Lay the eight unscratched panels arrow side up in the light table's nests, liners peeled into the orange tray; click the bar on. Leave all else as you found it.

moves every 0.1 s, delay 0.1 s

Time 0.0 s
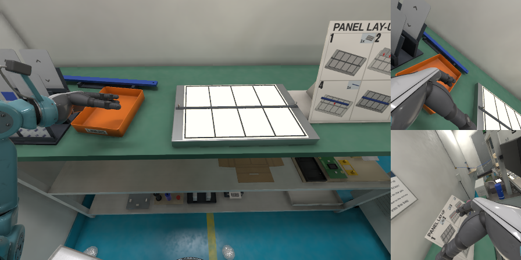C549 R593511318494534594599510503096t515488623i521606624m504606625e629513236 L447570336588533534546459421096t515512623i521394624m504394625e402600254 E514549

hold
E510492
E536473
E569449
E597428
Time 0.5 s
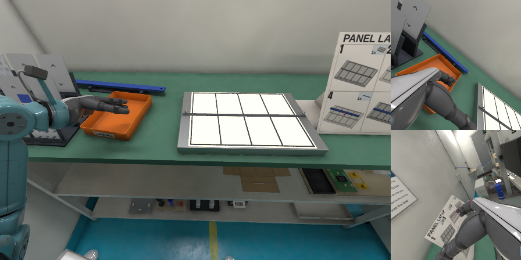C544 R604513305505534594599510491096t515488623i521606624m504606625e628515219 L461572341592533522536459416096t515512623i521394624m504394625e405602265 E521543

E608420
E599426
E570447
hold
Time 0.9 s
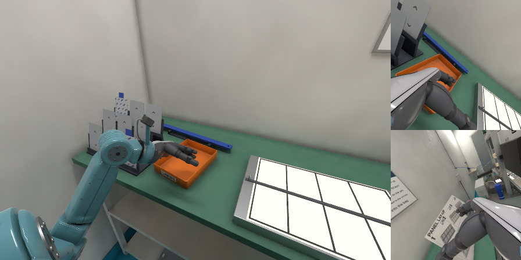C526 R626520256543534584587510451096t515488623i521606624m504606625e614523167 L511580346593533483498459409096t515512623i521394624m504394625e429609300 E546525

hold
hold
hold
hold
hold
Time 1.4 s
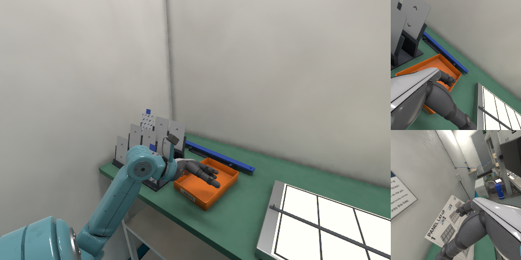C523 R628521249548534581584510446096t515488623i521606624m504606625e610524161 L517581346592533478493459409096t515512623i521394624m504394625e433610304 E549523

hold
R499497500e502502502 L500497500
R499489499e503502505 L499489499e497489500
R499480498e503497506 L499480499e494479500
R499474498501500499500e501492506 L499474499e494473501
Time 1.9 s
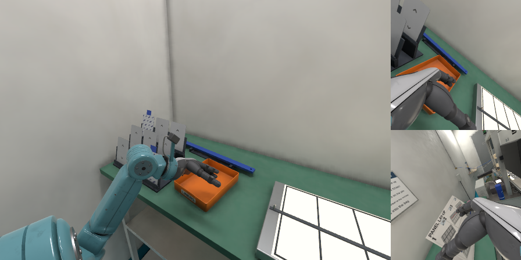C523 R629520250548534581584510447096t515488623i521606624m504606625e612527164 L518580347592533478493459409096t515512623i521394624m504394625e433609305 E549523

R499472499e500488506 L500472500500500500500e496472502
R500473501500500500500e499487506 L500473500e497473503
R501477501e499487506 L501477501e497475501
R502482501e498489504 L501482501e497478497
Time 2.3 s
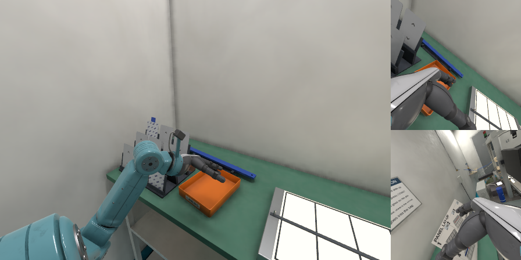C523 R632519253548533581584510447096t515488623i521606624m504606625e616532169 L522579350592533478493459409096t515512623i521394624m504394625e435608310 E549523

R502490501e499494503 L501489500e497483494
R501498501500500500500e500500502 L500497500
R501501501e500501502
Re500501502
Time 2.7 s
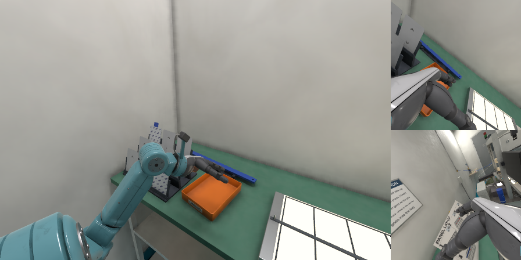C523 R634522255548533581584510447096t515488623i521606624m504606625e617536171 L523582351592533478493459409096t515512623i521394624m504394625e436609309 E549523

L500499500
hold
R500501500500500501500t500502501i500498501m500498500 Lt500498501i500502501m500502500
R501509505501499505500t500507501i500493501m500492500e500500500 L501498501500501501500t500493501i500507501m500508500
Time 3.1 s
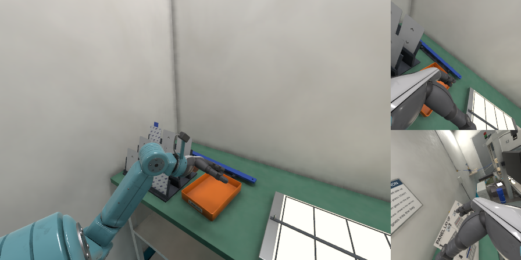C523 R634522255548534581584510447096t515488623i521605624m504606625e617536172 L523581351592533478493459409096t515512623i521395624m504394625e436609309 E549523

R502520511503497510500t500511501i500489501m500488500e500501496 L502495501499502501500t500489501i500511501m500512500
R503533517505494517500t500512500i500487500m500488500 L504493502499504502500t500488500i500513500m500512500
R503543522508493524500t500512500i500489500m500488500 L505491502499505502500t500488500i500511500m500512500
R499549525510493529500t500512500i500489500m500488500 L505488502499506503500t500488500i500511500m500512500
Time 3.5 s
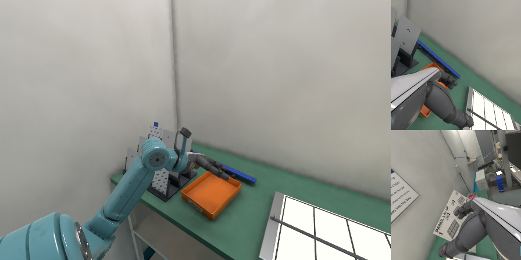C523 R635535261534537586582533454073t515503624i521590625m504591625e618540171 L525579352590535473489458410073t515497624i521410625m504409625e437605314 E549523

R494548526511493531500t500514500i500488500m500488500 L506486503499507504500t500486500i500512500m500512500
R489545525513494533500t500513500i500489500m500488500 L507484503499508504500t500487500i500511500m500512500
R486542525514496534500t500511500i500488500m500488500 L508483503498509504500t500489500i500512500m500512500
R483536523514498535500t500509500i500488500m500488500 L509482503498510505500t500491500i500512500m500512500
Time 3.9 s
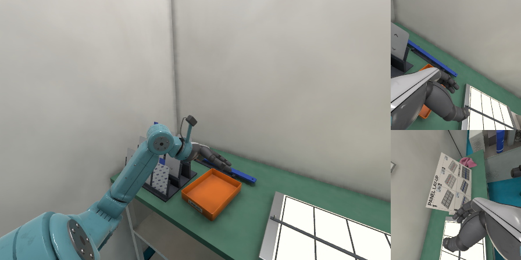C523 R630554272510531594560574469043t515518624i521576626m504576625e618551171 L527573352584539462482455412042t515482624i521424626m504424625e439597324 E549523

R481529522514499535500t500509500i500492500m500490500 L510481504499510505500t500491500i500508500m500510500
R480522521515500535500t500508500i500494500m500495500e499519500 L510481503499511505500t500492500i500506500m500505500
R480518519515501534500t500503500m500497500 L510482502499511505500t500497500m500503500
R481512518514503534500t500499500m500499500 L510482503499511505500
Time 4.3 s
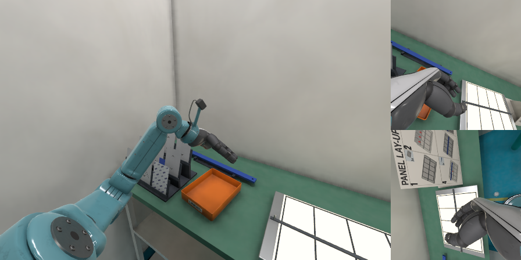C523 R621563281499513599515598487025t515527624i521566626m504567625e617559172 L531565353574545449472452417024t515473624i521434626m504433625e445586334 E549523

R481507517513503535500t500505499i500495499m500497499 L511482502499511504500t501491498i500508498m500505499
R483502517513504535500t500501500i500499500m500499500 L511482502499511504500t500498500i500502500m500501500
R485499516512504535500t500504499i500498499m500498499 L512483501499512504500i500499500
R487495515512505535500t500499500i500502500m500501500 L512483501499512505500i500496501e522475511
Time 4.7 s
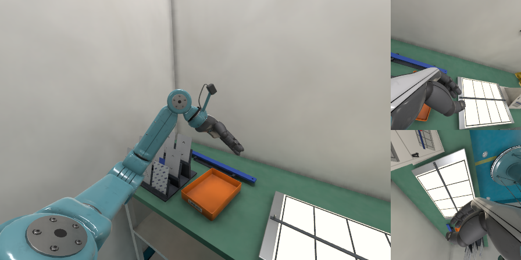C523 R614564288503495600465593505020t515529624i521563625m504565625e616567174 L535558353561548437462448423019t516470624i521437625m504436625e454577340 E549523

R489492514512505535500 L513484500499512505500m500499500e519473510
R492489513511505535500 L513485499500512504500i500499500e517472509
R494488512510505536500 L513487499500512503500e517474507
R496487512510505536500 L513487498500512503500e518475505
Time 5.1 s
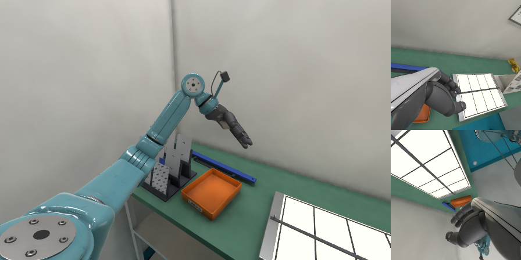C523 R611559294516485598425562522022t515528624i521565625m504566625e614575176 L540552353546551427452445432021t515471624i521435625m504435625e462566344 E549523

R498486511509506536500 L513488497500512503500e519475504
R501485510509505536500 L514490496501512503500e518477502
R504485510509505536500 L514491496501512502500e519477501
R506485510508505536500 L514492494501513502500e518479499
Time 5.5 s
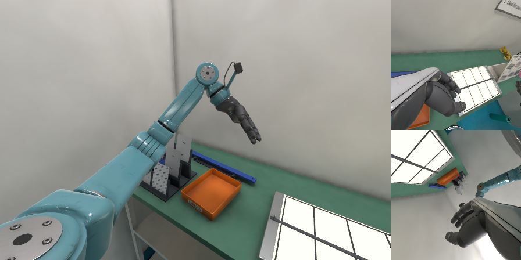C523 R611554298532486594407513533022t515528624i521565625m504566625e612581180 L545548351530553421443443441021t515471624i521435625m504435625e470556345 E549523

R507486509507505536500 L514494493501513502500e518480498
R508487509507504536500 L515497492502513501500e517483497
R509488509507504536500 L515499491502512500500e517485497
R509490509507503537500 L515501490503512499500e517491496
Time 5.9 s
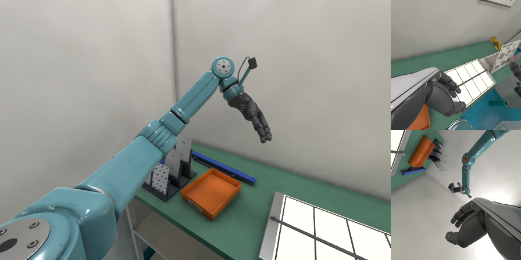C523 R615549302542498591416461538022t515528624i521565625m504566625e611583183 L550546348513555417434443451021t515471624i521435625m504435625e478548344 E549523

R510491508506503537500 L515504489503512499500e517495495
R510493509506503537500 L515507487503512498500
R511494508506503537500 L514508487502511497500
R510498509505503537500 L512510487502509497500
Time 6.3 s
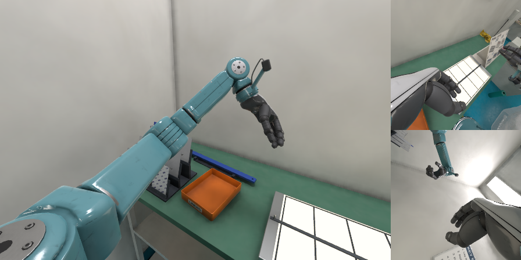C523 R620546306543514589450421536022t515528624i521565625m504566625e614574184 L556549343501558419425446461021t515471624i521435625m504435625e485547342 E549523

R509500510504502537500 L511511488503508497500
R506502511503502537500 L510512487503508496500
R504504511503502537500 L509512487502507496500
R501506512502502537500e500494515 L508513488502506496500
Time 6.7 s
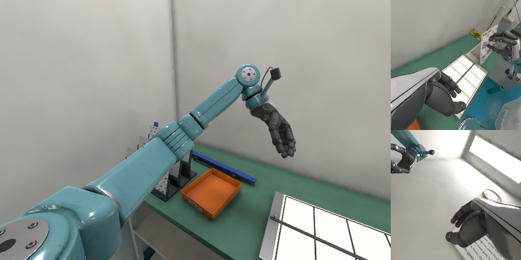C523 R622547310533531589499406533022t515528624i521565625m504566625e615571189 L560553338495561421418452468021t515471624i521435625m504435625e487551342 E549523

R499509512501503537500 L508513488502506496500
R495511512500503537500 L507514488502506496500
R491513513499503537500 L507514488502505495500
R486514513498503537500e496499521 L506515489502504495500
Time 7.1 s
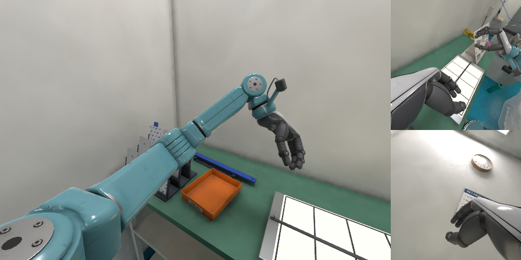C523 R620552315516544588549419532022t515528624i521565625m504566625e614570196 L563559333492564424413458474021t515471624i521435625m504435625e488556341 E549523

R482516512496503537500e496497521 L506515489502504495500
R475518511494504537500e494499524 L506515489502504496500
R470519509491505536500e491500527 L506515488502504496500
R463521506488506535500e489500529 L505515489502503495500
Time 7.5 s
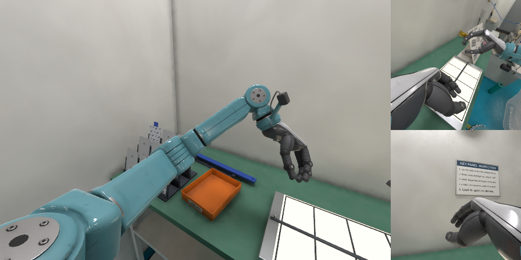C523 R609560320494555583585459533022t515528624i521565625m504566625e611570206 L566566328492567426409464478021t515471624i521435625m504435625e487561341 E549523

R457522501486507533500e488499530 L504515489501503495500
R453522495483508530500e487497531 L504514490501503496500
R452521489481509526500e485494531 L504512491501502496500
R454517482479510520500e487487528 L503510493501502496500
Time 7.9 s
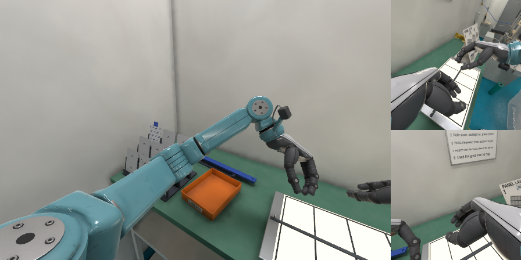C523 R590570317476566571596506526022t515528624i521565625m504566625e606569218 L568572324493569428406470481021t515471624i521435625m504435625e486566340 E549523

R456515476478510514500e491476525 L501508495501501497500
R465511477480509509500e494472519 L502506496501501498500
R476507481485507505500e496475513 L502504497e501507498
R488503488491504502500e498485507 L501502498
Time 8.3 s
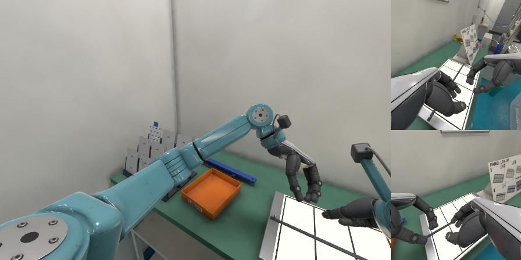C523 R575575307474579555596526509022t515528624i521565625m504566625e603560226 L569574322494570429405474482021t515471624i521435625m504435625e486568339 E549523

L500502499
hold
hold
hold
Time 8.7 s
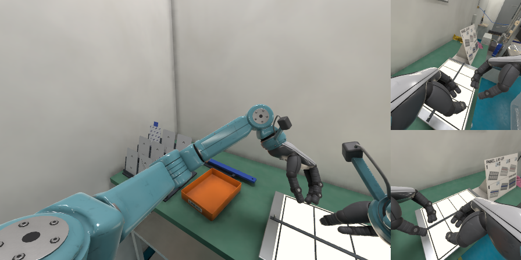C523 R574575306474581553596526507022t515528624i521565625m504566625e603558226 L568574322494570429405474482021t515471624i521435625m504435625e486569339 E549523

E494502
E473508
E441518
E407527
E383535
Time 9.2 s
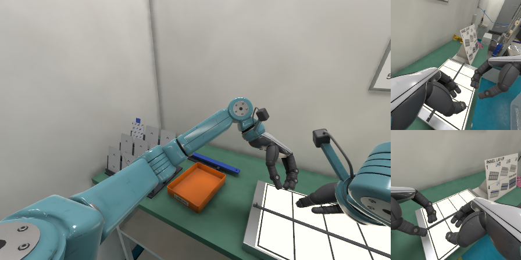C527 R556574319464581546593526527022t515528624i521565625m504566625e601557246 L548573333509570429411474463021t515471624i521435625m504435625e463568333 E537526

E372538
E378536
E399529
E434519
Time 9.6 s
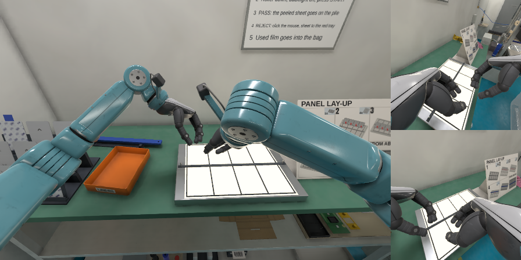C535 R503570333446581522567526569022t515528624i521565625m504566625e578553293 L488569342543570443441474423021t515471624i521435625m504435625e415564300 E507535

hold
hold
hold
hold
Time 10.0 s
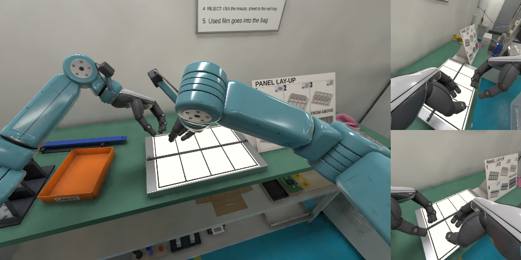C537 R491569333443581516558526577022t515528624i521565625m504566625e569553301 L475569339549570448451474417021t515471624i521435625m504435625e407563289 E500537

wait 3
B501500503
B504500511
B507500522
B511499533
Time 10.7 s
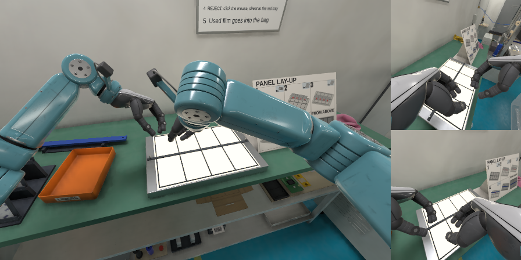C537 R490569333443581516558526577022t515528624i521565625m504566625e568553303 L475569339549570449451474417021t515471624i521435625m504435625e406563289 E500537

B514499543
B516500551
B519500559
B521500565
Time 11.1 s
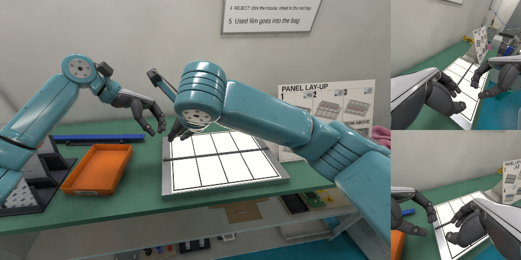C537 R490569333443581516558526577022t515528624i521565625m504566625e567553304 L475569339549570449451474417021t515471624i521435625m504435625e405563288 E500537

B523500571
B524500575
B525500578
B526500579
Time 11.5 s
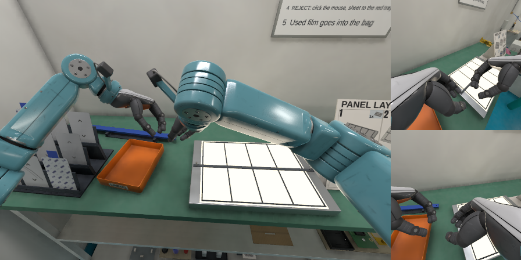C537 R490569333443581515558526577022t515528624i521565625m504566625e566553305 L475569339549570449451474417021t515471624i521435625m504435625e405563287 E500537

B526500579
B525500577
B523500574
B522500570
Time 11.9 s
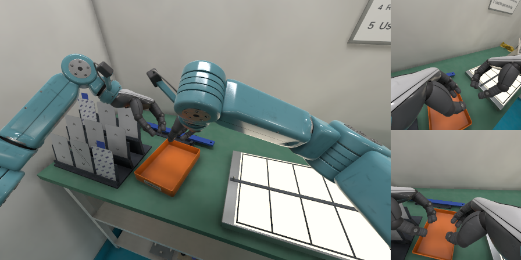C537 R490569333443581515558526577022t515528624i521565625m504566625e567553304 L475569339549570449451474417021t515471624i521435625m504435625e405563287 E500537

B521500564
B519500557
B516500549
B512499540
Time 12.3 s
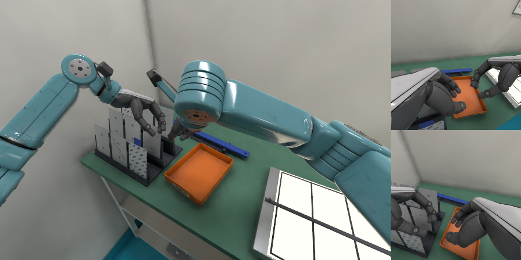C537 R490569333444581515558526577022t515528624i521565625m504566625e568553303 L475569339549570449451474417021t515471624i521435625m504435625e406563288 E500537

B509499530
B506500520
B504500510
hold
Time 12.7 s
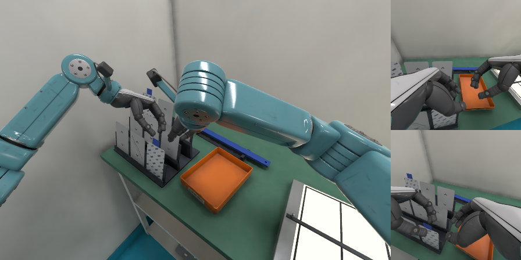C537 R490569333443581516558526577022t515528624i521565625m504566625e569553302 L475569339549570448451474417021t515471624i521435625m504435625e407563289 E500537

hold
hold
hold
hold
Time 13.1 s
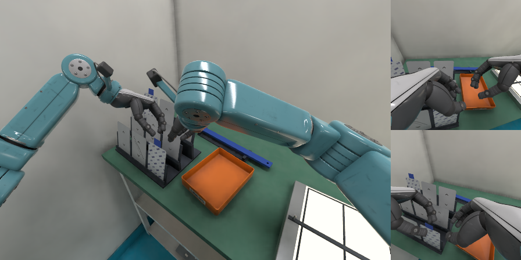C537 R490569333443581516558526577022t515528624i521565625m504566625e569553302 L475569339549570448451474417021t515471624i521435625m504435625e407563289 E500537

hold
R490502507e495490501 L494502505
R479505515e487480503 L486504510
R467507525500501500500e475479502 L477508516501501500500
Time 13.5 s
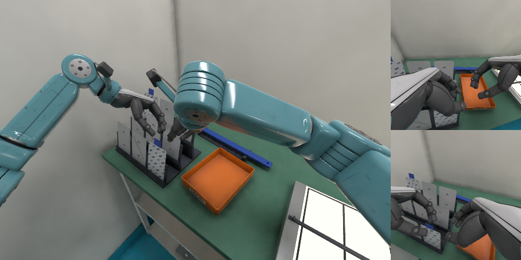C537 R488570335443581515558526577022t515528624i521565625m504566625e567549302 L473569341549570448451474417021t515471624i521435625m504435625e407563289 E500537

R462510529e465488500 L473511519501502500500
R469513523501501500500 L480513514
R482517514 L490515507
R493512507 L497510503
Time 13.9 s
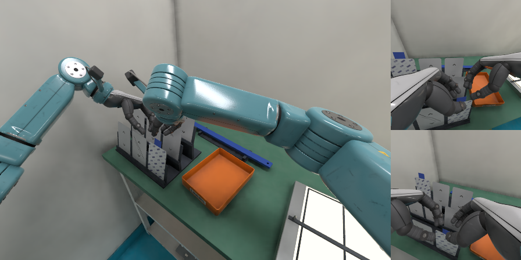C537 R475575344444581516559526576022t515528624i521565625m504566625e556547302 L465574347549570448449474418021t515471624i521435625m504435625e408563289 E500537

hold
hold
hold
R500508500t500504500i500496500m500496500 L500508500
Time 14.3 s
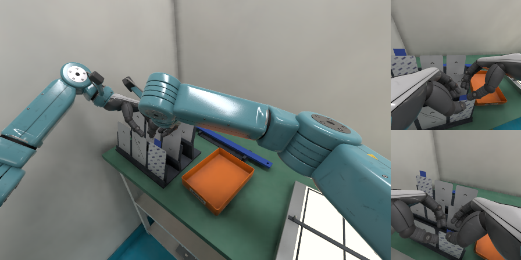C537 R474577345444581517559526576022t515528624i521565625m504566625e555548302 L464576347548571448449474418021t515471624i521435625m504435625e408563289 E500537

R500515500 L500516501
R500518500t500504500i500496500m500496500 L500519501
R499515500t500503500i500496500m500496500 L500515500
R499511499t500503500i500496500m500496500 L500511498
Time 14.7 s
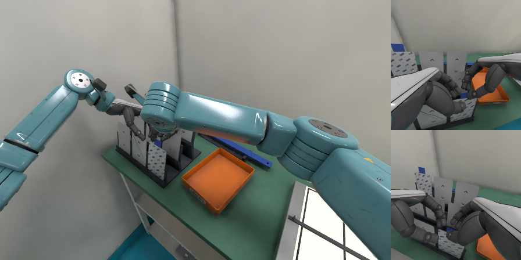C537 R474583345444581517560526576014t515532624i521561625m504561625e555551301 L464582347548571448449474418021t515471624i521435625m504435625e407566288 E500537

R499506499t500503500i500495500m500496500 L499507498
Rt500503500i500495500m500496500 L499505499
Rt500503500i500495500m500496500 L499505499
Rt500503500i500495500m500495500 L499505499
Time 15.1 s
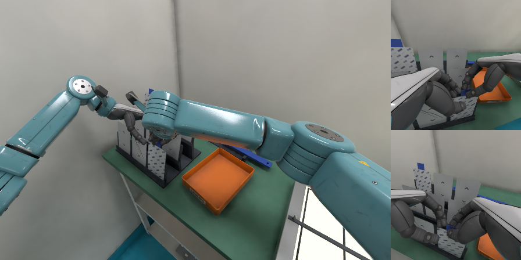C537 R473585345444581517559526576005t516536624i521555625m504556625e555552301 L464584347549571449449475418021t515471624i521435625m505436624e407567287 E500537

Rt500503500i500496500m500495500 L499505499499500500500m499497502
Rt499504500m500496500
Rt500502499i500498499m500500499 Lm499496502
R498499499501500499500t500505498i500496498m500500499
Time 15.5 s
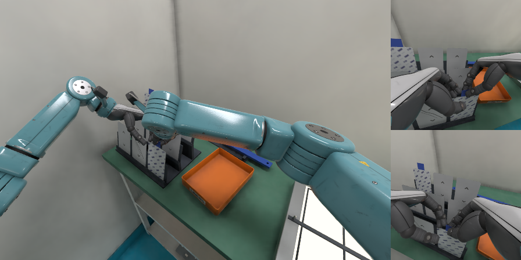C537 R473585345444581517559526576000t515538624i521551626m504551625e555552301 L464584347549570449449475418020t515471624i521435625m505437624e407567287 E500537

R497498496503500498500t501509496i499494497m500499498 Lm499495503
R495497494504500497500t501508497e495491501
R495496494505500497500i499493497m500498499e495487501 L499504500m499494503
R496496496503500497500e496489500 L500499501m498492504
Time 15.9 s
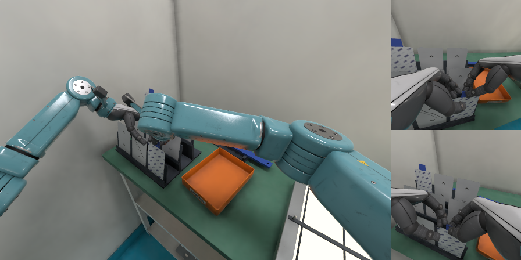C537 R472584344446582520560520577000t516540623i521552625m504552624e553549301 L464584347549570448449475418019t515471624i521435625m505439623e407567287 E500537

R498496498502499498500i500492497m500497499e498489500 L501493502m498489504
R500496499e500489501 L497487505
R501494500500500500500e501488501 L491482509m500498500
R500492500e501488500 L482475515m501503499
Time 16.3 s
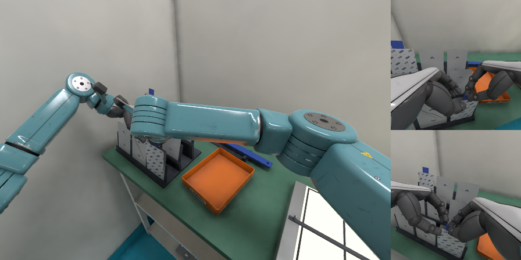C537 R472582343448582522560517578000t516540623i522550625m504552624e553545301 L463580348549570448449474418024t515471624i521435625m503430627e408564289 E500537

R500489500e499487500 L476469516501500500500m501505498
R499487498e500489499 L472474507504499503500
R497486496e497490499 L469486494507497506500
R493489492e495486498 L467498481509496508500
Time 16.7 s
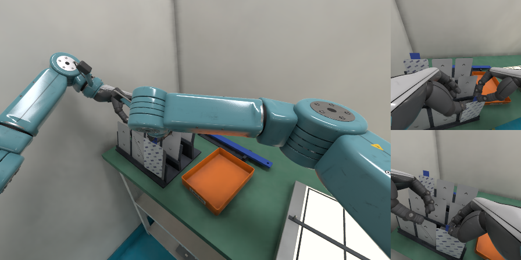C537 R471578342448582522560517578000t516540623i522550625m504552624e552540301 L453570352547573451451476416022t515471624i521435625m504434625e405556289 E500537

R491495489e494486498 L470508472510495509500
R492499490e493490498 L477510474509496508500
R494500492e495497499 L485508481506498506500
L492503491503499503500
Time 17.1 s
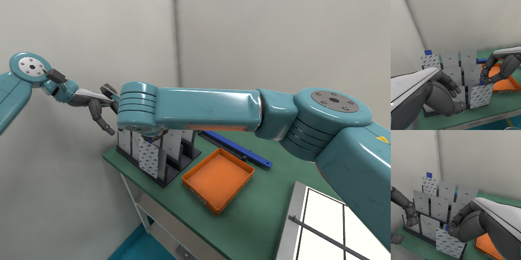C537 R468576339448582522560517578000t516540623i522550625m504552624e550536301 L441573343541584464459482411022t515471624i521435625m504435625e391561277 E500537

L498502497
R500500500
hold
hold
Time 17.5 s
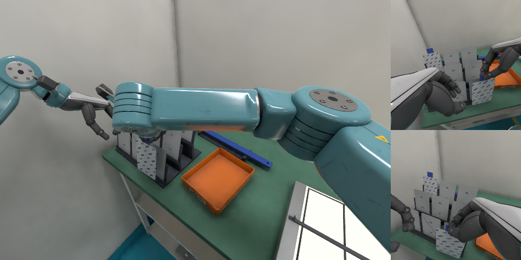C537 R468575338448582522560517578000t516540623i522550625m504552624e550536300 L440573342539585466460483410022t515471624i521435625m504435625e390561276 E500537

R509498495499501500500
R519495489498503501500
R531492483497505502500 L500499500
R539492480496506502500
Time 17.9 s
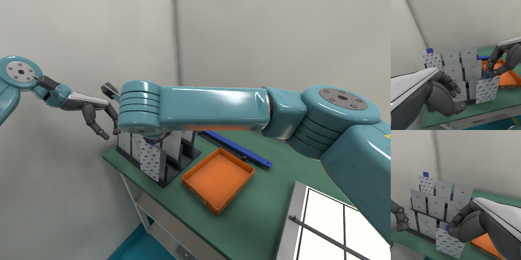C537 R475573334448582522563520575000t516540623i522550625m504552624e556536301 L440573342539585466459483410022t515471624i521435625m504435625e390561276 E500537

R545494482496506502500e540497501
R549497485495506501500e543499499
R551501491495506501500e545501496
R551505497495506501500m501496498
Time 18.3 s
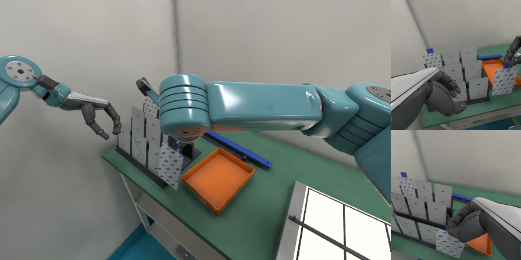C537 R495572328447582522568526568000t516540623i522550625m504552624e574536301 L440573342540585466459483410022t515471624i521435625m504435625e390561276 E500537

R550508502496506502500
R548510504497505501500 L500501500
R539509504497504501500
R527506504
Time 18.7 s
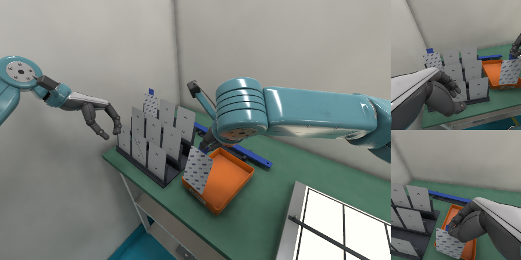C537 R514575329447582522573530562000t516539623i522550625m505551624e591540297 L440573342539585466459483410022t515471624i521435625m504435625e390561276 E500537

R513503502499501500500
R504501501
hold
hold
hold
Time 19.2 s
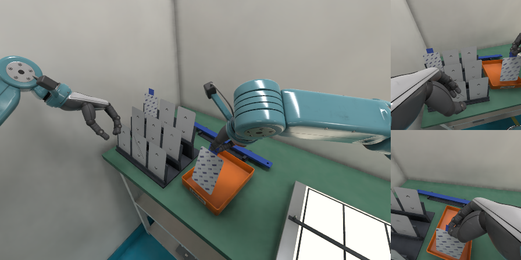C537 R517576330447582522573531561000t516539623i522550625m505551624e595541296 L440573342539585466459483410022t515471624i521435625m504435625e390561276 E500537

R504516504499499501500t500503499i499497499m500498499e507506497
R508531507498498503500t501500500i500499500m500499500
R508534507497499503500t500499500i500501500m500501500
R505525504498500503500t500499500i500502500m500502500
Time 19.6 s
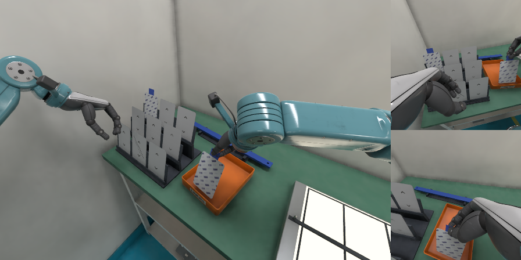C537 R519586332444581519571535561000t516538624i522551625m505552625e598546294 L440573342539585466459483410022t515471624i521435625m504435625e390561276 E500537

R502513501t500498500i500502500m500503500
R502505501t500497500i500503500m500503500
R505504505t500491500i500512500m500511500
R509507510499500500500t499492501m500510501
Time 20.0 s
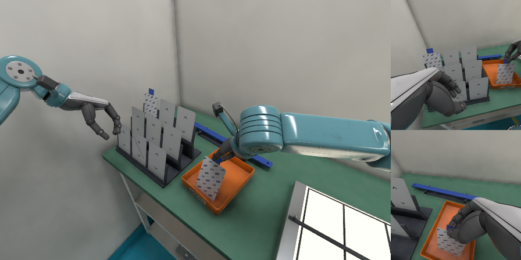C537 R521590333443580519571536561007t516534624i522556625m505557624e600548293 L440573342539585466459483410022t515471624i521435625m504435625e390561276 E500537

R513510513t499495501i500509500m500508501
R516511514
R515508514t500499500
R514501513m499501500
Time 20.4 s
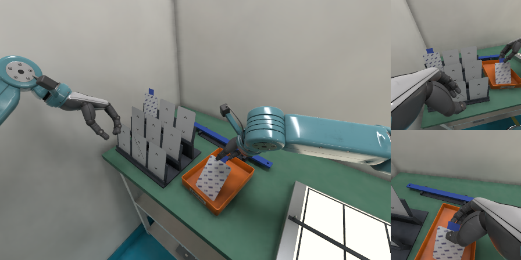C537 R526594338443580518571537561021t515529624i522565625m505565625e604550290 L440573342539585466459483410022t515471624i521435625m504435625e390561276 E500537

R509489509e504491498
R503479505 L500500501
R490481500501499498500 L499500506502502502500
R476489497501497497500 L498501513504504505500
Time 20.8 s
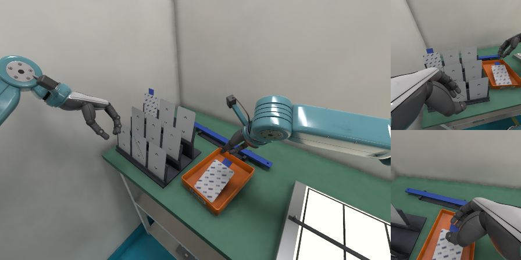C537 R527588341444581518571536561022t515528624i522565625m504565625e604547291 L440573343538586466459483410022t515471624i521435625m504435625e391561277 E500537

R461493495502496495500 L497503521506506508500
R451493493502495494500e454490522 L497504527508507510500
R444492493502495493500e446487521 L497503530510508511500
R443491495502494492500e442487517 L496503531510508512500
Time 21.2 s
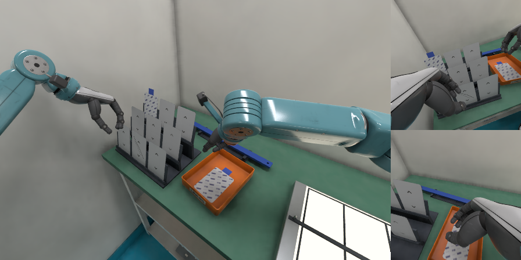C537 R509585338449585516569529566022t515528624i522565625m504565625e586543299 L438575353524593472452487413022t515471624i521435625m504435625e397557284 E500537

R443491499503494492500e439488512 L496503531510508512500
R443490504503493492500e439488507 L497504531510509512500
R444489511503493492500e440486501 L497504530510509512500
R448490515503493492500 L497504529510508511500
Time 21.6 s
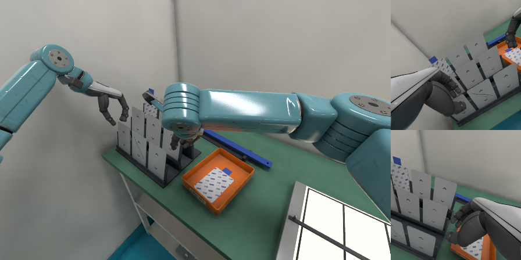C537 R485581339458590515565518574022t515528624i522565625m504565625e560538302 L436577366504599483443489418022t515471624i521435625m504435625e406552291 E500537

R459491515503494493500 L497503523508506509500
R471493512503495495500 L498502516506504507500
R485496508 L499501508
R495499503501499499500 L500500503
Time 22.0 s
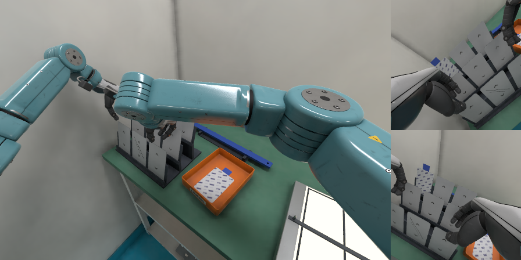C537 R472578344465592515561511578022t515528624i522565625m504565625e545535299 L434578374494599492439490421022t515471624i521435625m504435625e411549294 E500537

hold
hold
hold
R501505500500500501500 L499505499
R501510500 L499510498500501500500
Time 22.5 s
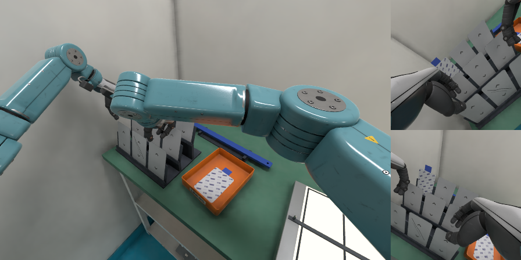C537 R472578344465592515561510579022t515528624i522565625m504565625e545536299 L434578374494599492439490421022t515471624i521435625m504435625e411549294 E500537

R501512500 L499512499
R500510500 L500510500
R500506500 L500507500
hold
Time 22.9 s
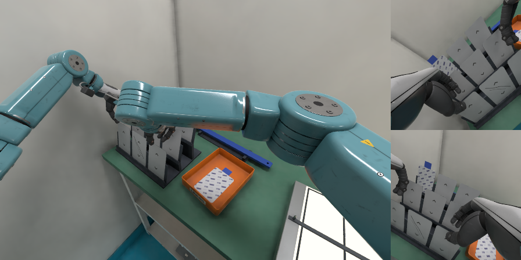C537 R473583344464592515561511579022t515528624i522565625m504565625e545538300 L434582373494599492438490422022t515471624i521435625m504435625e410552293 E500537

hold
hold
R501508501t500505500i499496500m500495500 L500507500t500495500i500505500m500505500
R501515501500500501500 L500515501
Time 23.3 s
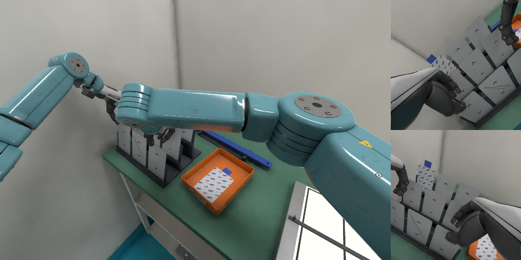C537 R473584344464592515561511579020t515529624i521564625m504564625e545539300 L434583374494599492438490422020t515470624i521436625m504436625e410553293 E500537

R500518501i500496500m500495500 L500518501t500495500i500505500m500505500
R499515500t500504500i500495500m500495500 L500516500500499500500t500495500i500505500m500505500
R499511499t500504500m500495500 L499510499t500496500i500505500m500505500
R499506499t500504500i500495500m500495500 L499506499t500495500i500506500m500505500
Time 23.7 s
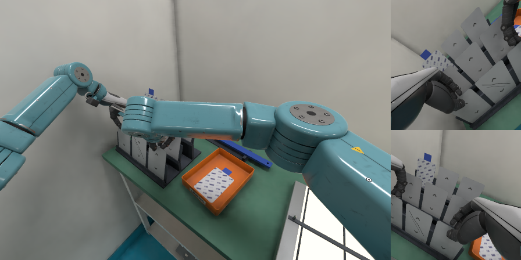C537 R473590344463592515561511579008t515535624i521558625m504557625e546543300 L434590373494599492439490421006t516464625i521443626m504442625e410556292 E500537

R500502499t500504500i500495500m500495500 L500502499t500495500i500506500m500505500
Rt500504500i500495500m500495500 Lt500495500i500506500m500505500
Rt500504500i500495500m500496500 L500500500t500498500i500502500m500501500
Rt500504500 Lt500496498i500503498m501501499
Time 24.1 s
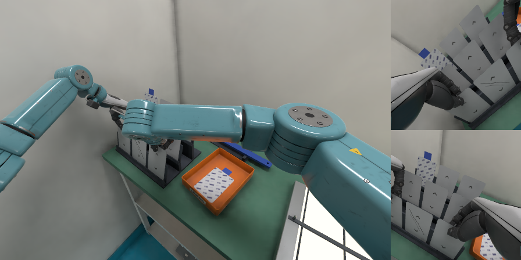C537 R472591344463592515561511579000t516539625i521553626m504552626e546543300 L434590373494599492439490421000t516461625i521447626m504447626e409556292 E500537

Rt500503499i500498499m501499499 Lt500492496i499506497m501502498
R500499500t500507497i500496497m501498498 L500499500t501488495i499505497m500503498
R500494500t501510496i499494497m500496498 L500492500i500503498m500502499
R502487500m500496498e504489500 L502484498i500503498
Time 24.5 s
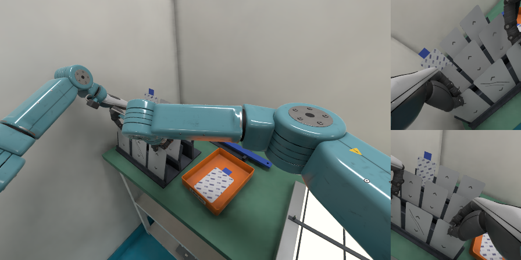C537 R473590344463592515561511579000t516540624i521552625m504552625e546542300 L434589373494599492439490421000t515461624i521450625m504448624e409556292 E500537

R515485501499496500500i499494498 L511479486499495501500t501489497i500503498
R529486502498491500500 L521479473497490501500i500502498
R542490503496487501500 L529480463496487501500e482501490
R549493504496486501500 L532480459496485500500
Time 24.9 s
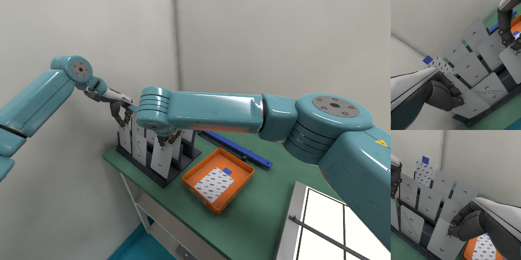C537 R483584345462592509552514584000t516540624i521553625m504551625e559539302 L441581364493599488449487415000t515461625i521451625m504447625e404556289 E500537

R551495504496485501500e562499497 L534481458495484500500
R551495504496484500500e559499492 L536482460495484500500
R552495504496484500500e555499488 L541485464495484501500
R552496504495485501500 L545489468494484501500
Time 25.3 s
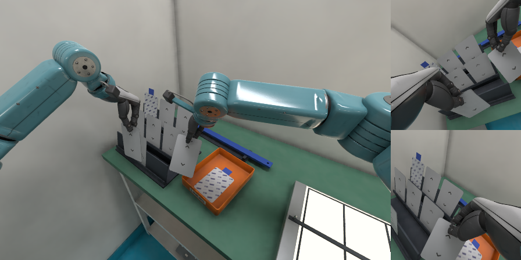C537 R504582346461592495532519593000t516540624i521552625m504551625e584539299 L456573347496598482470482407000t515461625i521451625m504447625e404554289 E500537

R552496504495485501500 L550493474494484501500t502489496i499502498e528489517
R551496504496484501500 L553496481495484501500e530479517
R551495504496484500500 L555500487495484501500e533472516
R551495504496485500500 L556503492496484500500e539475515
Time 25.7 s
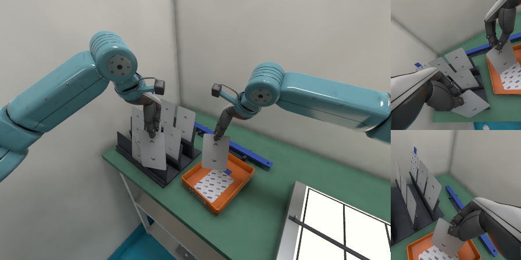C537 R525580347462591481511525596000t516540624i521552625m504551625e602540292 L478572339500597474492474404000t515461624i520451625m504447625e416547296 E500537

R551496504496485501500 L556507496496485500500e547480514
R551496504496484501500 L556509499496486500500e548479510
R548495504496485500500 L555508501497487501500e551480506
R544496503496486500500 L553508501497487501500e553488502
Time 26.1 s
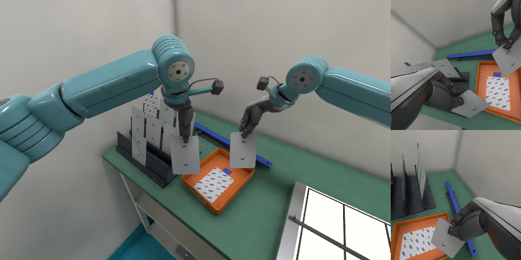C537 R546578348467589468489531595000t516540624i521552625m504551625e612541285 L502575338505595469512469406000t515461624i520451625m504447625e437538301 E500537

R537497502497488500500 L544507500498489500500
R529498502498491500500 L531505500499492500500
R515498501499495500500 L516503500
hold
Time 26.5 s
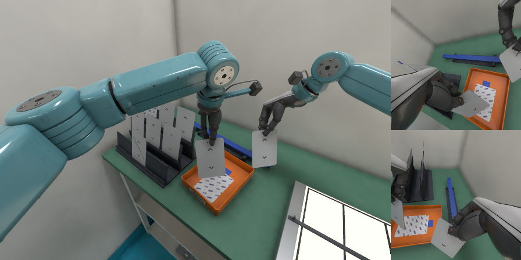C537 R559577349471587461477533591000t516540624i521552625m504551625e614542284 L516577338508594467523467409000t515461624i520451625m504447625e452537301 E500537

R500500500 L500500500500500499500
hold
Rt499509497i500493497m500497499 Lt503489496i500501498m500503498
B500500497
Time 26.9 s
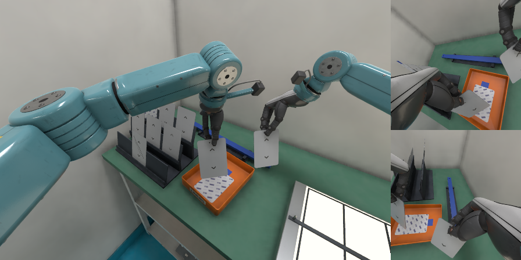C537 R559577349471587461477534591000t516540624i521552625m504551625e614542284 L516577338508594467523466409000t515460624i520449626m504447625e452537301 E500537

B500502490
Li500506498 B501504480
B502506469
Lt501492497 B503508459
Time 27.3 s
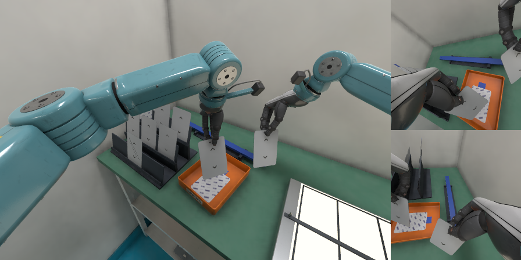C537 R559577349471587461477534591000t515540624i521552625m504552626e614542284 L516577338508594467523466409000t516459624i521447626m504448624e452537301 E500537

B504509450
B504510442
B504512435
B505513430
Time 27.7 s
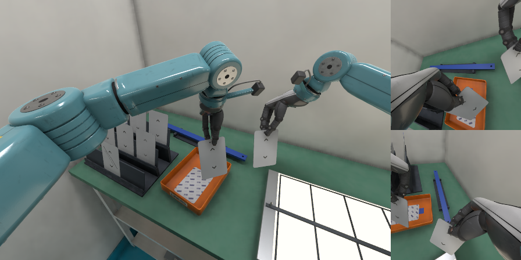C537 R559577349471587461477534591000t515540624i521552625m504552626e614542283 L516577338508594467523466409000t516459624i521447626m504448624e452537300 E500537

B505514425
B505514422
B506514421
B506514422
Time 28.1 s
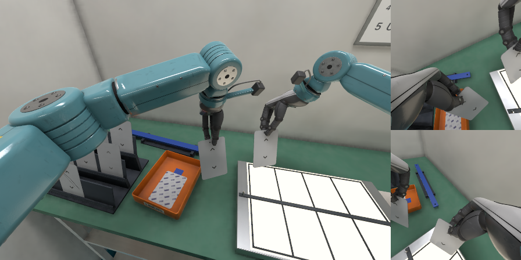C537 R559577349471587461477533591000t515540624i521552625m504552626e614542284 L516577338508594467523466409000t516459624i521447626m504448624e452537301 E500537

B506514423
B505514426
B505513431
B504511437
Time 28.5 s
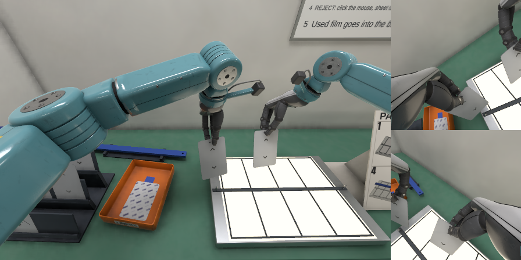C537 R559577349471587461477533591000t515540624i521552625m504552626e614542284 L516577338508594467523466409000t516459624i521447626m504448624e452537301 E500537

B504510443
B503509452
B502507461
B502505471
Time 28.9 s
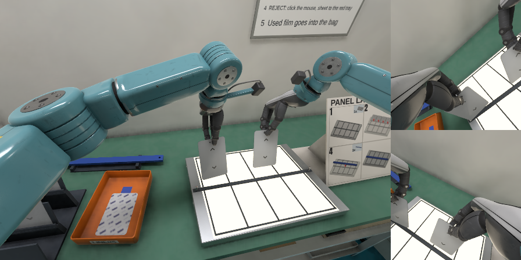C537 R559577349471587461477533591000t515540624i521552625m504552626e614542283 L516577338508594467523466409000t516459624i521447626m504448624e452537301 E500537

B501504481
Lt500492497
hold
hold
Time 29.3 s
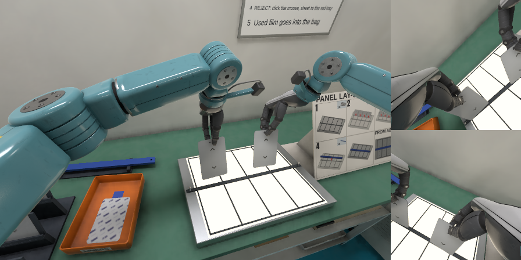C537 R559577349471587461477534591000t515540624i521552625m504552626e614542284 L516577338508594467523466409000t516460624i521448626m504448624e452537301 E500537

Rt501509497i499495499m501496498
hold
L500500500
hold
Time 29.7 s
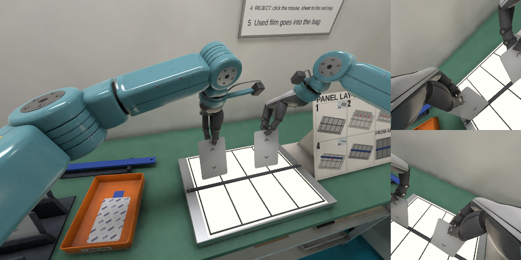C537 R559577349471587461477534591000t516540624i521552626m505551625e614542284 L516577338508594467523466409000t515460624i521448626m504448624e452537301 E500537

hold
R496504504500499500500 L497505502500501500500
R493509507499497500500 L493510505500503500500
R491516509499496501500 L491516507499503500500
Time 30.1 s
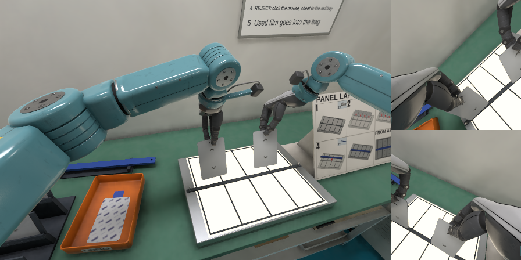C537 R557579350472587460475534591000t516540624i521552626m505551625e612543285 L514579339508594467521466408000t515460624i521448626m504448624e451538301 E500537

R491519509500497501500 L493518506499503500500
R495518506 L497518503500502500500
R498514502 L499514501
R500509500500500500500 L499509500
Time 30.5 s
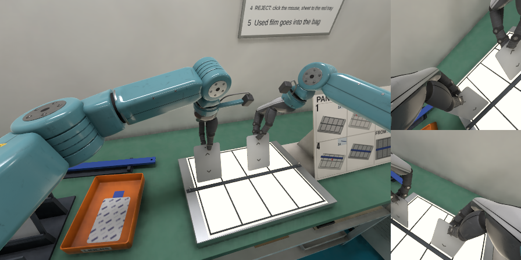C537 R555586353472587459472534590000t516540624i521552626m505551625e609546287 L513586340507594467519466408000t515460624i521448626m504448624e449542301 E500537

hold
L500500500
hold
hold
R501503500i500494497 L501501499501500500500
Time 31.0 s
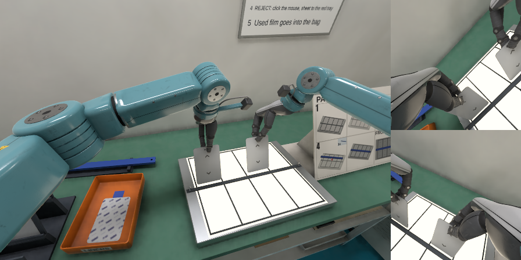C537 R555587353472587459472534590000t516540624i521552626m505551625e609546287 L513587340507594467519466408000t515460624i521448626m504448624e448543301 E500537

R501506499 L502503497
R501506497 L502504495
R501503495 L501503495
R501502496499500501500 L500502497
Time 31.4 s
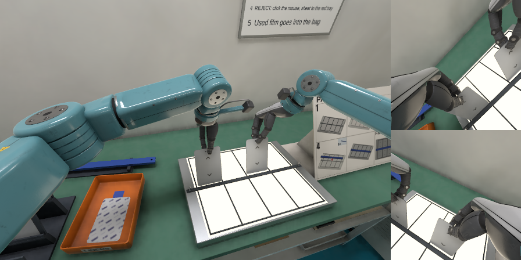C537 R555589351472587459472534590000t516540624i522552625m505551625e610547286 L513588339507594468519467408000t515460624i521448626m504448624e448544301 E500537

R500502499 L500502499
hold
Lt500492498i499507497
hold
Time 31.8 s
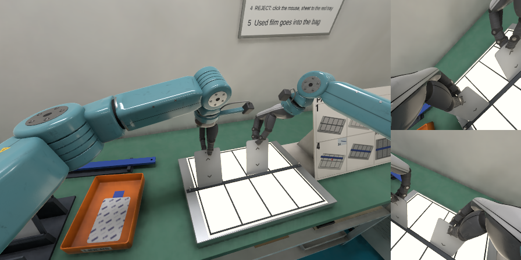C537 R555589351471586458472535590000t516540624i522552625m505551625e610548286 L513588339507594468519467408000t515460624i521448625m504448624e448544301 E500537

hold
R500498500501500498500 L500499500501500500500
R500496500502500496500 L500498500
R500497501 L499499503
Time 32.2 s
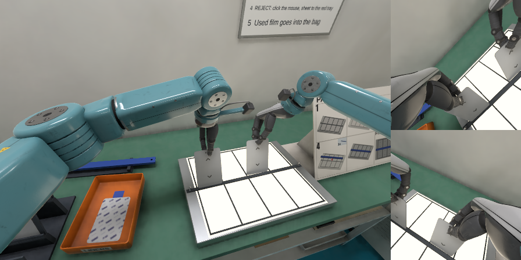C537 R555588351474587459473534590000t516540624i522552625m505551625e610547286 L513588338507595468519468407000t515460624i520448625m504448624e448544301 E500537

R500501502 L498501506
R500503500 L500502503
R500502497 L501502498
R501501497 L501502497
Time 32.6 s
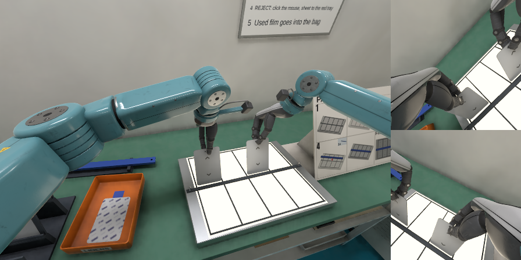C537 R555589351474588459473534590000t516540624i522552625m505551625e610547286 L513588339507595468519468407000t515460624i520448625m504448624e448544301 E500537

R500502499 L500503499
R500502501
hold
hold
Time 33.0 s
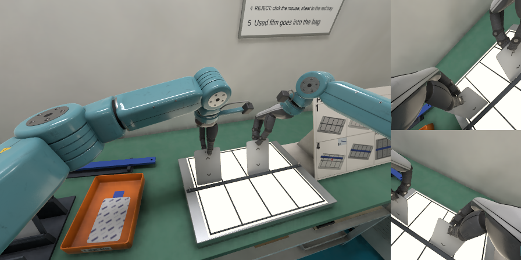C537 R556589351474588459473534590000t516540624i522552625m505551625e611547286 L513589340507595469519468407000t515460624i520448625m504448624e448544301 E500537

hold
L498501499499498500500
L498500499498497500500
L498501498
L500503496499499500500
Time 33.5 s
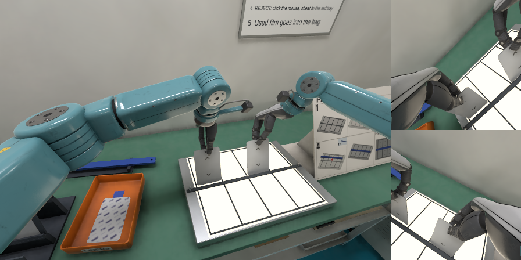C537 R556589351474588459473534590000t516540624i522552625m505551625e611547286 L513588339508594467521466408000t515460624i520448625m504448624e448544301 E500537

L500504497
L500505499
hold
hold
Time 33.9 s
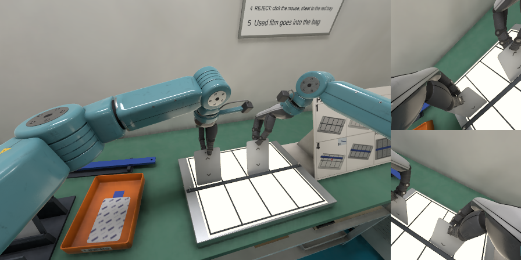C537 R556589351474588459473534590000t516540624i522552625m505551625e610547286 L513589339509594467521466408000t515460624i520448625m504448624e448544301 E500537

hold
L499502498
L499500498
L500500497
L500500497
L500501497
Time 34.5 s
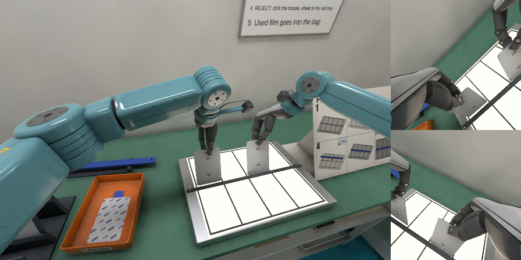C537 R556589351474588459473534590000t516540624i522552625m505551625e611547286 L513588338508594467521466408000t515460624i520448625m504448624e448544301 E500537

hold
hold
hold
L500502498500499501500
L500502496500498501500
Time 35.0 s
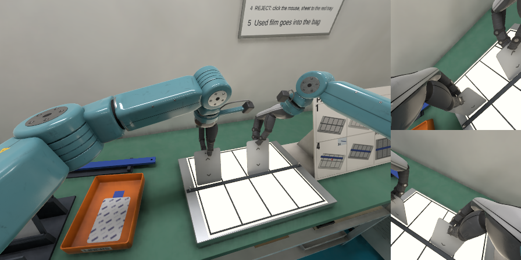C537 R556589351474588459473534590000t516540624i522552625m505551625e611547286 L513588338508594467522466408000t515460624i520449625m504448624e448544301 E500537

L500504496
L500506498t500491497i500505498
L499506499499500500500
hold
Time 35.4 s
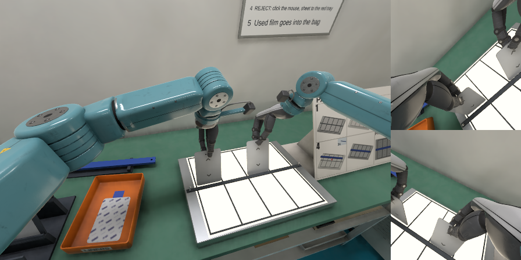C537 R556589351474588459473534590000t516540624i522552625m505551625e611547286 L513589337508594467523466409000t515460624i520449625m504448624e448545301 E500537

hold
hold
L500497500
L500494501
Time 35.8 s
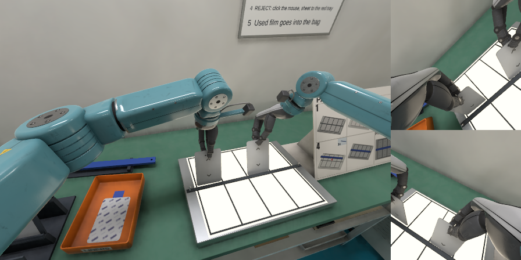C537 R556589351474588459473534590000t516540624i522552625m505551625e611547286 L513589337508594467523466409000t515460624i521448625m504448624e448545301 E500537

L500494501
Ri499495499 L500496501
hold
L500499500
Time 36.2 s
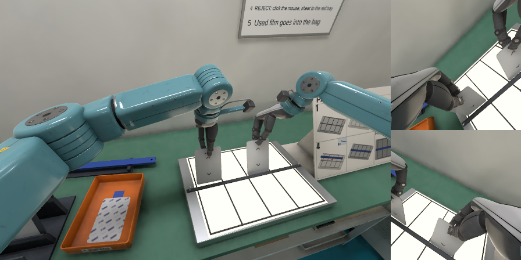C537 R556589351474588459473534590000t516540624i521552626m505551625e611547286 L513587337508594467523466409000t515460624i521448625m504448624e448544301 E500537

hold
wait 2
L501503500501499500500
L501505498501498500500
L501505497501498500500
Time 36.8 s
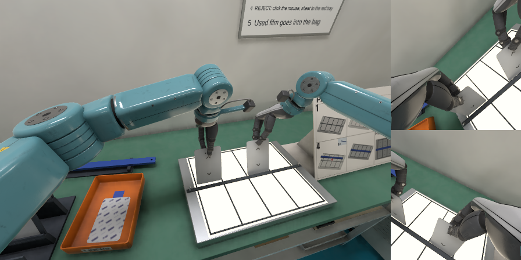C537 R556589351474588459473534590000t516540624i521552626m505551625e611547286 L513588337509594468524467409000t515460624i521448625m504448624e448544301 E500537

L501503497e499498500
L501502498
L500502499t502491496
hold
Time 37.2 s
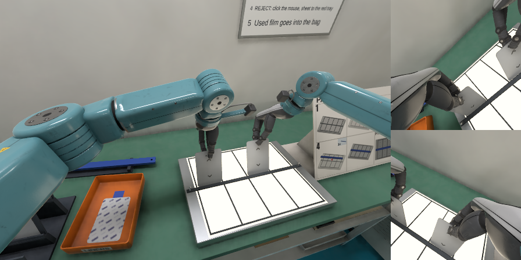C537 R556589351474588459473534590000t516540624i521552626m505551625e611547286 L513589336509594469525467409000t515460624i521448625m504448624e448544301 E500537

hold
hold
R500501500t500507498i500496498m500497499 L500500501t501493498i500503499m500502500
Rt500502499i500499499m500499499 L500501502t500498500i500501500m500501500
R500502501t500499500i500501500m500501500 L500501503t500501500i500499500m500499500
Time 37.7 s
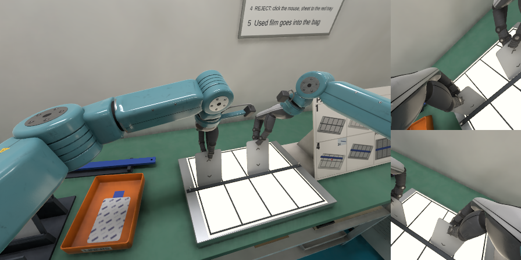C537 R556589351474588459473534590000t516540624i521552626m505551625e610547286 L513589336509594468525467409000t515461624i521448625m504448624e448544301 E500537

Rt500499500i500501500 L500501503t500501500i500499500m500498500
Rt500498500i500502500m500502500 L499501503t500501500i500498500m500497500
R499501502t500498500i500503500m500503500 L499501504t500502500i500497500m500497500
R498503504500501499500t500494500i500507500m500507500 L497503511t500506500i500493500m500494500
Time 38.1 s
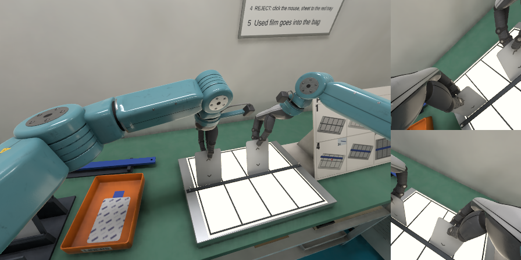C537 R556590351474588459473534590001t516538624i521554626m505553625e610548286 L513590337509594468525467409001t515462624i521446625m504445624e448544301 E500537

R497507508t499489500i500511500m500512500 L495506518t500509500i500489500m500491501
R496512513t499492500 L494512521m500492501
R496517518500501500500 L494516521500501500500
R496521518 L495520519m500498500
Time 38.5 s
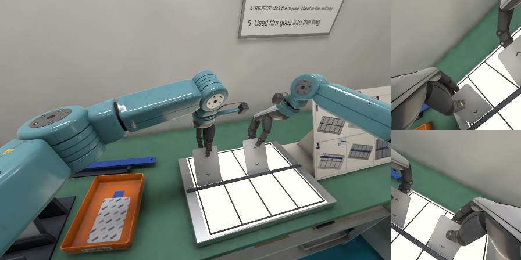C537 R554594356475588459474534590021t515529624i521565626m505565625e605549290 L511593344509594468525467409019t515471624i521436625m504436625e449546301 E500537

R496524516500501499500 L496523517500500499500m500499500
R496525513m499500500 L497524514500500499500
R497524511 L497524512
R498520508501501500500 L497522509
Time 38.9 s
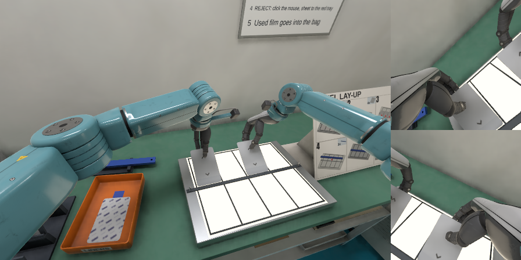C537 R553604362475588459475535590023t515528624i521566626m504566625e598554293 L509602351510594467524466409021t515471624i521435625m504435625e452551300 E500537

R499515507 L498519508
R498509506 L498513507
R498504507 L498507506
R498500507 L498503506
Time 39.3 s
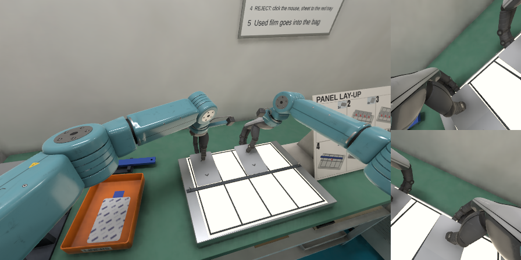C537 R552609365474588460476534591023t515528624i521566626m504566625e595556295 L508609354510594467524466409021t515471624i521435625m504435625e453554300 E500537

R499498506 L499500506
R499491504 L500492504
R498483501500501500500e502488501 L499483502500501500500
R492481494500504500500 L493479500500504500500
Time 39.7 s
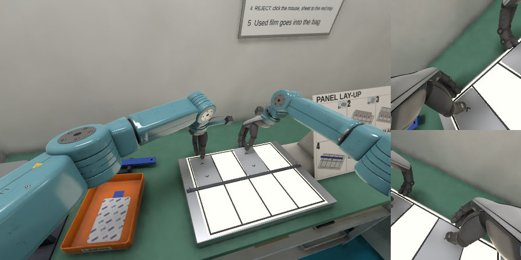C537 R551607367474588460476534591023t515528624i521566626m504566625e593553296 L508608356510594467524466409021t515471624i521435625m504435625e454552300 E500537

R484483487501508500500 L485477500501508500500e477487503
R474480479502513500500 L475472501502513500500e467485504
R467475474502517500500 L469465501502517500500e462483502
R464472470502519501500 L466462500501519500500
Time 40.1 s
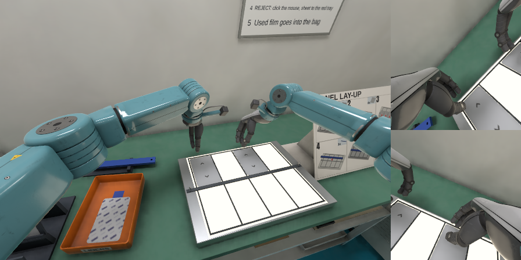C537 R543598361470589466489532594023t515528624i521566626m504566625e601548292 L500597357505595468511468406021t515471624i521435625m504435625e442546301 E500537

R462472470502519501500 L466461500501519500500
R462472470501520501500 L465461500502519500500
R462472470501520501500 L465460501502520500500
R461471469502520501500 L465460501501520500500
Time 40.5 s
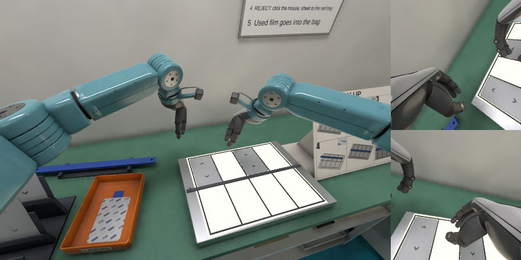C537 R528587349461590479516529594023t515528624i521566626m504566625e601542292 L486581357496596471485471405021t515472624i521435625m504435625e428540300 E500537

R461472469502519501500 L466461500501519500500
R462472471501519500500e471477512 L466462500502519500500
R464474472501518500500e467474511 L467463501502518500500
R470479477501515500500e469481509 L473470501501515500500
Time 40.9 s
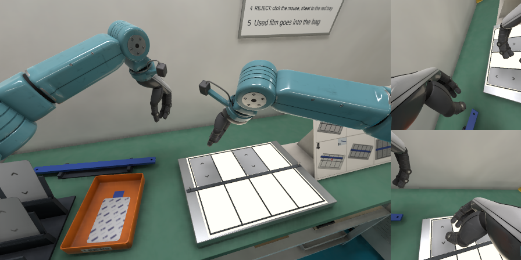C537 R512575337457590493541526587023t515528624i521566626m504566625e590532297 L471564357489596476459474413021t515472624i521435625m504435625e419534297 E500537

R479485483501511501500e475488506 L481478500501511500500
R489492491500506501500e486493503 L490489500
L497496500500502500500
hold
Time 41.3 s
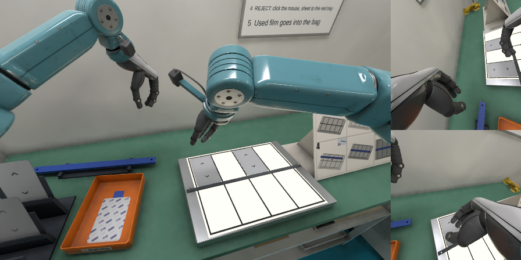C537 R504570331456590500552525581023t515528624i521566626m504566625e584529298 L464557357486597479448475418021t515472624i521435625m504435625e417531296 E500537

hold
L500500500
B500500503
B500500510
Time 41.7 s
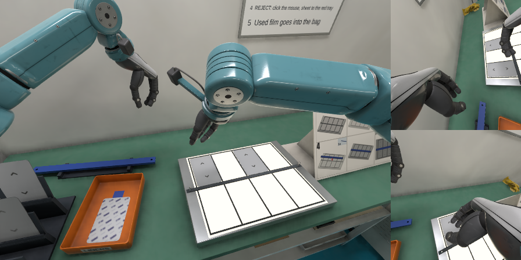C537 R504569331456590500552526581023t515528624i521566626m504566625e584529298 L464556357486597479447475419021t515472624i521435625m504435625e417531295 E500537

B501499521
B501498533
B501498544
B502498553
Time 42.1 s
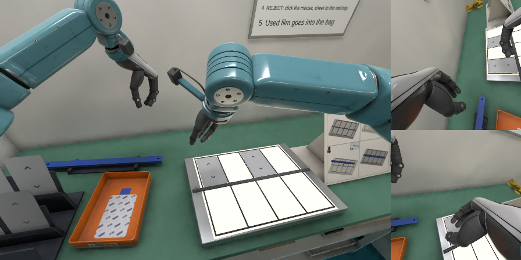C537 R504570331456590500552526581023t515528624i521566626m504566625e582529300 L464556357486597479448475419021t515471624i521435625m504435625e416531294 E500537

B502498561
B502498568
B502498573
B503497576
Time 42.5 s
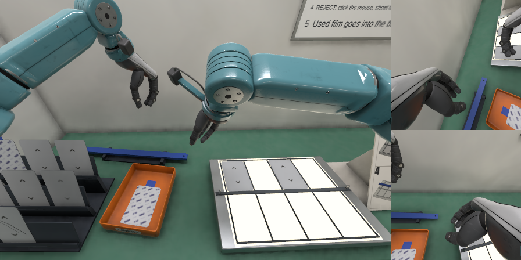C537 R504570331456590500552526581023t515528624i521566626m504566625e581529300 L464556357486597479448475419021t515472624i521435625m504435625e415531293 E500537

B503497577
B502497577
B502497576
B502498572
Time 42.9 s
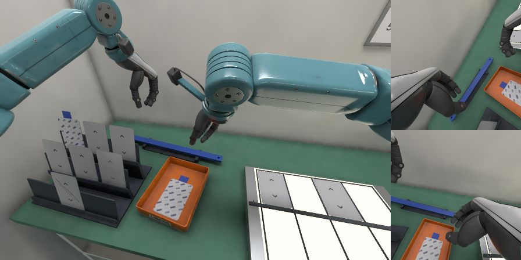C537 R504570331456590500552526581023t515528624i521566626m504566625e581529300 L464556357486597479448475419021t515472624i521435625m504435625e415531293 E500537

B502498567
B502498560
B502498552
B501498542
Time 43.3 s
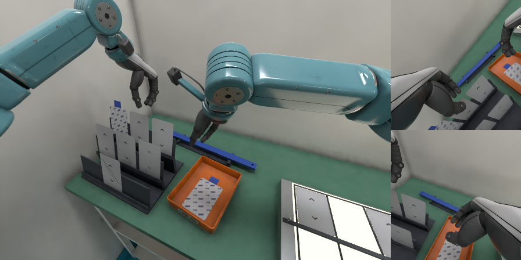C537 R504570331456590500552526581023t515528624i521566626m504566625e582529300 L464556357486597479448475419021t515472624i521435625m504435625e416531294 E500537

B501499532
B501499521
B500500509
hold
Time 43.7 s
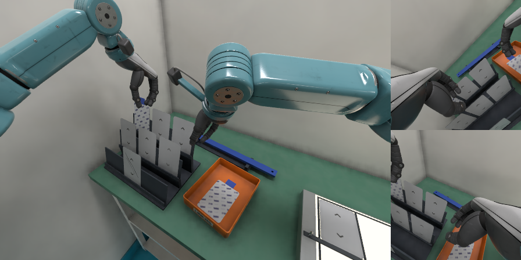C537 R504570331456590500552526581023t515528624i521566626m504566625e584529298 L464556357487597479447475419021t515472624i521435625m504435625e418531295 E500537

hold
hold
hold
R493500504 L493505504
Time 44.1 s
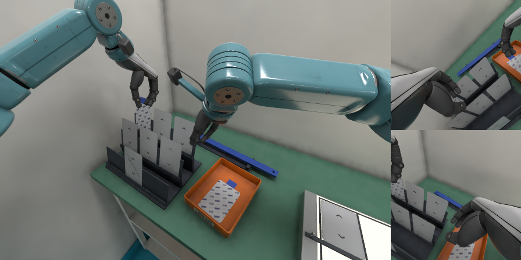C537 R504570331456590500552526581023t515528624i521566626m504566625e584529298 L464556357486597479448475419021t515472624i521435625m504435625e418531296 E500537

R485501508 L484511508
R475502514 L473518514
R468502518 L467522518
R465503519501501500500 L465525520
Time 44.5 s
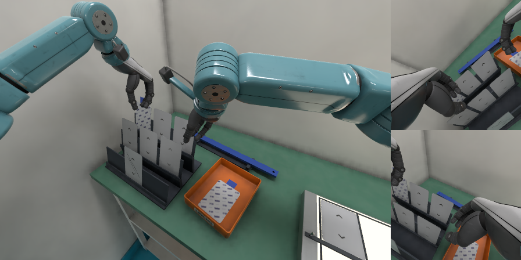C537 R497570335456590500552526581023t515528624i521566626m504566625e574530300 L456562361486597479448475419021t515472624i521435625m504435625e415535295 E500537

R467504518 L467525519
R477508512 L477523513
R489512506 L488519507
R497509502 L496511502
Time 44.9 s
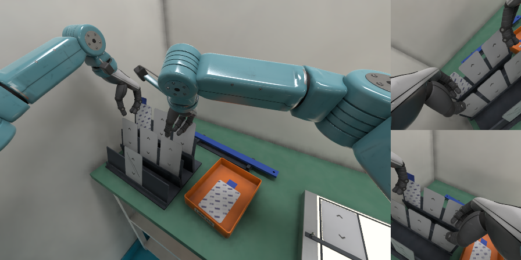C537 R486573341456590501553525581023t515528624i521566626m504566625e564532301 L445572367487597478447474419021t515472624i521435625m504435625e414539295 E500537

L499504500
hold
L500500500500501500500
hold
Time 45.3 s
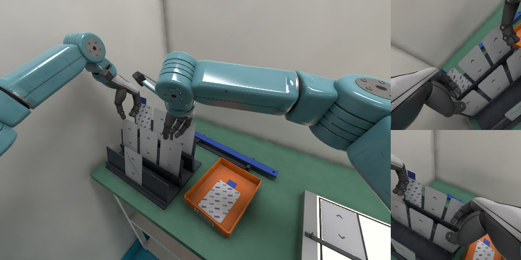C537 R485574341456590501553525581023t515528624i521566626m504566625e563532301 L444574367486597479448475419021t515472624i521435625m504435625e413540295 E500537

hold
hold
R501507500t500505500i500494500m500495500e502500500 L501508500t500495500i500504500m500505500
R502515500 L501515500500499501500
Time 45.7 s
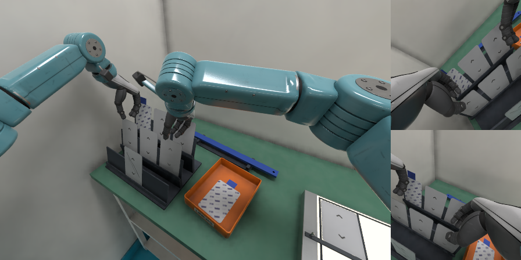C537 R485574341456590501553525581022t515528624i521565626m504565625e564532301 L444574368486597479447475419021t515471624i521435625m504435625e414540295 E500537

R501518500499499500500i500494500m500495500 L500519500i500505500m500505500
R500515500t500504500i500494500m500495500 L500516500t500496500i500505500m500505500
R499511499500500500500t500504500i500494500m500495500 L499511499t500496500i500505500m500505500
R500506499t500504500i500493500m500494500 L500506499i500505500m500505500
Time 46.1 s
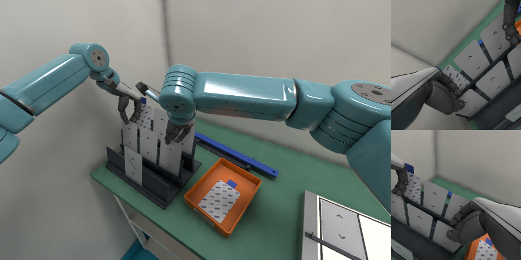C537 R485581341456590500552526581009t515534624i521557626m504558626e564535302 L444581367485597479448474419009t515466624i521441625m504442625e412544294 E500537

Rt500504500i500494499m500494500 Lt500496500i500505500m500505500
R500501500t500504500m500494500 Lt500496500i500505500m500505500
Rt500504500 L500500500t500496500i500505500
Rt500502499i500498499m500499499 Lt500499500i500502500m500501500
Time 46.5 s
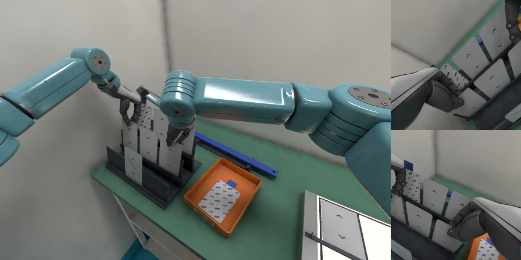C537 R485582341456590500552525581000t515538625i521551625m504552626e564535302 L444581367485597479448474419000t515462624i521447626m504448626e412544294 E500537

Rt500505498i499495499m501499499 Lt500496499i500503499m500502499
R500499500t501509497i499493498m501497498 L499499500t501492497i500504497m500503498
R500493500t501510497i499493497 L500492500t501489496i500506497m500504498
R500485500t501511497i499493497m500496498 L500482500t501490496
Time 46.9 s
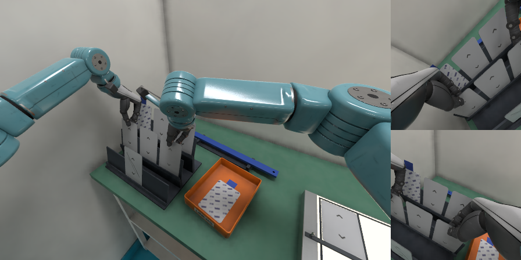C537 R485582341456590500552526581000t516538624i521550625m504551625e564535302 L444581367485597479448474419000t515461624i521448625m504448625e412543294 E500537

R500472500 L502467498t501490497i499507498m501504498e504480501
R502464498500499500500 L505457495500498500500e504475499
R512470491499493500500 L515456485499493500500
R523482484499486500500 L526462475499487500500
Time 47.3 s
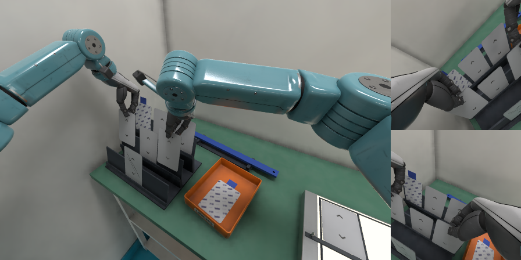C537 R486570340456590500551526582000t515539624i521551625m504551625e566529301 L446567366486597478450474418000t515460624i521448626m504448625e414535294 E500537

R529491481498483500500 L532466469498484500500
R529495480498482500500 L533467468498484500500
R530499482498482500500e542503491 L534469467498484500500
R532500485498482500500 L537473467498483500500
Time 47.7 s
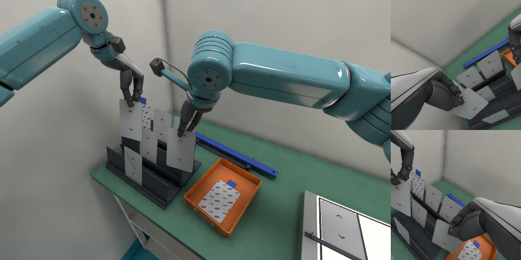C537 R497566332457590487530527592000t515539624i521551625m504551625e583530298 L459553353491596474469473409000t515460624i521449626m504448625e414529294 E500537

R536502490498482500500 L541480467498481500500e516481502
R539503496498482500500 L544490469498480500500e517479501
R543505502498482500500 L545503472498480500500e520482501
R545508508497482500500 L546514475498481499500e523486503
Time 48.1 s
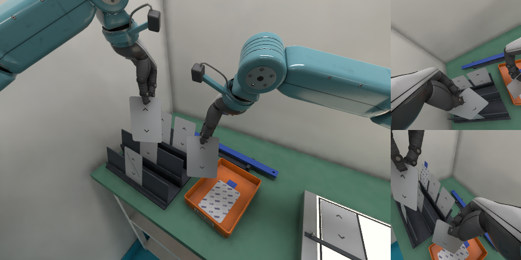C537 R513567329462589475505529595000t515539624i521551625m504551625e600534293 L476546340498596471494471405000t515460624i521449626m504448625e421521294 E500537

R547509514498482500500 L545524479498482499500e525494505
R547510517498483500500 L543531482498483500500e529503508
R547511519498485500500 L541536485498484500500e531509508
R546510521499485500500 L540537487498485499500
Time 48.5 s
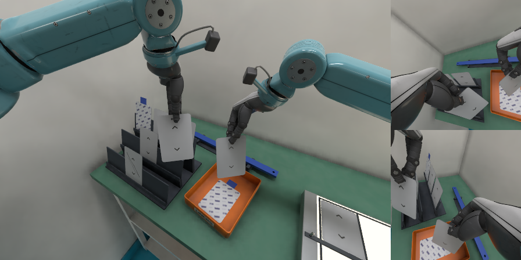C537 R532571334469588463482533593000t515539624i521551625m504551625e610540286 L495557331506595469518468407000t515460624i521449626m504448625e432521297 E500537

R545511520499485499500 L539539487499485499500
R542510519499486499500 L538537488499486500500
R534508516499489500500 L531530490499489500500
R525506511500492500500 L522522493499492500500
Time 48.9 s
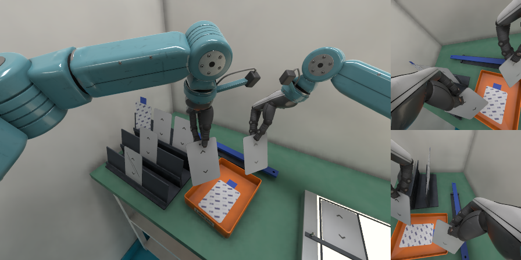C537 R551575342477587456464534587000t515539624i521551625m504551625e612543285 L512572326513594469537467413000t515460624i521449626m504448625e446527299 E500537

R512503505 L511512496
R504501502 L504504498500498499500
R500500501500500499500 L500500500
hold
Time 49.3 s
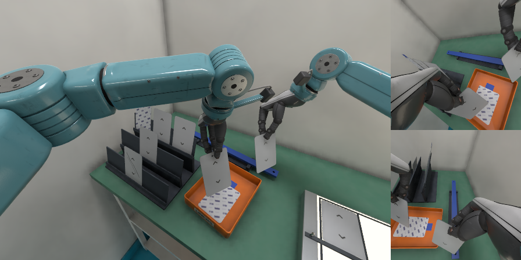C537 R556576344480587455459534585000t515539624i521551625m504551625e612543285 L516576325515594469541466416000t515460624i521449626m504448625e449529300 E500537

hold
B500500498
B499500491
B498500481
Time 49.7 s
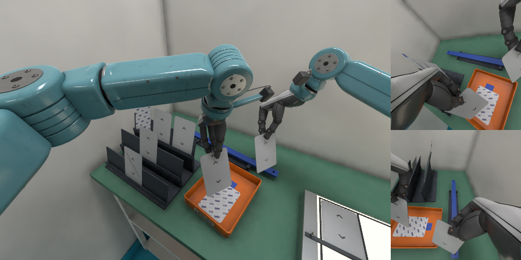C537 R556576344480587455460535585000t515539624i521551625m504551625e612543284 L516576325515594469541466416000t515460624i521448626m504448625e449529300 E500537

B496500471
B495501462
B494501453
B494501445
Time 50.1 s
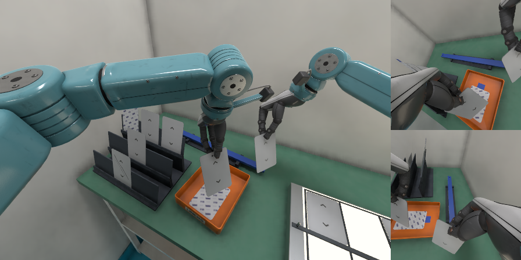C537 R556576344480587455460534585000t515539624i521551625m504551625e613543283 L516576325515594469541466416000t515460624i521449626m504448625e450529300 E500537

B493501438
B492501432
B491501428
B491501424
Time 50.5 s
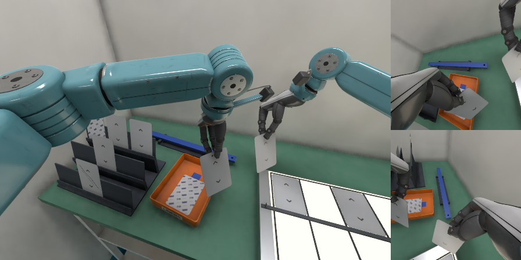C537 R556576344480587455460534585000t515539624i521551625m504551625e614543281 L516576325515594469541466416000t515460624i521449626m504448625e451529301 E500537

B490501421
B490502420
B491502420
B491501421
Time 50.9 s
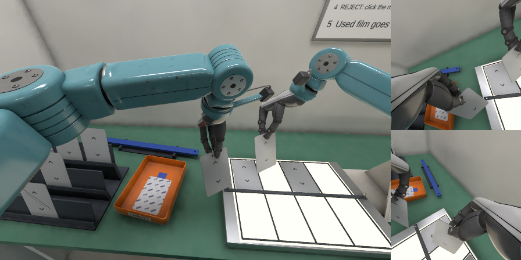C537 R556576344480587455460534585000t515539624i521551625m504551625e614543281 L516576325515594469541466416000t515460624i521449626m504448625e451529301 E500537

Rm500497499 B491501424
B491501428
B492501432
B493501438
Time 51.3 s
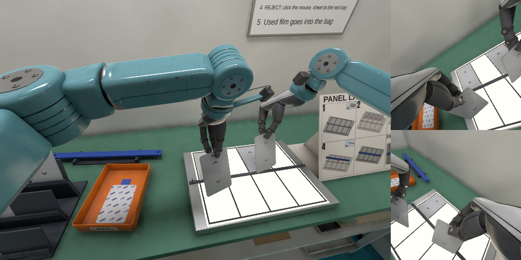C537 R556576344480587455460534585000t515539624i521551625m504551626e614543282 L516576325515594469541466416000t515460624i521449626m504448625e451529301 E500537

B493501446
B494501454
B496501462
B497500471
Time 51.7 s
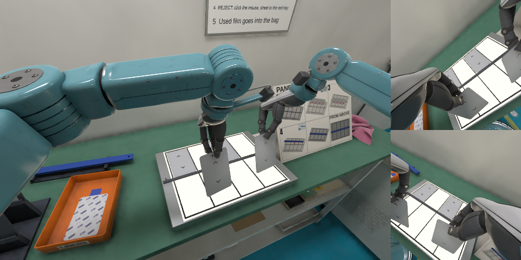C537 R556576344480587455460534585000t515539624i521551625m504551626e613543284 L516576325515594469541466416000t515460624i521449626m504448625e449529300 E500537

B498500481
B499500491
hold
hold
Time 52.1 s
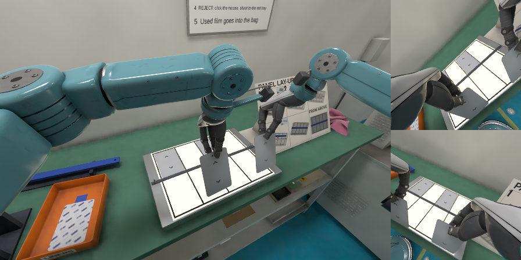C537 R556576344480587455460534585000t515539624i521551625m504551626e612543285 L516576325515594469541466416000t515460624i521449626m504448625e448529300 E500537

hold
hold
hold
hold
R499509505500501500500 L498509506500502500500
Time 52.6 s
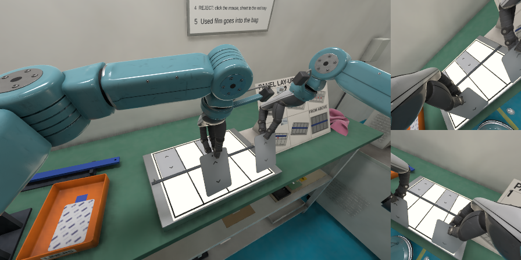C537 R556576344480587455460534585000t515539624i521551625m504551626e612543285 L516576325515594469541466416000t515460624i521449626m504448625e448529300 E500537

R497518509500502500500 L496518510500504500500
R497523509 L497523509
R499521504501501499500 L498521504500502500500
R500513501 L500513501
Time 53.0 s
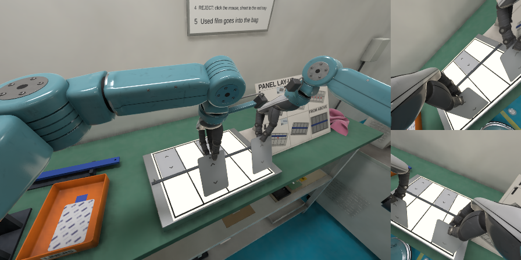C537 R555583347479587455461535585000t515539624i521551625m504551626e610547286 L515583328514594469538466414000t515460624i521448626m504448625e447533300 E500537

R501505500 L500505500
R500501500
hold
hold
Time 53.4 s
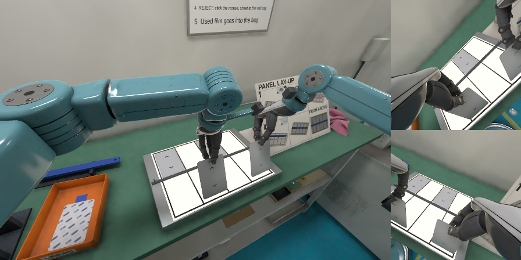C537 R555586347480588456462534586000t515539624i521551625m504551626e611547286 L515586328514594469537466414000t515460624i521449626m504448625e447534301 E500537

R501504499500500501500 L500503500
R502507497499500502500 L500506500500499499500
R502507496 L501506498
R502504496 L502504497
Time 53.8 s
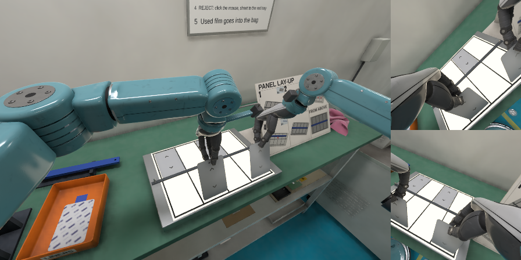C537 R555588346478587456461534586000t515539624i521551625m504551626e612549285 L515587328515594469538465414000t515460624i521449626m504448625e447535301 E500537

R501503497 L501503498
hold
L500501500
hold
R500501500
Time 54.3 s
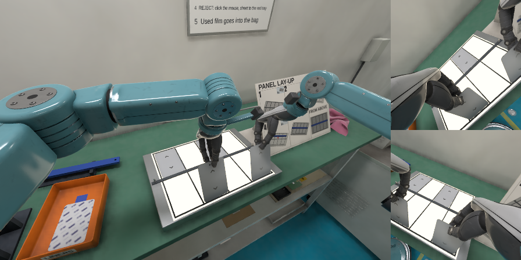C537 R556588345478587456461534586000t515539624i521551625m504551626e612549285 L515588327515594469538465414000t515460624i521449626m504448625e447536301 E500537

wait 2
R500502501t500505498i500496498m500499499 L500501501t501495498i500503498m500502499
Rt499500500i500499500m500499500 Lt499500500i500501500m500501500
R500502501501500500500t500499500i500501500m500501500 L499501501t500501500i500499500m500499500
R500502501t500498500i500502500m500502500 L499501501t500502500i500498500m500498500
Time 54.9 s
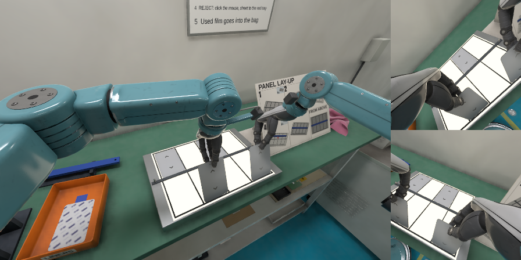C537 R555589346478587456461534586000t515538625i521552626m504552626e612549285 L515588328515594469538465414000t515462624i521448626m504448626e447536301 E500537

R499501501t500498500i500502500m500503500 L499502501t500502500i500498500m500497500
R499502503t500498500i500503500m500503500 L499502502501500501500t500503500i500497500m500497500
R497505506501500501500t500492500i500510500m500510500 L497504505502500501500t500508500i500491500m500491500
R495509510503500502500t500487500i500515500m500514500 L496507509503499502500t500513500i500486500m500486500
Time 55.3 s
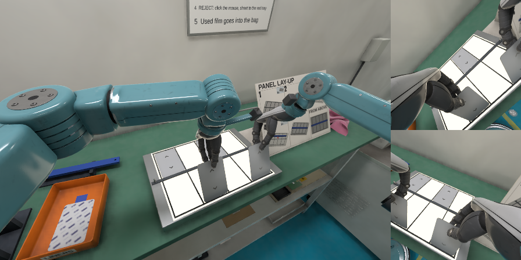C537 R555590347478587457461533586007t515534625i521556626m504557626e611550285 L514589329514594470538467414007t515465624i521443626m504443625e447536301 E500537

R493514515504500502500t500488500i500514500m500514500 L494513513503499502500i500486500m500487500
R493518517504499502500t500493500 L493517516504499502500
R492522516504499502500t500498500 L492521516505499502500
R493524514504500503500 L493524514505499502500i500499500
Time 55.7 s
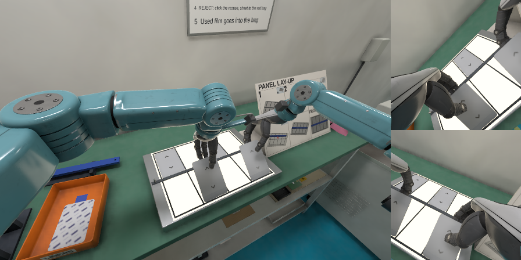C537 R552597353476589461459527587032t515523625i521570626m504570626e607554288 L511596335511596475541473413031t515476624i521430626m504431625e447539301 E500537

R495525511505500503500 L495525510504499502500m500499500e501508500
R497524508505499502500 L497524508504499502500
R498520505 L498522506
R498515504 L498519505
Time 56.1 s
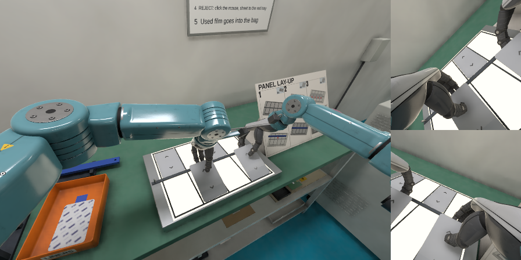C537 R550607357473590466458521588032t515524625i521570626m504571626e605559288 L510606339509598480542478412032t515476624i521430626m504430626e447544301 E500537

R498509504 L498512504
R497503505 L498506504
R497500506 L497503506
R497498506 L497500506
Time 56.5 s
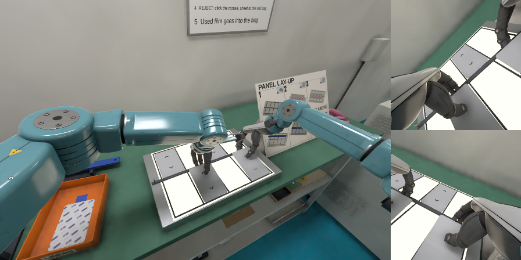C537 R549609359473590466458521588032t515524625i521570626m504571626e603560289 L509610341509598480542478412032t515476624i521430626m504430626e447546301 E500537

R498491504e498492503 L498492504
R498483501500501501500 L499484502500501500500
R494481498501504502500 L496481502500503500500
R486482496503508504500 L493482504500506500500
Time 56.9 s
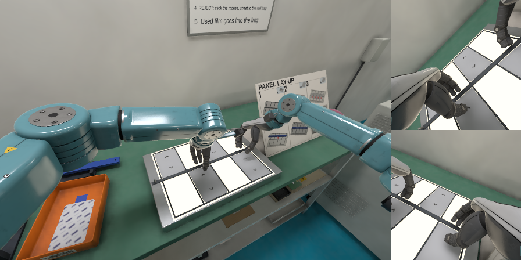C537 R547604360471590467459520589032t515524625i521570626m504571626e603557290 L508605342509598480541478411032t515476624i521430626m504430626e446543301 E500537

R479481494504511505500 L489481507500510500500
R474478493505513507500 L488478508500512500500
R472475492506515508500 L486475509499513500500
R470473491506516508500 L484473510499514500500e482484498
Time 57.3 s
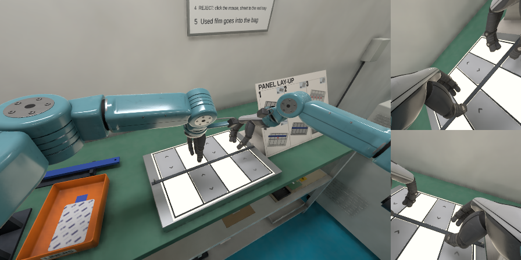C537 R537595358459589480475510596032t515524625i521570626m504571626e608556287 L503596345506598479526478406032t515477624i521430626m504430626e440539301 E500537

R469473491506516509500 L483471510499515500500
R468473491506516509500 L484471510499516500500
R469474491505517508500 L484471511499516500500
R468474492505517508500e491496508 L483471511499515500500
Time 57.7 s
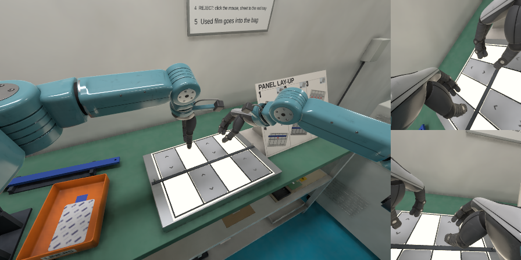C537 R524584355446584499498500600032t515524625i521570626m504571626e608554287 L495584349500597477504477403032t515477624i521430626m504430626e432533300 E500537

R468473492506516509500e487497510 L483471510500515500500
R468473491506516509500e482499512 L484471510500515500500
R468473491506516509500 L484472510499515500500
R467474491506517508500 L484472510499515500500
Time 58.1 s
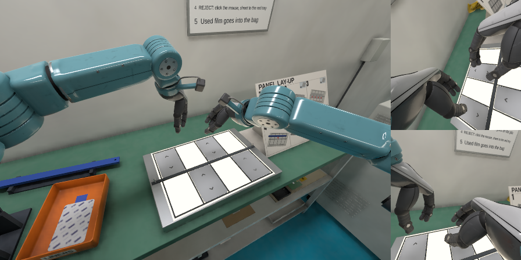C537 R510572352438576519521493597032t515524625i521570626m504571626e601553292 L488572353495597477483476404032t515477624i521430626m504430626e428529298 E500537

R467475492505517508500 L483472511499515500500
R467474492506516509500 L483472510499515500500
R469475492506515508500e460493515 L485474509500514500500
R471477492505514507500 L487477508500512500500
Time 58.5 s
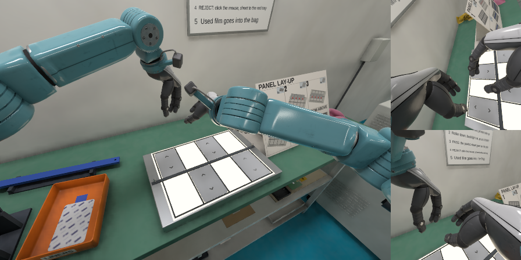C537 R497561349437566540544489589032t515524625i521570626m504571626e586552298 L481560357491597477463475410032t515477624i521430626m504430626e427526297 E500537

R475481493504512506500 L489481507500510500500
R481486495504510505500 L492485505499508500500
R489491497 L496491503500505501500
R496497499501502501500
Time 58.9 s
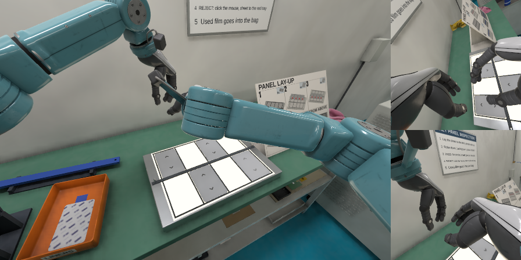C537 R489554347439560552557488581032t515524625i521570626m504571626e573550301 L478554360488597478453475415032t515477624i521430626m504430626e429523297 E500537

L500500500
hold
hold
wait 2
B501501505
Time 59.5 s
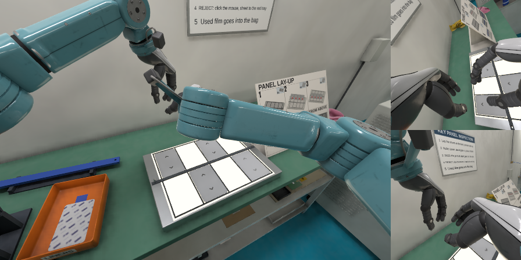C537 R489554347439559552557488581032t515524625i521570626m504571626e573551301 L478554360487597478453475415032t515477624i521430626m504430626e429523297 E500537

B502502514
B504503525
B506504534
B507505543
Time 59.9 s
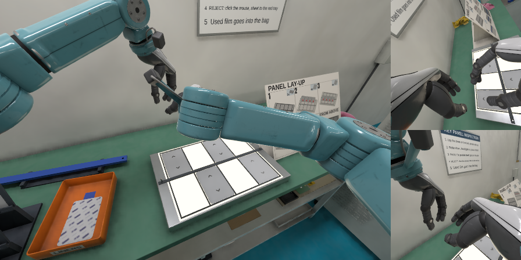C537 R489554347439559552557488581032t515524625i521570626m504571626e573551301 L478554360487597478453475415032t515477624i521430626m504430626e429523297 E500537

B508506552
B509507559
B510508565
B511508571
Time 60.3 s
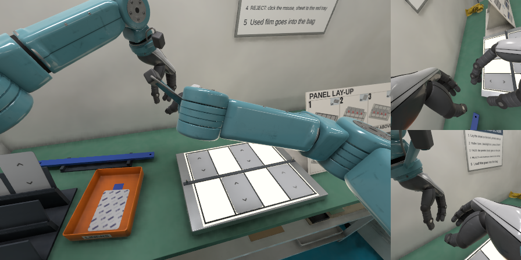C537 R489554347439560552557488581032t515524625i521570626m504571626e573551301 L478554360487597478453475415032t515477624i521430626m504430626e429523297 E500537

B512509575
B512509578
B512510580
B512510580
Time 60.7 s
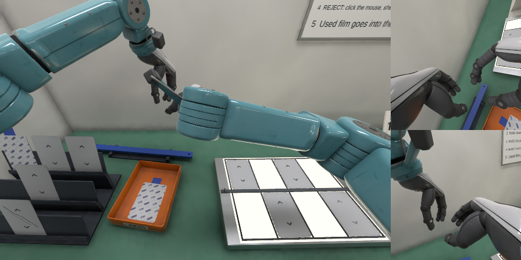C537 R489554347439560552557488581032t515524625i521570626m504571626e573550301 L478554360487597478453475415032t515477624i521430626m504430626e429523297 E500537

B512510579
B512509577
B511509574
B511508569
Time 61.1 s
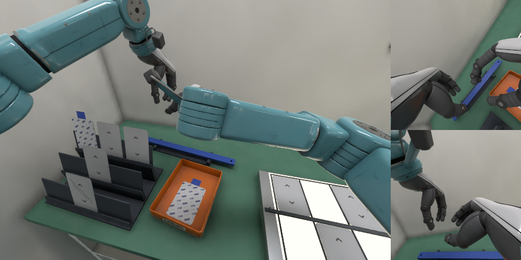C537 R489554347439560552557488581032t515524625i521570626m504571626e573550301 L478554360487597478453475415032t515477624i521430626m504430626e429523297 E500537

B510507563
B509507556
B507506548
B506505539
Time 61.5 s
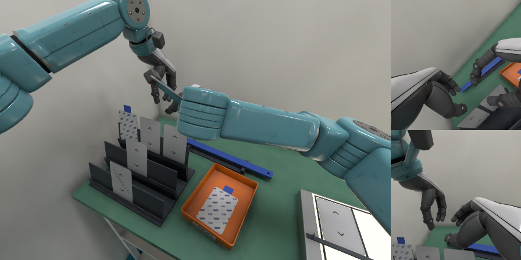C537 R489554347439560552557488581032t515524625i521570626m504571626e573550301 L478554360488597478453475415032t515477624i521430626m504430626e429523297 E500537

B505503530
B503502520
B502501510
hold
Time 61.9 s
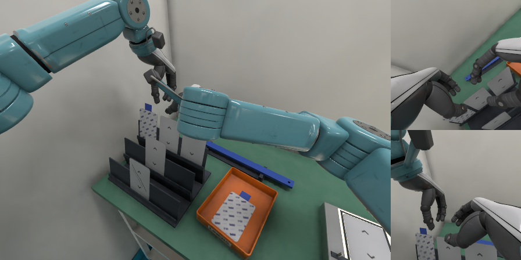C537 R489554347439560552557488581032t515524625i521570626m504571626e573551301 L478554360488597478453475415032t515477624i521430626m504430626e429523297 E500537

hold
hold
hold
R498500501t500502500i500498500m500499500 L499500501t500499500i500501500m500501500
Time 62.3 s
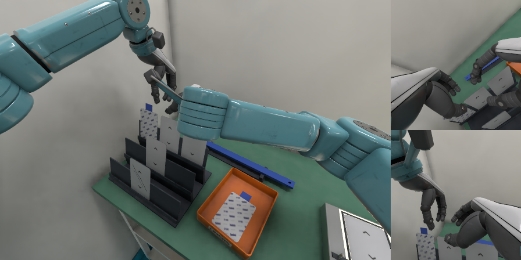C537 R489554347439559552557488581032t515524625i521570626m504571626e573551301 L478554360487597478453475415032t515477624i521430626m504430626e429523297 E500537

R492501506501501500500 L494501504501501499500
R483502511502501500500t500506499i500496499m501498499 L488501509t500495499i500504499m500502499
R472503519503502499500t500503500i500497500m500497500 L479502516502502498500t500498500i500503500m500503500
R464503524503502499500t500502500i500498500m500499500 L475503521503503498500t500498500i500501500m500501500
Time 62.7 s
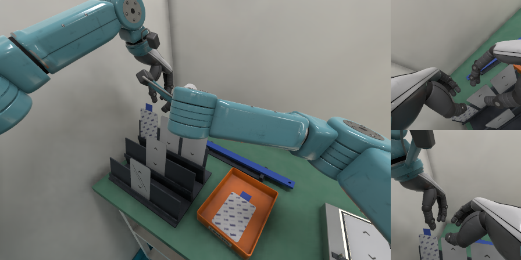C537 R482555352440559554558486580025t515528624i521566625m504569625e566551302 L473554363488597480451477416026t515473624i521433625m504432625e428524297 E500537

R461504526504502499500t500505499i500497499m500498500e459493499 L472504522504503498500t500495499i500503499m500502499
R462506525504502499500t500500499i500499500m500499500e461484498 L473505521504502498500t500501500i500501500m500501500
R473509518503502500500t500503499i500497499m500498499e474483497 L481509514503501498500t500497500i500502500m500501500
R486512510502501500500t500498501i500501501m500498500e485489498 L491512507501501499500t500501501i500500501
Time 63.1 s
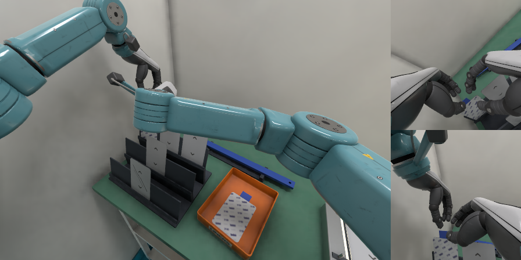C537 R468558362442557559560482577021t515530623i521564625m504567625e551546301 L463557371491598485448482416023t515472624i521434625m504433625e427527297 E500537

R496508504t500501500i500499500m500499500e495495499 L499508502t500498500i500501500
Rt500505499i500498499m500498500e499498500 Lt500494499i500504499m500503500
Rt500499500i500501500m500499500 Lt500501500i499500500m500501500
Lt500502500i500499500
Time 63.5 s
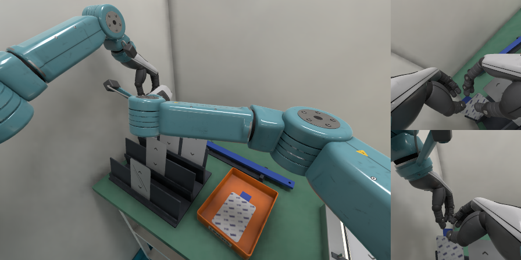C537 R466560363442556559561481577017t515532623i521563624m504565625e549545301 L462559372491598485447482417017t515468624i521437625m504435625e426528298 E500537

Rm500501500
R501505501 L500504501t500496500i500504500m500504500
R502514502500500501500 L500511502501499500500t500496500i500504500
R501519502 L500516503t500496500i500504500m500505500
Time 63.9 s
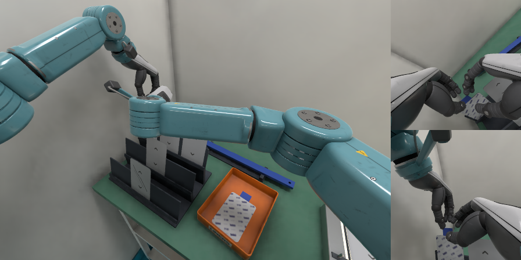C537 R467562363442556559561481577022t515529624i521565625m504566625e550546301 L463561372491599485448483417015t515468624i521438625m504437625e425529298 E500537

R500517501 L499516501t500497500i500504500m500505500
R500513499500499500500 L499513499t500497500i500504500m500505500
R499509499 L499508499t500497500i500504500m500505500
R499507499 L500504500t500497500i500505500m500505500
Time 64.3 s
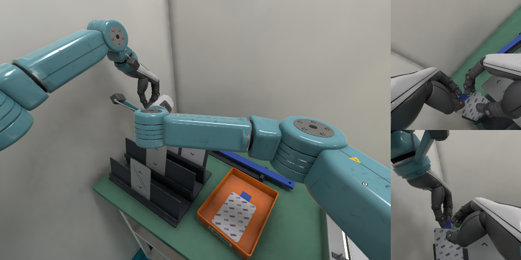C537 R467568363441556559560481578022t515529624i521565625m504566625e550550301 L462566373491599486448483416007t515465624i521443625m504443625e423532298 E500537

R499505499 L500502500t500496500i500505500m500505500
R500504499 Li500505500m500505500
Rm500499500 Lt500496500i500504500
Rm500498500 Lt500499499i500501499m500500499
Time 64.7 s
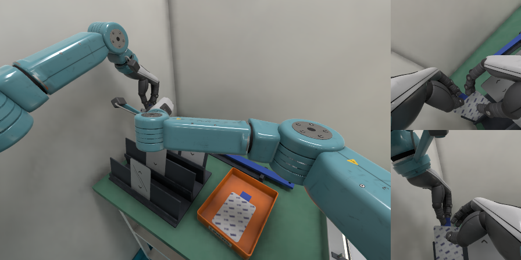C537 R467569363442556559560481578023t515529624i521565625m504568625e550551301 L462567373491599486448483416000t515462624i521448626m504449626e423532298 E500537

Rm500497500 Lt500495498i500503498m500500499
Rm500496500 L499500499501500500500t501491497i499504498m500502499
Rm500495499 L498498497503500499500m500502499
L497497495504500498500t501491497i500504498m500503498
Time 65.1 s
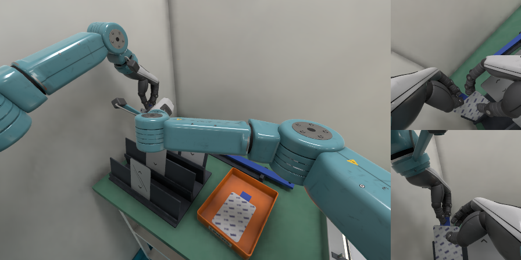C537 R467570363441556559560481578022t515529624i521565625m504566626e550551301 L462567372491599487448485416000t515461624i520449625m504448625e421533297 E500537

Rm500496499 L496497494504500497500i500505498
R500497501 L497497495504500497500
R501491502m500499500e500492501 L498497497
R504487501m500502500 L499495498501500499500
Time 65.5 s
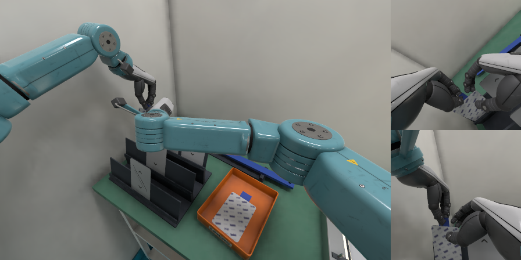C537 R466568363441556559560481578020t515529624i521565625m504563625e550550301 L461566370495600493448491415000t515460624i521449625m504449624e414534295 E500537

R507487498 L500490499
R511485494 L500482500
R515480490 L501474500
R519477488 L501466500e511478500
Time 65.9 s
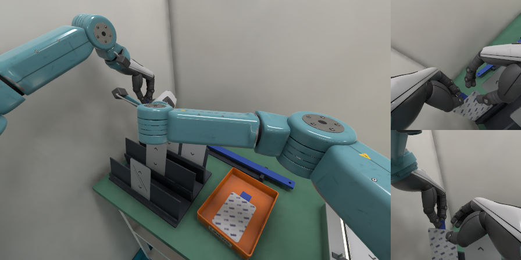C537 R471562361441556559560481578021t515529624i521565625m504565625e555547302 L461559370495600493448492415000t515460624i521449625m504449624e416531295 E500537

R519475488e520485502 L501460499
R517478489 L500463499
R512484492 L500472500
R507491496 L500483501
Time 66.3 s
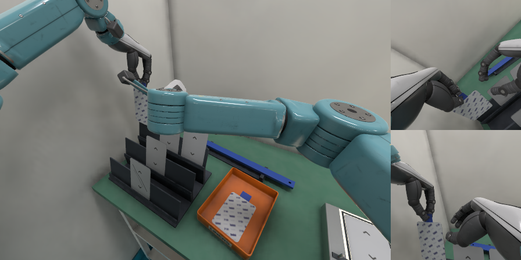C537 R478553356441556559560481578022t515529624i521565625m504565625e562542302 L461544370495600493448492415000t515460624i521449625m504449624e421522295 E500537

R503496499
L500499500
hold
hold
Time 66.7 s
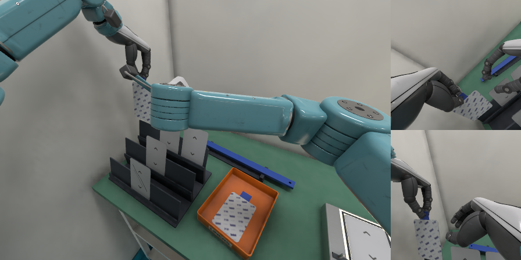C537 R479551356441556559560482578022t515529624i521565625m504565625e563541302 L461542370495600493448491415000t515460624i521449625m504449624e422521294 E500537

hold
hold
R505504492497500500500 L503497493
R511508482493500499500 L507493484500501500500
R519513472489500499500e517502499 L512488474499502500500
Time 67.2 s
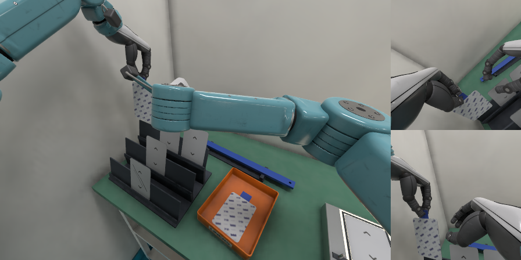C537 R481553352442559556560485578022t515529624i521565625m504565625e565542302 L462541367495600493447492415000t515460624i521449625m504449624e420521294 E500537

R523516466485500499500e521503499 L516485467498503500500
R526519463484500499500e522506498 L519483463498503499500
R527520462483500499500e522509498 L519484462498503499500
R527519461483499499500e521509497 L519483462499503500500
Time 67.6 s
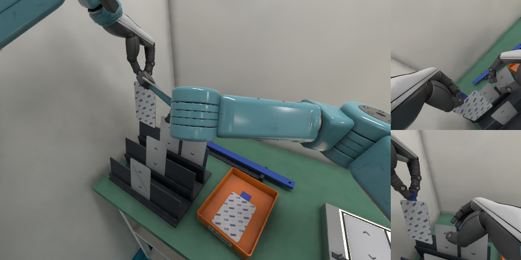C537 R491561337442570542560501580022t515529624i521565625m504565625e574544301 L470535353495600492444490418000t515460624i521449625m504449624e415518291 E500537

R527520461482499498500e520511496 L519483461498503500500
R526519462483499498500e521503495 L519483462498503499500
R524519463483500499500e522496495 L517484465498503499500
R520515470486500499500e519490495 L513488473498503500500t500492497m500504498
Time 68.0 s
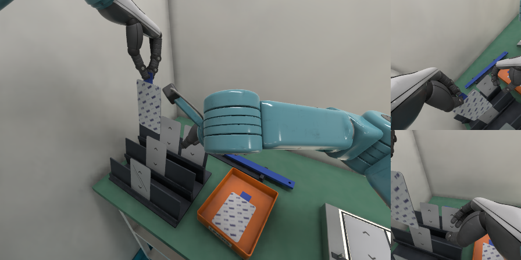C537 R502569321443578524559519578022t515529624i521565625m504565625e583546300 L477528337496599490440490420000t515460624i521449625m504449624e413514289 E500537

R515511479490500499500e515490496 L509491481
R508506489494500499500e509494498 L505495490
Re503496499
hold
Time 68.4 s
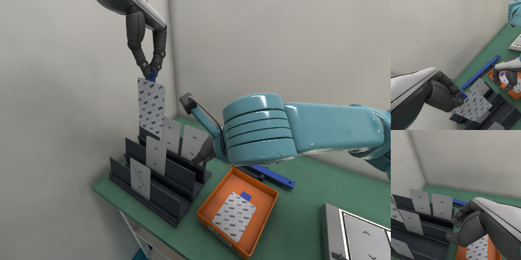C537 R506572315444581517560525576022t515529624i521565625m504565625e587543299 L480525332495599489439488421000t515460624i521449625m504449624e414512288 E500537

R500500500
hold
B497497503
B487489511
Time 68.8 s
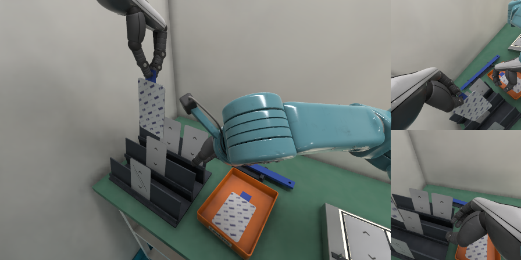C537 R506572315444581517560525576022t515529624i521565625m504565625e587543298 L480526332495599489439488421000t515460624i521449625m504449624e414512287 E500537

B476479521
B468471528
B467470529
B473476524
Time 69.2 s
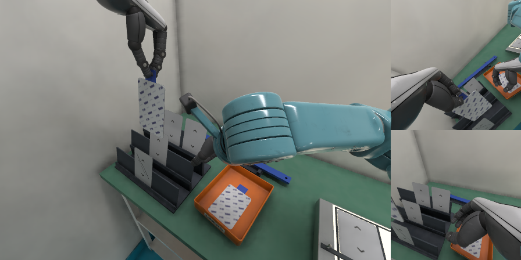C537 R506572315444581517560525576022t515529624i521565625m504565625e587543299 L480525332495599489439488421000t515460624i521449625m504449624e414512288 E500537

B484486515
hold
hold
hold
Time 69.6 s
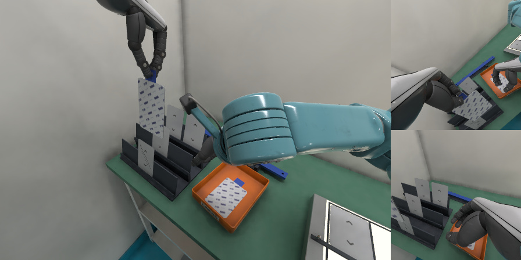C537 R506572315444581517560525576022t515529624i521565625m504565625e587543299 L480526332495599489439488421000t515460624i521449625m504449624e414512288 E500537

hold
hold
hold
hold
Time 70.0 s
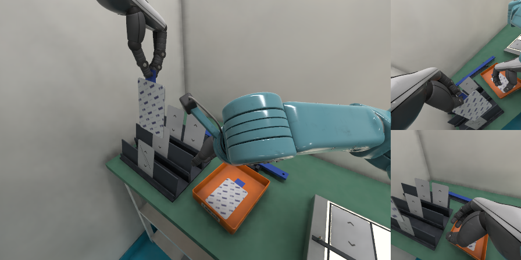C537 R506572315444581517560525576022t515529624i521565625m504565625e587543299 L480526332495599489439488421000t515460624i521449625m504449624e414512288 E500537

hold
hold
L500512500
L500526501
L500540501499501500500
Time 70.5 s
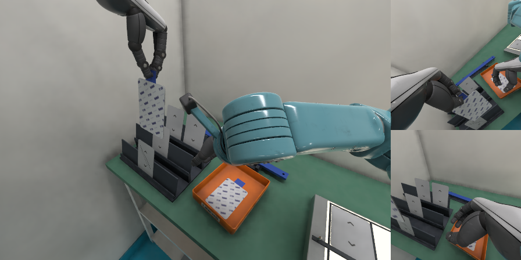C537 R506572315444581517560525576022t515529624i521565625m504565625e587543299 L480529332495599489439488421000t515460624i521449625m504449624e412515288 E500537

R501500501 L501548501
L501552501499501499500
L501552501e486525500
L501552500
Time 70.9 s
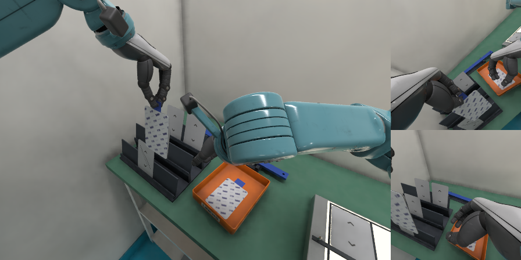C537 R506572315444581517560525576022t515529624i521565625m504565625e587543299 L480548332495599488438488422000t515460624i521449625m504449624e407526289 E500537

L500551500500501500500
L500546500
R501500500 L500541501
L501534500499500499500
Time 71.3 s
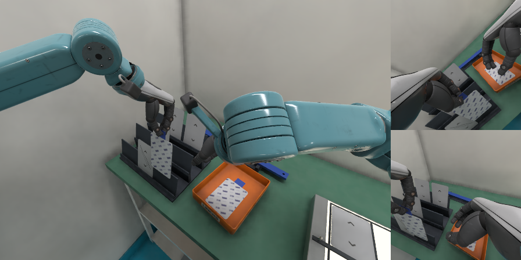C537 R506572315444581517560525576022t515529624i521565625m504565625e587543298 L480568332495599488437488423000t515460624i521449625m504449624e403536289 E500537

R501500501 L500526500
L500514500500500500500
L500505500
hold
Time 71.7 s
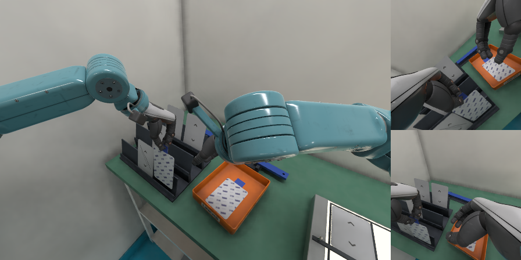C537 R507572315444581517560525576022t515529624i521565625m504565625e588543298 L481577332496599487437488423000t515460624i521449625m504449624e403540289 E500537

hold
hold
L500505501499501501500
L501511502
L501513502
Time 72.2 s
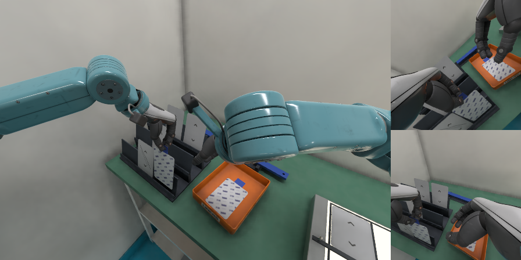C537 R507572315444581517560525576022t515529624i521565625m504565625e588543298 L481579332495599487437486424000t515460624i521449625m504449624e403541289 E500537

L501511501499500501500e502501501
L501509501498499503500
L502507502498499505500
L503504503498499506500
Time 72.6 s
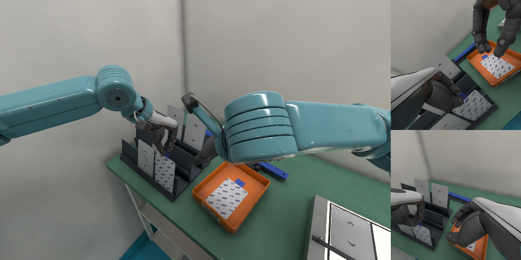C537 R507572316444581517560525576022t515529624i521565625m504565625e588543298 L481584333492599485438483424000t515460624i521449625m504449624e405541291 E500537

R500500500 L503502503498499506500
hold
hold
hold
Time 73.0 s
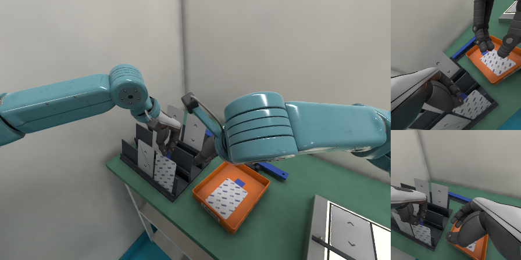C537 R507572315444581517560525576022t515529624i521565625m504565625e588543298 L482584334486597482440478423000t515460624i521449625m504449624e408540292 E500537

Lt500494499i500503499
Lt500498500i500501500m500501500
Lt500501500i500499500m500499500
Li500499500m500499500
Lt500502500i500498500m500498500
Lt500502500i500497500m500497500
Lt500506500i500492500m500492500
Lt500509500i500489500m500489500
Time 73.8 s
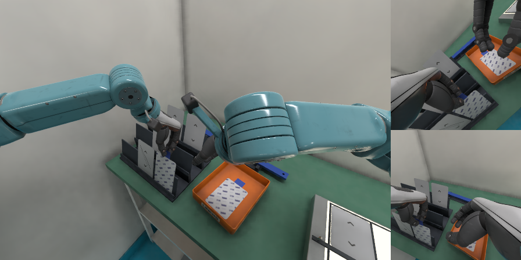C537 R507572315444581517560525576022t515529624i521565625m504565625e588543298 L482584334486597482440478423002t515463624i521446625m504446624e408540292 E500537

Lt500507500
Li500494500m500494501
hold
hold
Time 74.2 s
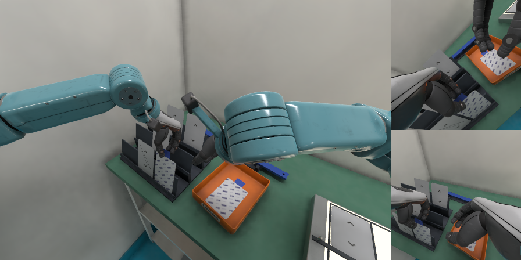C537 R507572315444581517560525576022t515529624i521565625m504565625e588543298 L482584334486597482440478423020t515471624i521435625m504435625e408540292 E500537

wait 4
L501499500
L501498501
L501497501
L500493501
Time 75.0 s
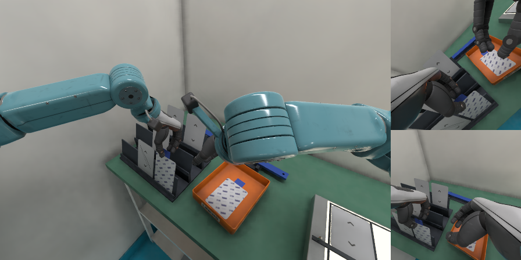C537 R507572315444581517560525576022t515529624i521565625m504565625e588543298 L482584334486597482440478423021t515471624i521435625m504435625e409540293 E500537

L500487501
L499481500499499499500
R499500500 L497480500497498496500
R496500503 L494485501493496492500
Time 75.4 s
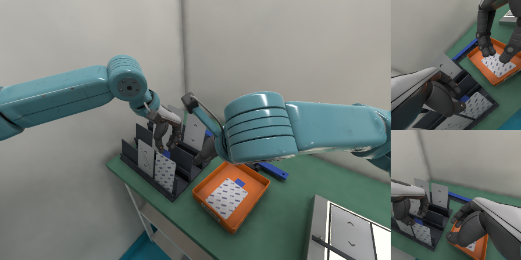C537 R507572315444581517560525576022t515529624i521565625m504565625e587543298 L482578334488597481440478423021t515471624i521435625m504435625e408537292 E500537

R492500506 L491491502490494488500
R488501509 L490496503489493486500
R485501512 L490497503489492485500
R481501515 L491498503489492485500
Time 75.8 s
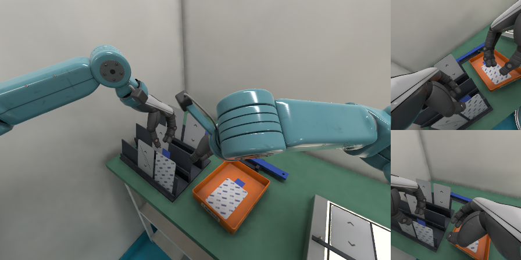C537 R503572318444581517560525576022t515529624i521565625m504565625e583543300 L479574334506595468443477421021t515471624i521435625m504435625e403541290 E500537

R478501517 L490498503489493486500
R476501518500500501500 L490498503489493486500
R476501518 L490498503488493485500
R477502517 L491499502488493485500e490509493
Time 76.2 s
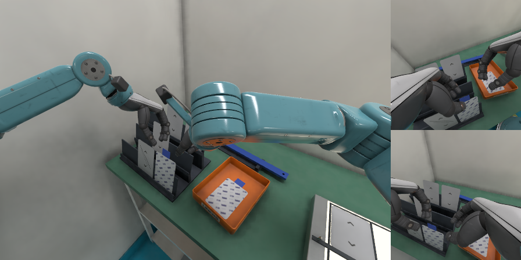C537 R494573325444581516559526576022t515529624i521565625m504565625e575543301 L476573335529585456446476419021t515471624i521435625m504435625e399546286 E500537

R479503517 L491501502489493487500
R483506514500500500500e485499501 L494507501492495490500
R486508511 L496511501495497494500
R490507508 L499509500498499497500
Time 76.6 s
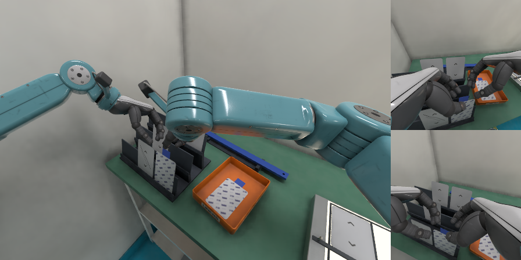C537 R486575332444581516559526576022t515529624i521565625m504565625e568544302 L474574335547571448449474418021t515471624i521435625m504435625e396550284 E500537

R493506505
R497503503 L500500500
hold
R500500500
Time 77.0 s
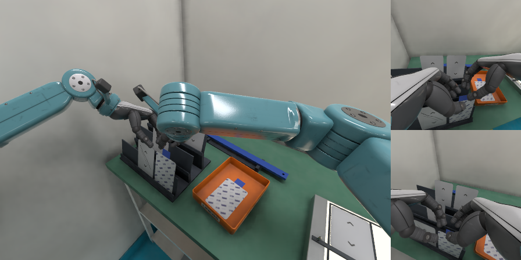C537 R483577334444581516559526576022t515529624i521565625m504565625e566545302 L473576336548570448449474418021t515471624i521435625m504435625e396551284 E500537

hold
hold
R499508501t500504500i500495500m500495500 L499509501500499500500
R499515501501499500500 L498517502501499499500
R499518500i500495500m500495500 L498520501
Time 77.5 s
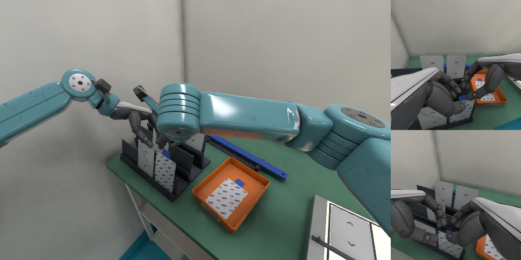C537 R483579334444581516559526576017t515530624i521563625m504563625e566546302 L473578336549570448449474418021t515471624i521435625m504435625e395553283 E500537

R499516499t500503500i500495500m500495500 L499516500
R499511499t500503500i500495500m500495500 L500511499
R499506499t500503500i500495500m500495500 L499507499
Rt500503500i500494500m500495500 L499505499
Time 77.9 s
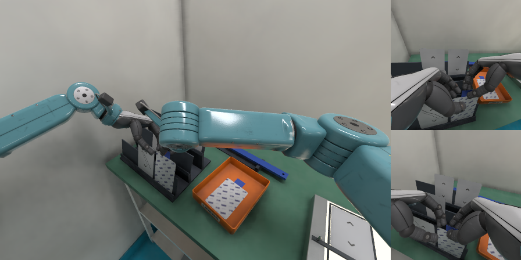C537 R482585334443581516559526577007t515534624i521557626m504556625e566549302 L473584336549570449449476417021t515471624i521435625m504435625e395555282 E500537

Rt500504500i500494500m500495500 L499506499
hold
Rt500504500 L499505499499500501500
Rt500501500i500497499 Lm500497502
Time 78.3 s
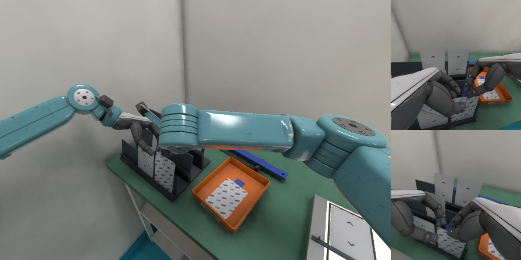C537 R482585334443581516559526577000t516537624i521551626m504551625e566550302 L473584336550570449449476417020t515471624i521435625m504437624e394555282 E500537

Rt500504498i500495498m500498499 Lm499496502
R499499499502500498500t500508497i499493497m500497498 Lm499496503
R497498497503500497500t501510496i499493497m500497498 Lm499495503
R495497495504500497500t501510497
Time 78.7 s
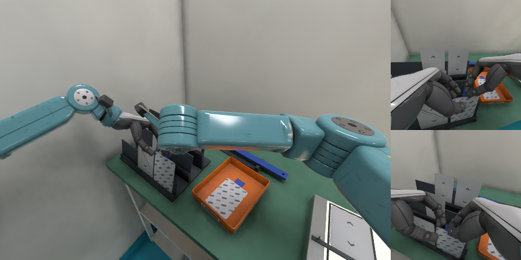C537 R482585333445582518559523577000t515538624i521549625m504550625e565549302 L472584336550571450449476417021t515471624i521435625m505436625e394555282 E500537

R495497494504500497500
R497497496504500497500t501509497 L500500499m499495502
R498497498 L500495501
R499496500e498493501 L496488505m499496502
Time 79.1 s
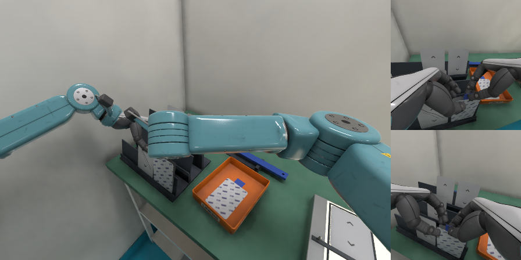C537 R481583331448583522560516578000t515539624i521549625m504550625e562547302 L472583336549571449449475417023t515471624i521435625m504432626e395555282 E500537

R500494500 L491482509m500501500
R500491500 L483475514m500503499
R500489500 L478470515
R499487498 L477473504503499503500
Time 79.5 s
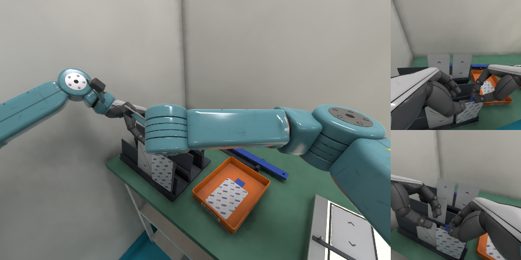C537 R481579331448583522560517578000t515539624i521549625m504550625e562544302 L466573341549570449450475417022t515471624i521435625m504434626e396550284 E500537

R497486496 L479483490507497506500
R493489492 L483495475509496509500e471489473
R491495489 L488504466510496510500
R492499490 L492507469509497508500
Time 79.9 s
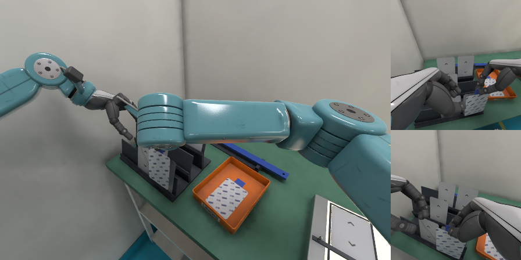C537 R478575328448583522560517578000t515539624i521549625m504550625e559542302 L459570333543581460456480412022t515471624i521435625m504434626e386546275 E500537

R495500493 L495505478506498505500
R497500496 L498503488503499503500
hold
hold
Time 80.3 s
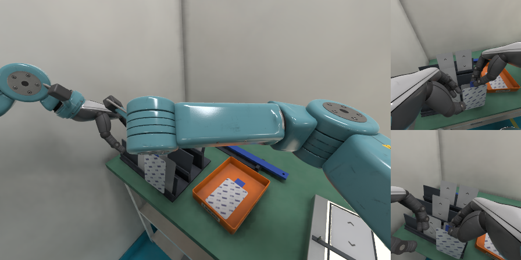C537 R477575326448583522560517578000t515539624i521549625m504550625e557542302 L458572327539586466459483410022t515471624i521435625m504434626e382546269 E500537

hold
hold
R509495495499501501500
R519490490498503501500e517494501
R531485484497504502500e526478499
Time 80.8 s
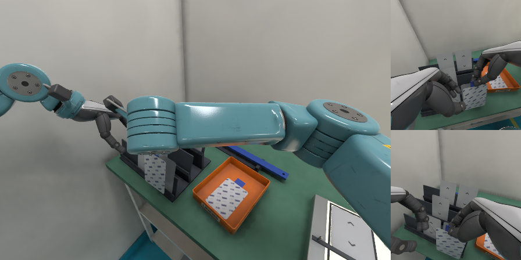C537 R479574325448582522561518578000t515539624i521549625m504550625e561541302 L458572327539585466459483410022t515471624i521435625m504434626e382546269 E500537

R540483482497505502500e537470497
R548486482496506502500e543476494
R551493486495506502500e546491492
R553502492495505502500
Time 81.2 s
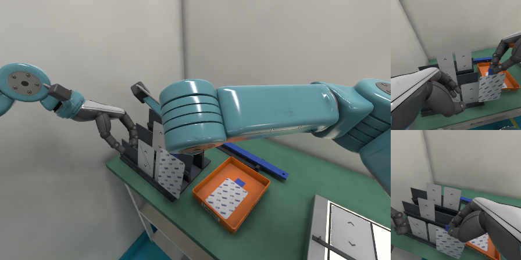C537 R496568318447581523566523572000t515539624i521549625m504550625e578533300 L458572327539585466459483410022t515471624i521435625m504434626e382546269 E500537

R553510497496505502500
R552516503496505502500
R548518506497504501500
R539516505497503501500
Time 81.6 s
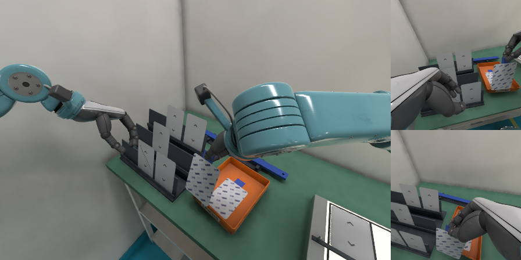C537 R518573318445581522569529566000t515539624i521549625m504550625e599539293 L458572327539585466459483410022t515471624i521435625m504434626e382546269 E500537

R528512503
R514506502499501500500
R505502501e505498497
hold
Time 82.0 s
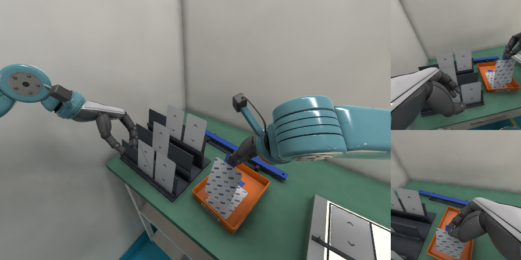C537 R528577319445581521571531564000t515539624i521549625m504550625e607542289 L458572327539585466459483410022t515471624i521435625m504434626e382546269 E500537

hold
R500500500
R501509500499500501500t500505499i500497499m500499500
R503524501498501503500t500499500i500499500m500499500
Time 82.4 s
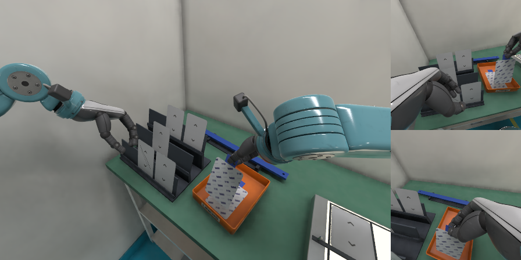C537 R528577319445581521571531563000t515539624i521549625m504550625e607542289 L458572327539585466459483410022t515471624i521435625m504434626e382546269 E500537

R505532502497501503500i500501500m500501500
R505529502497500503500t500498500i500501500m500502500
R503519502t500498500i500505501m500503500
R501509501499500501500i500506500m500503499
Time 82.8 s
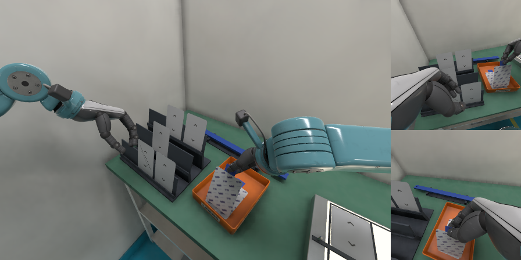C537 R529588319442579518570537562000t515536624i521548625m504552625e610549286 L458572327539585466459483410022t515471624i521435625m504434626e382546269 E500537

R503504503t500492500i500512499m500511500
R507505507t500491500i500516500m500512500
R512508511t500494500i500512500
R514511514t500499500e512503490
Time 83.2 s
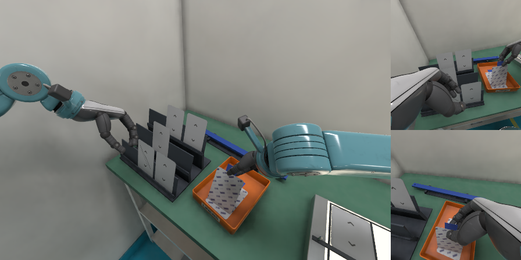C537 R531591322442579518570537561020t515528624i521563625m504563625e613550284 L458572327539585466459483410022t515471624i521435625m504434626e382546269 E500537

R515510515i500501500e511500490
R514505514
R512495511
R508482507
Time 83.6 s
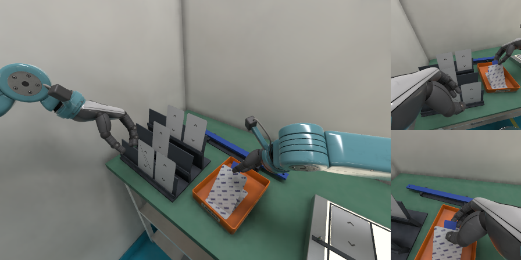C537 R537594327442579518570537561022t515528624i521565625m504565625e617550281 L458572327539585466459483410022t515471624i521435625m504434626e382546269 E500537

R497478504500499498500 L501500504
R483485503499497495500 L504499510501502500500
R467491504497495491500 L508499519502504501500
R454492505496493487500e448485538 L511498527502505501500
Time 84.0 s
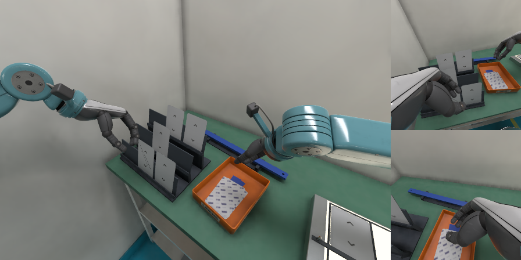C537 R534587329445582516569535563022t515529624i521565625m504565625e609546287 L459572330538586466458484411022t515471624i521435625m504434626e384546273 E500537

R446490505496492485500e434480538 L514497532503506501500
R443489505496492484500e428479532 L516497535504507501500
R442489505495491484500e424480524 L517497537504507502500
R442490505495491484500e422473514 L517497538504507502500
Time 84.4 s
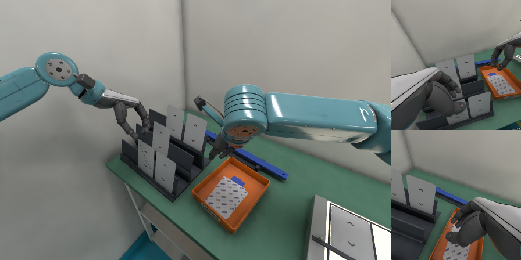C537 R512583331463593505568524569022t515529624i521565625m504565625e580538300 L464571343534588466449486415022t515471624i521435625m504434626e397545285 E500537

R442490505495491484500e422472504 L516496537504507502500
R443490505496492485500e421480496 L515497534504507502500
R450491504497493487500e431488490 L513498528503505501500
R461494503498494490500 L510499522503504501500
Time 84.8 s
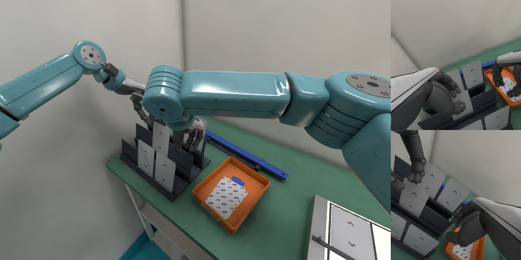C537 R490579332485599494564514575022t515529624i521565625m504565625e549529299 L471570358528590466441488420022t515471624i521435625m504434626e413542295 E500537

R475496502499496493500 L506498513
R489498501
hold
L500501501
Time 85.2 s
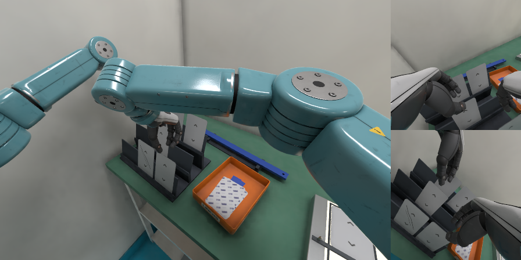C537 R481578333494599492562510578022t515529624i521565625m504565625e539529296 L473569363527591467439490421022t515471624i521435625m504434626e417541297 E500537

hold
hold
R499505500500499500500 L500504499
R498510500 L500509499501500500500
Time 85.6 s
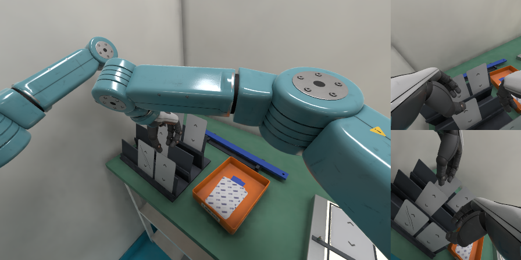C537 R481578333494599492561510578022t515529624i521565625m504565625e539529297 L473569363527591468439490421022t515471624i521435625m504434626e417542296 E500537

R498513500500499500500 L499512499
R499511500 L499511500
R500507499 L500506500
hold
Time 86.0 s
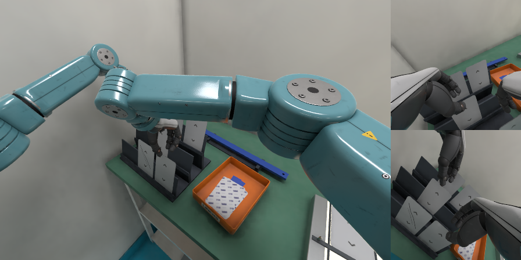C537 R481583333494600492560510579022t515529624i521565625m504565625e539531297 L472574363527591468439490421022t515471624i521435625m504434626e416544296 E500537

R500500500
hold
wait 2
R501507501t500502500i500497500m500498500 L501508501499500500500t500498500i500501500m500504499
R501515501t500505500i500495500m500496500 L501516501t500496500i500503500m500506499
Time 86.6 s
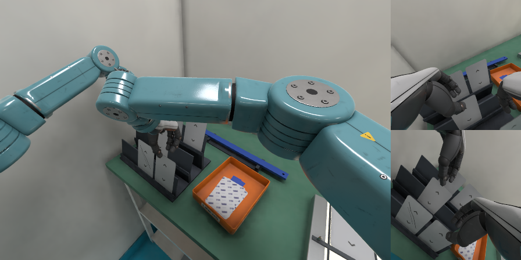C537 R481584333494600492560510579021t515529624i521565625m504565625e539532297 L473575363527591468439490421021t515471624i521435625m504435626e416544296 E500537

R501518501i500495500 L501519501m500506500
R500516500t500504500i500495500m500496500 L499516500t500497500i500503500m500505500
R500511499t500504500i500495500m500496500 L499510499500500500500t500497500i500503500m500505500
R499506498t500504500i500495500m500496500 L499506499t500497501i500503501m500505500
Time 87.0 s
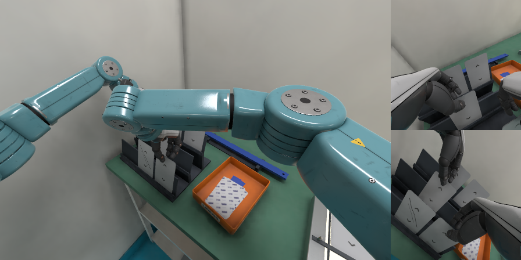C537 R481590333494599492560510579010t515534624i521558626m504560625e539536298 L473581363527591467439490421011t515467624i521439625m504442625e416548296 E500537

R499502499t500504500i500495500m500496500 Lt500497500i500503500m500505500
Rt500504500i500494500m500496500 L500501500t500496500i500505500m500505500
Rt500504500i500495500m500496500 Lt500495500i500506500m500504500
Rt500504500m500495500 Lt500495500
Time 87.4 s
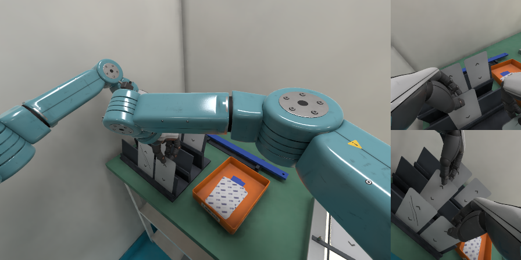C537 R481591333494600492560510579000t515539624i521553626m504555625e539536298 L472582363527591467439490421002t515463624i521444626m504448626e416548296 E500537

Rt500499500i500498499m500495500 Lt500495500i500506500
R500499500t500503498i500495498m500500499 L500499500t500497499i500502499m501502499
R500495500t501508497i499493497 L500492500t500494497i500503498m501504498
R502489501t501512496i499493497m500500499 L500483500t501490496i499505497m501505497
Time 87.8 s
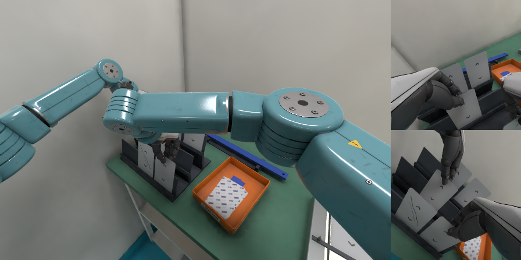C537 R481590332494599492560510579000t515539624i521551625m504553624e539535297 L472581363526591467439489421000t515461624i521447625m504449626e416548296 E500537

R510483501499497500500 L500469500
R519480502498492500500 L500457500e506474503
R529480503497488500500t501509497e537485507 L501448500e509468502
R535482504496486501500i500492497e545486506 L504449497499498500500
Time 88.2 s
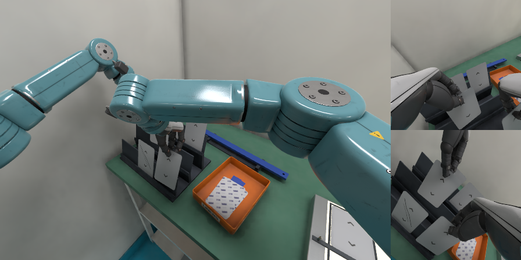C537 R488582333495599489552512584000t515540624i521551625m504554625e548531299 L472565363527591468439490421000t515460624i521447625m505449625e418538297 E500537

R539484505495485501500e549490504 L513464488498492501500
R539484505495484501500m501497498e549493501 L522482478496486501500
R540484507496484500500e547494498 L527494472495482501500
R540484509496485500500e545495495 L528498471495481501500
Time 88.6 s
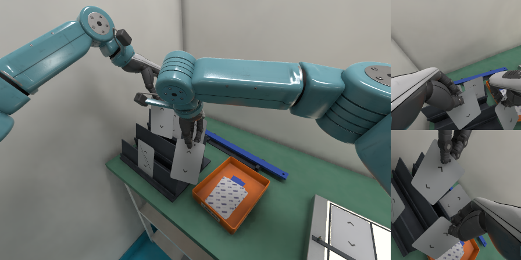C537 R504575335496598482532518593000t515540624i522551625m504554625e568527300 L480554355531590468454485413000t515460624i521447625m505449625e414533294 E500537

R539487513496487501500 L529500472495481500500
R535489518497490501500 L527500474495482500500
R526495519498494500500 L522500479496486500500
R516498516 L516499485497490500500
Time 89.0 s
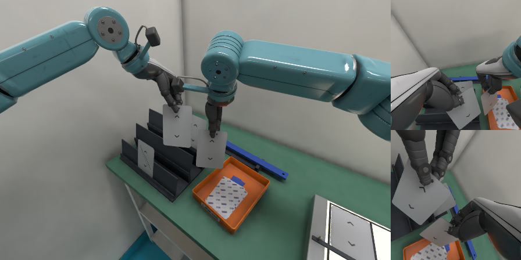C537 R518571342498597478518522596000t515540624i522551625m505554624e581527298 L492554345538588472477479405000t516460624i521447625m505449625e412530293 E500537

R507500510 L508500492498494500500
hold
L500500499499500500500
hold
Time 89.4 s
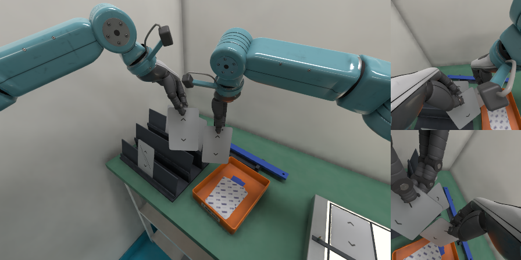C537 R520571344499597477518522596000t515540624i522551625m505554624e582527298 L494554343539588472482478404000t516460624i521447625m505449625e413529293 E500537

hold
B500500498
R500500500t502509497i498494498 B500500491
B500500480
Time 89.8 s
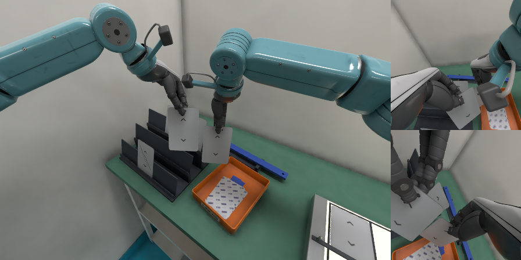C537 R520571344499597478518522596000t515540624i522551625m505554624e582527298 L494554342539588471481477404000t516460624i521447625m505449625e413529293 E500537

B500499469
B500499460
B499498451
B499498443
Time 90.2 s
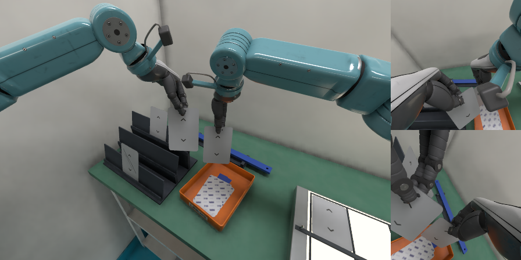C537 R520571344499597478518522596000t515540624i521551626m505554624e582527298 L494554342539588471481477404000t516460624i521447625m505449625e413529293 E500537

B499498437
B499498431
B499498426
B499498423
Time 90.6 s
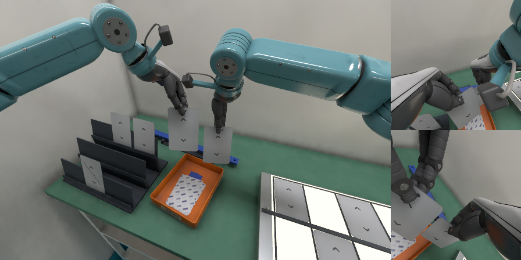C537 R520571344499597478518522596000t515540624i521551626m505554624e582527298 L494554342539588471481477405000t516460624i521447625m505449625e413529293 E500537

B498498421
L500500500 B498498420
B499498421
B499498424
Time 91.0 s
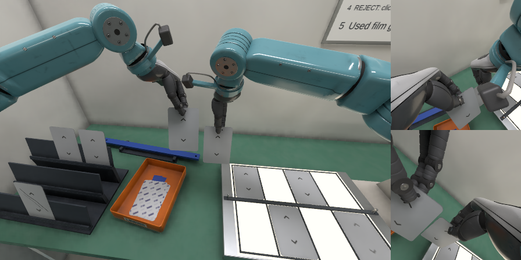C537 R520571344499597478518522596000t515540624i521551626m505554624e582527298 L494554343539588471481477404000t516460624i521447625m505449625e413529293 E500537

B499498428
B499498433
B499498439
B499498447
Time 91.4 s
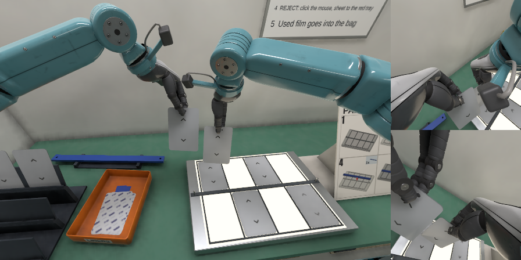C537 R520571344499597478518522596000t515540624i521551626m505554624e582527298 L494554342539588471481477405000t516460624i521447625m505449625e413529293 E500537

B499498455
B500499464
B500500474
B500500484
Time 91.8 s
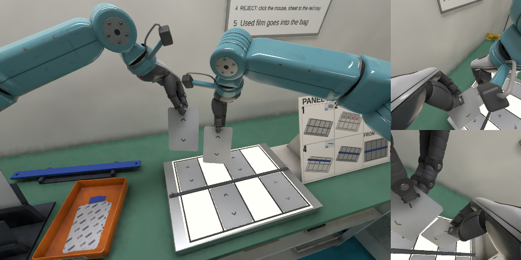C537 R520571344499597478518522596000t515540624i521551626m505554624e581527298 L494554342539588471481477404000t516460624i521447625m505449625e413529293 E500537

hold
hold
hold
hold
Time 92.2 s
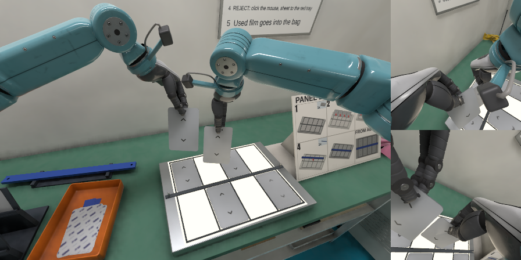C537 R520571344499597478518522596000t515540624i521551626m505554624e582527298 L494554342539588471481477404000t516460624i521447625m505449625e413529293 E500537

hold
R502500500 L501501500
R512503503499497500500 L506508500499497500500
R524507507498493500500t503509497m500496498 L514518500498493500500
R539510512496489500500 L523529500497489500500
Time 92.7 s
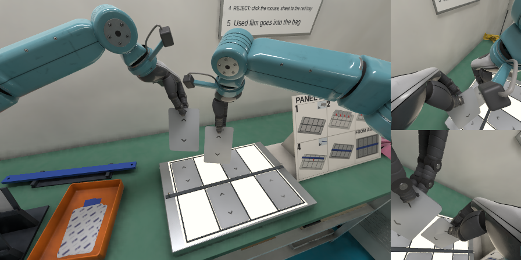C537 R523572345500597477515523596000t515540624i521551626m505554624e586529298 L496556343540587472484476404000t516460624i521447625m505449625e414530294 E500537

R549512515496487500500 L528536500496486500500
R554514516495486500500 L531541500495485500500
R554515516495485500500e528510488 L531541500495485500500
R551516515496486500500 L528539501496486500500
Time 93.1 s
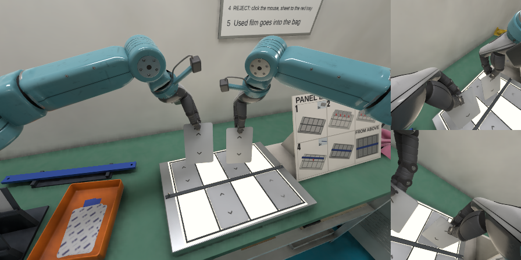C537 R543577351504595471497530595000t516540624i521551626m504553624e598534293 L507571343545586474503470405000t516460624i521447625m505449625e423536298 E500537

R545517513497487500500 L522536500497489500500e521511506
R529520509498492500500 L513530500498493500500
R514520505499496499500 L505523500
R503514501 L501513500
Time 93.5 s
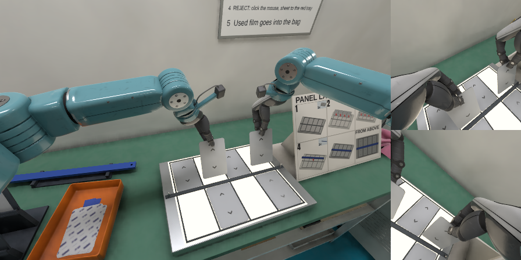C537 R559585356509594468483533593000t516540624i521551626m504553624e603538291 L515585343548585477516466407000t516460624i521447625m505449625e429540300 E500537

hold
hold
hold
R500500500
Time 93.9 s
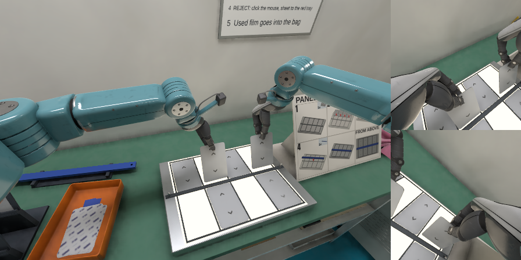C537 R559587356510594468482534592000t516540624i521551626m504553624e603539291 L516587343548585477516466407000t516460624i521447625m505449625e429541300 E500537

hold
R500500500500499501500 L499500500
R501503498499497503500 L499502500
R502505497498496505500 L499504499
R502505496 L500505498
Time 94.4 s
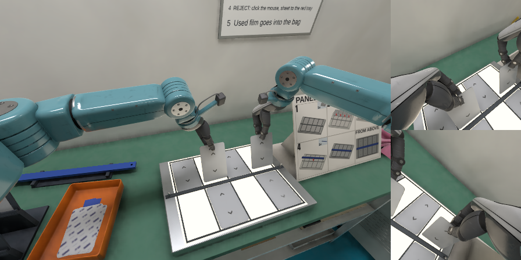C537 R560588355508594467479534592000t516540624i521551626m504553624e604540290 L515588343548585477516466407000t516460624i521447625m505449625e429542300 E500537

R501503496499499501500 L501503497
R500502497 L500502497
R500502499 L500502499
hold
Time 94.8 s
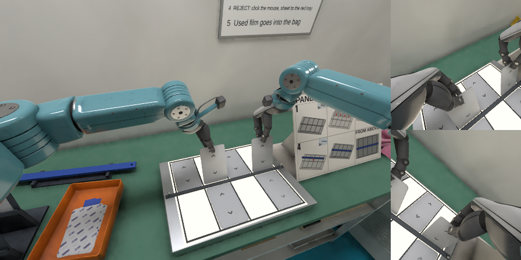C537 R560589354507594466477535591000t516540624i521551626m504553624e605541290 L515589342548585478516466407000t516460624i521447625m505449625e429542300 E500537

Rt501509497m500498499
hold
hold
R500501500t501504499i500497499m500499500 Lt500495498i500502499m500502499
Rt501500500i500499500m500499500 Lt500499500i500501500m500501500
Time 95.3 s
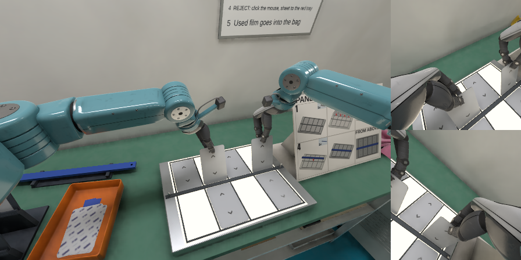C537 R560589354507594466477535591000t516540624i521551626m504553624e605541290 L515590342548585477516466407000t515460624i521447625m505449625e429542300 E500537

R500502501t500499500i500501500m500501500 L500501500t500501500i500499500m500499500
Rt500498500i500501500m500502500 L500501501t500502500i500498500m500498500
R500502501t500498500i500502500m500503500 L499501501t500502500i500498500m500497500
R500502502501499501500t500498500i500508501m500503500 L499501501500499500500t500503500i500497500m500497500
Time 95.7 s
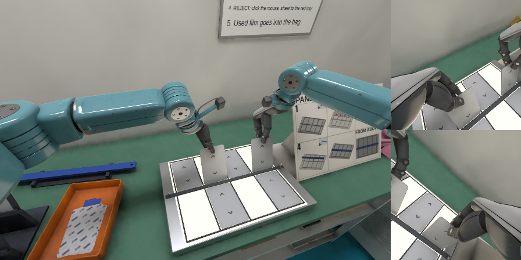C537 R560590354507594466477535591001t516536624i521550625m504555624e605541290 L515590342548585477516466407001t515462624i521445625m504447625e429542300 E500537

R499503505t500492499i500516500m500509500 L498503503501498501500t500508500i500492500m500489500
R497506509502499501500t500487500i500522499m500512501 L498506506502497502500t500511500i500489500m500486500
R495511514502499501500t500491500i500514498 L496512512502497502500
R494517517502499501500i501505499 L495517516501497502500i500495500
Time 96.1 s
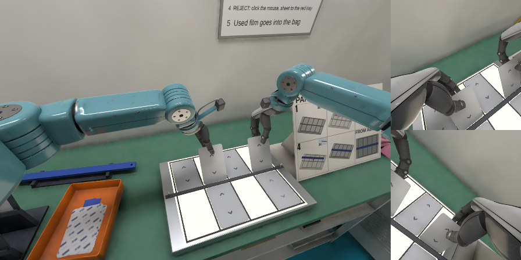C537 R559592358506595468475532591026t515526624i520569625m504566625e603543292 L514592345547586481520468407023t515472624i521435625m504434625e429543300 E500537

R495522517502499501500 L495521517502496502500
R495524516502499501500 L496523515502496502500i500499500
R497524512503499501500 L497525512502496502500e506508500
R497523510503499501500 L498524509502496502500
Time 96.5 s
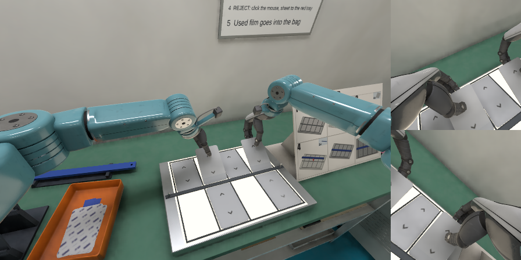C537 R557602365505595470473530592027t516525624i521568625m504568625e598548294 L512602352546588485525471408026t515474624i521433625m504432625e432547300 E500537

R498521508502499501500 L498519507502497501500
R498519506 L498515506
R498512506 L498509506
R498507506 L499504506
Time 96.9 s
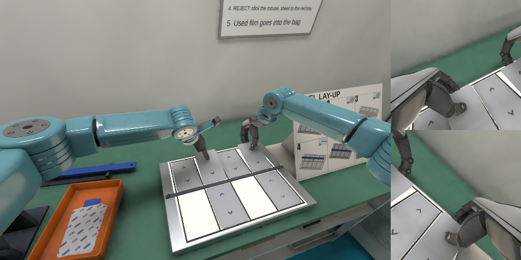C537 R556610367504596472472528592027t516525624i521568625m504568625e595552295 L511609354545588487528472408026t515474624i521432625m504432625e434551300 E500537

R498502506 L498501506
R498500506 L498498506
R499492504 L499491504
R498484501e500489501 L499483501
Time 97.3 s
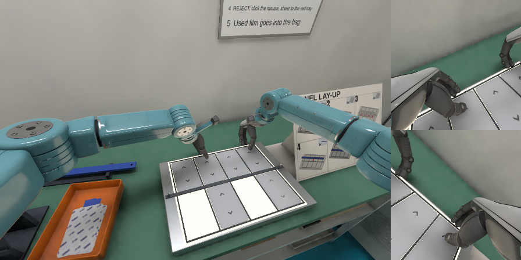C537 R555609370504596472472528592027t516525624i521568625m504568625e592552296 L511608357545588487528472408026t515474624i521432625m504432625e434550300 E500537

R492480496500503502500 L495481499500503500500
R484481492500508505500 L489482499500506500500
R475478487501512508500 L484480500500509499500
R468473484501514509500 L480476499500511499500
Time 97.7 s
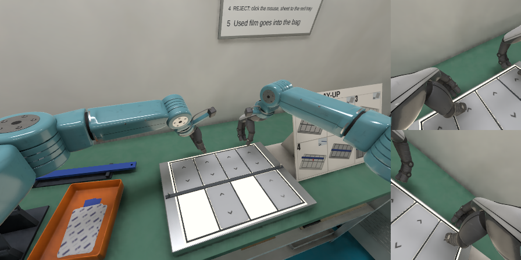C537 R548601367496596473479526594027t516525624i521568625m504568625e595548295 L507600356544588484521472406026t515474624i521432625m504432625e429547300 E500537

R465469482501515510500 L477471499501513499500
R463469481500516511500 L474469498501514500500e476485494
R463469481500517511500 L473468498500515500500e477485493
R463468481501517511500e500486500 L474467498500515499500
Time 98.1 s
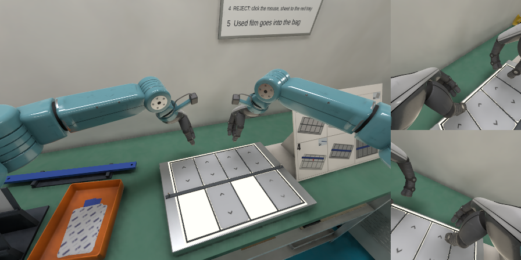C537 R533588359476594477498523597027t516525624i521568625m504568625e597544295 L496587355541588477502474404026t515474624i521432625m504432625e419541297 E500537

R462469481501516511500e496486502 L474468499500514499500
R463469480500516511500e493487503 L474468499500514499500
R463469480500517511500e492489503 L475469498500515500500
R463470481501517511500e487488505 L475469498500515500500
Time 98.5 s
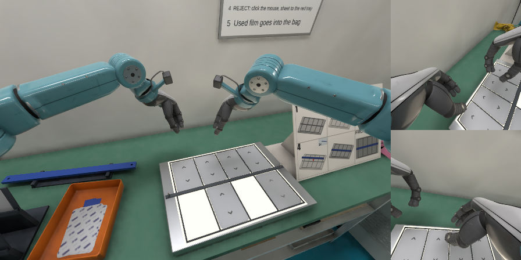C537 R517575351457589487518523596027t516525624i521568625m504568625e595538295 L486574354536588469482474405026t515474624i521432625m504432625e413537294 E500537

R463471481501516511500e484489506 L476471498500514500500
R465472482501515510500e484488505 L478473499500512499500
R471477485500512509500e482488505 L483479499500509499500
R478482489500509507500 L488484499500507500500
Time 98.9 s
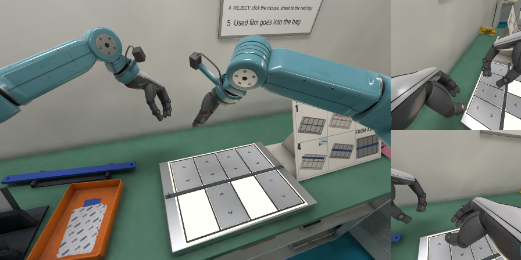C537 R502563344444583499534525591027t516525624i521568625m504568625e588533297 L476563353532588464466475410026t515474624i521432625m504432625e410534293 E500537

R488491494500505504500 L494491500
R496497498500502501500
hold
hold
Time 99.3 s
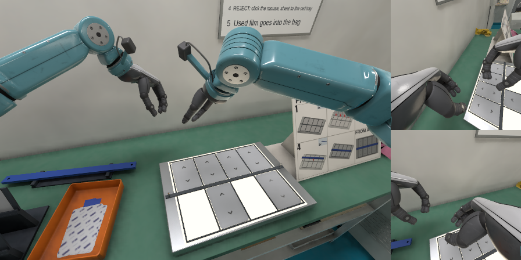C537 R499561343441581501538526589027t516525624i521568625m504568625e586532298 L475560353530588463463475411026t515474624i521432625m504432625e411533293 E500537

hold
B500501503
B500502512
B501504524
B501507537
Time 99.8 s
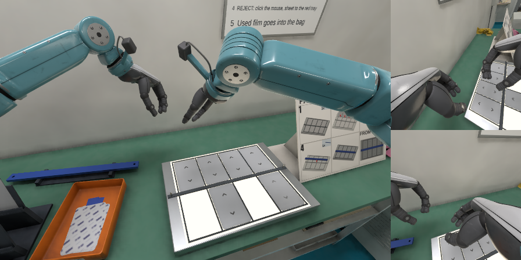C537 R499561343441581501537526589027t516525624i521568625m504568625e586532298 L475560353530588463463475411026t515474624i521432625m504432625e410533293 E500537

B501509549
B501511558
L499500499 B502512566
B502513571
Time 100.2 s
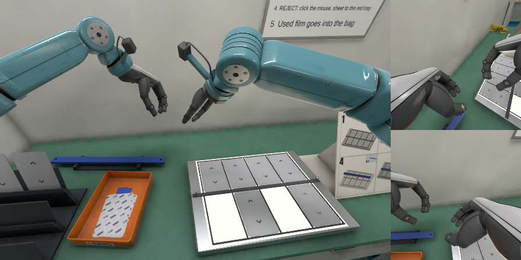C537 R499561343441581501537526589027t516525624i521568625m504568625e586532298 L475560353530588463463475411026t515474624i521432625m504432625e410533293 E500537

B502514575
L500500500500501500500 B501514576
B501514574
B501513571
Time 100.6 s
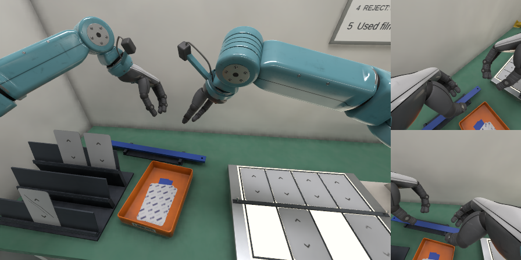C537 R499561343441581501537526589027t516525624i521568625m504568625e586532298 L475561353530588462462475411026t515474624i521432625m504432625e411533293 E500537

B502512565
B502510558
B501509548
B501507537
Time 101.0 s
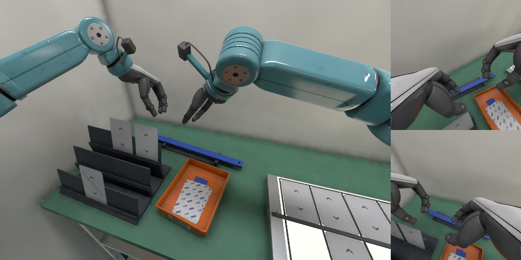C537 R499561343441581501538526589027t516525624i521568625m504568625e586532298 L475561353530588462462475411026t515474624i521432625m504432625e411533293 E500537

B501505525
L501500500 B500502512
hold
hold
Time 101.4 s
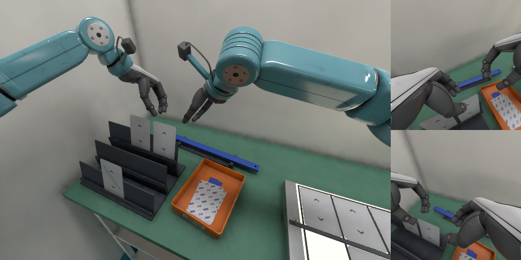C537 R499561343441581501538526589027t516525624i521568625m504568625e586532298 L475561353530588462462475411026t515474624i521432625m504432625e411533293 E500537

hold
hold
hold
hold
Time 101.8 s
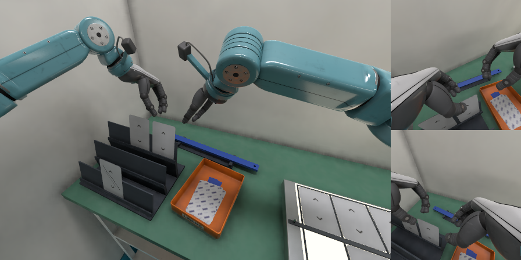C537 R499561343441581501537526589027t516525624i521568625m504568625e586532298 L475561353530588462462475411026t515474624i521432625m504432625e411533293 E500537

R489501505t500501500m500499500 L489500505t500499500m500501500
R475502510500501500500m500499500 L475501511t500498500
R460504516t500505499i500498500 L460502517500501500500t500494499i500503500m500502500
R454505519t499500500i499500500 L455503519t499500500i500499500m499500500
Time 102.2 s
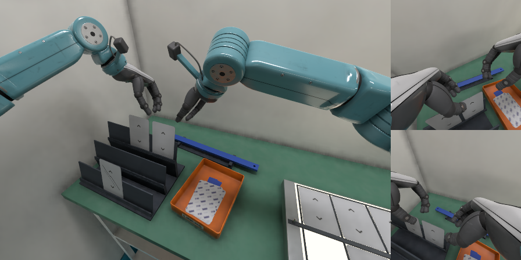C537 R490561347441581501538526589025t516527624i521568625m504567625e576532300 L466561357529588462462475411023t515472624i521433625m504433625e410534293 E500537

R463510515501501500500t500503500i500499500m500499500 L464508516500501500500t500497500i500502500m500501500
R477514509t500500501i500499500 L478513510t500501500m500501500
R491510504t500502500 L491510504t500498500
R497504501t500506498i500496499m500498499 Lt500501500
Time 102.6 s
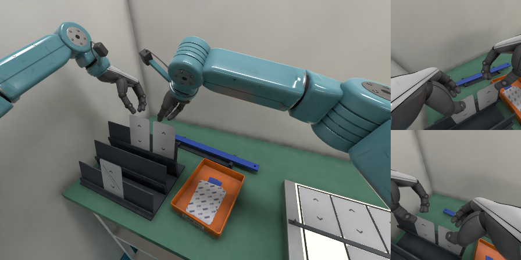C537 R479566351441581502539526588023t515529624i521566625m504566625e565534302 L455565361529588462461474412021t515470624i521435625m504435625e410536293 E500537

R500500500t500501500i500501500m499500500
Rt500498500i500500501m500500501 L500500500
Rm500500501
Ri500499500
R500501500t500502501i500497500m500497500 L500501500t500498500i500502500m500502500
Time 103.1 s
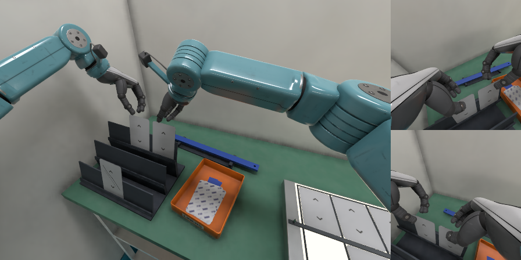C537 R479566351441581503539525589022t515529624i521565626m504565626e565534302 L455565361529588462461475412021t515471624i521435625m504435625e410536293 E500537

R500508501t500504501i500494500m500494500e501500500 L500509501t500496500i500504500m500505500
R501515501t500504500 L500517502
R501517501499500500500t500506500i500494500m500494500 L500519502t500497500i500504500m500505500
R500515499t500506500i500494500m500494500 L500516500t500497500i500504500m500505500
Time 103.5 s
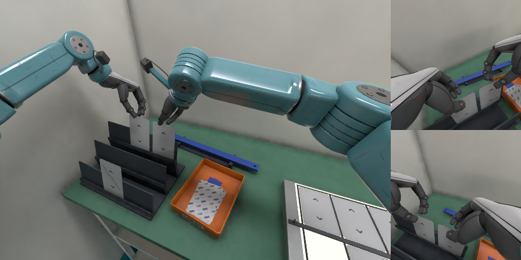C537 R479571351441581502539526588011t515533625i521559626m504559626e566536302 L455570362529588462461474412013t515467624i521439625m504440625e409539293 E500537

R499510499i500494500m500494500 L500511499t500497500i500504500m500505500
R499506499t500505500i500493500m500494500 L500506498t500497500i500504500m500505500
Rt500505499m500495499 L500502499t500497500i500504500m500505500
Rt500506499i500496499 Lt500497500i500505500m500505500
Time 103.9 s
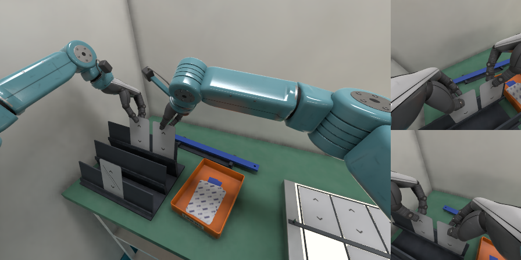C537 R479574351441581502539526588000t516538625i521553626m504552626e565538302 L455573361529588462461475412004t515464624i521444625m504446625e408541292 E500537

Rt500504498i500496498 Lt500496500i500505500
Rt500508497i499494497m500497498 Lt500496500i500504500
Rt501511496i499493497m500496498 Lt500499499i500501499
R500499500 L500499500t500496498i500503498m500503498
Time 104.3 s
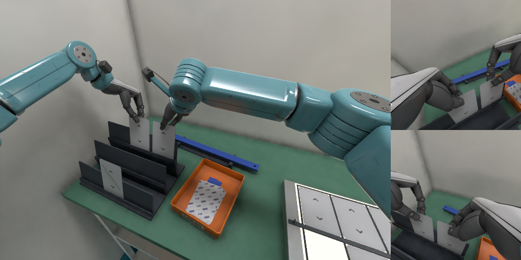C537 R479574351441581502539526588000t515539624i521551625m504552625e565538302 L455573362529588462461475412000t515462624i521448626m504448626e408541292 E500537

R500492500 L500492500t500492497i500505498m500504498
R501482499 L500483500t501491497i500505498
R503469498500499500500 L500469500e506481501
R508463495500497500500 L502459499t501491497e509476501
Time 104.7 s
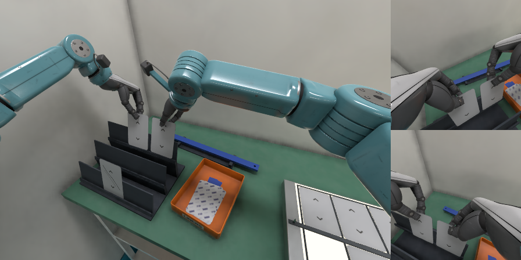C537 R479567351441581502538526588000t515540624i521551625m504552625e566534302 L455567362529588462461475412000t516461624i521449625m504449625e409537293 E500537

R522477485499491500500 L512458492499496500500e503477497
R537498476499486500500 L524465484499490500500
R549510480498484500500 L535477478498485500500
R553513489498483500500e555514487 L542488473498483500500
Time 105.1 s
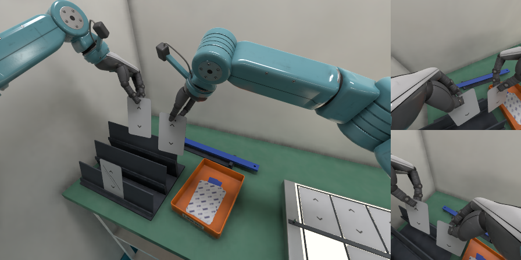C537 R493563343442581491524527593000t515540624i521551625m504552625e582535300 L463552356534587465472473408000t516461624i521449625m504449625e408529291 E500537

R554512501498484500500 L544501472498482500500
R552511509498486500500 L541510473498483499500
R542509511498489500500 L533512478498486499500
R530506509498492500500 L523510485498490499500
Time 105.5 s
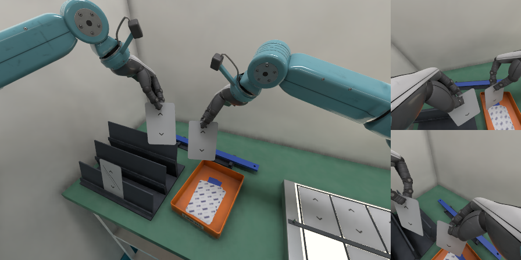C537 R513567345445580478505529595000t515540624i521551625m504552625e599540294 L480555346541586471494471404000t516461624i521449625m504449625e406528290 E500537

R516504505499496499500 L512505492
L504502497499498500500
hold
R500500500500500500500
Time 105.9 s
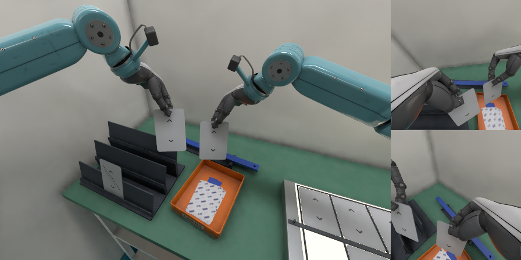C537 R518568346446581475501530595000t515540624i521551625m504552625e601541293 L484556344543586472499470405000t516461624i521449625m504449625e407528290 E500537

hold
hold
B500500497
Lm500504498 B498501489
B496502478
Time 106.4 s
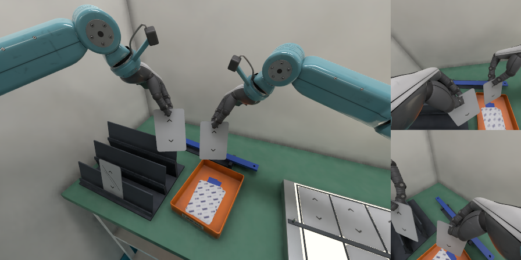C537 R518568346446580475501530595000t515540624i521551625m504552625e601541292 L484556344543586472499470405000t516461624i521449625m504449625e407528290 E500537

B495503467
B494504456
B492506447
B491507439
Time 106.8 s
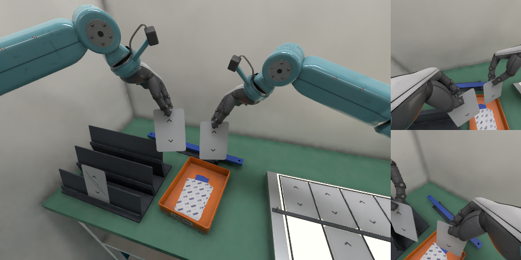C537 R518568346446580475501530595000t515540624i521551625m504552625e601541292 L484556344543586472499470405000t516461624i521449625m504450625e407528290 E500537

B490507432
B489507427
B488508424
B488508422
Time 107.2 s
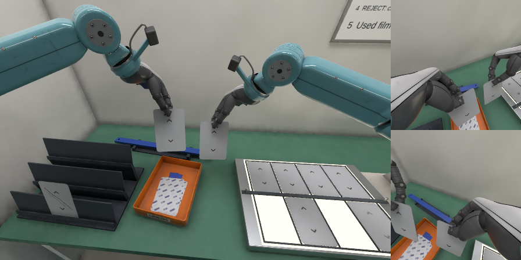C537 R518568346446580475501530595000t515540624i521551625m504552625e601541292 L484556344543586472499470405000t516461624i521449625m504450625e407528290 E500537

B489508423
B489508425
B490508429
B491507435
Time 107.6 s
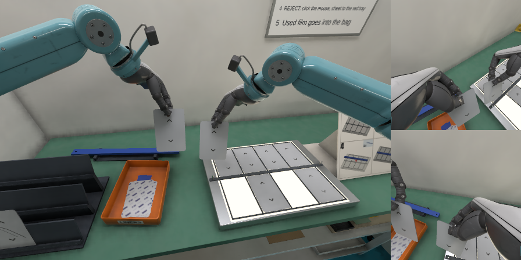C537 R518568346446580475501530595000t515540624i521551625m504552625e601541292 L484556344543586472499470405000t516461624i521449625m504450625e407528290 E500537

B492506442
B492505451
B494504460
B496502471
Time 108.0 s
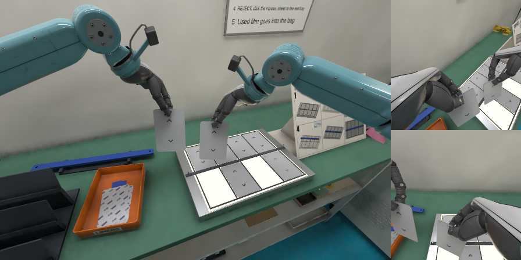C537 R518568346446580475501530595000t515540624i521551625m504552625e601541293 L484556344543586472499470405000t516461624i521449625m504450625e407528290 E500537

B497501482
hold
hold
hold
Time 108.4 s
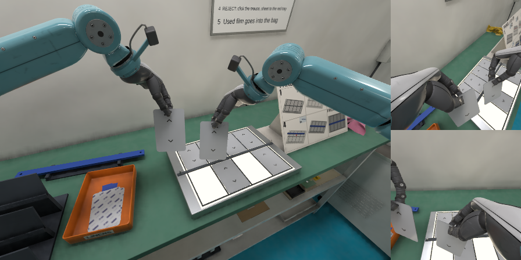C537 R518568346446580475501530595000t515540624i521551625m504552625e601541293 L484556344543586472499470405000t516461624i521449625m504450625e407528290 E500537

hold
hold
hold
L500500500
hold
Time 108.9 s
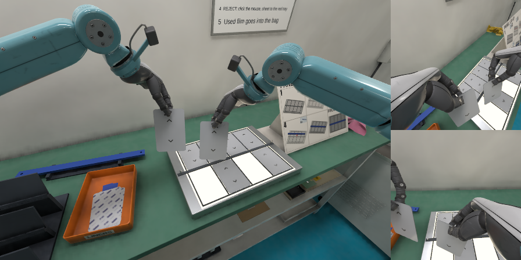C537 R518568346446580475501530595000t515540624i521551625m504552625e601541293 L484556344543586472499470405000t516461624i521449625m504450625e407528290 E500537

hold
R508503500500497500500 L506506496500498500500
R518506499499494500500 L514512491499495500500
R530510499499491500500 L523520485499492500500
R538513499499488499500 L529525482499489500500t500492497m501505497
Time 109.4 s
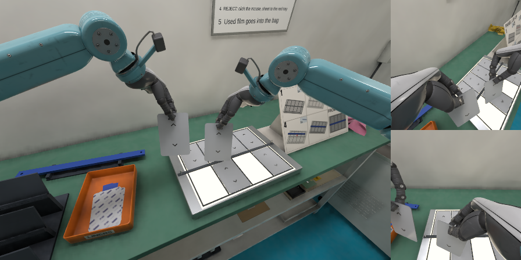C537 R524570346448580471494531595000t515540624i521551625m504552625e605543290 L489560341545586474505469405000t516461624i521449625m504450625e408529291 E500537

R542515499499487499500 L532529479499488500500
R543515499498486499500 L533530479498488500500
R543515499498486499500 L533530479498488500500
R542516499499486499500 L532530479498488500500m500503498e525502510
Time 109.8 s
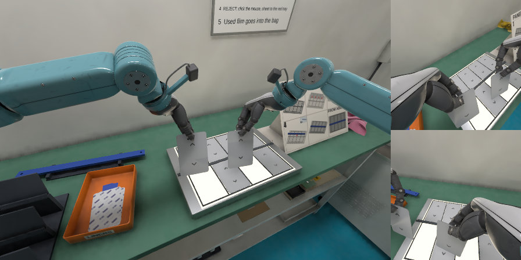C537 R542577345456580459476533591000t515540624i521551625m504552625e612548285 L503573332549585481521467408000t516461623i521449625m504450624e415532295 E500537

R538517499499488500500t500510497m501496498 L528529482499490500500e524504509
R530519499499490500500 L522527486499492500500
R517520499499494499500 L513525491499495500500
R506517500 L505520496
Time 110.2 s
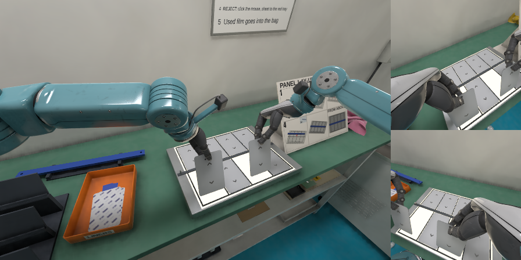C537 R555584344462580453464534587000t515540624i521552625m504552625e614551283 L512584327550585485532466412000t516461623i521449625m504450624e424535298 E500537

R501511500 L501512499
R500504500 L500504500
hold
hold
R500503498 L499503500501499498500
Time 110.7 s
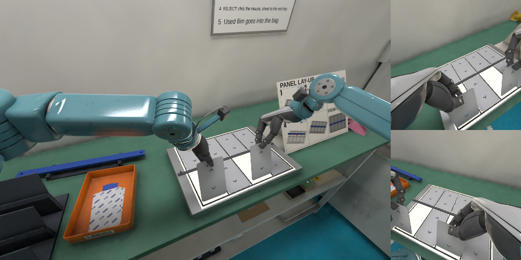C537 R555587344463580453464534587000t515540624i521552625m504552625e614552282 L513587326551585485532466412000t515461623i521449625m504450624e424536298 E500537

R501506496501500500500 L499506499501498497500
R502506495 L500506498501499498500
R502504496 L501503497
R501502498 L501502498
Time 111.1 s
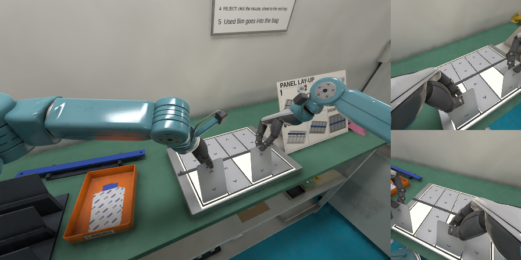C537 R556589343463580453464534587000t515540624i521552625m504552625e616553281 L513589326553584487532466412000t515461623i521449625m504450624e423538298 E500537

R500502499 L500502499
hold
L500501500
hold
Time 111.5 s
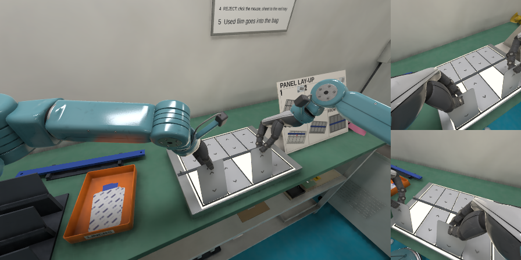C537 R556589343463580453464534587000t515540624i521552625m504552625e616554280 L513590326553584487532466412000t516461623i521449625m504450624e423538298 E500537

hold
R500502500t500505498i500497499m500498499 Lt500496499i500503499m500502499
R500502501t500499500i500499500m500499500 L500501500t500501500i500501500m500500501
Ri500501500m500501500 L499501501i500499500m500499500
R499502501t500499500i500502500m500502500 Lt500501500i500498500m500498500
R499502501t500498500i500503500m500503500 L500501501t500502500i500497500m500497500
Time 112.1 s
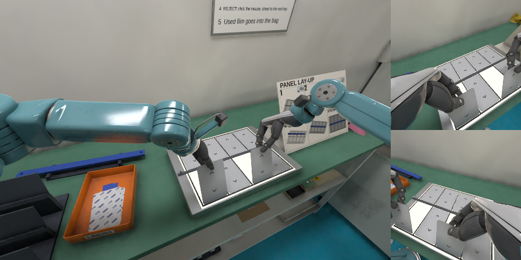C537 R556590343463580453464534587000t515538625i521553626m504552626e616554281 L512590326553584487532466412000t516463624i521448625m504449625e423539298 E500537

R499502502t500497500i500503500m500503500e499497502 L500502502t500503500i500497500m500497500
R497504506t500492500i500509500m500509500 L498504505500499500500t500509500i500490500m500488500
R495507511t500491500i500511500m500511500 L495507508500498500500i500490500
R493513516 L493512513500498500500t500505500m500491500
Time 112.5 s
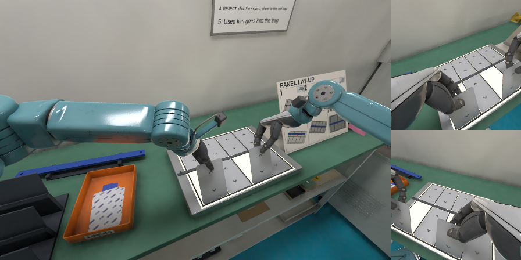C537 R555591345463580453463534587011t515533624i521559626m504559625e614554283 L512591327553584488533466412012t516468624i521441625m504441625e423540298 E500537

R493518519500500501500t500497500i500504500 L493517517500498501500t500502501
R493521518 L493521517500498501500m500498501
R493523516500500500500 L494523515500498501500e500509500
R494525513 L495524513500498500500i500499500e501509500
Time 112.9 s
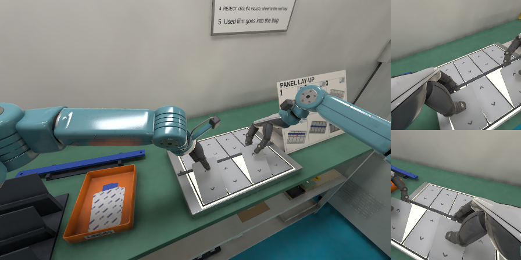C537 R552599352462580453463534587022t515528624i521565626m504566626e606557288 L509598334553584489536466413022t516472625i521435625m504435625e422544298 E500537

R495524512 L496524511500498500500
R497520510 L496520509
R497516507 L497515507
R497509506 L497508506
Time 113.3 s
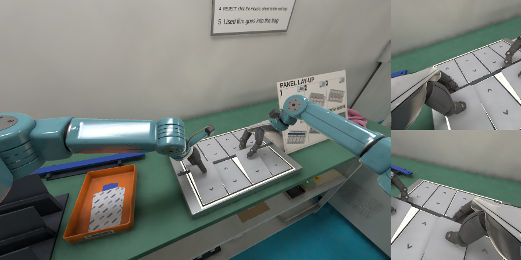C537 R550608356463580453463534586022t515528624i521565626m504566626e601560290 L507608338553584490538466414022t516472625i521434625m504434626e423548298 E500537

R498504506 L498504505
R497500506 L497501506
R497499506 L498499506
R498491504 L498491504
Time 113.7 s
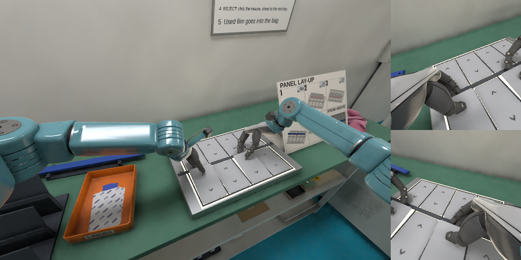C537 R549610359462580453463534587022t515528624i521565626m504565625e597561292 L506609340553584490538466414022t516472625i521434625m504434626e423549298 E500537

R499484502 L498484503
R495486501502501498500 L490486506501502502500
R488494502503503496500 L479493512502505504500
R481497504504505495500 L467497518503508506500e481491494
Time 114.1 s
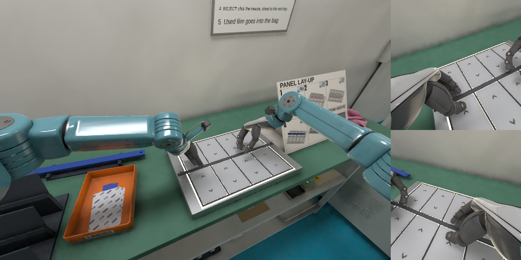C537 R547605360463581455465533588022t515528624i521565626m504565625e597558293 L503604343551586490537468413022t516472625i521434625m504434626e420546298 E500537

R476496505506506493500 L460497522504509508500e480490493
R472496506507507492500 L456496525505510509500e478492491
R470496506507508491500e490488507 L454497525505511509500e479494491
R469496507507508491500 L453497526505511508500e481495491
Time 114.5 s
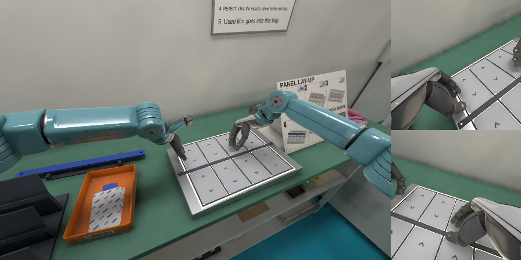C537 R537604362468588465476529593022t515528624i521565626m504566625e595555295 L486603352539591489527477407022t516472625i521434625m504434626e411543294 E500537

R469496507508508491500 L454496526505511508500
R468496507508508491500 L454496526506511509500
R468497506507508490500 L454497525506511509500
R468496507507508490500 L453497525505511509500
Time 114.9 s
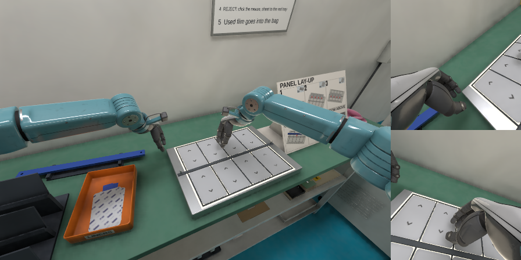C537 R525603366477595478491521597022t515528624i521565626m504566625e586551299 L466602363526596490514486402022t516472625i521434625m504434626e405542291 E500537

R469496507508508491500 L453497525505511509500
R469496507508509491500 L454497526505511509500e495499497
R469497506508509491500 L454497526505511509500e497499498
R471497506507507491500 L456497524505511509500e499501499
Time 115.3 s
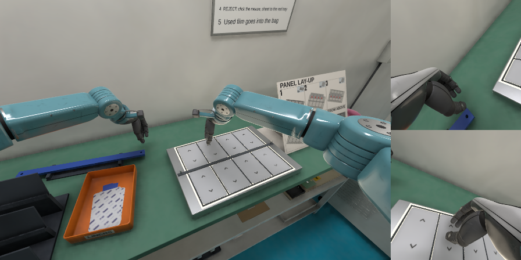C537 R512601369488599490505510599022t515528624i521565626m504566625e571548302 L446601373513599494500494400022t516472625i521434625m504434626e403542289 E500537

R475498505506506492500 L459498522505510508500
R480499504505505494500 L466498518505508507500
R484499503504504495500 L473498515504506505500
R491499502 L484499509502504503500
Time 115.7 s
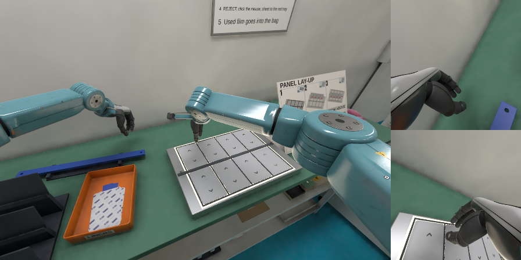C537 R503600371498600499514501599022t515528624i521565626m504566625e557547302 L430600381502600499487499401022t516472625i521434625m504434626e403544290 E500537

R496499501501501499500
hold
hold
hold
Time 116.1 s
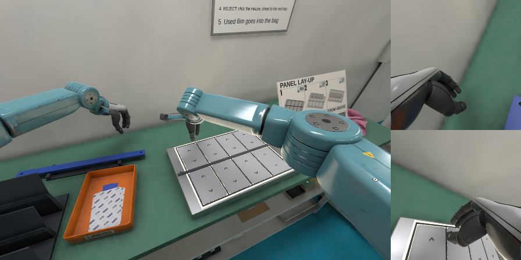C537 R501600372500600500515500599022t515528624i521565626m504566625e555547302 L427600383500600500485500401022t516472625i521434625m504434626e404545290 E500537

B500500504
B501499515
B502498530
B503498545
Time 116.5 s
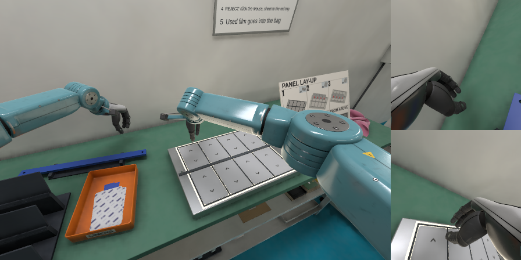C537 R501600372500600500515500599022t515528624i521565626m504566625e554547303 L427600383500600500485500401022t516472625i521434625m504434626e402544289 E500537

B504497557
B504496566
B504496570
B505497569
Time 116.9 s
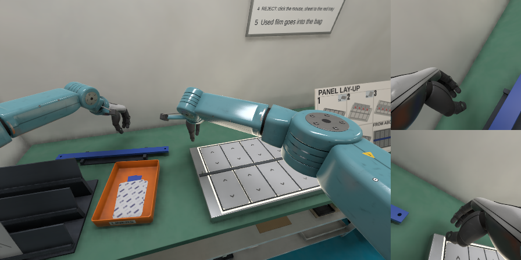C537 R501600372500600500515500599022t515528624i521565626m504566625e553547303 L427600383500600500485500401022t516472625i521434625m504434626e401544287 E500537

B505497564
B504497556
B502498545
B502498532
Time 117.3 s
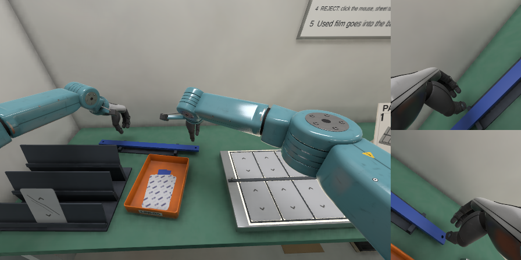C537 R501600372500600500515500599022t515528624i521565626m504566625e554547302 L427600383500600500485500401022t516472625i521434625m504434626e402544288 E500537

B501499516
hold
hold
hold
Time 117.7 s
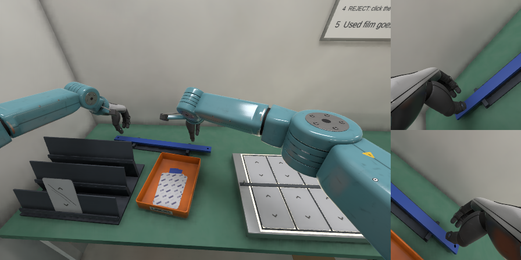C537 R501600372500600500515500599022t515528624i521565626m504566625e555547302 L427600383500600500485500401022t516472625i521434625m504434626e404544290 E500537

R500500500
hold
hold
R502507500 L502507501t500501500
R503514500500501500500t500494500i500506500m500506500 L504514502500501500500t500506500i500494501m500494500
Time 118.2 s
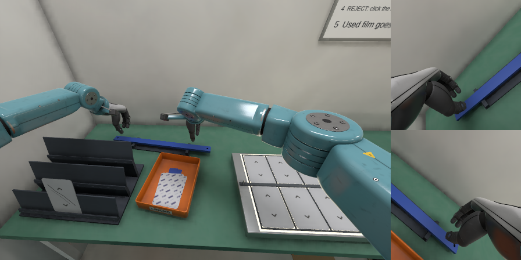C537 R501600372500600500515500599022t515528624i521565626m504566625e556547302 L427600383500600500485500401022t516472625i521434625m504434626e404545290 E500537

R504518501t500489500i500511500m500511500 L505518503t500512500i500488501m500488500
R504516501t500485500i500515500m500514500 L505516503500501500500t500514500i500486500m500486500
R503509500m500510500 L503509501
L501503500
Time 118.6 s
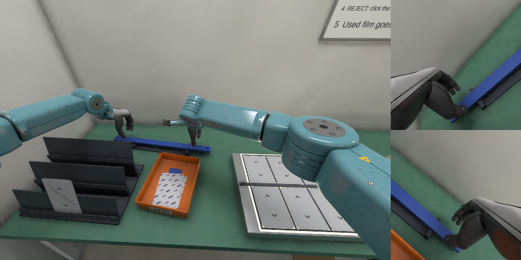C537 R503607372500600500516500599047t515516625i522578626m504578626e557551301 L429607384500600500483500401047t515484625i522422626m504422626e406548291 E500537

R500500500
hold
hold
R500510500499501500500t500507500i500495500m500495500 L500509501t500493500i500505500m501506500
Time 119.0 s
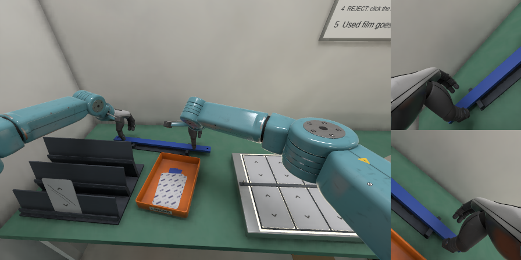C537 R503607372500600500516500599053t515513624i522581626m504581626e557551301 L429607384500600500483500401053t515487625i522419625m504419626e406548291 E500537

R499518500 L500518501
R499520500i500495500m500495500 L500521501i500505500m500506500
R500515500t500504500i500494500m500495500 L500516500t500495500i500505500m500506500
R501510500t500504500i500494500m500495500 L500509500t500496500i500505500m500506500
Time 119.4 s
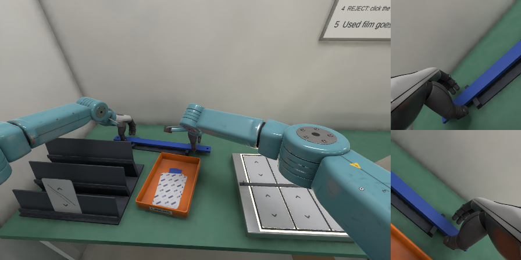C537 R503614372500600499517501599040t515520625i521575626m504575626e555555301 L429614384500600500483500401039t516480625i522425625m504427626e408552292 E500537

R500505500t500504500i500494500m500494500 L500505500t500495500i500505500m500506500
Rt500504500i500494500m500494500 Lt499495499i500505500m500506499
Rt500504500i500494500m500494500 Lt499495499i500505500m500506499
Rt500505500i500494500m500494500 Lt500495500i500505500m500505500
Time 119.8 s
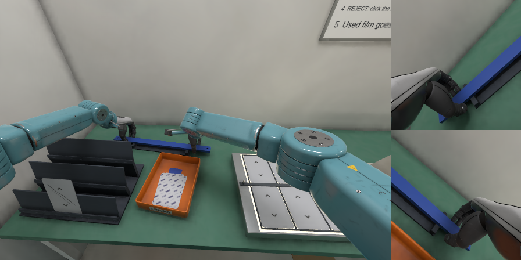C537 R503615372500600500517500599028t515524625i521567626m504567626e555555301 L429615384500600500483500401027t515475624i521432625m504434625e408553292 E500537

Rt500505500i500493500m500494500 Lt500501500i500505500m499500500
Rt500503499i500497499m500499499 Li500505500m500499500
Rt500510497i499494497m500497498 Lt500495499i499502499m500503499
Rt501518495i499490496m500496497 Lt501486497i499505498m501505498
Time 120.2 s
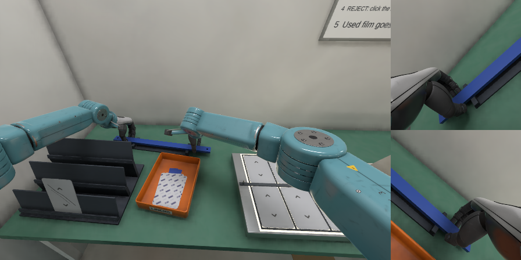C537 R503615372500600499517501599024t515525624i521564625m504565625e554555301 L429615384500600500483500401026t515476624i521436626m504434625e408553292 E500537

R500499500t501519495i499488497m500494498 L500499500t502479495i499509497m500507498
R501492500i499488497 L500492500i500510497m500507498
R501483500 L500483500i500511497
R502471500 L501471499
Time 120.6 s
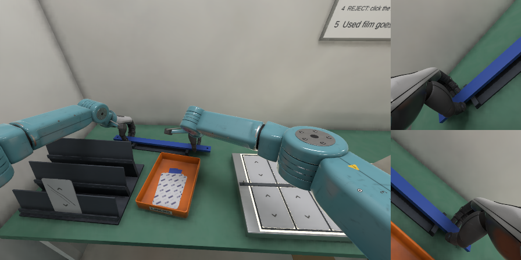C537 R503612372500600500517500599023t515527624i521564626m504565625e555554301 L429612384500600500483500401023t515473624i521435625m504435626e408551292 E500537

R506465499500499500500i500488496e511479503 L505465496500499500500e492478497
R521471497500496500500e530481503 L519471487500496500500
R537483494500493500500e548488501 L535483476500494500500
R547494492500492500500e557496497 L544494470499492500500
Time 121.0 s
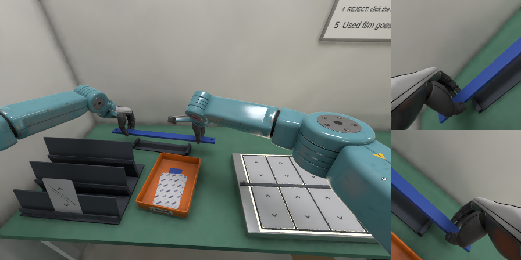C537 R511601371500600500512500599023t515526624i521564625m504565625e567547302 L437601379500600500488500401023t515473624i521435625m504435626e404543290 E500537

R549498492500491500500e556498492 L547498469499491500500
R548499492499491500500e553499488 L547500469500491500500
R548499492499491500500e549499485 L547499469500491500500
R548500492499492500500e545500483 L548500469499491500500
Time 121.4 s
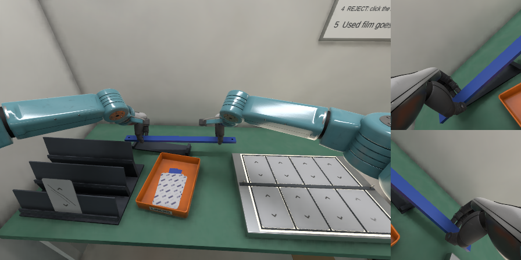C537 R531601367500600500499500600023t515526624i521564625m504565625e589547298 L456601367499600501501501400023t515473624i521435625m504435626e405539291 E500537

R547500492500492500500e543499480 L547500470499491499500
R543500492500492500500 L543501472500492499500
R537500493500493500500 L538500476500493500500
R528500495499495500500 L529500482499495500500
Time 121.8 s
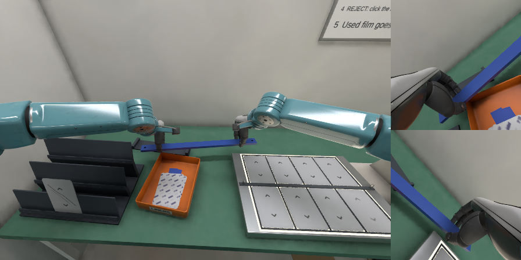C537 R548601364500600500488500599023t515526624i521564625m504565625e605547290 L474601355500600501512501401023t515473624i522435625m504435626e414538295 E500537

R520500497499496500500 L520500487499496500500
R510500498 L510500493
hold
R500500500
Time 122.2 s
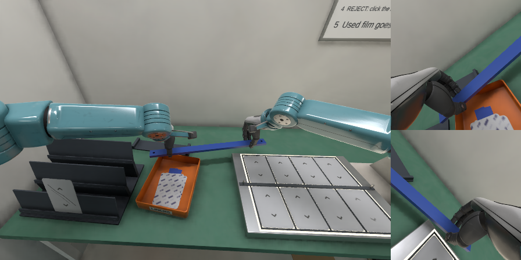C537 R554601364500600500484500599023t515526624i521564625m504565625e609547287 L480601352500600500516500401023t515473624i522435625m504435626e418539297 E500537

hold
hold
B500499496
B499496483
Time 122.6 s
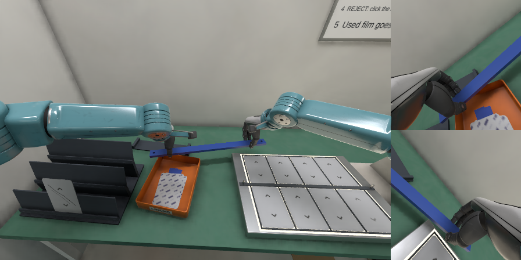C537 R554601364500600499485501599023t515526624i521564625m504565625e609547287 L480601352500600500516500401023t515473624i522435625m504435626e418539297 E500537

B498492466
B498489451
B497487440
B497486435
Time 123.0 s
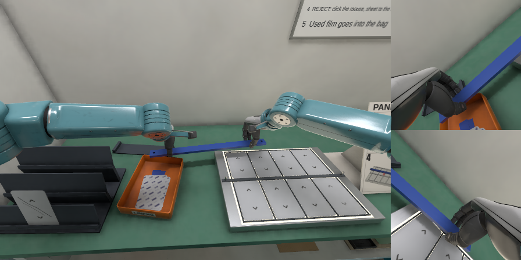C537 R554601364500600499485501599023t515526624i521564625m504565625e609547287 L480601352500600500516500401023t515473624i522435625m504435626e418539296 E500537

B497486436
Lt500481495i499510497m501508497 B497487442
B497489453
B498493469
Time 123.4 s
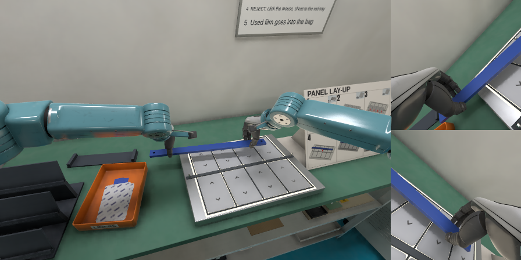C537 R554601364500600499485500599023t515526624i521564625m504565625e609547287 L480601352500600500516500401023t515473625i521435625m505435626e418539297 E500537

B499497486
hold
hold
hold
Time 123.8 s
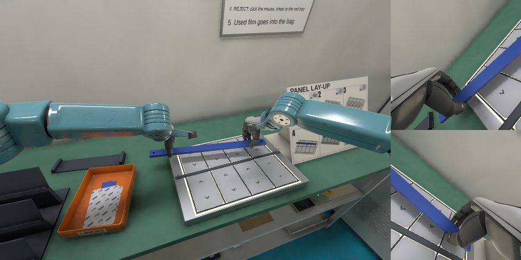C537 R554601364500600499485501599023t515526624i521564625m504565625e609547287 L480601352500600500516500401023t515473625i521435625m505435626e418539297 E500537

hold
R507501499500499500500 L507501495500499500500
R514503498501497500500 L514503490500497500500
R523506497501495500500 L525505483500495500500
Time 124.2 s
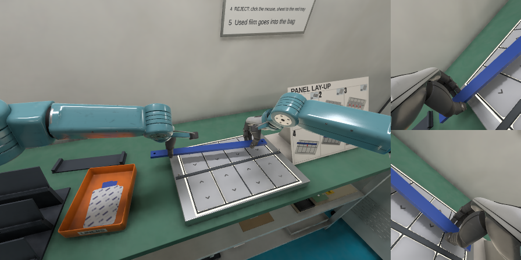C537 R556601363500600500483500599023t515526624i521564625m504565625e611547286 L483601350500600500518500402023t515473625i521435625m505435626e420539297 E500537

R530507496500493500500 L533506479500494500500
R532507496500493500500 L536507476500493500500
R530506496500493500500 L534507477500493500500e535503506
R524505496500494500500 L527506482500494500500
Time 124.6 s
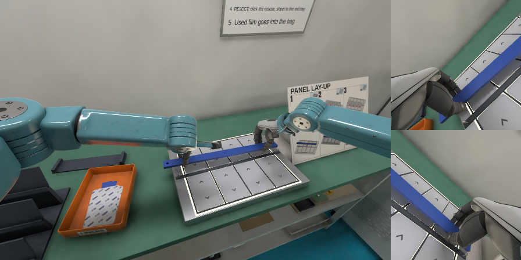C537 R568605362500600500473500596023t515526624i521564625m504565625e618549280 L496604341500600500527500404023t515473625i521435625m505435626e433541300 E500537

R517503497500496500500 L519504488500496500500
R509502499 L509502494
L503500498
hold
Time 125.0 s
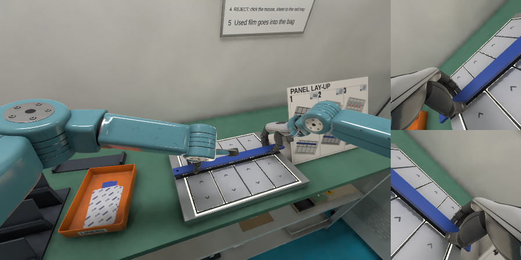C537 R573606361500600500470500595023t515526624i521564625m504565625e620549277 L502606338500600500530500405023t515473625i521435625m505435626e438542301 E500537

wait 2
R501501500 L500501500
R502502500500499499500 L501501501
R503502500 L502502501500500501500
R502502500 L501502500
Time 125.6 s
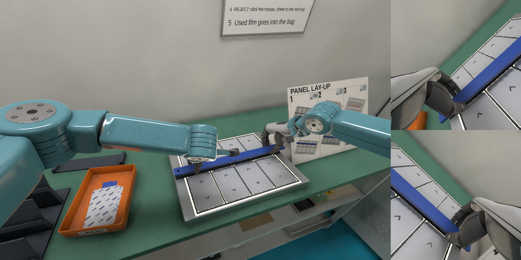C537 R573606361501600500469500595023t515526624i521564625m504565625e620550277 L502606338500600500530500405023t515473625i521435625m505435626e439543301 E500537

R501504500 L500504500
R500506500 L499505500
R500507500 L499507500
R500508500 L500508500
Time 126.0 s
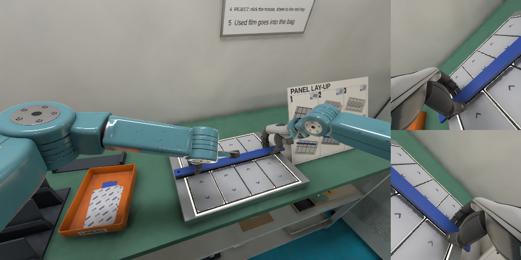C537 R574609361501600500469500595023t516526624i521564625m504565625e620551277 L502608338499600500530500405023t515473625i521435625m505435626e440544301 E500537

R501509500 L500509500
R500508500 L500508500
R500506500 L499506500
R500505500 L499505499
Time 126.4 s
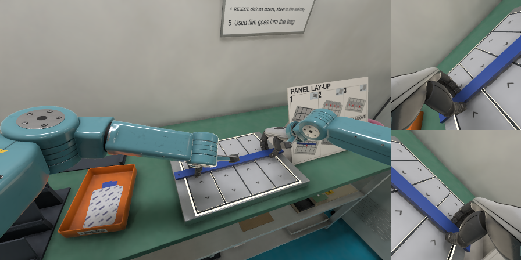C537 R574612361501600500469500595023t516526624i521564625m504565625e619552278 L502612338499600500530500405023t515473625i521435625m505435626e440546301 E500537

R500504500 L500504499
R501503500 L500503500
hold
R501502500500500500500
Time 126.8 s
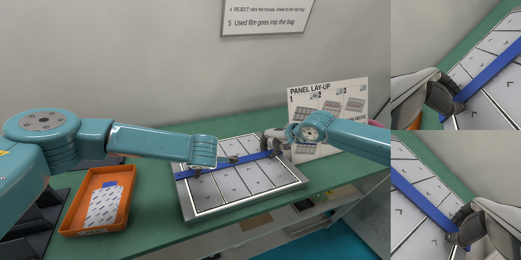C537 R574613361500600500469500595023t516526624i521564625m504564625e619552278 L502612339499600500530500405022t515473625i521435625m505435626e440547301 E500537

L500502499
hold
hold
R500501500 L499501499
R500500500 L499500500
R501498500 L499499500
R501497500 L500497500
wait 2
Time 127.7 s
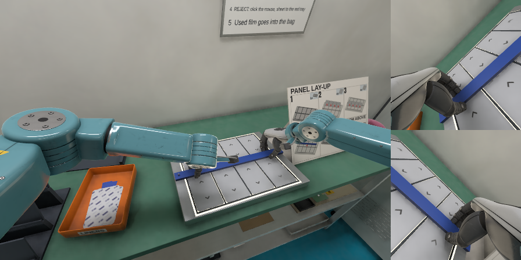C537 R574612361501600500469500595023t516526624i521564625m504565625e619552277 L502612338499600500530500405023t515473625i521435625m505435626e440546301 E500537

R500499500501500500500t501514496i499491497m500496498 L499499499t501486496i500507498m499506498
R500500500t500505499i500497499m500499499 L499500499t500495499i500503499m500502499
Rt500499500i500501500m500501500 Lt500501500i500499500m500499500
Rt500499500i500501500m500501500 Li500499500m501499500
Rt500498500i500502500m500502500 L500500500t500502500i500499500m500499500
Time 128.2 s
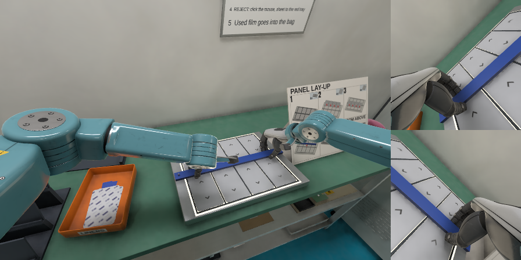C537 R574613361501600501469500595027t516524625i521566626m504566625e619552277 L502612338499600500530500405026t516475625i521433625m505433626e440547301 E500537

R500498500t500498500i500502500m500502500 L500499500t500502500i500498500m500498500
R501491499t500495500i500506500m500506500 L500491499t500506500i500495500m500494500
R501481498t500490500i500511500m500511500e503489498 L500481498t500510500i500489500m500490500e498486501
R504471494499501502500i500511500m500511500 L500471493500501498500t500509500i500490500m500490500
R507466488497503505500 L500466486499502495500
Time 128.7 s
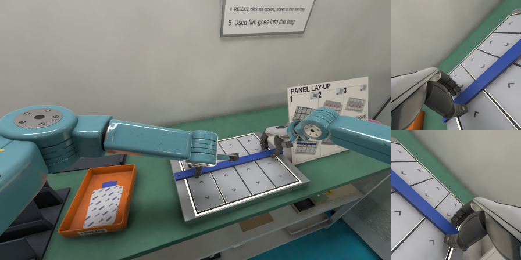C537 R574607361500600501469500595042t516517625i521575626m504575625e621549276 L502607338500600500530500405042t515482625i521425626m505425626e439542301 E500537

R514466480496505508500 L499466476498504492500
R519468473495507510500 L499468468498505489500
R522470470494508511500 L499471463498506487500m499500499e471489494
R522473469493508512500 L499473463497506487500e473490493
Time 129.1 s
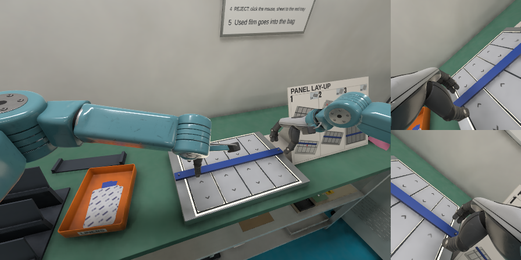C537 R580593352488599495477502597051t516514624i521579626m504580625e629545266 L502593327513599498524495403049t515486625i522421626m505421626e428537299 E500537

R518479475495506510500 L500479469497505490500
R513485482496504507500 L500485478498503493500
R507493491 L500493489
R503498497499501501500
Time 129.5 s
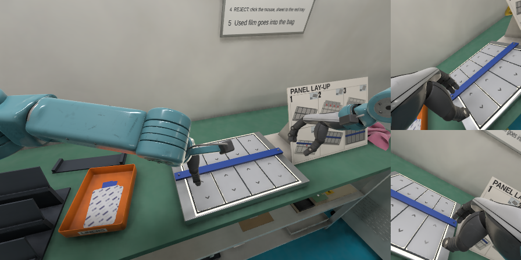C537 R586585342476597490485506599051t516514624i521579626m504580625e633543257 L503585316525597495517490402050t515486625i522421626m504421625e422535298 E500537

hold
hold
hold
hold
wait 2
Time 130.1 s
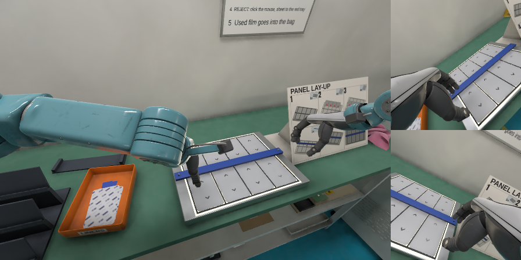C537 R587585342476596490485506599051t516514624i521579626m504580625e633543257 L503585315525597495517490402050t515486625i522421626m504421625e422535298 E500537

L500500500500500499500
hold
hold
hold
hold
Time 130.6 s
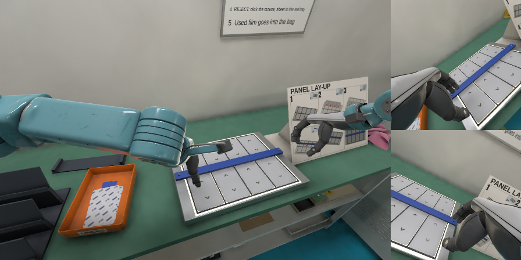C537 R587585342476596490485506599051t516514624i521579626m504580625e633543257 L503585315526596495517490402050t515486625i522421626m504421625e421535298 E500537

hold
hold
hold
hold
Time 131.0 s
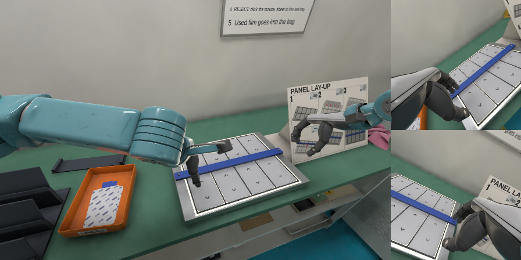C537 R587585342476596490485506599051t516514624i521579626m504580625e633543257 L503585315526596495517490402050t515486625i522421626m504421625e421535298 E500537

done
